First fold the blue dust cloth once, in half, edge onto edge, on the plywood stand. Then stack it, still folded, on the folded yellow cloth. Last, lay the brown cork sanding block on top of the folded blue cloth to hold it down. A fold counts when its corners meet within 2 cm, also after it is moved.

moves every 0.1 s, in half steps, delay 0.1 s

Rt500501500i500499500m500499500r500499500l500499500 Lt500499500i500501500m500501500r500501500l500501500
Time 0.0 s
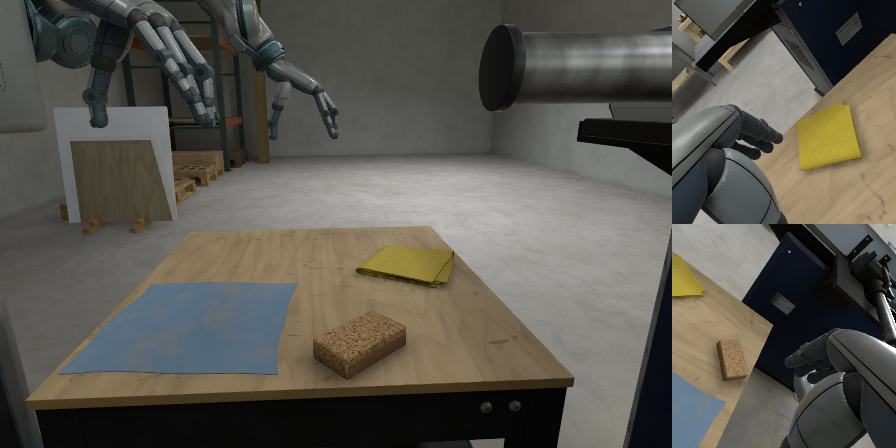C516 R453503358499600500600501494093t515490622i521603619m504605623r487605619l472601598e363411321 L484513451500600499400500505093t515510622i521397619m504395623r487394619l472398598e405406426

R499510502t500505501i500498501r500498500l500499501 L494510493t500495501i500502501r500503500l500502501
R499528502t500514502i500494502m500496501r500496500l500496502 L483524484t500486502i500506502m500504501r500504500l500504502
R498548504500498500500t500504500i500497501m500495500r500495500l500498501 L471538472t500496500i500503501m500505500r500505500l500502501e500512474
R496562505t500501499i500497501r500496500 L465550461500498500500t500499499i500503501r500504500l500501501e503516468
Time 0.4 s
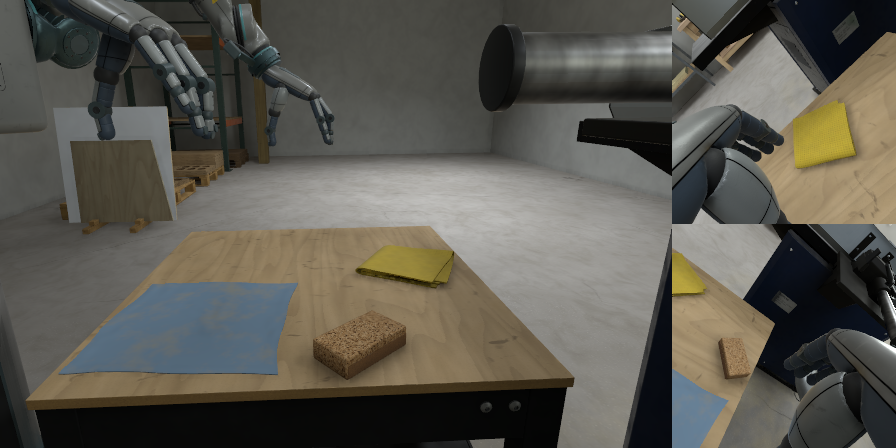C516 R453507359499600500600501494087t515499623i521599620m504603623r488602620l472599600e365412322 L482516449500600500400500505088t515501623i521401620m504398623r488398620l472401600e406407424

R496552505500498500500m500497499 L470544468m500503499e505506493
R499524502t500505500i500495501m500499500l500499501 L486520487t500494500i500505501m500501500l500501501e506486537
Rt501516501i500491502m500496501 L496502498t501483501i500509502m500504501e503474564
Rt500499500i500501500m500499500l500498501 Lt500501500i500499500m500501500e504476567
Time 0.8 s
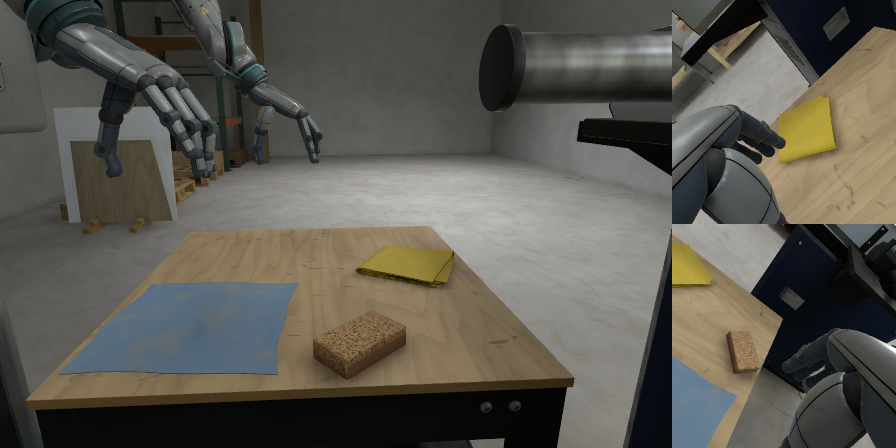C516 R453515359499600500600501495082t515500622i521595621m504599623r488599620l472598600e370414323 L477523444500600500400500504082t515500622i521405621m504401623r488401620l472402600e406407424

Rl500499500 Le502482560
Le502486551
Rt500498499i500499500m500499500l500503499 Lt500502499i500501500m500501500r500501500l500501500e502490545
R497520501t500503500r500495500l500497502 L487518486t500497500r500505500l500504502
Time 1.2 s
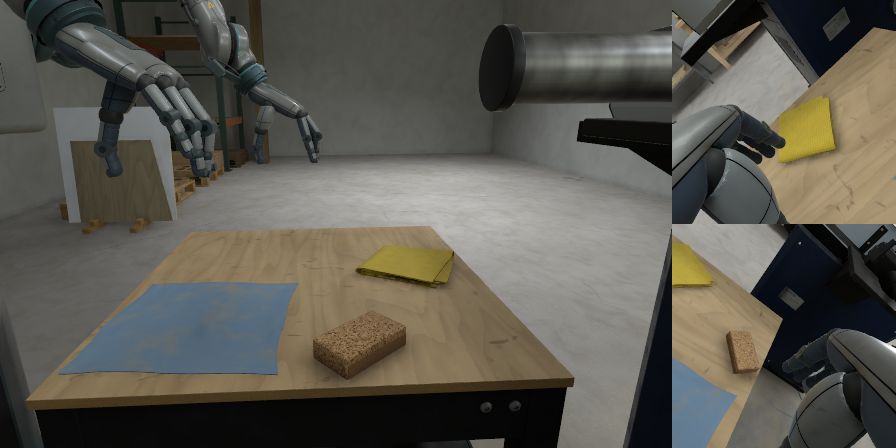C516 R453515359499600500600501495085t515498622i521597621m504598623r488599620l472597601e370414323 L477523444500600500400500504084t515502622i521403621m504402623r488401620l472403601e407403437

R496556505500498500500t501515501i500492502m500495501r500493500l501495503 L465546465t501485501i500508502m500505501r500506500l500505502
R497580503t500504500i500493502m500495500r500495500l501496502 L453566451500498500500t500496500i500508502m500505500l500505502
R497586503501498498500t500503499i500493501m500495499r500495500l500496502 L451570448t500497499i500507501m500505499r500505500l500502501e517546409
R495582507501498498500t500504499i500494500m500494499r500493500l500494502 L450570450499498502500t499495499i500507500m500511499r500510500l500505502e519544432
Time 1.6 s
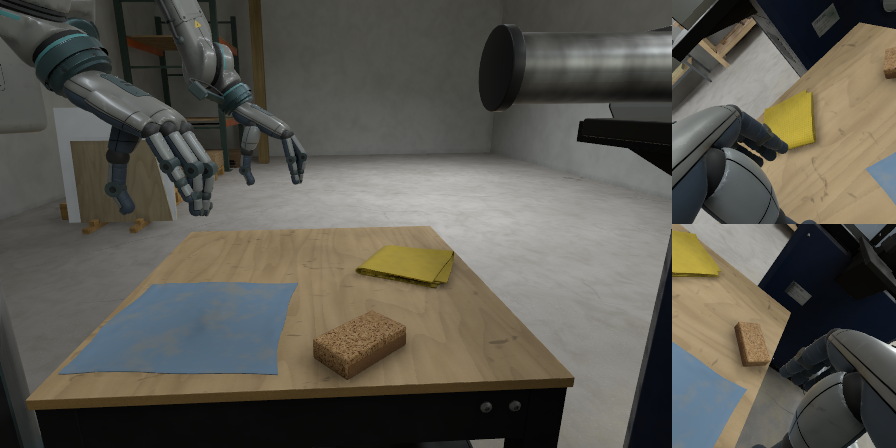C516 R452528360499600500600501496070t515506623i521589623m504593623r488593620l472593603e376418323 L470533436500600500400500503070t515494623i521411623m504407623r488407620l472408603e410408426

R494582508t500507500i500493501m500499500r500493500l500493502 L448570449499498502500t500492500i500506500m500506500r500506500l500506502e521544450
R495586507500498500500t500502500i500494500m500494500r500496500l500496501 L448570449500498500500t500492500i500506500m500512500r500511500l500509503e526544461
R495590507500496500500t500507500m500488500r500490500l500494502 L452568449500498500500t500494500i500507500m500505500r500504500l500508502e532546470
R494586508t500507500i500494500m500488500r500496500l500496501 L457568453t500495500m500505500r500505500l500507502e537548479
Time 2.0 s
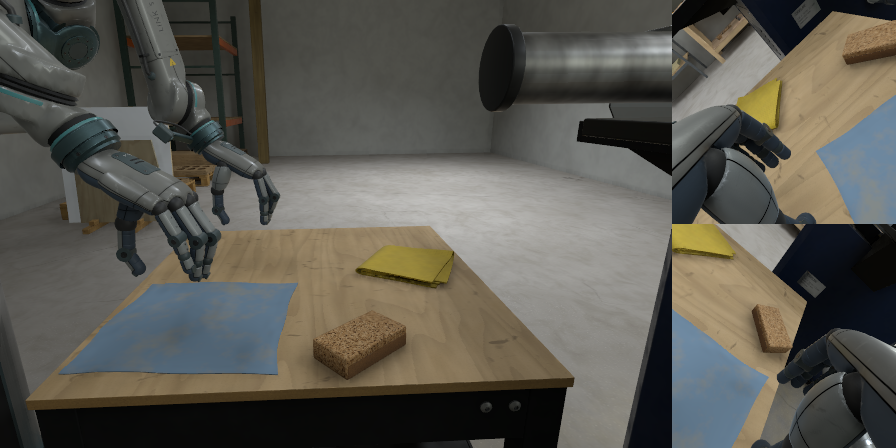C516 R450546362499600500600501498059t515511622i521581623m504587623r488585620l472586605e385432320 L459548425500600500400500502053t515486622i521419623m504419623r488418620l472416606e414418414

R493580510t500507500i500496500m500495500r500496500l500494502 L461568459t500503500i500503500m500501500r500504500e543554486
R494564508t500500499i500498500r500497500l500495501 L470556469t501491498i500508499m500505499e542548494
R495546507t501512497i500491499m500495499 L478542480t500499500i500501500m500503500e536538503
R496526505t500499500i500499500m500498500 L488526488t500499500e524524504
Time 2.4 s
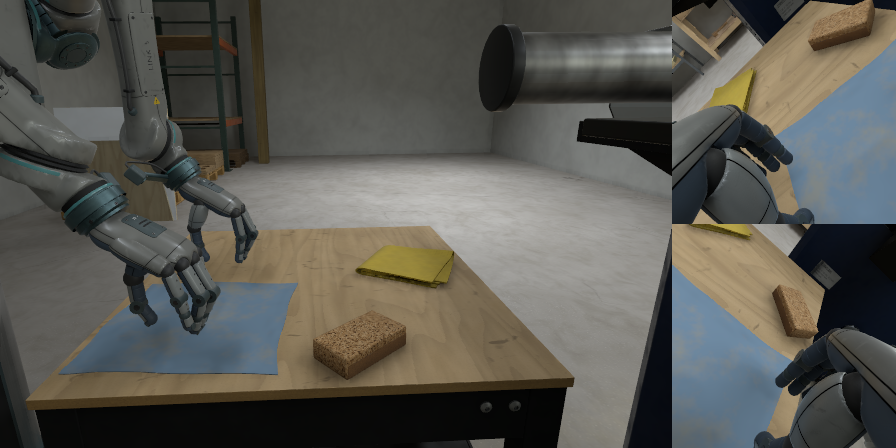C516 R449562364499600500600501499046t515517622i521577623m504579623r488579620l472579607e392446318 L451562417500600501400500501041t516481622i521426622m504423622r488423620l472421607e423429410

R497510503t499499501i500501500 Lt500498499i500501500m500501500
Rt499500500i499500500m500499500 L501502498t499500500i500498500m500499500
Rt500499500i500502500m500501500l501500500 L500500500
hold
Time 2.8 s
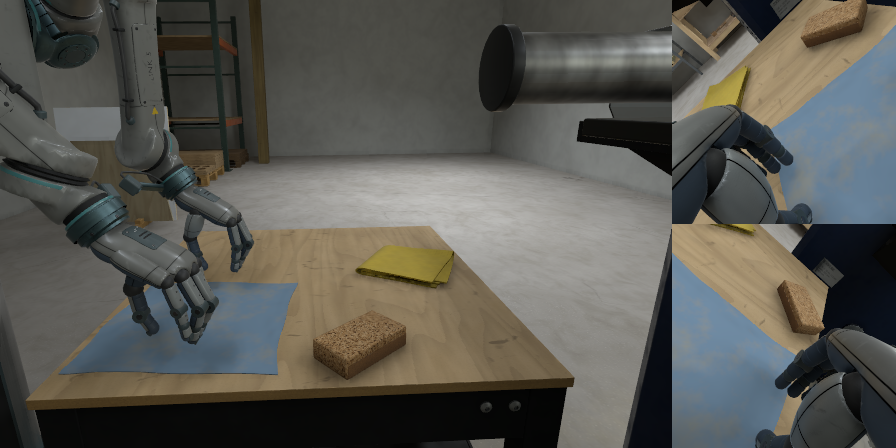C516 R449565364500600500600500499040t515520622i521574623m504576622r488578620l472578607e393449319 L450564416500600500400500501041t515480621i521425623m504424622r488423620l472421607e426432410

R498510499 L498508504
R496526500 L498524510
R495534502 L498532510
R497532501 L500530504
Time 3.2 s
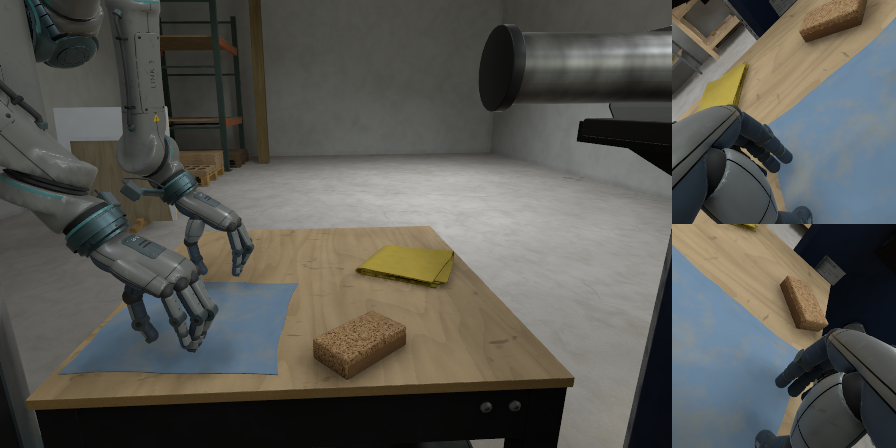C516 R448568364500600500600500499043t515519622i521576623m504577623r488578620l473578607e394451318 L449568418500600500400500502043t515481622i521423623m504423622r488423620l472421607e427435410

R500522500 L499522502
R500512500 L499512502
R499506502 L500506500
R499506502 L500506500
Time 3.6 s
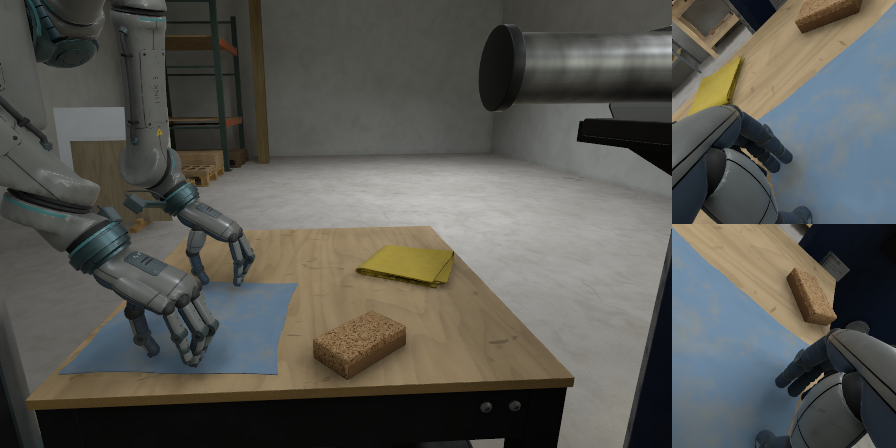C516 R448573365500600500600500499043t515519622i521576623m504577623r488578620l473578607e395456319 L450572418500600500400500502043t515481622i521423623m504423622r488423620l472421607e430440409

R500506500 L500506500
R501506498 L500504500
L500502500
R500502500 L500502500
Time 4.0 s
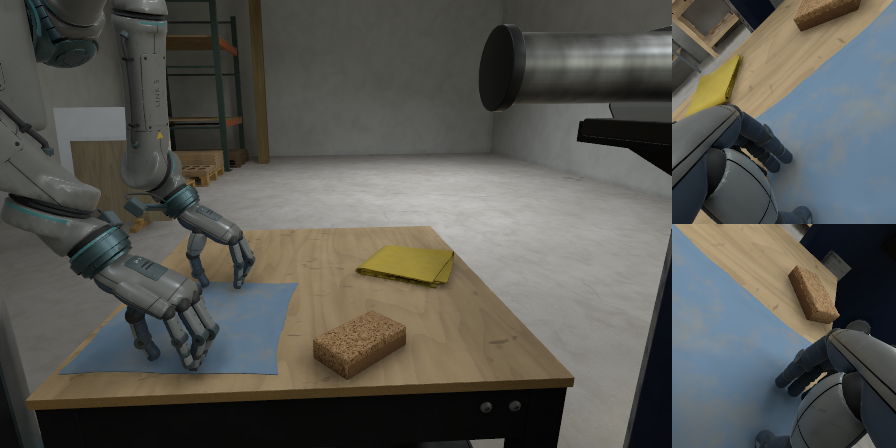C516 R448574365500600500600500499043t515519622i521576623m504577623r488578620l473578607e396457319 L449573418500600500400500502043t515481622i521423623m504423622r488423620l472421607e430441408

hold
R500500500
hold
R500502500
R500504500 L500502500
R500506500t500500501 L500506500
L500506500
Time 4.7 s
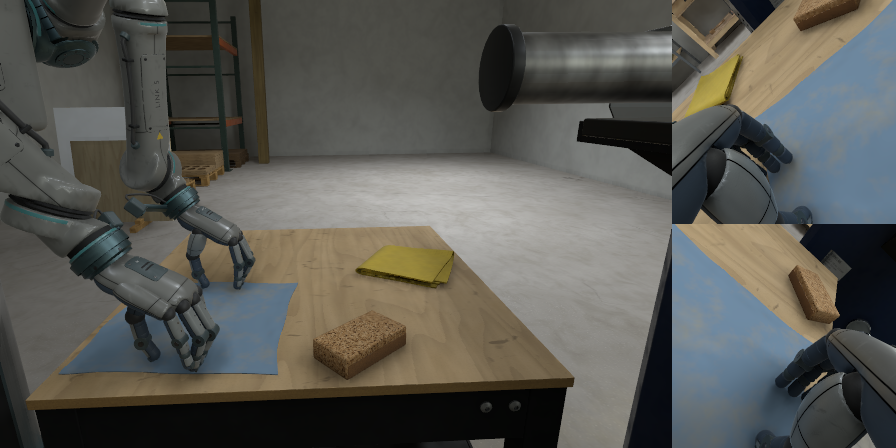C516 R448574365500600500600500499043t515518622i521576623m504577623r488578620l473578607e396457319 L449573418500600500400500502043t515481622i521423623m504423622r488423620l472421607e430441408

L500504500
hold
hold
Rt500505500i500495500m500496500r500494500l500489501 Lt500495500i500505500m500504500r500506500l500505501
hold
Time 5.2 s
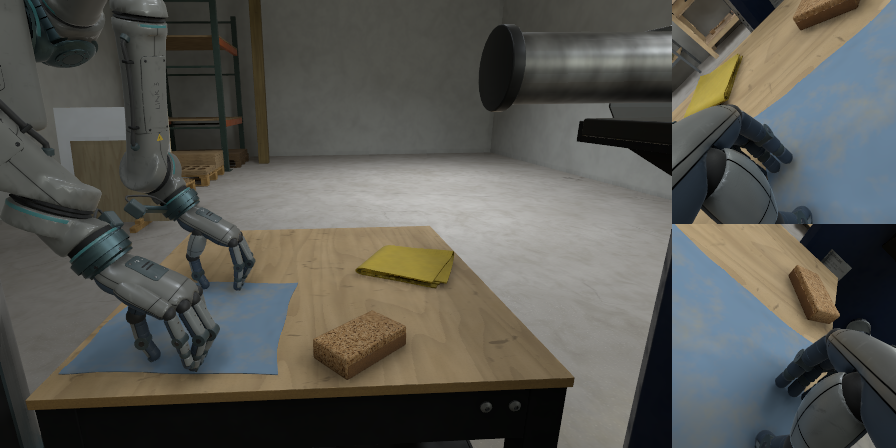C516 R448574365499600500600501499043t515519622i521576623m504577622r488578620l473578607e396457319 L449573418500600500400500502043t515481622i521423623m504423622r488423620l472421607e430442408

Ri500494500m500496500r500494500 L501506498r500506500l500506500
Rt500505500i500494500m500496500r500494500 Lt500496500i500503500m500504500r500506500l500504500
Rt500505500i500494500m500496500r500494500 Li500503500r500506500l500505500
Ri500494500m500496500r500494500 Lt501496500i500503500m500504500r500506500l500507500
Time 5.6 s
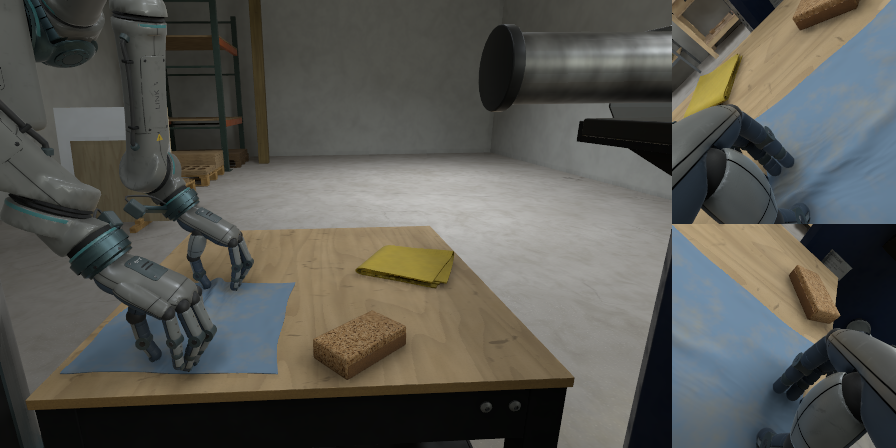C516 R448574365499600500600501499034t515521622i521568623m504571623r488569620l473568608e396457319 L449573418500600500400500502035t514478622i521429623m504428622r488432620l472429608e430442408

R501506498t500506500i500494500m500496501r500494500l500504500 Lt501495500i500503500m500503500r500506500
Rt500506500i500494499m500496500r500494500 L502504501i500503500m500503500r500506500l500506500
Rt500506500i500495499m500495500r500494500l500504500 Lt501495500i500503500m500503501r500506500l500504500
Rt500506500m500495500r500494500l500504500 L502506501t501495500i500503500m500503501r500506500l500504500
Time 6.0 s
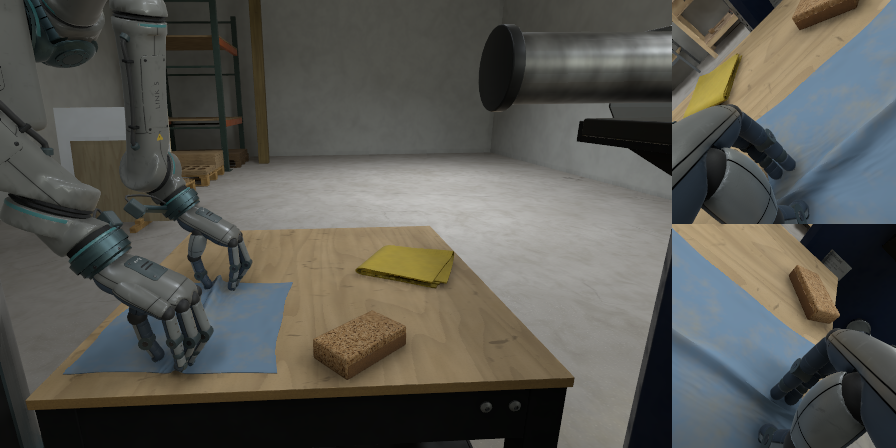C516 R447574365499600500600501499024t515525622i521561622m504566623r488561620l473571608e396457319 L449573418500600500400500502028t515475622i521433623m504432622r488439620l472436608e430442408

Rt500506500m500495500r500494500 Lt500495500i500503500m500504500r500506500l500504500
Rt500506500m500495500r500494500 Lt500495500i500503500m500505500r500506500l500504500
Rt500506500m500495500r500494499l500501500 L500506500t500494500i500503500m500505500r500506500l500504500
Rt500506500m500495500r500494499 Lt500494500i500504500m500504501r500506500l500505499
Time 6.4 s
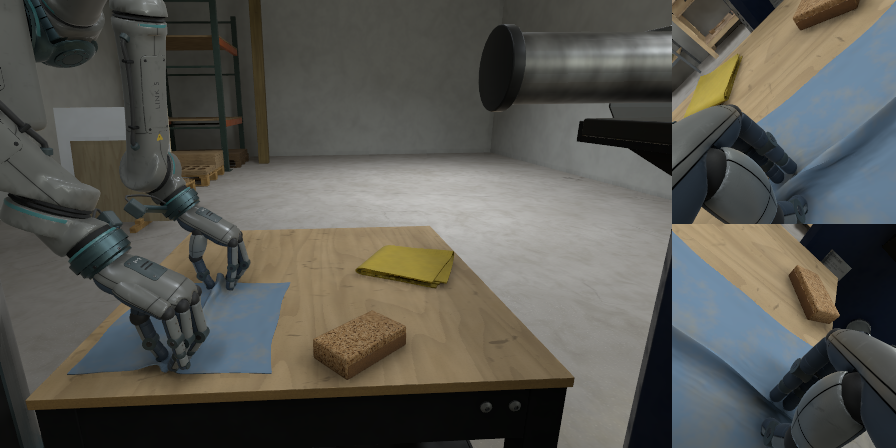C516 R447574365499600500600501499014t515530622i521559622m504560623r488554620l472574608e396457319 L449573418500600500400500502020t515471622i521436623m504437623r488447620l472441608e430442408

Rt500506500i500505501m500495500r500495500 Lt500494500i500504499m500504500l500505499
Rt500506500m500495500 Lt500494500i500504499m500505500
Rt500506500m500495500 Lt500494500i500502500m500505500l500501500
Rt500506500i500501500m500495500 Lt500494499i500499500m500505500
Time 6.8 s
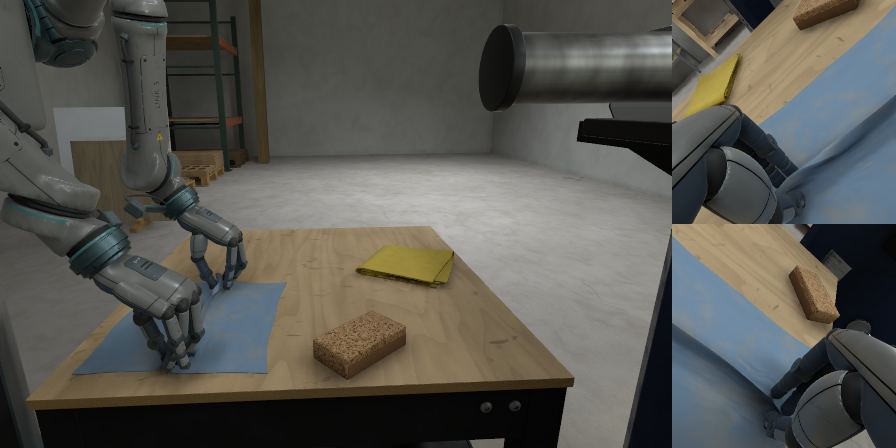C516 R447574365500600500600500499007t515537622i521563623m504554623r488548620l472575608e396457319 L449573418500600500400500502009t515466622i521441622m504442623r488452620l472446607e430442408

R503506499t500506500m500494500 Lt500493499i500499500m500505500l500502500
Rt500502499i500499500m500499499r500504500l500501500 L502504501t500494500i500503499m500505500l500504499
Rt501507497i500495499m500497498r500503500 L500504500t500495500i500502499m500505500
Rt502513495i500492499m500496498r500502500 L500506500t500495500i500499501m500505500
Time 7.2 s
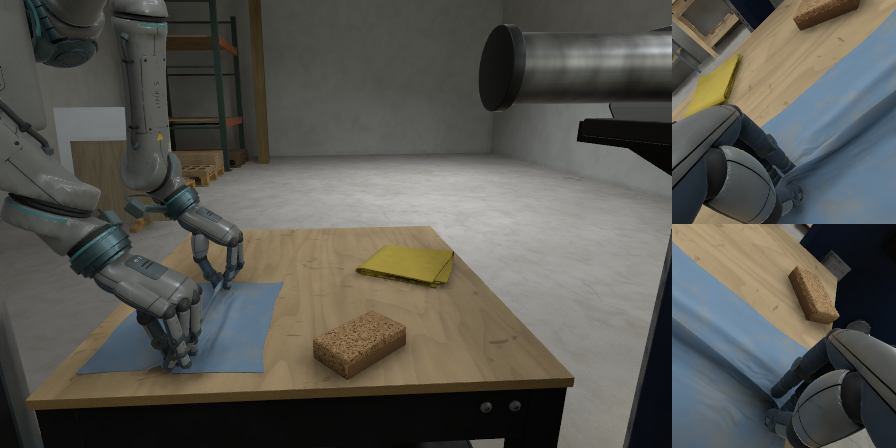C516 R448574365500600500600500499003t515539623i521563623m504551624r488550620l472575608e396457319 L450573418500600500400500502000t515460623i521442622m504448623r488452620l472449606e430442408

Rt502514494i500493498m500495498 Lt500493499i500497501m500502499
Rl500499500 Lt500498499m500501499
Rr500499500 Li500502500
Rt500511495 L500506500i500504499
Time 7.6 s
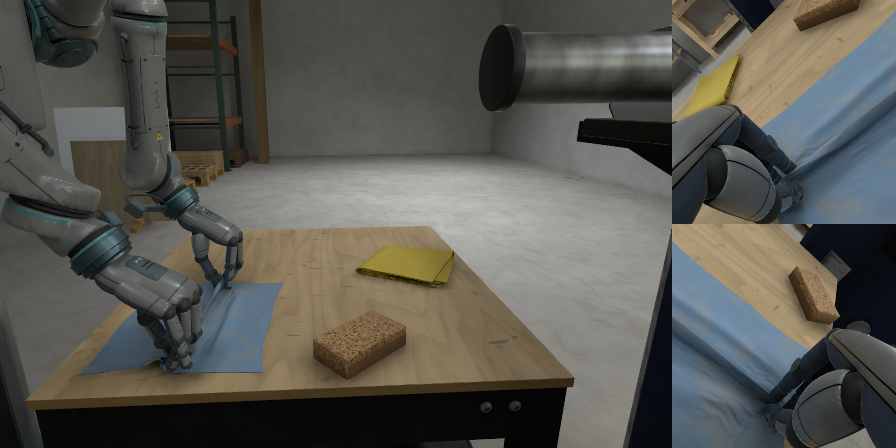C516 R448574365500600500600500499000t517542622i521558622m504551623r488551620l472575608e396457319 L449573418500600500400500502000t515459623i521440622m504448624r488452620l472450606e430442408

R499506497l500498500 Li500505499
R499508497l500497500
Li500503499
Rl501498500 Li500504499
R498506499l501497500
Li500502499
R499508497 L500506500i500505499
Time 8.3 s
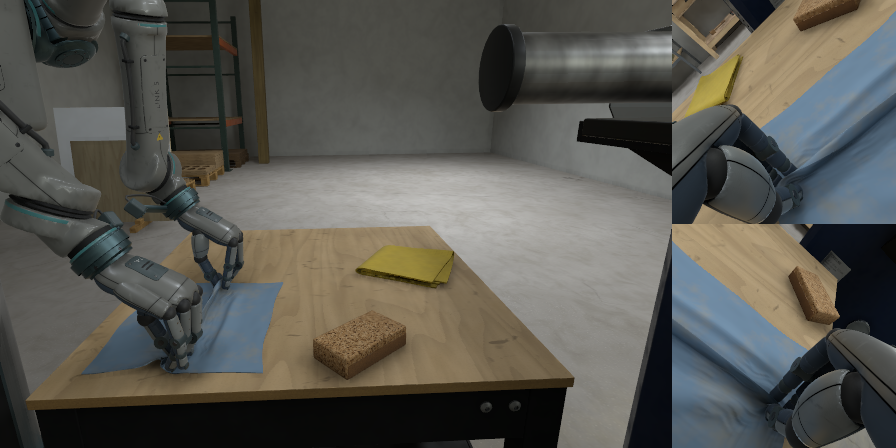C516 R448574365500600500600500499000t517542621i521558622m504551623r488550620l473570608e396457319 L450573418500600500400500502000t515460623i521444621m504448623r488452620l472450606e430442408

Li500504499
Li500498501
Li499505498
hold
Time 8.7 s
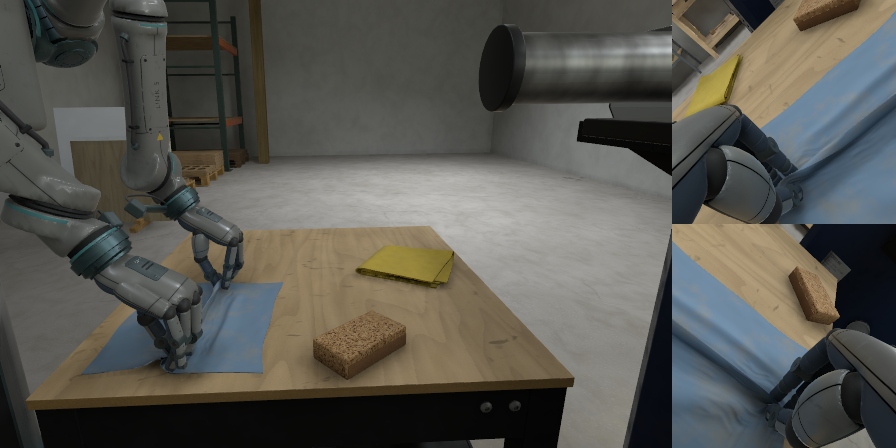C516 R448574365500600500600500499000t517542621i521558622m504551623r488550620l473569608e396457319 L450573418500600500400500502000t515460623i522445621m504448623r488452620l472450606e430442408

Li500504499
Li500495501
R499506497 Li500497501
Li500504499
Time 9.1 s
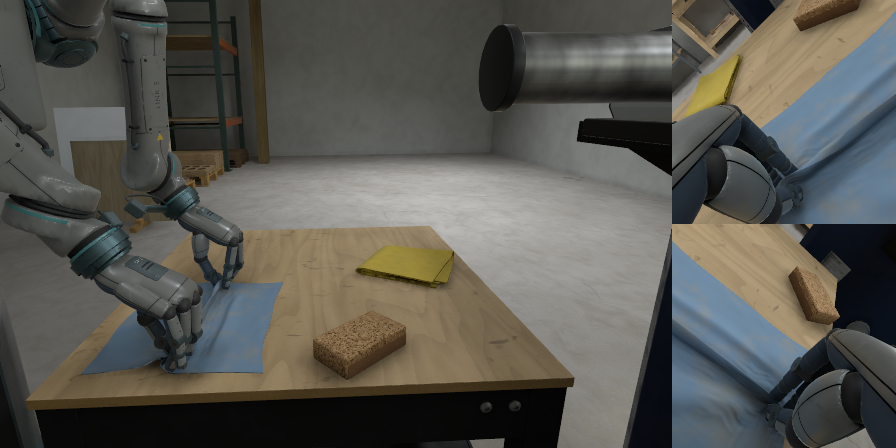C516 R448574365500600500600500499000t517542621i521558622m504551623r488550620l473569608e396457319 L450573418500600500400500502000t515460623i522444621m504448623r488452620l472450606e430442408

Li500505499
R499508497 Li500505499
Li499505498
hold
hold
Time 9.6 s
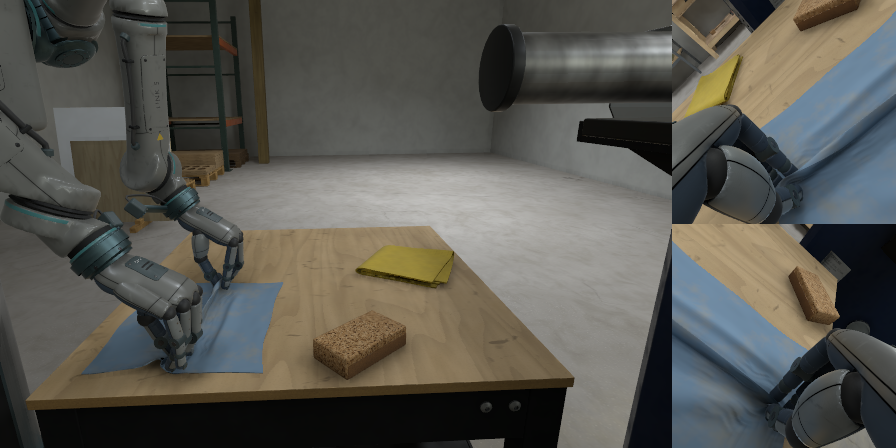C516 R448574365500600500600500499000t517542621i521558622m504551623r488550620l473569608e396457319 L450573418500600500400500502000t515460623i522445621m504448623r488452620l472450606e430442408

Li500495501
hold
hold
Lt500496498i500495501m500502499r500496500l500495501
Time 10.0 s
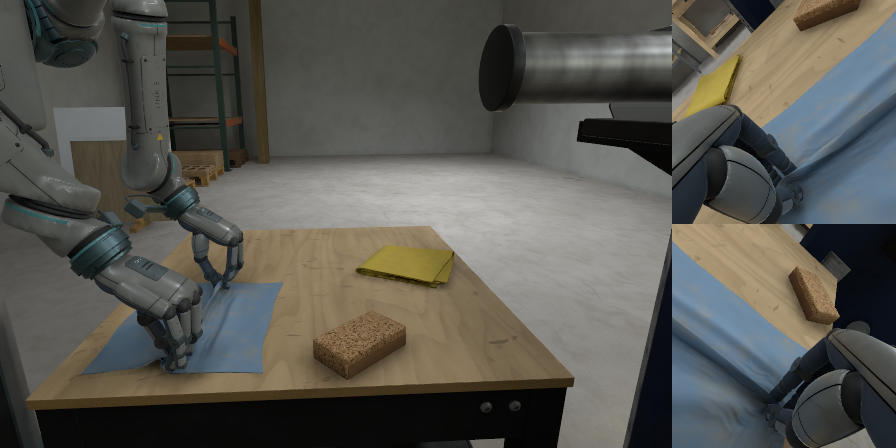C516 R448574365500600500600500499000t517542621i521558622m504551623r488550620l473569608e396457319 L450573418500600500400500502000t515460623i521442622m504448623r488452620l472450606e430442408

R499506497 Lt501491497i500498501m500503499
Lt501487495i499502500m500504498
L497506501
Lt500489495m500504498
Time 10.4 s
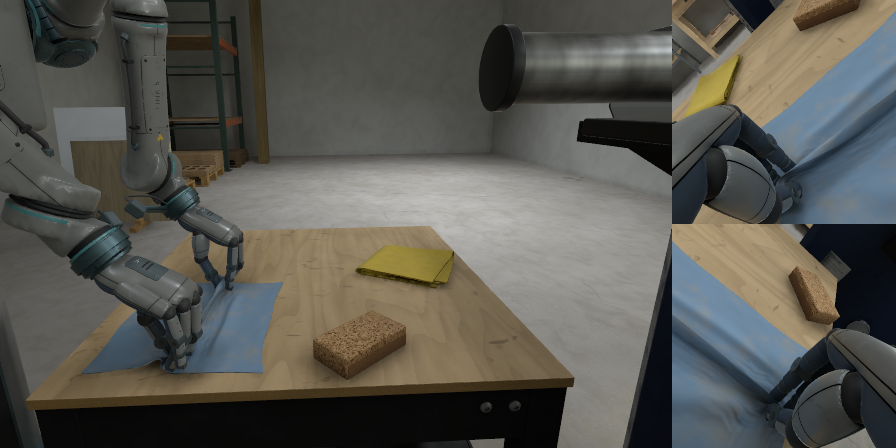C516 R448574365500600500600500499000t517542621i521558622m504551623r488550620l473569608e396457319 L450573418500600500400500502000t516457622i521439622m504449623r488448620l473446607e430442408

Lt500489495i500504499m501505498r500501500l500501500
R499502497 L499500502
R498480499500502500500 L499478502499498502500e509472530
R500456500 L500456500m500506498l500501500e503450543
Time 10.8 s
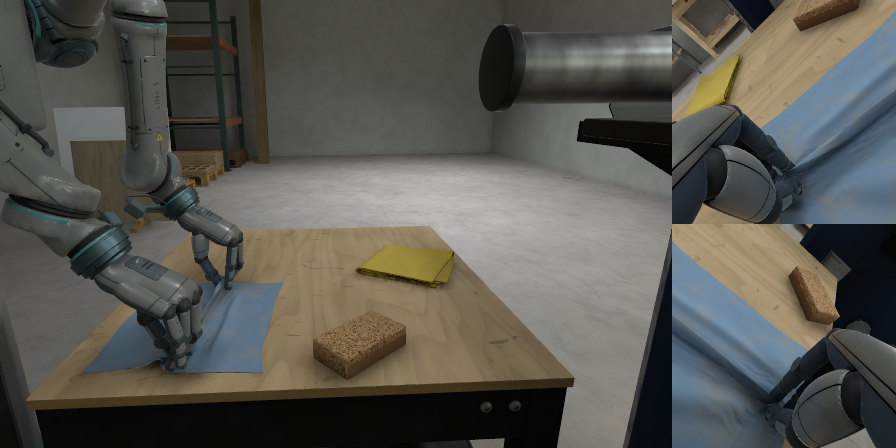C516 R448574365500600500600500499000t517543621i521558622m504551623r488550620l473569608e396457319 L450573418500600500400500502000t517456621i521440622m504448623r488449620l473446607e430442408

R500450500 L499450502
R498460499 L499458502
R500480500 L500478500
R500496500
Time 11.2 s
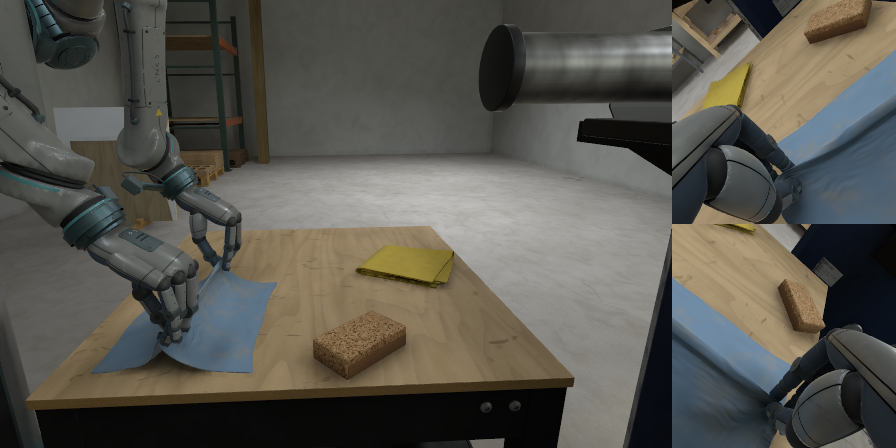C516 R448564365500600500600500498000t517544621i521559622m503551623r488550620l473569608e393449319 L449564418500600500400500501000t517455621i521440622m504449624r488449620l473447607e429431415

hold
hold
R499476506500504504500 L507476505500504504500
R499452513500508511500 L514452513500510511500
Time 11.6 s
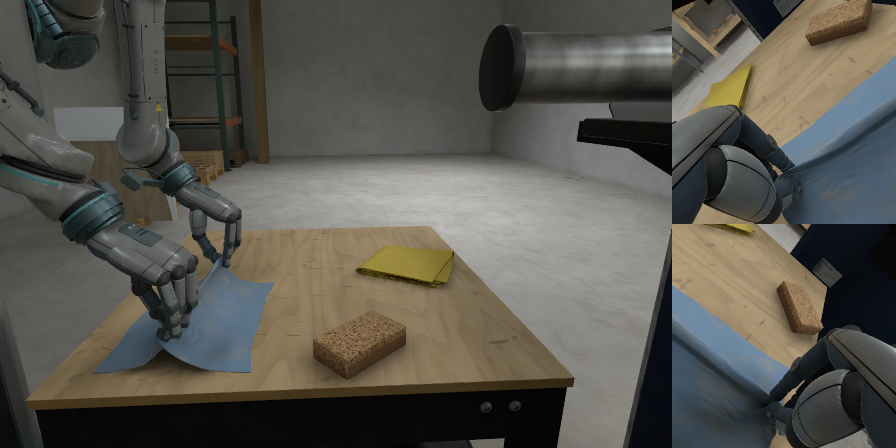C516 R448564365500600500600500498000t517544621i521559622m503551623r488550620l473569608e393448319 L449563418500600500400500501000t517455621i521440622m504449624r488449620l473447607e428430415

R498434521500512515500 L520434520500512515500
R496428524501514518500e485432535 L521426522502512516500
R497428527502514516500 L525426522502516516500
R494438528502516516500 L527438523502518516500
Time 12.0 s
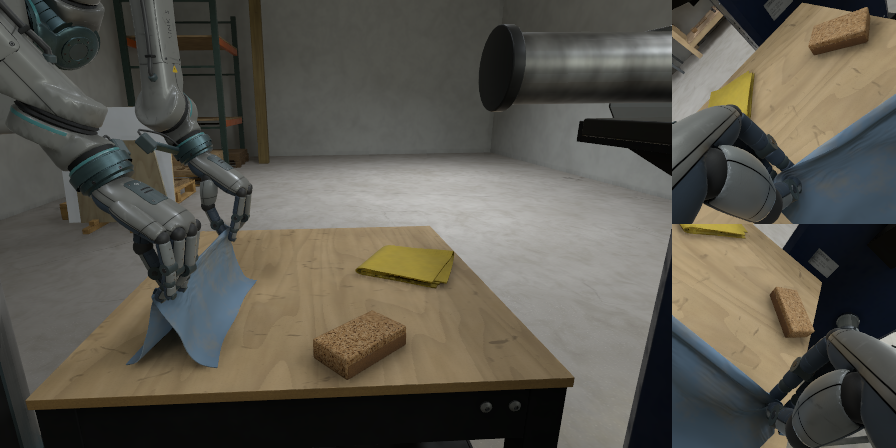C516 R447551369490600501599510490000t517544621i521559622m503551623r488550620l473569608e391435326 L453550422490599501401490508000t517455621i521440622m504449624r488449620l473447607e422415428

R492456534502522512500 L532456527502522510500
R490478539500524504500 L532476527501524503500
R491492535502526501500 L534490523500526500500
R494500528500524500500 L533500519500524500500
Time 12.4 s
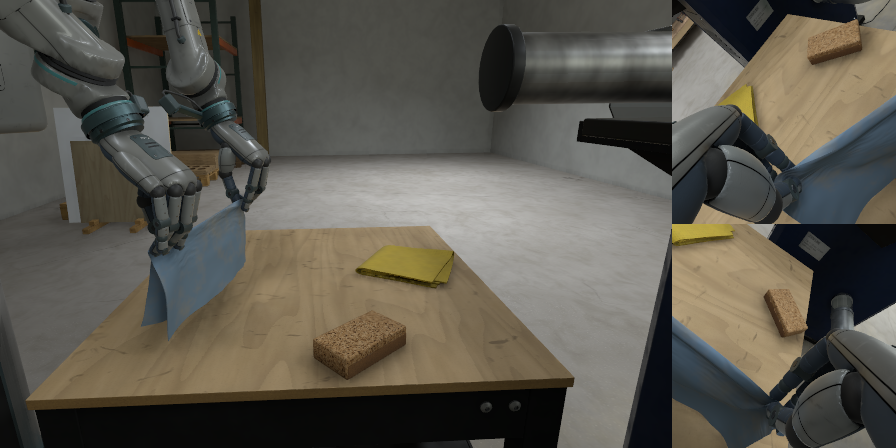C516 R445541376483599504595517475000t517544621i521559622m503551623r488550620l473569608e390427332 L459540427483598504405482524000t517455621i521440622m504449624r488449620l473447607e417408444

R504510521498518499500 L534510512499518497500
R512522512499510497500 L536520507498510495500
R522532499500504496500 L537530496498504495500
R531538489499502493500 L533538488498500495500
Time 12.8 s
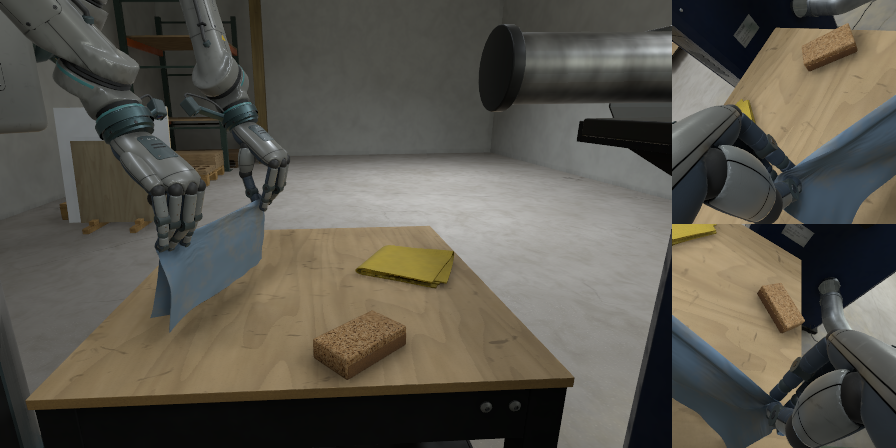C516 R445542380485599506591516463000t517544621i521559622m503551623r488550620l473569608e393429338 L465541430484599506408483537000t517455621i521440622m504449624r488449620l473447607e423411454

R535544485497500492500 L535542485497498492500
R538546484497500492500 L538546484497500492500
R540550483497500492500 L539550484497500492500
R540552483497500492500 L542550483495500491500
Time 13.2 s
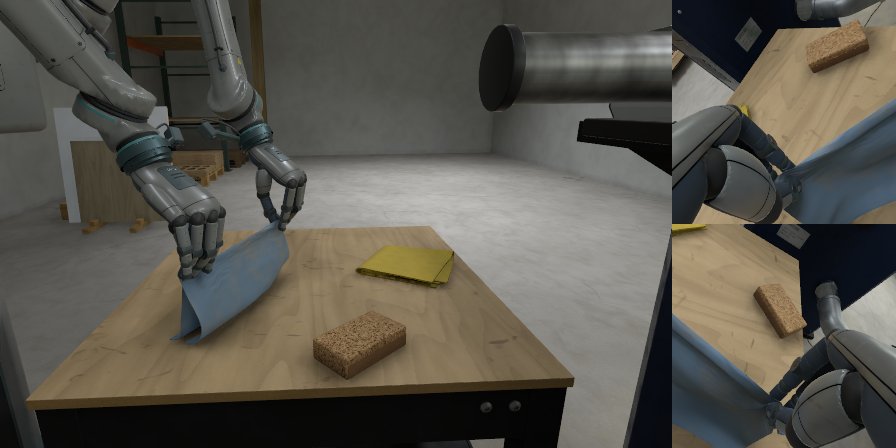C516 R453552378490599504592511461000t517544621i521559622m503551623r488550620l473569608e398437341 L474551427489599504408489538000t517455621i521440622m504449624r488449620l473447607e433420452

R543554482497500492500 L543552482495500491500
R543552482495500491500 L543552482498498490500
R538546482496500489500 L538546484498498490500
R535542485498500490500 L535540485497500492500
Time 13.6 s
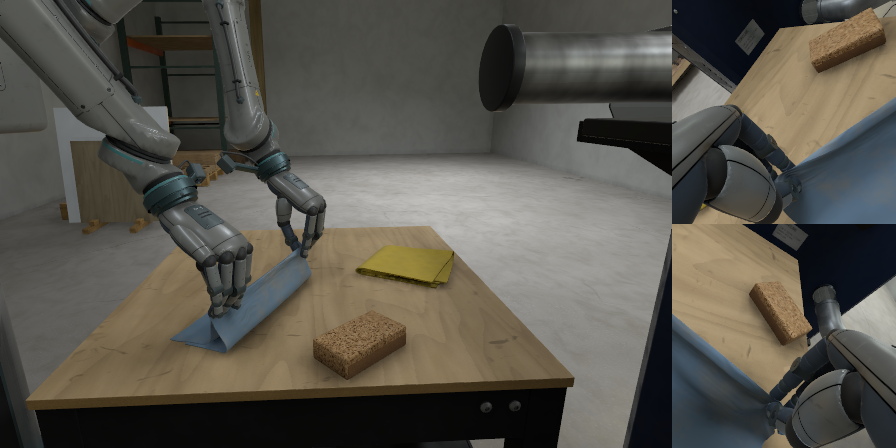C516 R463563374496600501592504461000t517544621i521559622m503551623r488550620l473569608e403447343 L484563423495600502408495538000t517455621i521440622m504449624r488449620l473447607e441433450

R530532487 L532532488
R527526488 L529526489499500497500
R528520486 L526520490
R527516488 L524516489
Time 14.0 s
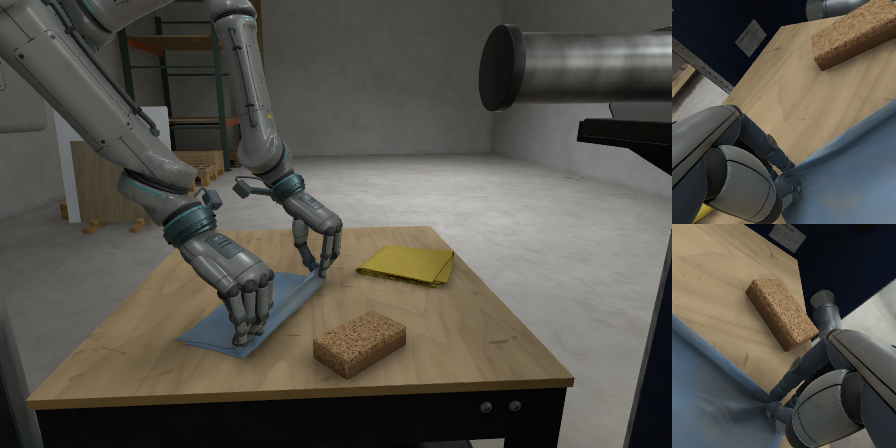C516 R470571371500600500592500461000t517544621i521559622m503551623r488550620l473569608e405456344 L491570420499600500407499538000t517455621i521440622m504449624r488449620l473447607e445442448

R517510492 L516508494
L507502499
R500500500
L500500500
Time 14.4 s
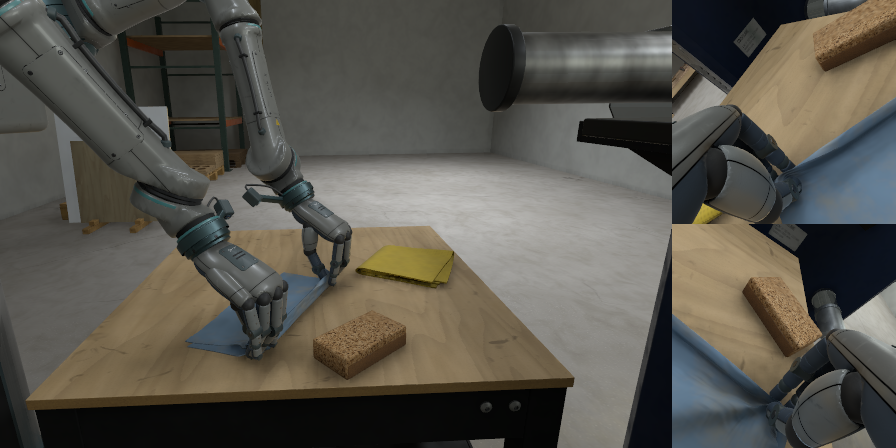C516 R474573369500600500592500462000t517544621i521559622m503551623r488550620l473569608e405459344 L495573419499600500407499538000t517455621i521440622m504449624r488449620l473447607e446445447

Rr500501500 Lt499491496i500503499
Rt499504498i499499500m501500499r499504500l500499500 Lt499496498i500501500m500500499r500496500l499496501
Rt498494500i500503501m500509500r500510500 Lt498507500i500497500m500491500r500493500l500494501
Rt498486501i500506501m500513500r500512500 Lt498515501i500495500m500487499r500484501l500490501
Rt498485502i500506501m500513500 Lt497516502m501488500r500490500l500492500
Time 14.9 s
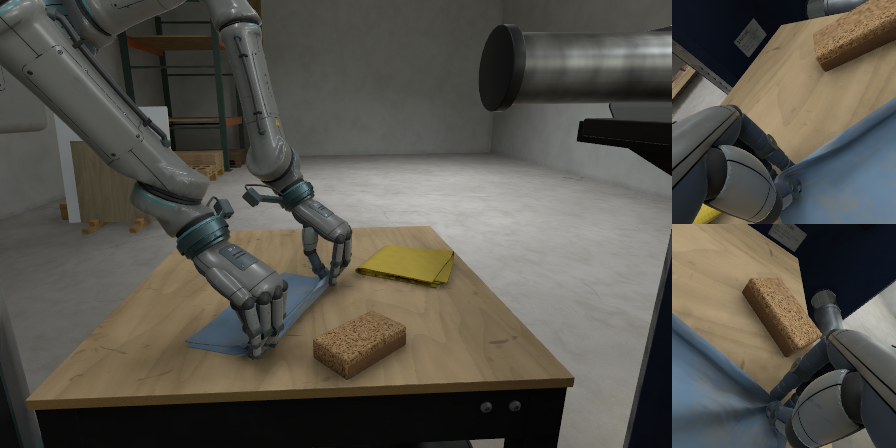C516 R474573369500600500592500461000t517544620i521560622m504553623r487554620l473568608e405459344 L495573419499600500407499538000t517455620i521439622m504446623r488446620l472444607e446445447

Rr500507500 Lt499510501r500494499l501494500
Ri500501500m500503500 Lr500498499l500495500
Rt500499500
hold
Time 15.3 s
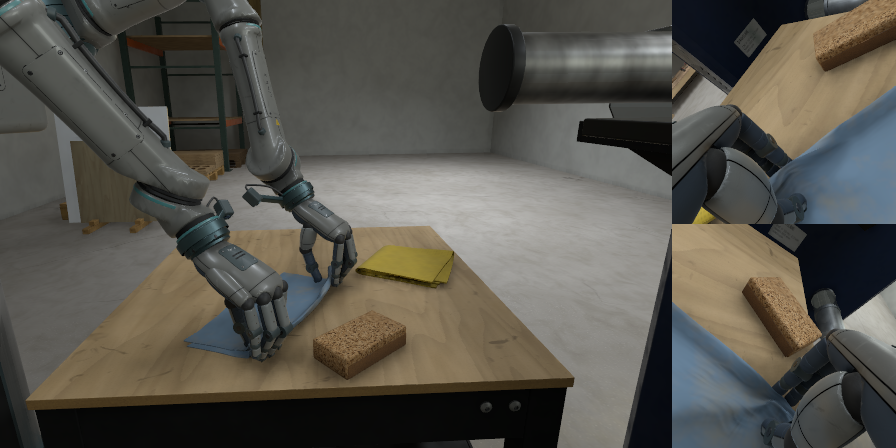C516 R474573369500600500592500461021t515529622i521566623m504566623r487565620l473568608e405459344 L495573419499600500407499538021t515470622i521435623m504434623r488435619l473435608e446445447

hold
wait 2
R497474501t500494500i500507500m500506500r500507500l500504500 L497476501t500506500i500492500m499494499r500494500l500493500
R491450505t500495500i500506500m500505500r500506500l500506500 L489452504t500505500i500494500m499495499r500495500l500495500
R473450512t500491500i500509500m500508500r500509500l500506500 L471450511t500509500i500491500m500491500r500491500l500491499
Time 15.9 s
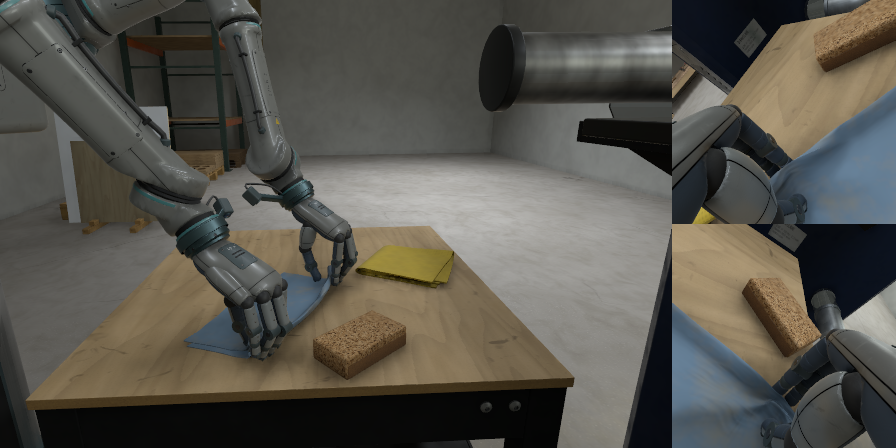C516 R473571369500600500592500461024t515528622i521567623m504567623r487567620l473569608e405457344 L495571419499600500407499538024t515472622i521433623m504433623r488433620l473431608e446443447

R450464520l500505500 L451464522m500494500
R430482526l500504499 L434484532r500496500
R419498530 L423500536
R419504530 L423504536
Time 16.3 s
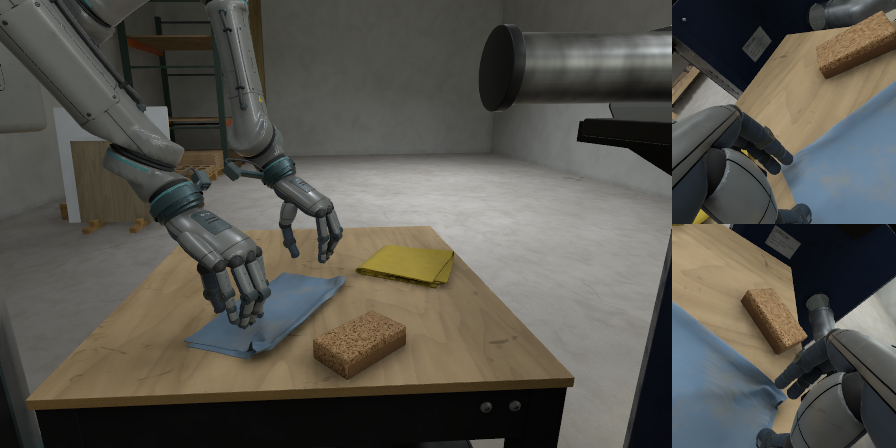C516 R464563373500600500592500461040t515520622i521575623m504575623r487576620l473576607e403447344 L485562423500600500407500538040t515480622i521425623m504425623r488424620l473422607e441433450

R432504525 L434504530
R449504517 L451504522
R467502512 L469504515
R484502506 L483502508
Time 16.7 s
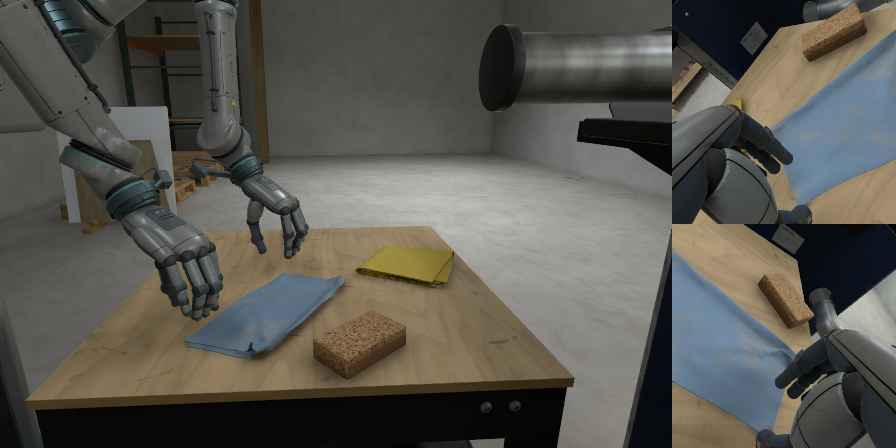C516 R449564379500600500592500461041t515519622i521576623m504575623r487576620l473577607e402443346 L470563430500600500407500538041t515480622i521424623m504424623r488424620l473422607e440431454

R495502502
hold
hold
R503502499 L503502499
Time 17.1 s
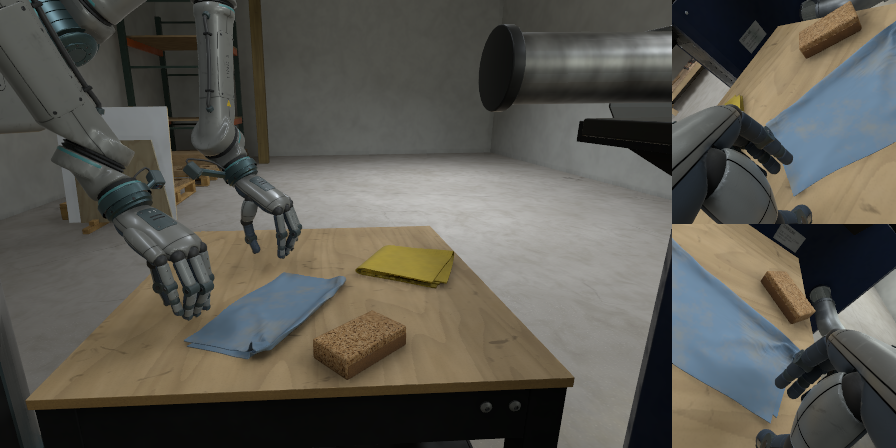C516 R446564379500600500592500461041t515519622i521576623m504575623r487576620l473577607e402443347 L468563431499600500407499538041t515480622i521424623m504424623r488424620l473422607e440431455

R512512497 L514512493498502499500
R523524492500502500500 L524524484
R528530490 L530532480500502500500
R528532490500502500500 L532532481500504500500
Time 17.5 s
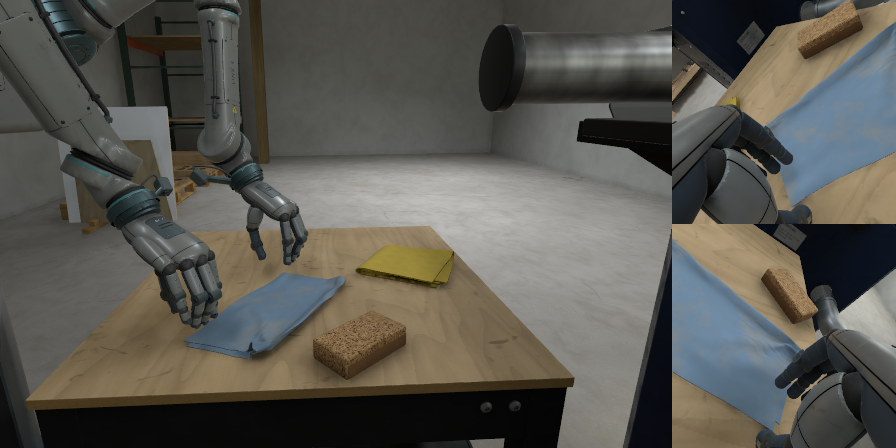C516 R449566379500600500592500461041t515519622i521576623m504575623r487576620l473577607e403446347 L471566429500600499408500539041t515480622i521424623m504424623r488424620l473422607e442434455

R520532494 L523530486
R512530497 L511530494
R506520496 L503520497
R503510499 L503510499
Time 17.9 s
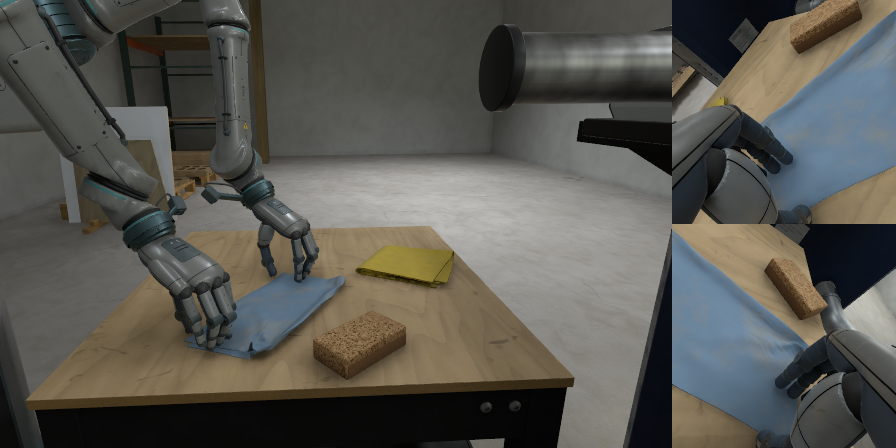C516 R454574377500600500592500460040t515519622i521576623m504574623r487576620l473577607e405453348 L476574427499600500408500540041t515480622i521424623m504424623r488424620l473422607e445441452

Rm500503501 L500506500
R499506502500500500500
Rm500504501 L500506500m500499501
hold
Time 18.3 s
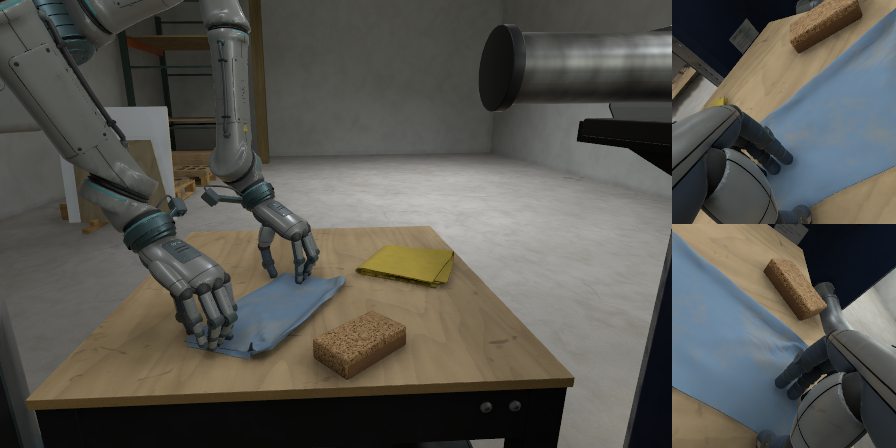C516 R454574377501600500592499460040t514519622i521576623m504573622r487576620l473577607e405453348 L476574426500600499408500540041t515480622i521424623m504425622r488424620l473422607e446442452

R500506500m501505501 Lm500498501
Rt501500500
hold
Rm500505501 Lm500497501
R500506500t501505500i500494500m500498501r500494500l500495501 Lt500495501i500509500m500503501r500505500l500505501
Rt500505500m500497501 Lm500504501
Ri500493500m500496500r500494500l500495500 Lt500495500i500510499m500504500r500505500l500505500
Rt500504500i500493500m500495500r500494500l500497500 Lt500493499i500509499m500506500r500506500l500504500
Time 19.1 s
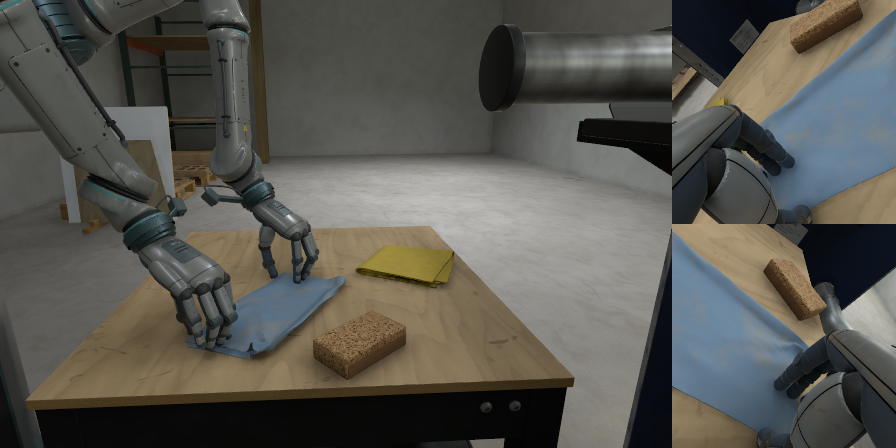C516 R454574377501600500592499460035t515522622i521571623m504573623r487572620l472574608e405453348 L476574426500600499408501540036t515480623i521431623m504427623r488428620l473426608e446442452

Rt500504500i500494500r500494500l500497500 Lm500506500l500504500
R497506501i500493499m500496500r500493500l500494500 Lt500494500r500506500l500506500
Rt500505500i500493499m500496500r500493500 Lt500496500i500503499m500505500r500506500l500506500
Rt500505500m500496500r500494500l500495500 Lt500496500i500504499m500505500r500506500l500505500
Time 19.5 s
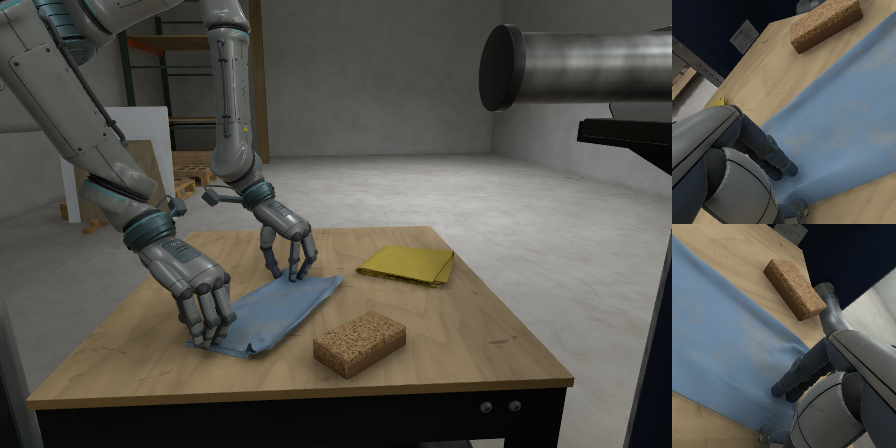C516 R454574377501600500592499460026t515525622i521564623m504569623r487564620l472569608e405453348 L477574426501600499408501540022t515473622i521439622m504433623r488434620l473431608e446442452

Rt500505500m500496501r500493499l500495500 Lt500495500i500501500m500505500r500506500l500505500
R500504500t500506499i500496499m500496500r500494499l500495500 Lt500495500i500499501m500504501r500506500l500504500
Rt500506500i500496499m500496500r500494500l500495500 Lt500494499m500504500r500506500l500505500
R499506502t500505500i500496499m500495500r500496500l500495500 Lt500494499i500503499m500505500r500506500l500505500
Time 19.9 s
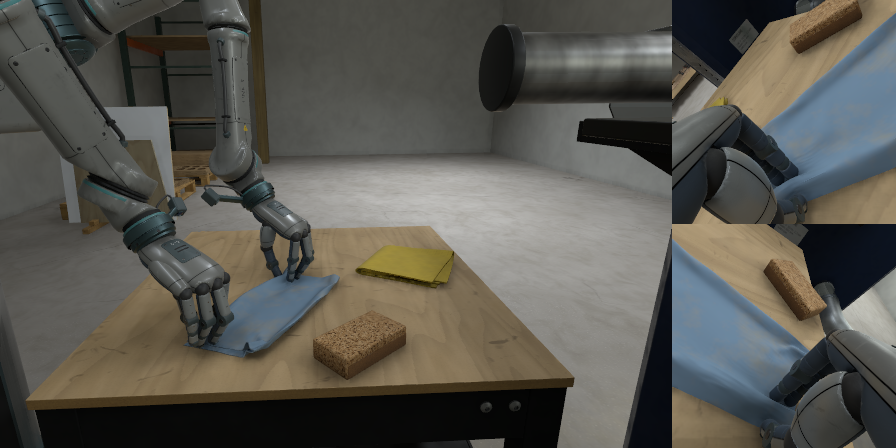C516 R454574377501600500592499460017t515530622i521558622m504565623r487556619l472562608e405453348 L476574426500600499408500540015t515470622i521441622m504439623r488442620l473438608e446442452

R497506501t500505500r500495500l500495499 Lt500495500i500504499m500504500r500506500l500505500
Rt500506500i500497500m500496501r500495500l500494499 Lt500496500m500504500r500506500l500505499
Rt500506500i500496499m500496501 Lt500496500i500497501m500503501r500505500l500505499
R500506500t500506500m500496501l500499500 Lt500495500i500498501m500503501
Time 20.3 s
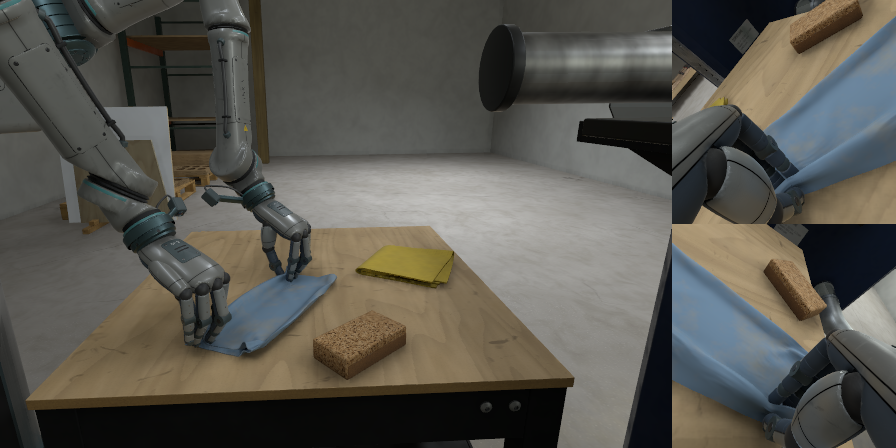C516 R454574377501600500592499460008t515534622i521554621m504559623r487550619l472555607e405453348 L476574426500600499408501540005t515464622i521444621m504445622r487449620l473444607e446442452

R500506500t500507499i500496498m500495500l500497499 Lt500495500i500502500m500504501l499500500
Rt500508499i500496499m500495500l500496499 Lt500494500m500499500l500503500
Rt500508499m500495500 Lt500493499i500504499
Rt500503499i500499500m500495500 Lt500497499i500504499
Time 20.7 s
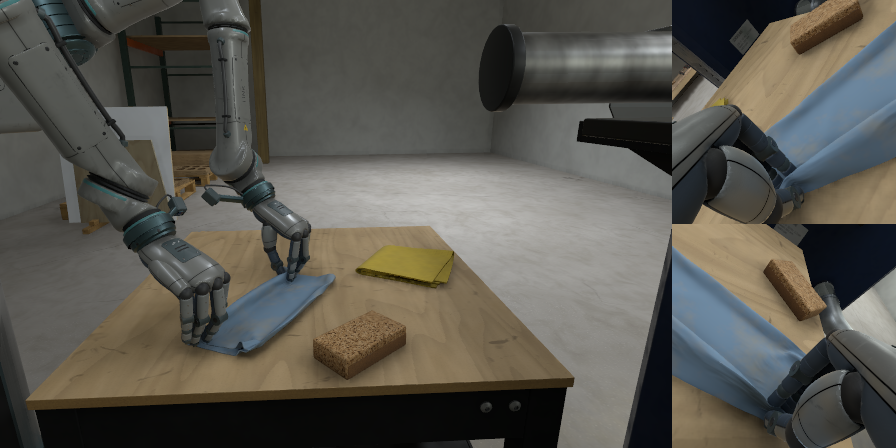C516 R454574377501600500592499460000t515537623i521551620m504554623r487548619l472551606e405453348 L476574426500600499408501540002t515462623i521444621m504447623r487452620l472447607e446442452

R500506500t500506498m500498499 L499506502
Rt501512496i499496499m500497498 Li500505499
Rt502517494i499494498m500496498
Rt502518493i499493497 L499506502
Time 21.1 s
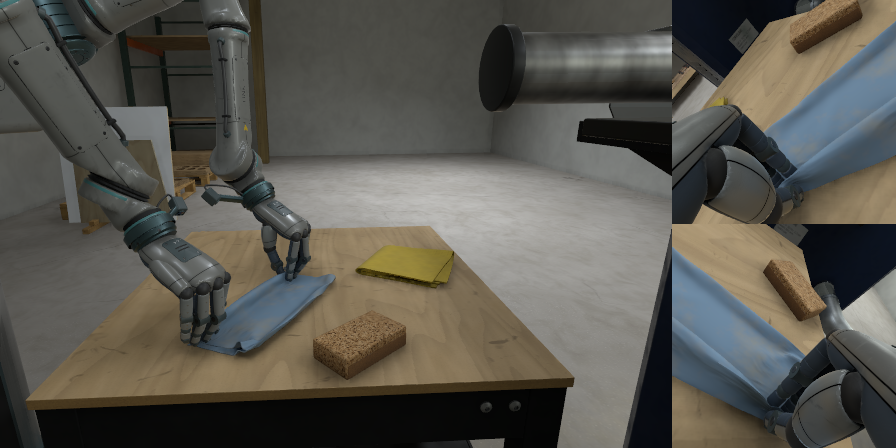C516 R454574377501600500592499460000t515538623i521552620m504552623r487548619l472549606e405453348 L476574426500600499408500540001t515461623i521445621m504445623r487452620l473450606e446442452

Rt502518493m500495498 Li500505498
R498504499 L499508502t500494498i500502499r500499500l500499500
Lt500490496i499504498m500502499
R500506500 Lt501486494i499507498m500503499
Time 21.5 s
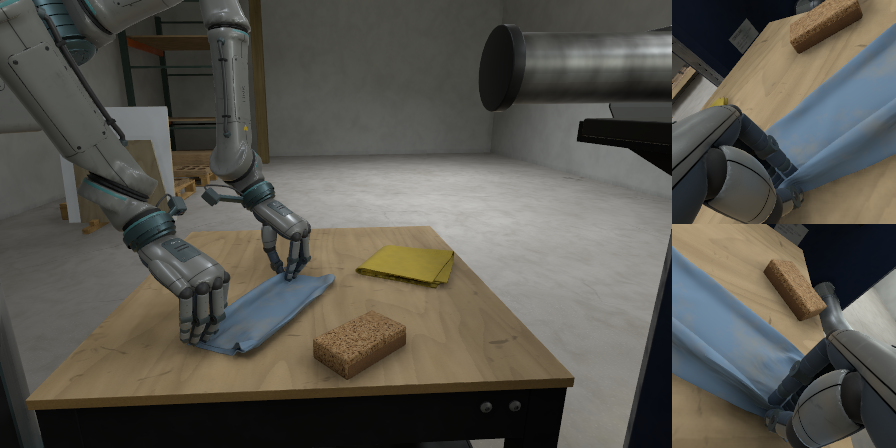C516 R454573377501600500592499460000t514539623i521552620m504552623r487548619l472549606e405453348 L476574426500600499408500540001t515461623i522445621m504445623r488452620l473449606e446442452

L500506500t501486494
hold
L499506502
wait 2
R501482498e495494476 L502480501502500501500
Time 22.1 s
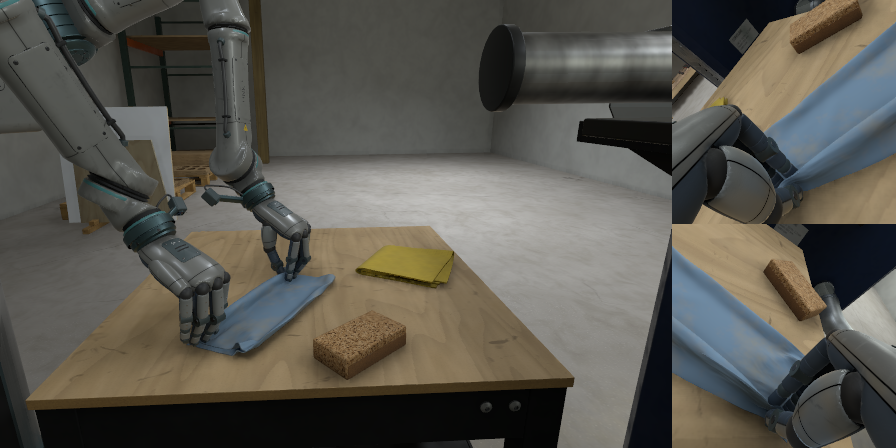C516 R454574377501600500592499460000t514539623i521552620m504552623r487548619l472549606e405453348 L476574426500600499408500540000t515461622i521445621m504446622r487451620l473449606e446442452

R503458497e490478467 L504456500
R506450496500502500500e488466477 L505446498
R503458497 L503456499
R502476501 L502476501
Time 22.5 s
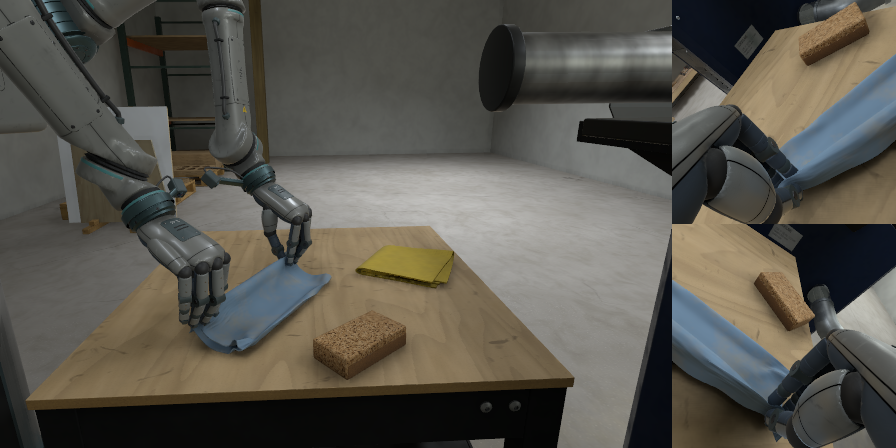C516 R455566377500600500591500459000t515539623i521552620m504552623r487548619l472549606e403449343 L477565426500600500408500540000t515461622i521446621m504445623r487451620l473449606e442435452

hold
hold
hold
hold
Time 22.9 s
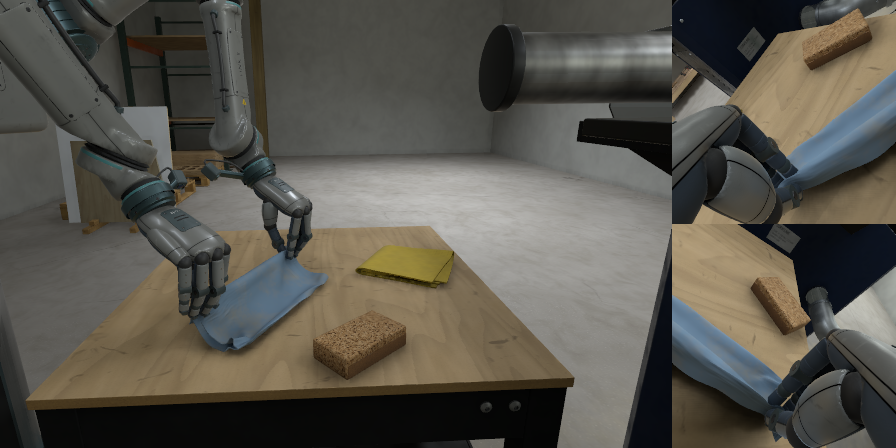C516 R455564377500600500591500459000t515539623i521552620m504552623r487548619l472549606e402446343 L477563426500600500408500540000t515461622i521446621m504445623r487451620l473449606e441432453

R511476500499500497500 L513476501499500497500
R523452501498500495500 L525450502498502495500
R532434503497500492500 L533432504497502492500
R534426506497500492500 L537426505498502490500
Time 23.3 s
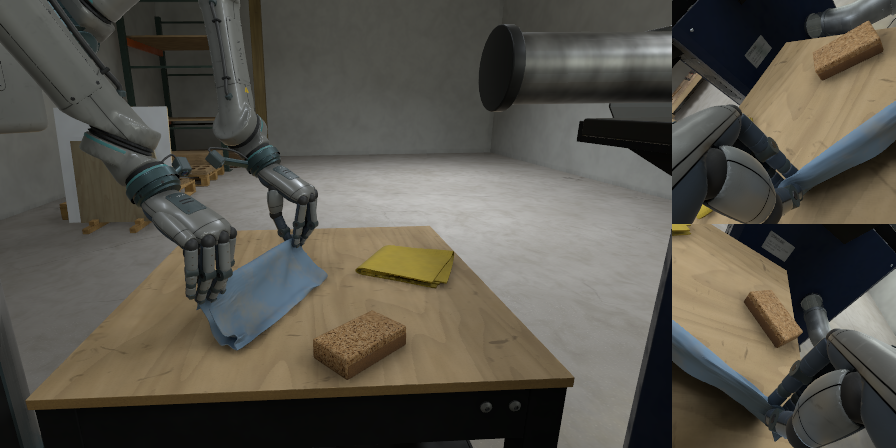C516 R458557377503600499591497459000t515539623i521552620m504552623r487548619l472549606e401443343 L481556426503600499409503541000t515461622i521446621m504445623r487451620l473449606e439428455

R542424509497500492500 L544424508497502492500
R547430512497500492500 L552430511495502491500
R555436519502498486500 L560438517494502489500
R561442524509494480500 L566446524495504487500
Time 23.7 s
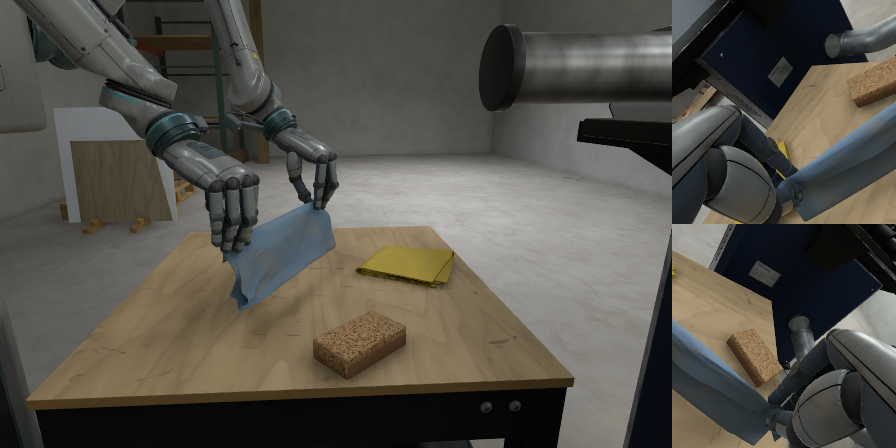C516 R468541379510599497591490459000t515539623i521552620m504552623r487548619l472549606e398435345 L492540428510599496410511542000t515461622i521446621m504445623r487451620l473449606e431420462

R567450531512494477500 L576450531493504486500
R573454534512494477500 L583452534493504486500
R574456536511494479500 L584454537493504486500
R574456536511494479500 L584454537491504485500
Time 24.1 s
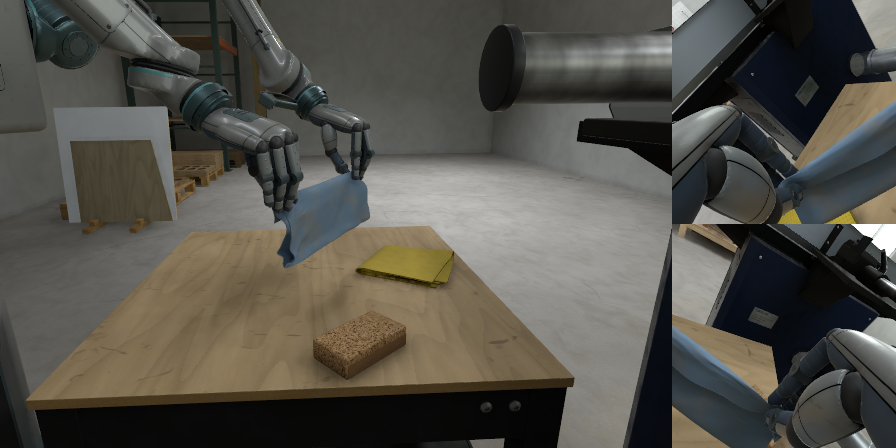C516 R484529386526596506590478462000t515539623i521552620m504552623r487548619l472549606e398435345 L509529434519598491413522544000t515460622i521446621m504445623r487451620l473449606e429423477

R574456534514494478500 L584454537491506485500
R574456534515494476500 L584454537493506486500
R574458536512494477500 L584454537493504486500
R576456535512494477500 L586452537491504485500
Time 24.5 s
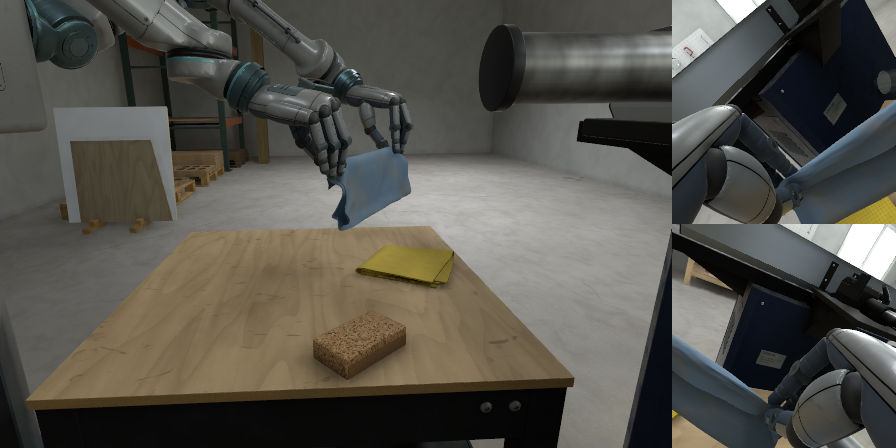C516 R501519394541590516587467464000t515539623i521552620m504552623r487548619l472549606e401440347 L528519441528594484418533546000t515460622i521446621m504445623r487451620l473449606e428436493

R573458534512494477500 L582456538493504486500
R571460533512494477500 L580458541493502486500e521566502
R565462530511494481500e515558515 L574460534492502488500e527546483
R558468523510496482500e513560514 L563464525492504488500e526536476
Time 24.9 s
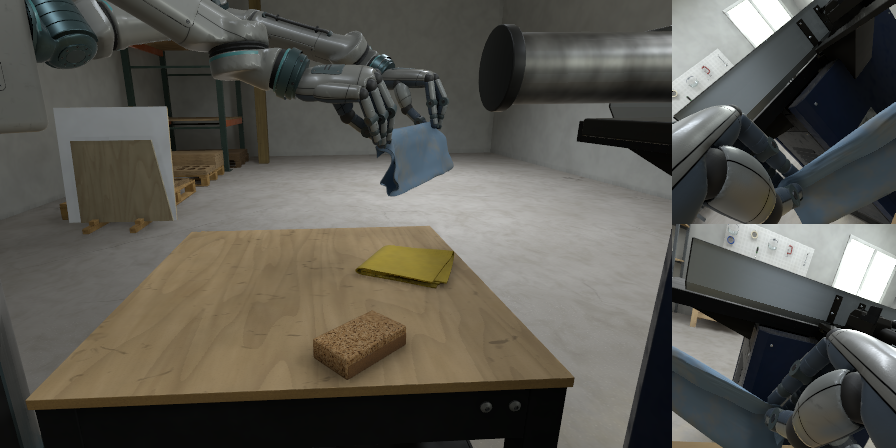C516 R517510403553581526583457465000t515540623i521553620m504552623r487548619l472549606e404449353 L546510449536591478422543546000t515460622i521446621m504445623r487451620l473449606e431454499

R542478514508498486500 L547474518495504491500
R525486509506498492500 L530484511496502494500
R519488506505498493500 L523486508498500495500
R517490505503498493500 L520488504498500495500
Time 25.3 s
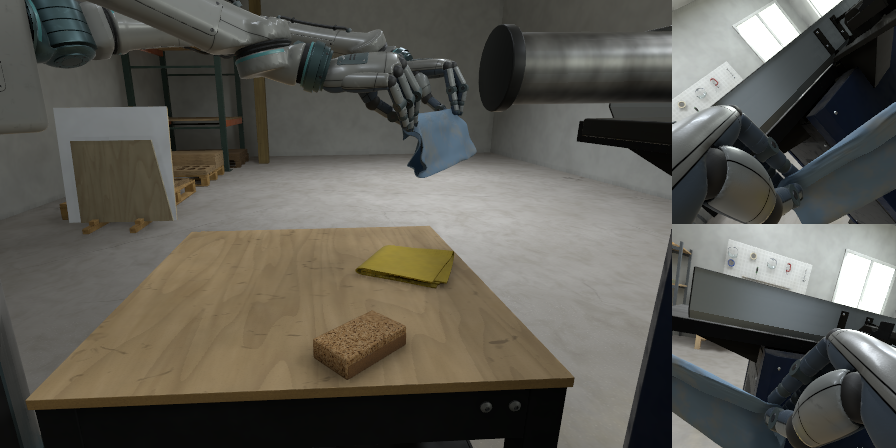C516 R526505407559575531580452464000t515540623i521553620m504552623r487548619l472549606e406458356 L555505453541588474426548547000t516460622i521446621m504445623r487451620l473449606e436460494

R512494503 L513492501
hold
L502498496
hold
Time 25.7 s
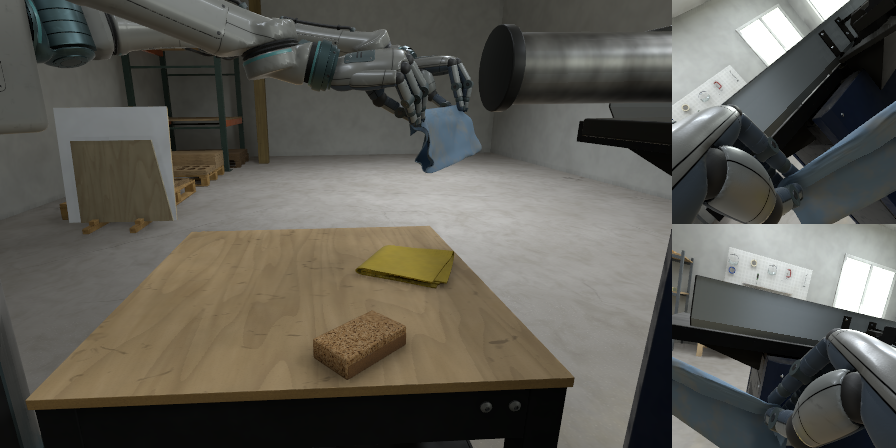C516 R528504408560573532579450464000t515540623i521553620m504552623r487548619l472549606e406461359 L557503454542587474427550547000t516460622i522446621m504445623r487451620l473449606e437461492

L502500496
hold
hold
hold
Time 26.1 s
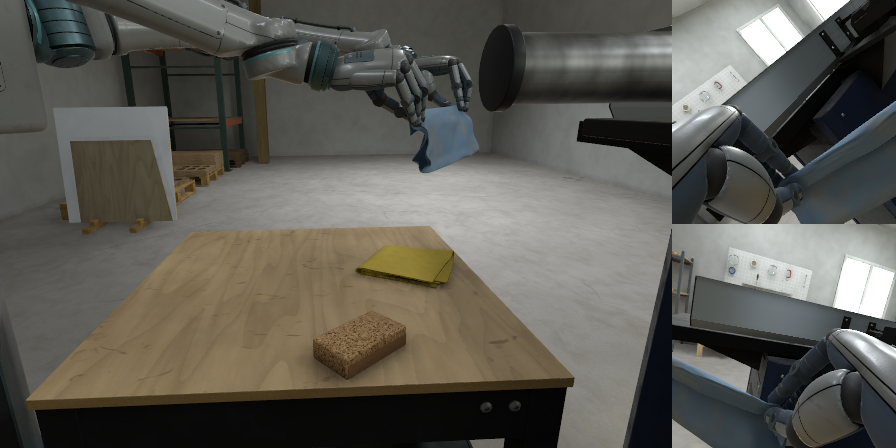C516 R528504408561573532579450464000t515540623i521553620m504552623r487548619l472549606e406461359 L558503454542587474427550547000t516460622i522446621m504445623r487451620l473449606e437461492

hold
R499504497 L500502496
R499512497e501512498 L500510496e500510500
R500524496e499524497 L500522496e502524501
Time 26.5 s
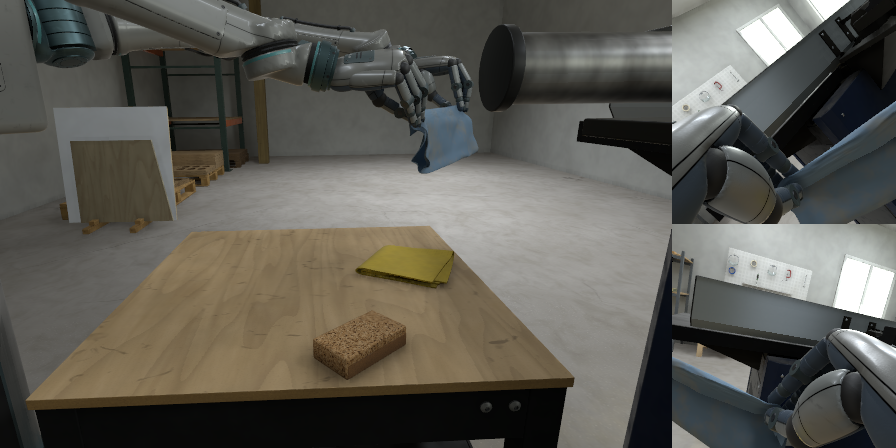C516 R528504408561573532579450464000t515540623i521553620m504552623r487548619l472549606e406461359 L557504454542587474427550547000t516460622i522446621m504445623r487451620l473449606e437461492

R500536496e499534497 L502536496e500536500
R499546497e501544498 L502546496e501544498
R499556497e501552498 L502554496e501550498
R500558496e500552500 L502556496e503550499
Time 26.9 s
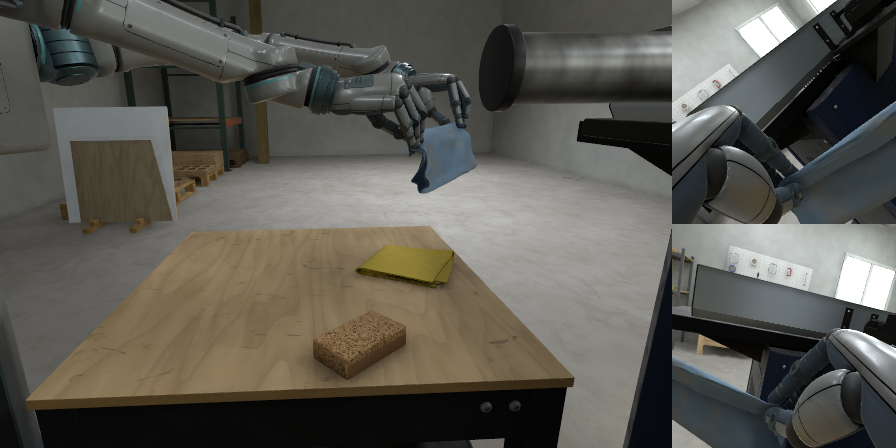C516 R528513408561573532579450464000t515540623i521553620m504552623r487548619l472549606e406468359 L558513454542587474427550547000t516460622i522446621m504445623r487451620l473449606e437469492

R499556497e500550500 L500554496e501550498
R499548497e501546498 L499546497e500546500
R499546497e501546498 L499544497e500544500
R500544496e501542498 L502542496e501542498
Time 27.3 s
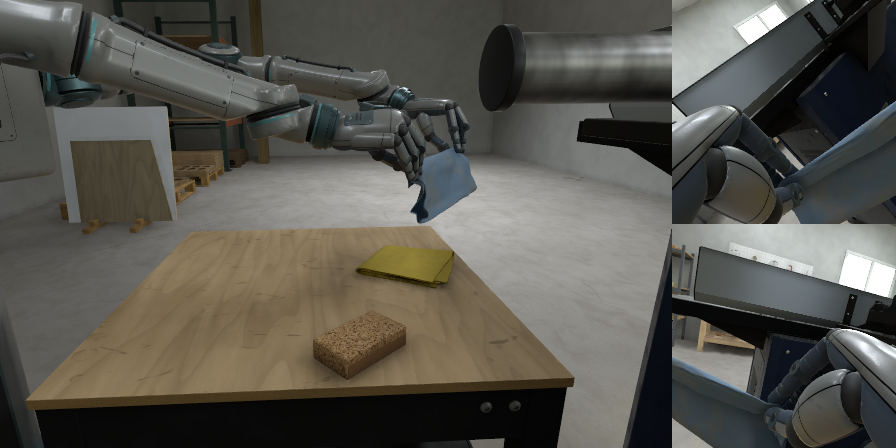C516 R528524408561573532579450464000t515540623i521553620m504552623r487548619l472549606e407480359 L557524454542587474427550547000t516460622i522446621m504445623r487451620l473449606e437480492

R499540497e501538498 L502538496e501538498
R499540497e501538498 L500538496e501538498
R499542497e499540497 L500540496e500540500
R499538497e499536497 L502536496e501536498
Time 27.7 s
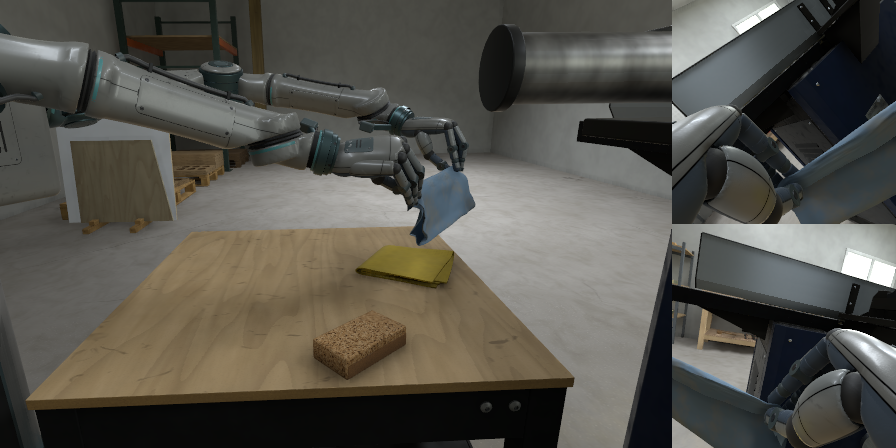C516 R528534408561573532579450464000t515540623i521553620m504552623r487548619l472549606e407489359 L557533454542587474427550547000t516460622i522446621m504445623r487451620l473449606e437489492

R499540497e499538497 L502538496e501538498
R499540497e499540497 L500538496e500540500
R500534496e500536496 L499532497e500536500
R500520496e500522496 L500518496e500524500
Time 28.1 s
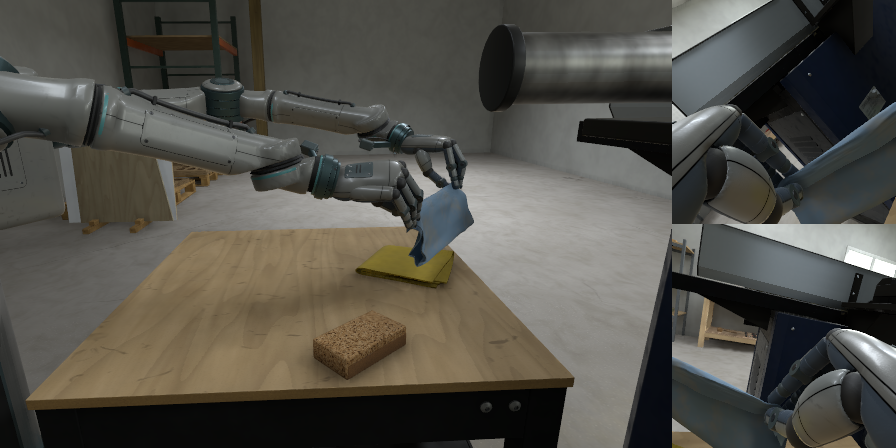C516 R528542408561573532579450464000t515540623i521553620m504552623r487548619l472549606e407498359 L558542454542587474427550547000t516460622i522446621m504445623r487451620l473449606e437498492

L500506496
hold
hold
hold
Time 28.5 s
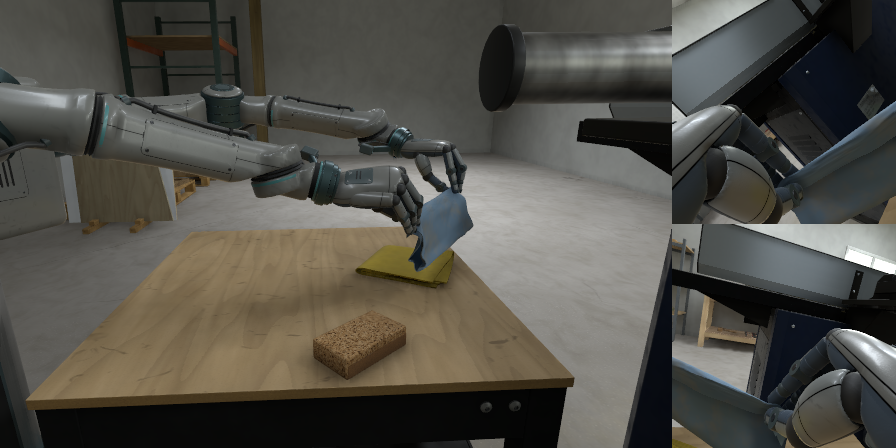C516 R528543408561573532579450464000t515540623i521553620m504552623r487548619l472549606e406501359 L558543454542587474427550547000t516460622i522446621m504445623r487451620l473449606e437501492

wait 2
R490522502e500508491 L491518500
R482540507e504520486 L483538504
R477546512503502503500e501518487 L480544506501500503500
R478540510504502506500e500512489 L480540506502502505500
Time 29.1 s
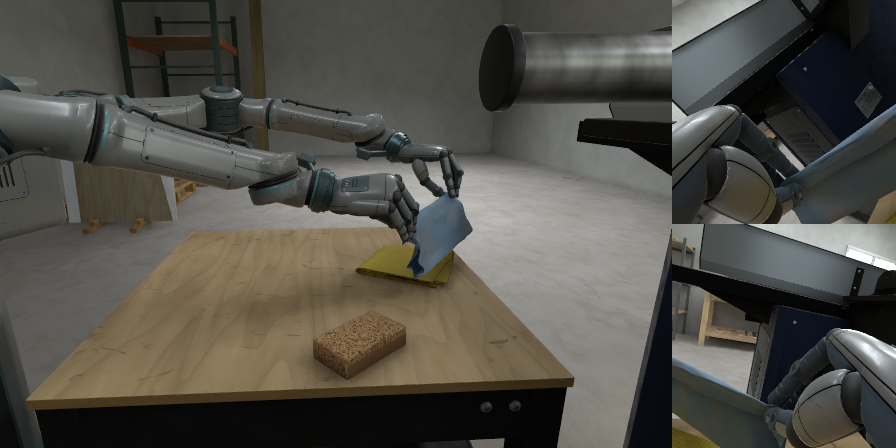C516 R526547409561573532579450464000t515540623i521553620m504552623r487548619l472549606e407503358 L556547455542587474427550547000t516460622i521446621m504445623r487451620l473449606e436502494

R477532512505500513500e501504494 L479530504506502511500
R477528514507500518500 L478528506510500517500
R477526514509500519500 L479524508512500518500
R477524514509500519500 L478524510512500518500
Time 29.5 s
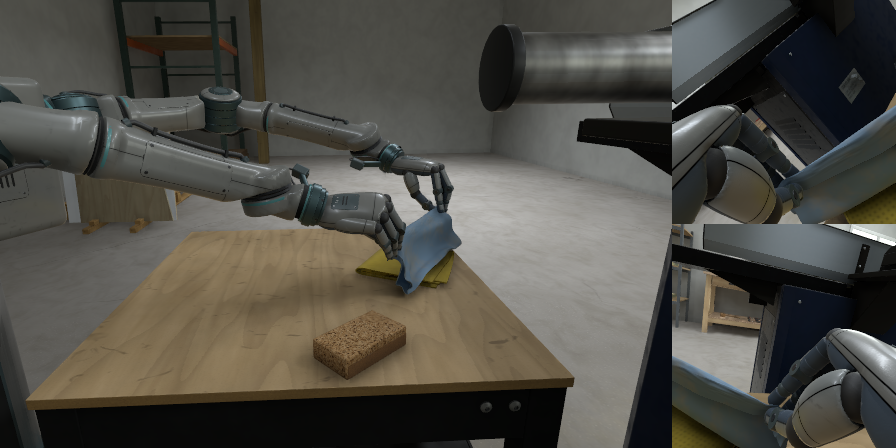C516 R521555412554576535583459462000t515540623i521553620m504552623r487548619l472549606e407504356 L551554457535591477423542549000t516460622i521446621m504445623r487451620l473449606e434502496

R478524515508500521500 L478524510511500520500
R479524513508500521500 L478524510512500518500
R482522512507498518500 L483522510513500516500
R483518510506498516500 L483518508511500516500
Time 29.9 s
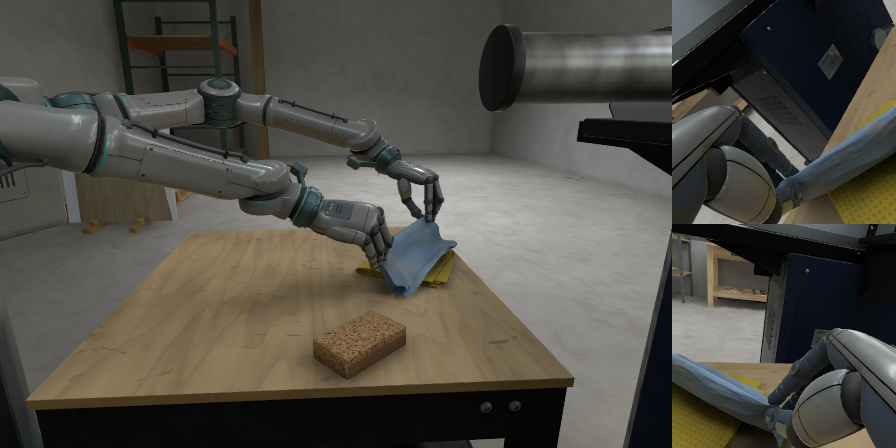C516 R516560415543581540588474459000t515540623i521553620m504552623r487548619l472549606e407504356 L546559460523596485419527552000t516460622i521446621m504445623r487451620l473449606e435498495

R483514508507500514500 L485514509509500515500
R484514511506500511500 L484514511508500512500
R487512510504500511500 L487514510507500509500
R491512507504500511500 L491512505505500509500
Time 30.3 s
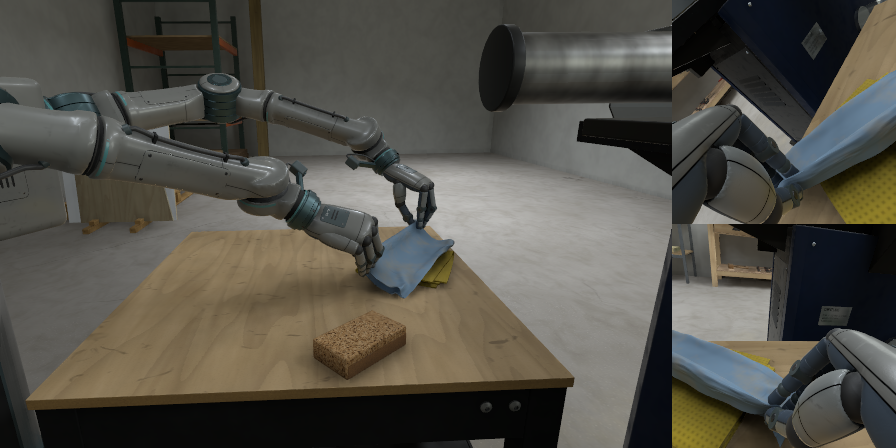C516 R512564418534583545590486458000t515540623i521553620m504552623r487548619l472549606e407504356 L542563463512599492417514553000t516460622i521446621m504445623r487451620l473449606e435495493

R497514501503500508500 L497512501503500508500
R503516497502500505500 L503514497502500505500
R509514493 L509516493
R513514490 L515514491502500501500
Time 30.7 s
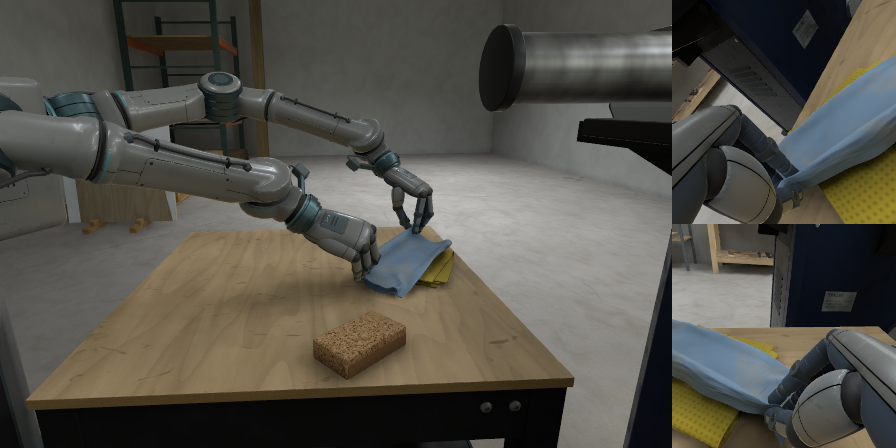C516 R511567418529584546590492458000t515540623i521553620m504552623r487548619l472549606e407506356 L541566464507600495416508553000t516460622i521446621m504445623r487451620l473449606e437496491

L509510495
R503502497 L503504497
hold
hold
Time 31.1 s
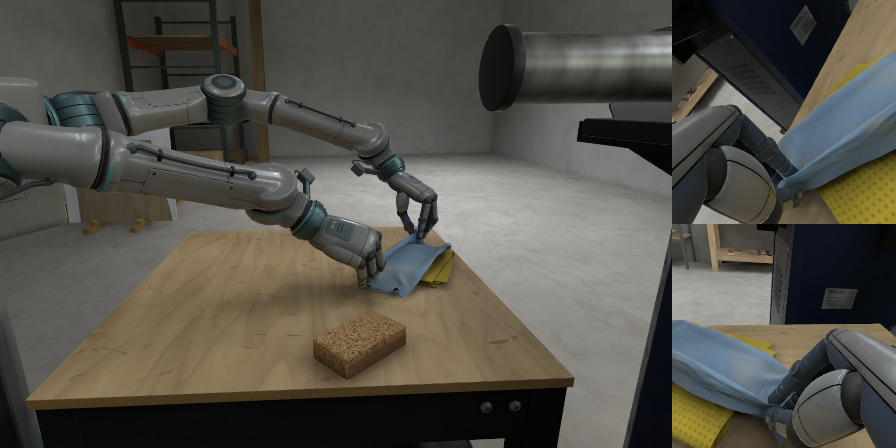C516 R513569417528584547590493458000t515540623i521553620m504552623r487548619l472549606e407509357 L543568462506600496416507554000t516460622i521446621m504445623r487451620l473449606e439497488

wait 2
Rt501515494i499492497l501500500 Lr500499500
Rt501509496i500497499m500501499r500505501l499505501 Lt500493496i499502499m500499499r500494500l499495501
Rt500496498i500507501m500509499r500513501l499514502 Lt500504499i500493501m500492500r500486500l498487502
Rt500488499i500514502m500515499r500517500l501515502 Lt500512500i500487502m500490500r500484500l499485501
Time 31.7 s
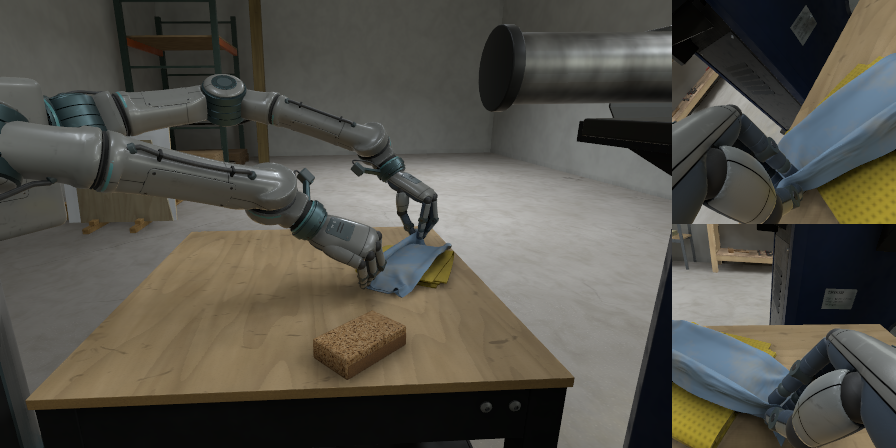C516 R513569417529584546590492458000t515540623i521554621m504553623r487551620l472552607e407509357 L543568462506600496416508554001t515461622i521445621m504444623r487448620l472446607e439497488

Rt500485500i500515502m501514500l501513501 Lt500514501i500486502m500488501l500486500
Rt500489500i500509501l500508500 Lt500510501i500492501m500493500r500492499
Rt500496500m500503500r500505499l501505500 Li500497500l501497500
Rl501503500 Lt500501500l501498500
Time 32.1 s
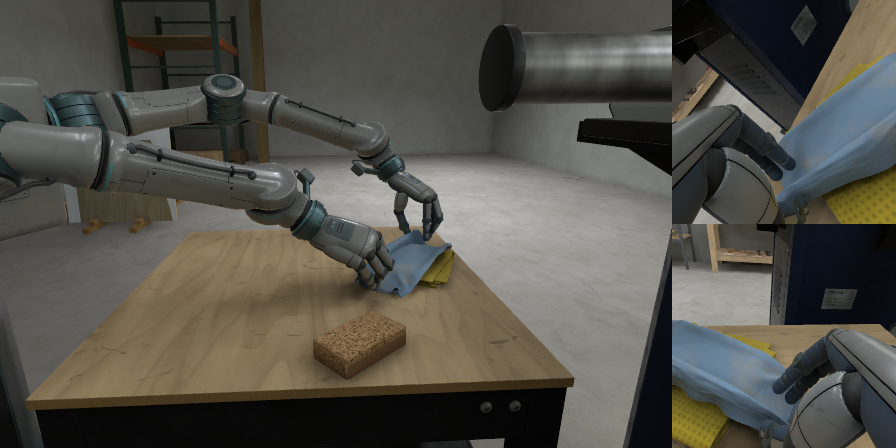C516 R513569417529584546590492458027t515527622i521569623m504568623r487566620l472568608e407509357 L543568462506600496416508554027t515473622i521431623m504432623r487433619l472430608e439497488

Rr500503500 Lr500499500
Rl500501500
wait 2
R499472502t500497500i500502500m500503500r500502500l500503500 L500470500t500502500i500498500m500497500r500497500l500498500
R498442499t500495500i500505500m500505500r500505500l500506499 L499442497t500505500i500495500m500494500r500495500l499495499
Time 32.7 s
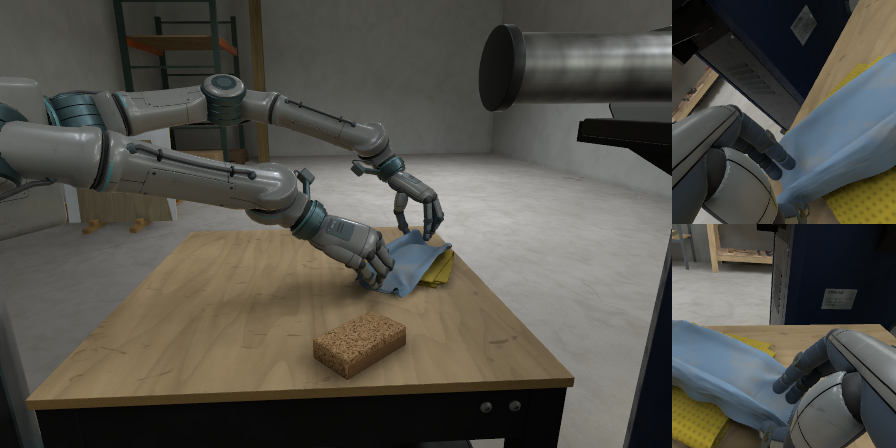C516 R513569417529584546590492458027t515527622i521569623m504569623r487569620l473571608e407509357 L543568462506600496416508554028t515474622i521431623m504432623r487431619l473429608e439497488

R488430488 L493430486
R475438476499500502500t500494500i500506500m500506500r500506500l500506499 L485444469500502500500t500504500i500496500m500496500r500496500l500496499
R461456455493500506500t500495500i500505500m500505500r500505500 L477464442502506501500t500505500i500495500m500495500r500495500l500495499
R443474436484500511500t500494500i500505500m500505500r500505500l500504499 L470484417501510503500
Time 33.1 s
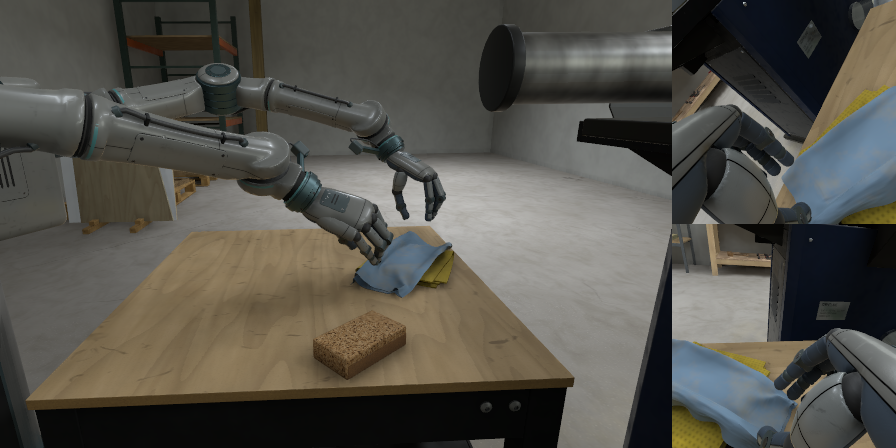C516 R510556414529584546590493458038t515521622i521574623m504574623r487575620l473577607e406499351 L541555459507600496416508554038t515479622i521426623m504426623r487426619l472424607e436490490

R432486425482500512500t500494500i500505500m500505500r500505500l500505499 L465494404501512503500t500507500i500494500m501494500r500494500l500494499
R428490421484500513500t500495500i500505500m500505500r500505500l500505499 L462500401503512503500t500504500i500496500m501497500r500496500l500497499
R427490422484500511500t500494500i500506500m500506500r500506500l500505499 L462500403503510503500t500507500i500493500m500494500r500493500l500494498
R426490420484500511500t500494500i500505500m500505500r500506500l500505499 L462500401501510503500t500507500i500493500m500494500r500493500l500494498
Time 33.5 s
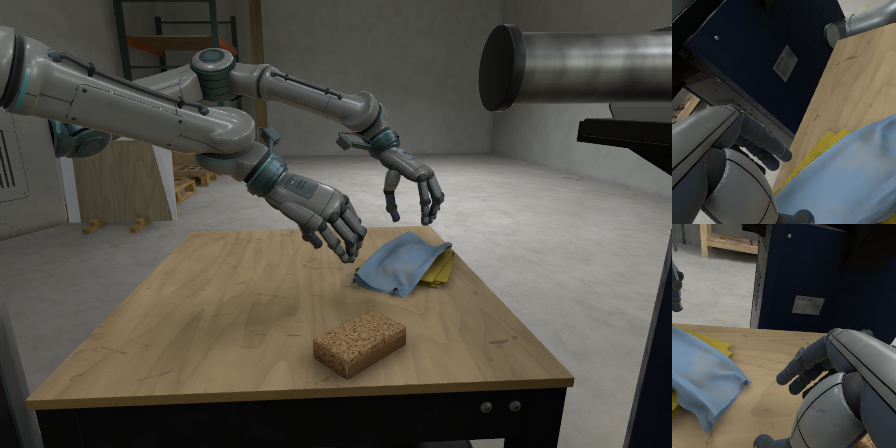C516 R496552399522590536591494458051t515514622i521581623m504581623r487581620l473583606e400485336 L534553440504600497421506560050t515485622i521420623m504420623r487419619l473418606e436483486

R428490421484500513500t500494500i500506500m500506500r500506500l500505498 L463498403502510501500t500507500i500493500m500493500r500493500l500493498
R427492418484500513500t500495500i500505500m500505500r500505500l500504499 L462500401502510501500t500506500i500495499m500494500r500495500e508476462
R428490421484498513500t500495500i500505500m500506500r500505500l500505498 L462500401501510503500t500506500i500495499m500494500r500494500l499495499
R429492421484500513500t500495500i500505499m500505500r500505500l500504498 L462500403501512503500t500506500i500495499m500495500r500495500l499496499
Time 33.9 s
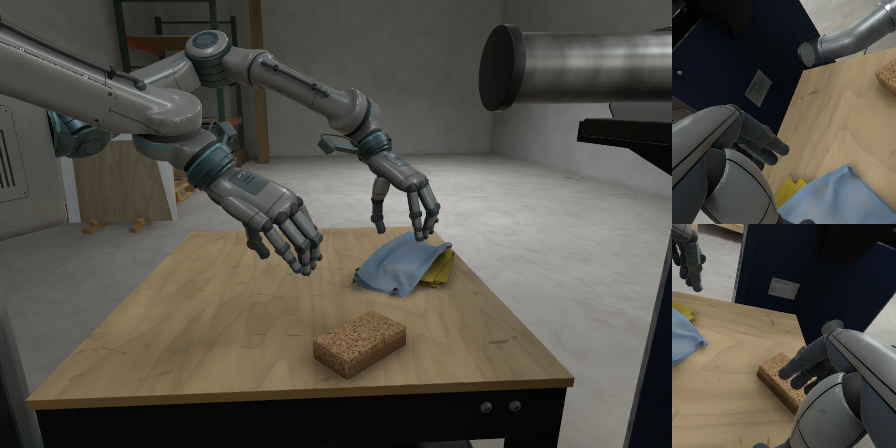C516 R480549381516595525591496458066t515507622i521588623m504588623r487588620l473589604e389474323 L525553418503600498425504566066t515493622i521412623m504412623r487411619l473410604e437476478

R429492421484500513500t500494500i500505499m500506500r500505500l500505498 L462500403501510503500t500506500i500495499m500494500r500494500l500495498
R426490420482500512500t500495500i500504499r500505500e437474455 L460500400501510503500t500505500i500495499m500495500r500495500
R427490418482500512500t500493500i500506499m500506500r500506500l499505498 L463500399501512503500t500507500i500494499m500493500r500495500l500495498
R429492421482500512500t500495500 L462504401501512503500t500505500r500495500
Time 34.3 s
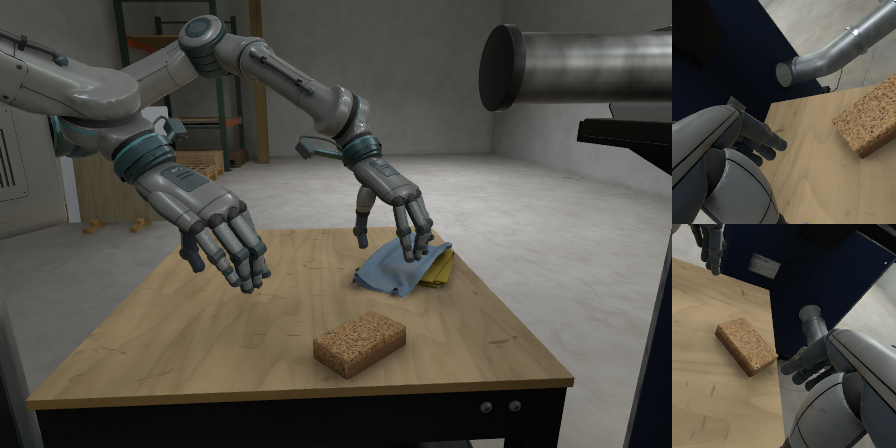C516 R464547364508599514591498459078t515501622i522594622m504594623r487595620l472594602e376467313 L517553397501600499431501572080t515500622i521406622m504405623r487404619l472405602e439472466

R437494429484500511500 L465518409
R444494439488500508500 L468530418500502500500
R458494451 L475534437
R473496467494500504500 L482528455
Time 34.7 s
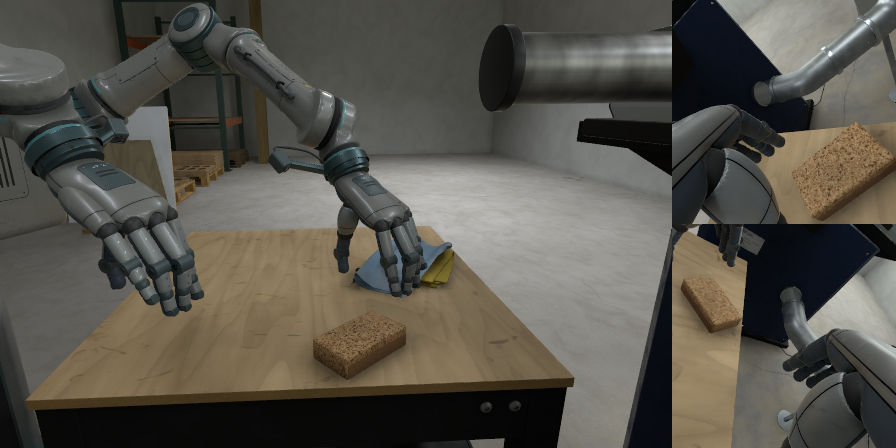C516 R449545348502600503591500459087t515496622i522598621m504599623r487599620l472597601e362463306 L509557377500600500435500576089t515505622i521401621m504400623r487399619l472402600e440471451

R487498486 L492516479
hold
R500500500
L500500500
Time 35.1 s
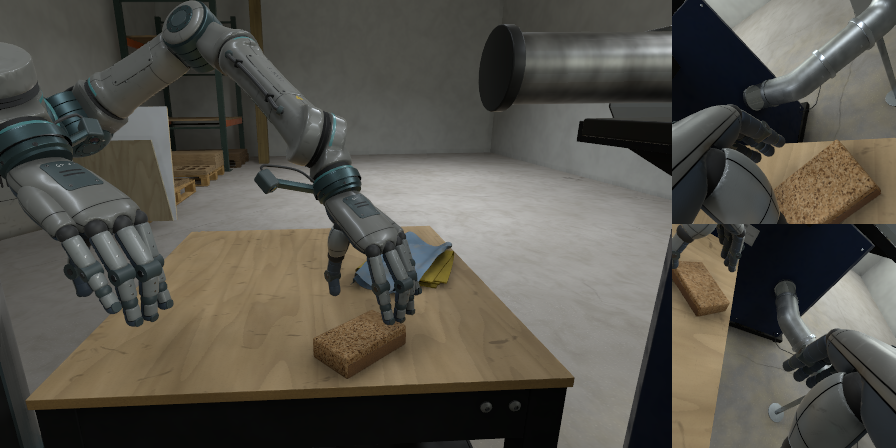C516 R445544344500600500591500459087t515496622i522598621m504599623r487599620l472597601e358463304 L507561371500600500435500576089t515505622i521401621m504400623r487399619l472402600e440471446

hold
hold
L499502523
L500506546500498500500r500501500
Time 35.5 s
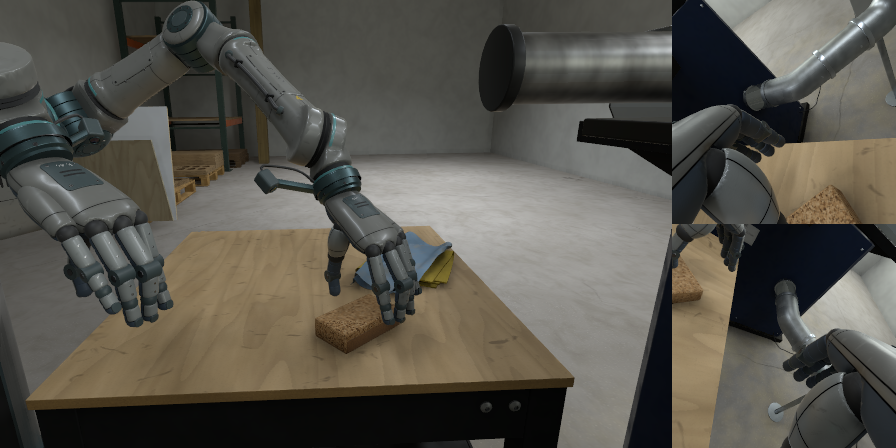C516 R445544344500600500591500459087t515496622i522598621m504599623r487599620l472597601e358463305 L507561371500600500435500576089t515505622i521401621m504400623r487399619l472402600e440471446

L500512555500496500500
L498522549500496500500t500497500i500502501m500503500r500503500l500502501
L501532529t500496501m500502500
L500542511t500497500i500504501m500504500r500504500l500503501
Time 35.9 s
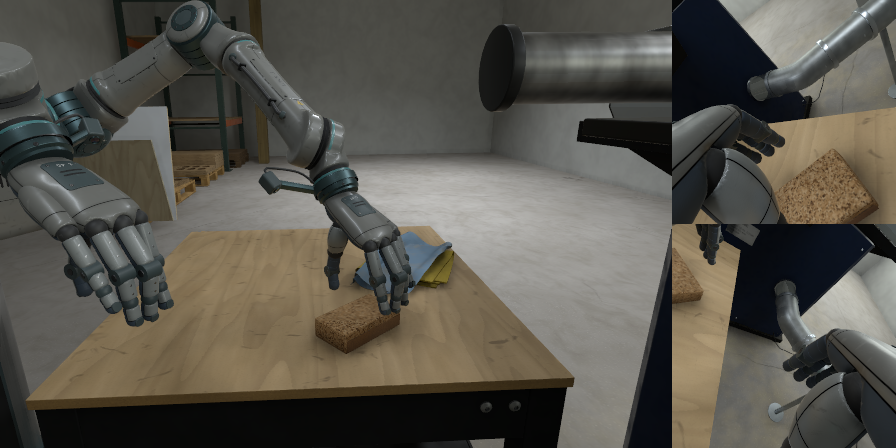C516 R446544344500600500591500459087t515496622i522598621m504599623r487599620l472597601e358463305 L507563381500600500433500574088t515504622i521402621m504401623r487401619l472402600e440470452

L501544503t500498500i500502500m500501500r500502500l500502501
L500534500t500491500i500504501m500502500
L500520500t500499500i500499500
Li500499500
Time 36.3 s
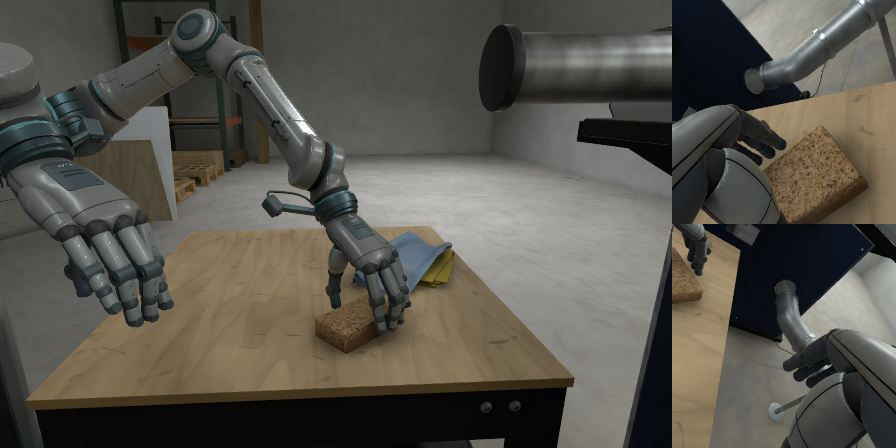C516 R446544344500600500591500459087t515496622i522598621m504599623r487599620l472597601e358463305 L507572382500600500433500574080t515499623i521406622m504403623r487404619l472405602e442474451

Lt500503499i500499500
Lt500496499i500505501m500506500r500506500l500504502
Lt500490500i500512502m500512500r500512500l500510504
Lt500489500i500511501m500512500r500512500l500510503
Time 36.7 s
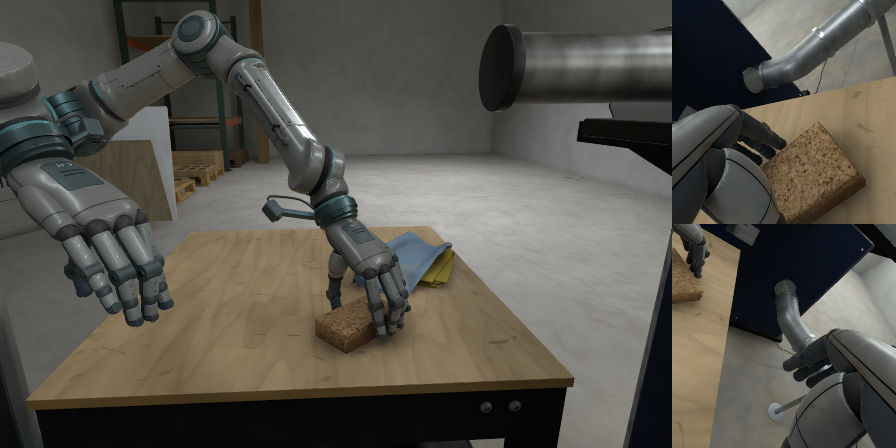C516 R446544344500600500591500459087t515496622i522598621m504599623r487599620l472597601e358463305 L507573382500600500433500574078t515498622i521406622m504406623r487405619l472406602e442474451

Lt500491500i500513500m500512500r500512500l500511503
Lt500498500i500499500m500499500r500504500l500504501
Lt500497500i500499500m500499500r500501500
Lt501488499i499502500m500500499r500501500
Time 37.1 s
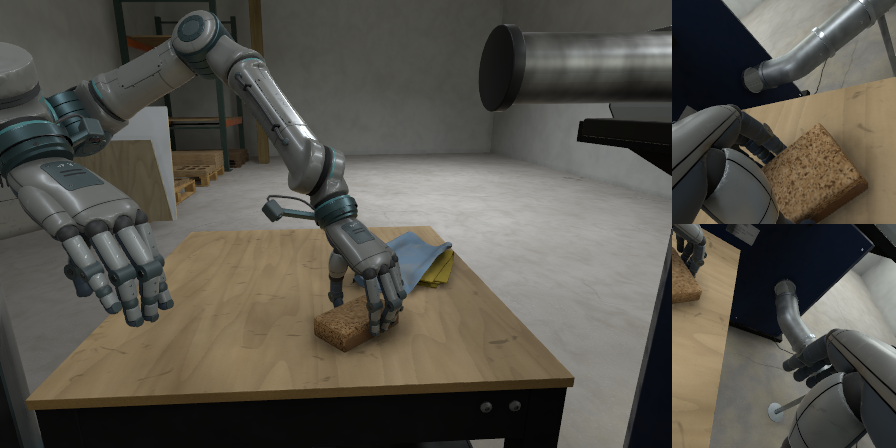C516 R446544344500600500591500459087t515496622i522598621m504599623r487599620l472597601e358463305 L507573382500600500433500574060t515492622i521417623m504418623r487418619l472419606e442474451

Lt501484498i499508500m500504499
Lt500486498
Lt500482497i500513499m500510499l500505501
hold
Lm500509499r501503500l500499500
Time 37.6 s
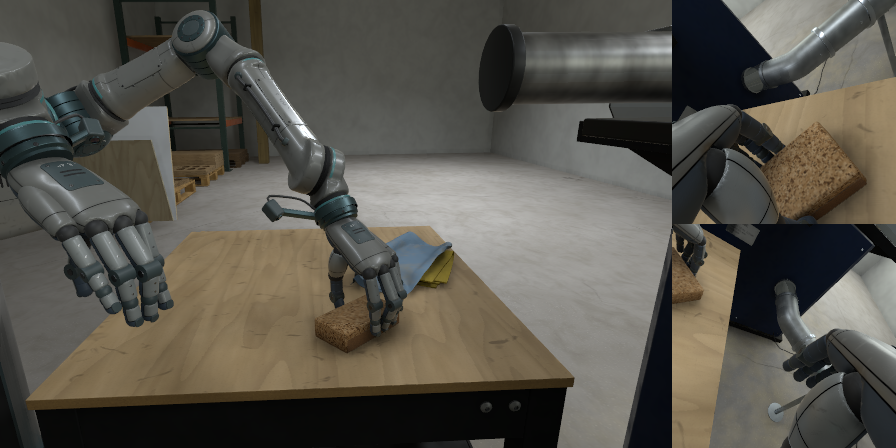C516 R446544344500600500591500459087t515496622i522598621m504599623r487599620l472597601e358463305 L507573382500600500433500574057t516489622i521417623m504418623r487417620l472419607e442474451

Lt499482497i500511500m500507499l501499500
L500496500
L500470500
L501442503
L509426519500498500500e485476539
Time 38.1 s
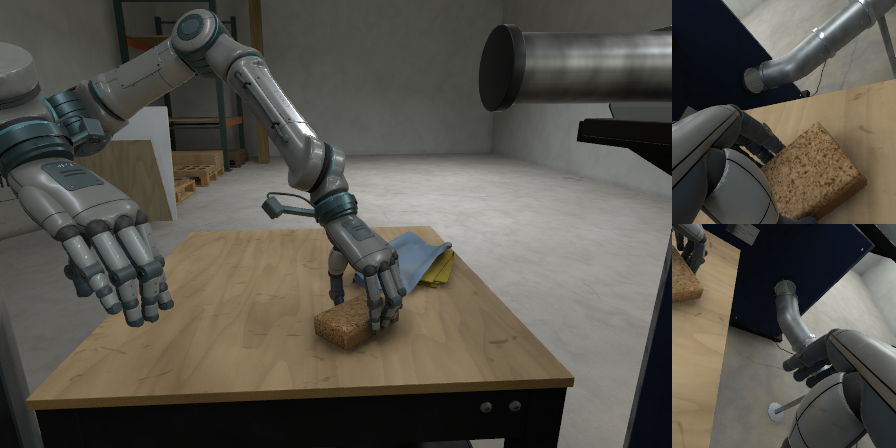C516 R446545344500600500591500459087t515496622i522598621m504599623r487599620l472597601e358463305 L507570382500600500433500574057t516490623i521417623m504418623r488418620l473419606e441473452

L519426541500496500500e486484553
L534452567500492500500e490494552
L544478584500488500500
L549494593499486502500t498481497l500501500
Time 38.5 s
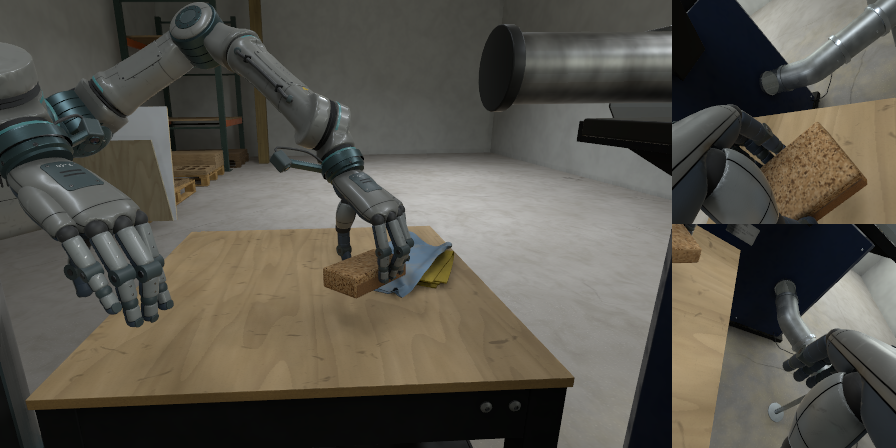C516 R445544344500600500591500459087t515496622i522598621m504599623r487599620l472597601e358462305 L511556391500600500431500572057t516490623i521417623m504418623r488418620l473419606e438469461

L548498595500486500500
L549498593500488500500
L551498594500488500500r500502500l500497500
L547500592500488500500
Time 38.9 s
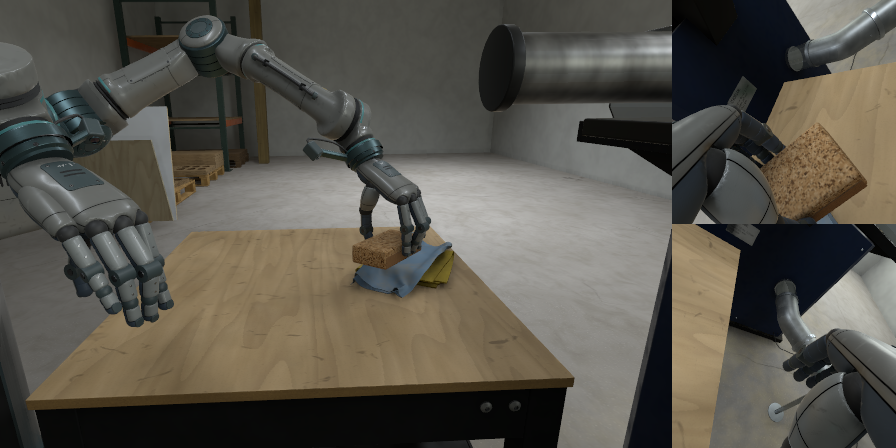C516 R445544344500600500591500459087t515496622i522598621m504599623r487599620l472597601e358462304 L522555411500600499424500564057t515490623i521418623m504418623r488418620l473419606e438473472

L547500592500486500500
L546502590502486501500
L541508581503488499500
L527522553501492498500
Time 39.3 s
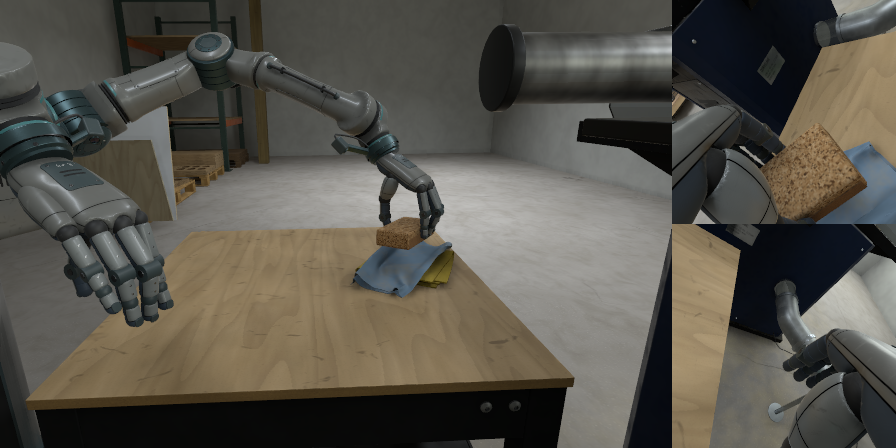C516 R445544344500600500591500459087t515496622i522598621m504599623r487599620l472597601e358462304 L532555432499600499418500557057t514490623i521418623m504418623r487418620l473416606e438479479

L513532525
L505524509
hold
hold
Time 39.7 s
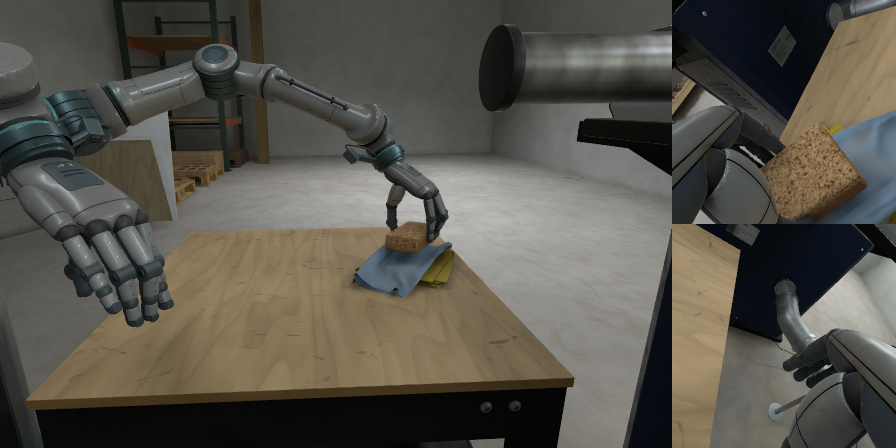C516 R446544344500600500591500459087t515496622i522598621m504599623r487599620l472597601e358462305 L536560439500600500416500554057t514490623i521418623m504418623r487418620l473416606e440483480

hold
hold
L501502498
L501506498
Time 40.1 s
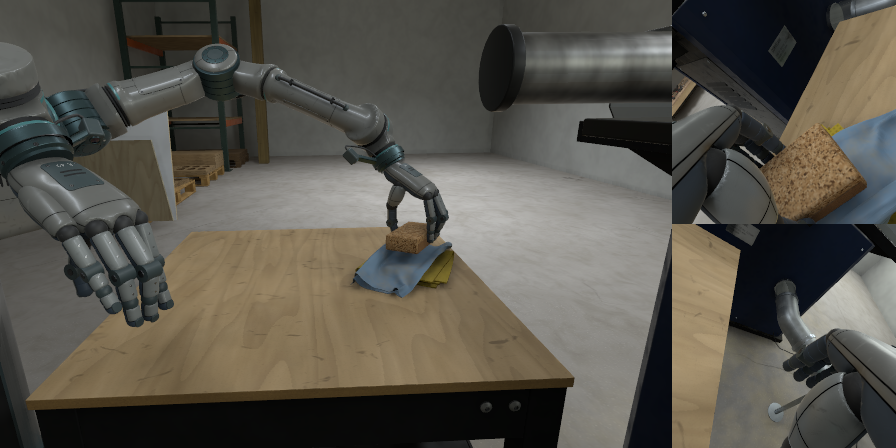C516 R446544344500600500591500459087t515496622i522598621m504599623r487599620l472597601e358462305 L536560439500600500416500554057t514490623i521418623m504418623r487418620l473416606e440483480

L500510500
L500512500
L500512500t501481497l500501500
L500510500
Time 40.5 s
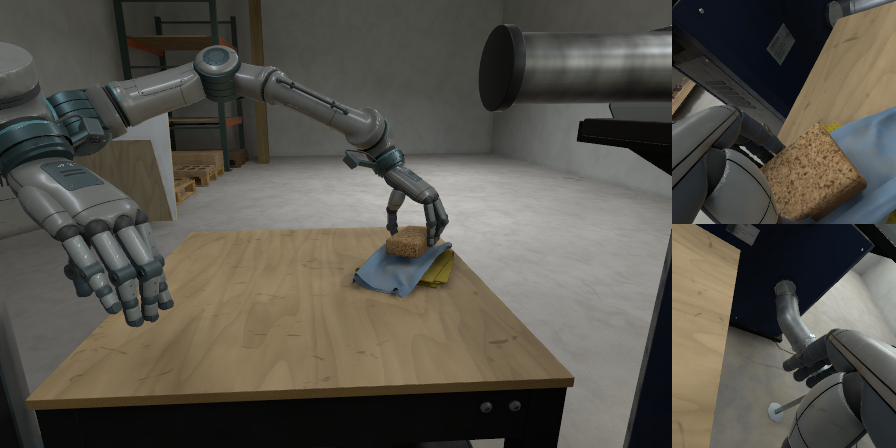C516 R446544344500600500591500459087t515496622i522598621m504599623r487599620l472597601e358462305 L536563439500600500416500554057t514490623i521418623m504418623r487418620l473416606e440484480

L500510500
L500512500i501510500r499502500l499497499
L500512500t501479496i500513499m500509499r500502500l499496499
L500512500l500495499
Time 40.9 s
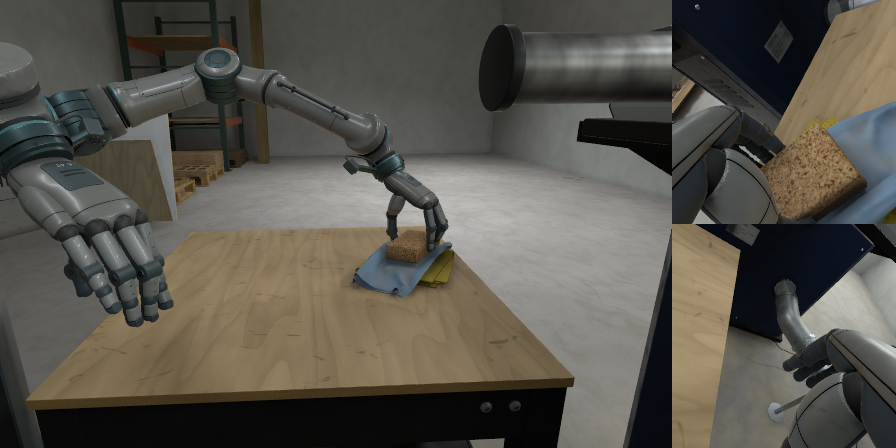C516 R446544344500600500591500459087t515496622i522598621m504599623r487599620l472597601e358462305 L536565439500600500416500554057t515490623i521418623m504418623r487418620l472415605e441485480

L500510500l500495499
L500510500
L500512500t501479496m500509499l500499500
L500512500
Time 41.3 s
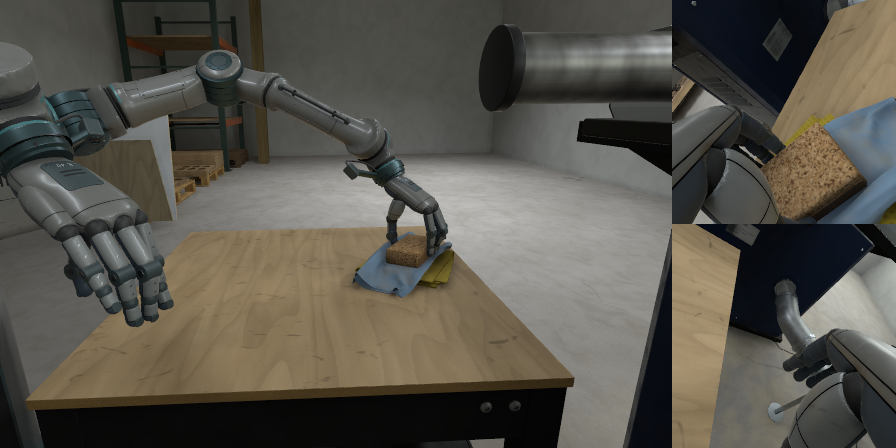C516 R445544344500600500591500459087t515496622i522598621m504599623r487599620l472597601e358462305 L536567439500600500416500554057t515490623i521418623m504418623r487418620l472410604e441486479

L500498500
hold
hold
hold
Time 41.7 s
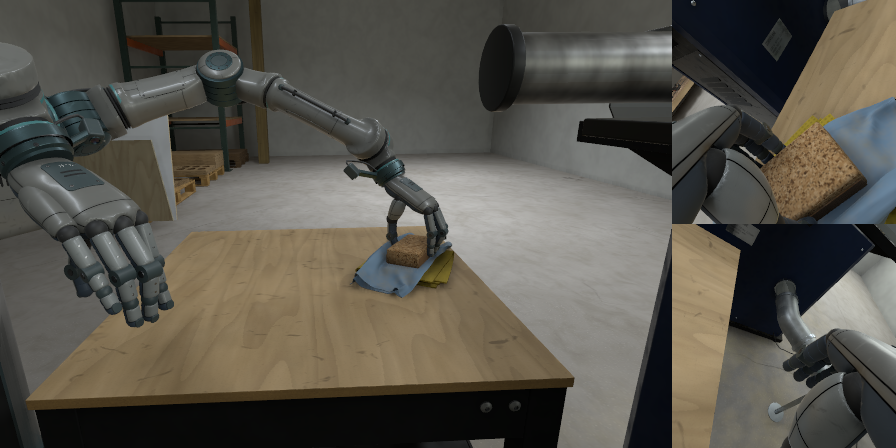C516 R446545344500600500591500459087t515496622i522598621m504599623r487599620l472597601e358462305 L536567439500600500416500554057t516490622i521418623m504418623r487418620l472410604e441486479

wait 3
Lt501480497i500512500l500501500
Lt500489499i500505501m500503500r500498500l500499500
Lt499502500i500495500m500493500r500492500l500497499
Lt499509500i500490499m500488500r500488500l500495498
Lt499510499i500490498m500488499
Li500493499m500494500
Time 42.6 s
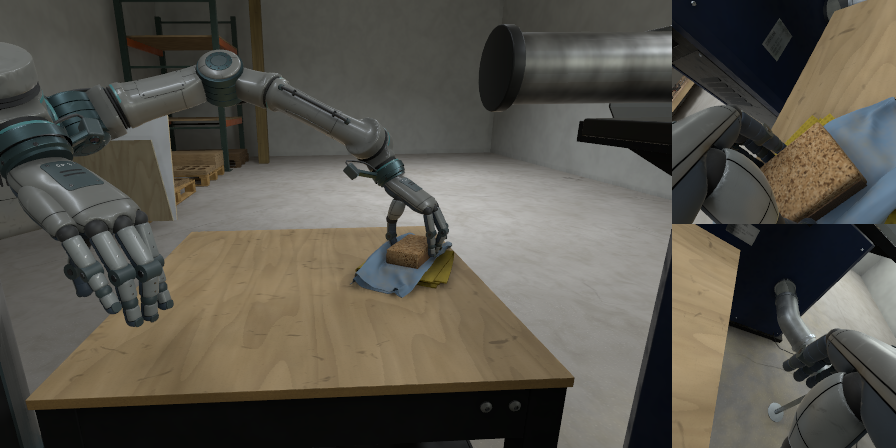C516 R445544344500600500591500459087t515496622i522598621m504599623r487599620l472597601e358462305 L536567439500600500416500554066t515493623i521412623m504412623r487410620l472408603e441486479

Lt500502500i500498500
hold
L498492499t500502500i500498500m500498500r500497500l500498499
L497466501t500502500
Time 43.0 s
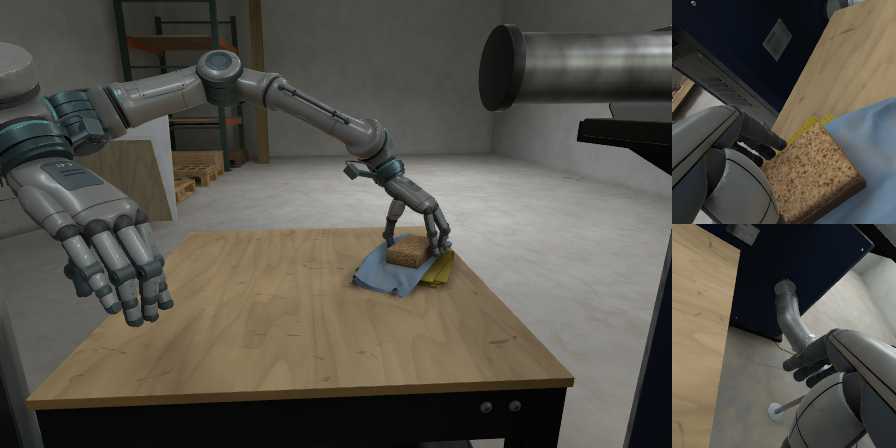C516 R446544344500600500591500459087t515496622i522598621m504599623r487599620l472597601e358462305 L536567439500600500416500554079t515500622i521406622m504406623r487406620l472406602e441486479

L498436504t500504500i500496499m500495500r500495500l499497499
L498412510
L493406525
L490408548
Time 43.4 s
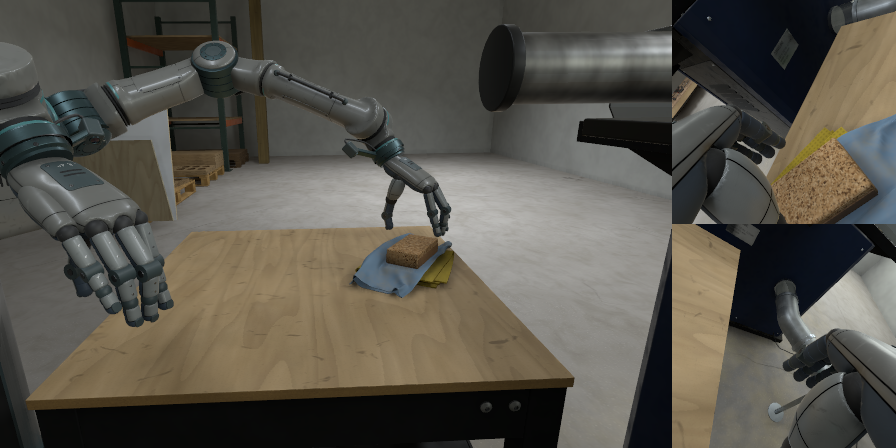C516 R446544344500600500591500459087t515496622i522598621m504599623r487599620l472597601e358462305 L536555440500600500416501554086t515503622i521403621m504401623r487401620l472403601e438481481

L486418562
L486428562
L489440552
L490456537
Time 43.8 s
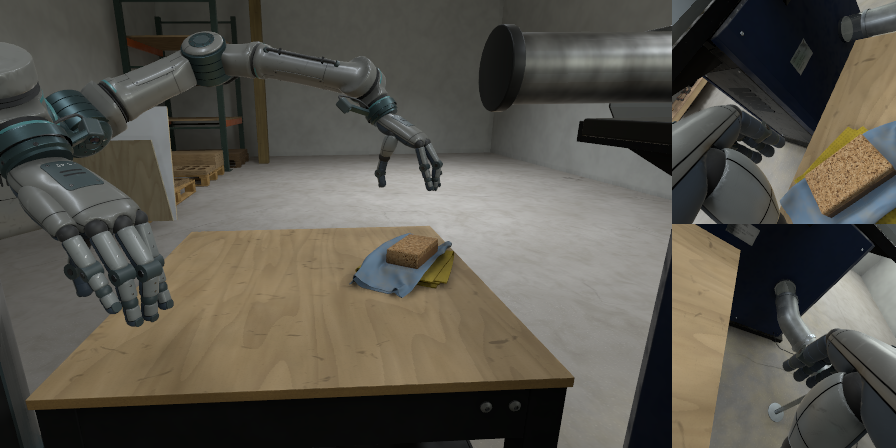C516 R445544344500600500591500459087t515496622i522598621m504599623r487599620l472597601e358462305 L533536452501600499416501554087t515504622i521402621m504401623r487400620l472403601e431476488

L494472524
L499488513
hold
hold
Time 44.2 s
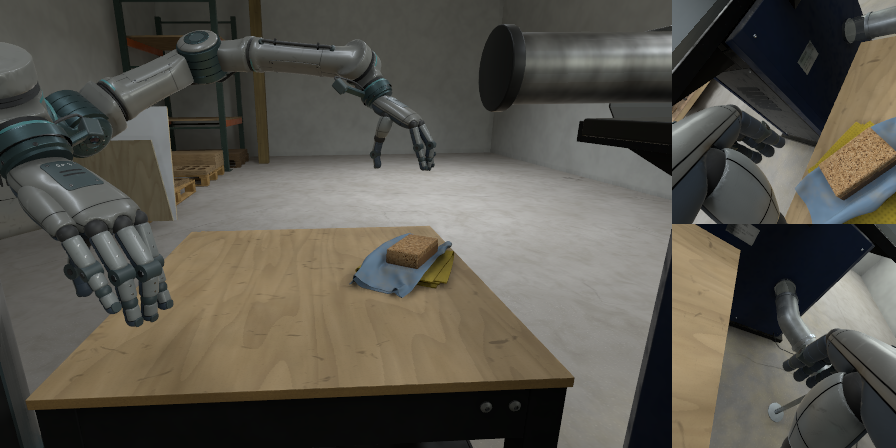C516 R445544344500600500591500459087t515496622i522598621m504599623r487599620l472597601e358462305 L532530457500600499416501554087t515504622i521402621m504401623r487400620l472403601e429475491

hold
hold
hold
hold
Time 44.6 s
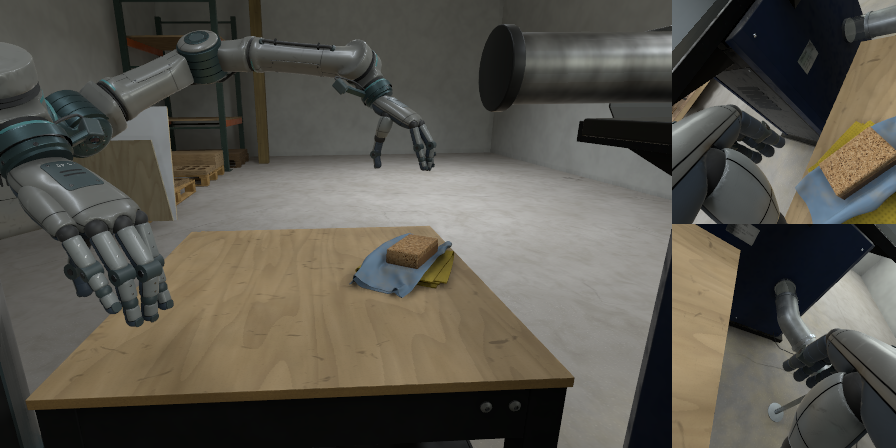C516 R445544344500600500591500459087t515496622i522598621m504599623r487599620l472597601e358462305 L532530457500600500416500554087t515504622i521402621m504401623r487400620l472403601e429475491

hold
hold
hold
hold
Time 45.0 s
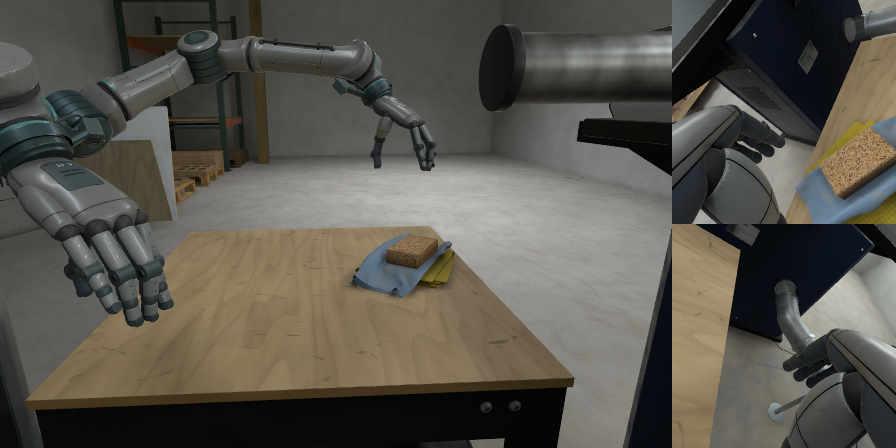C516 R446544344500600500591500459087t515496622i522598621m504599623r487599620l472597601e358462305 L532530457500600500416500554087t515504622i521402621m504401623r487400620l472403601e429475491

done
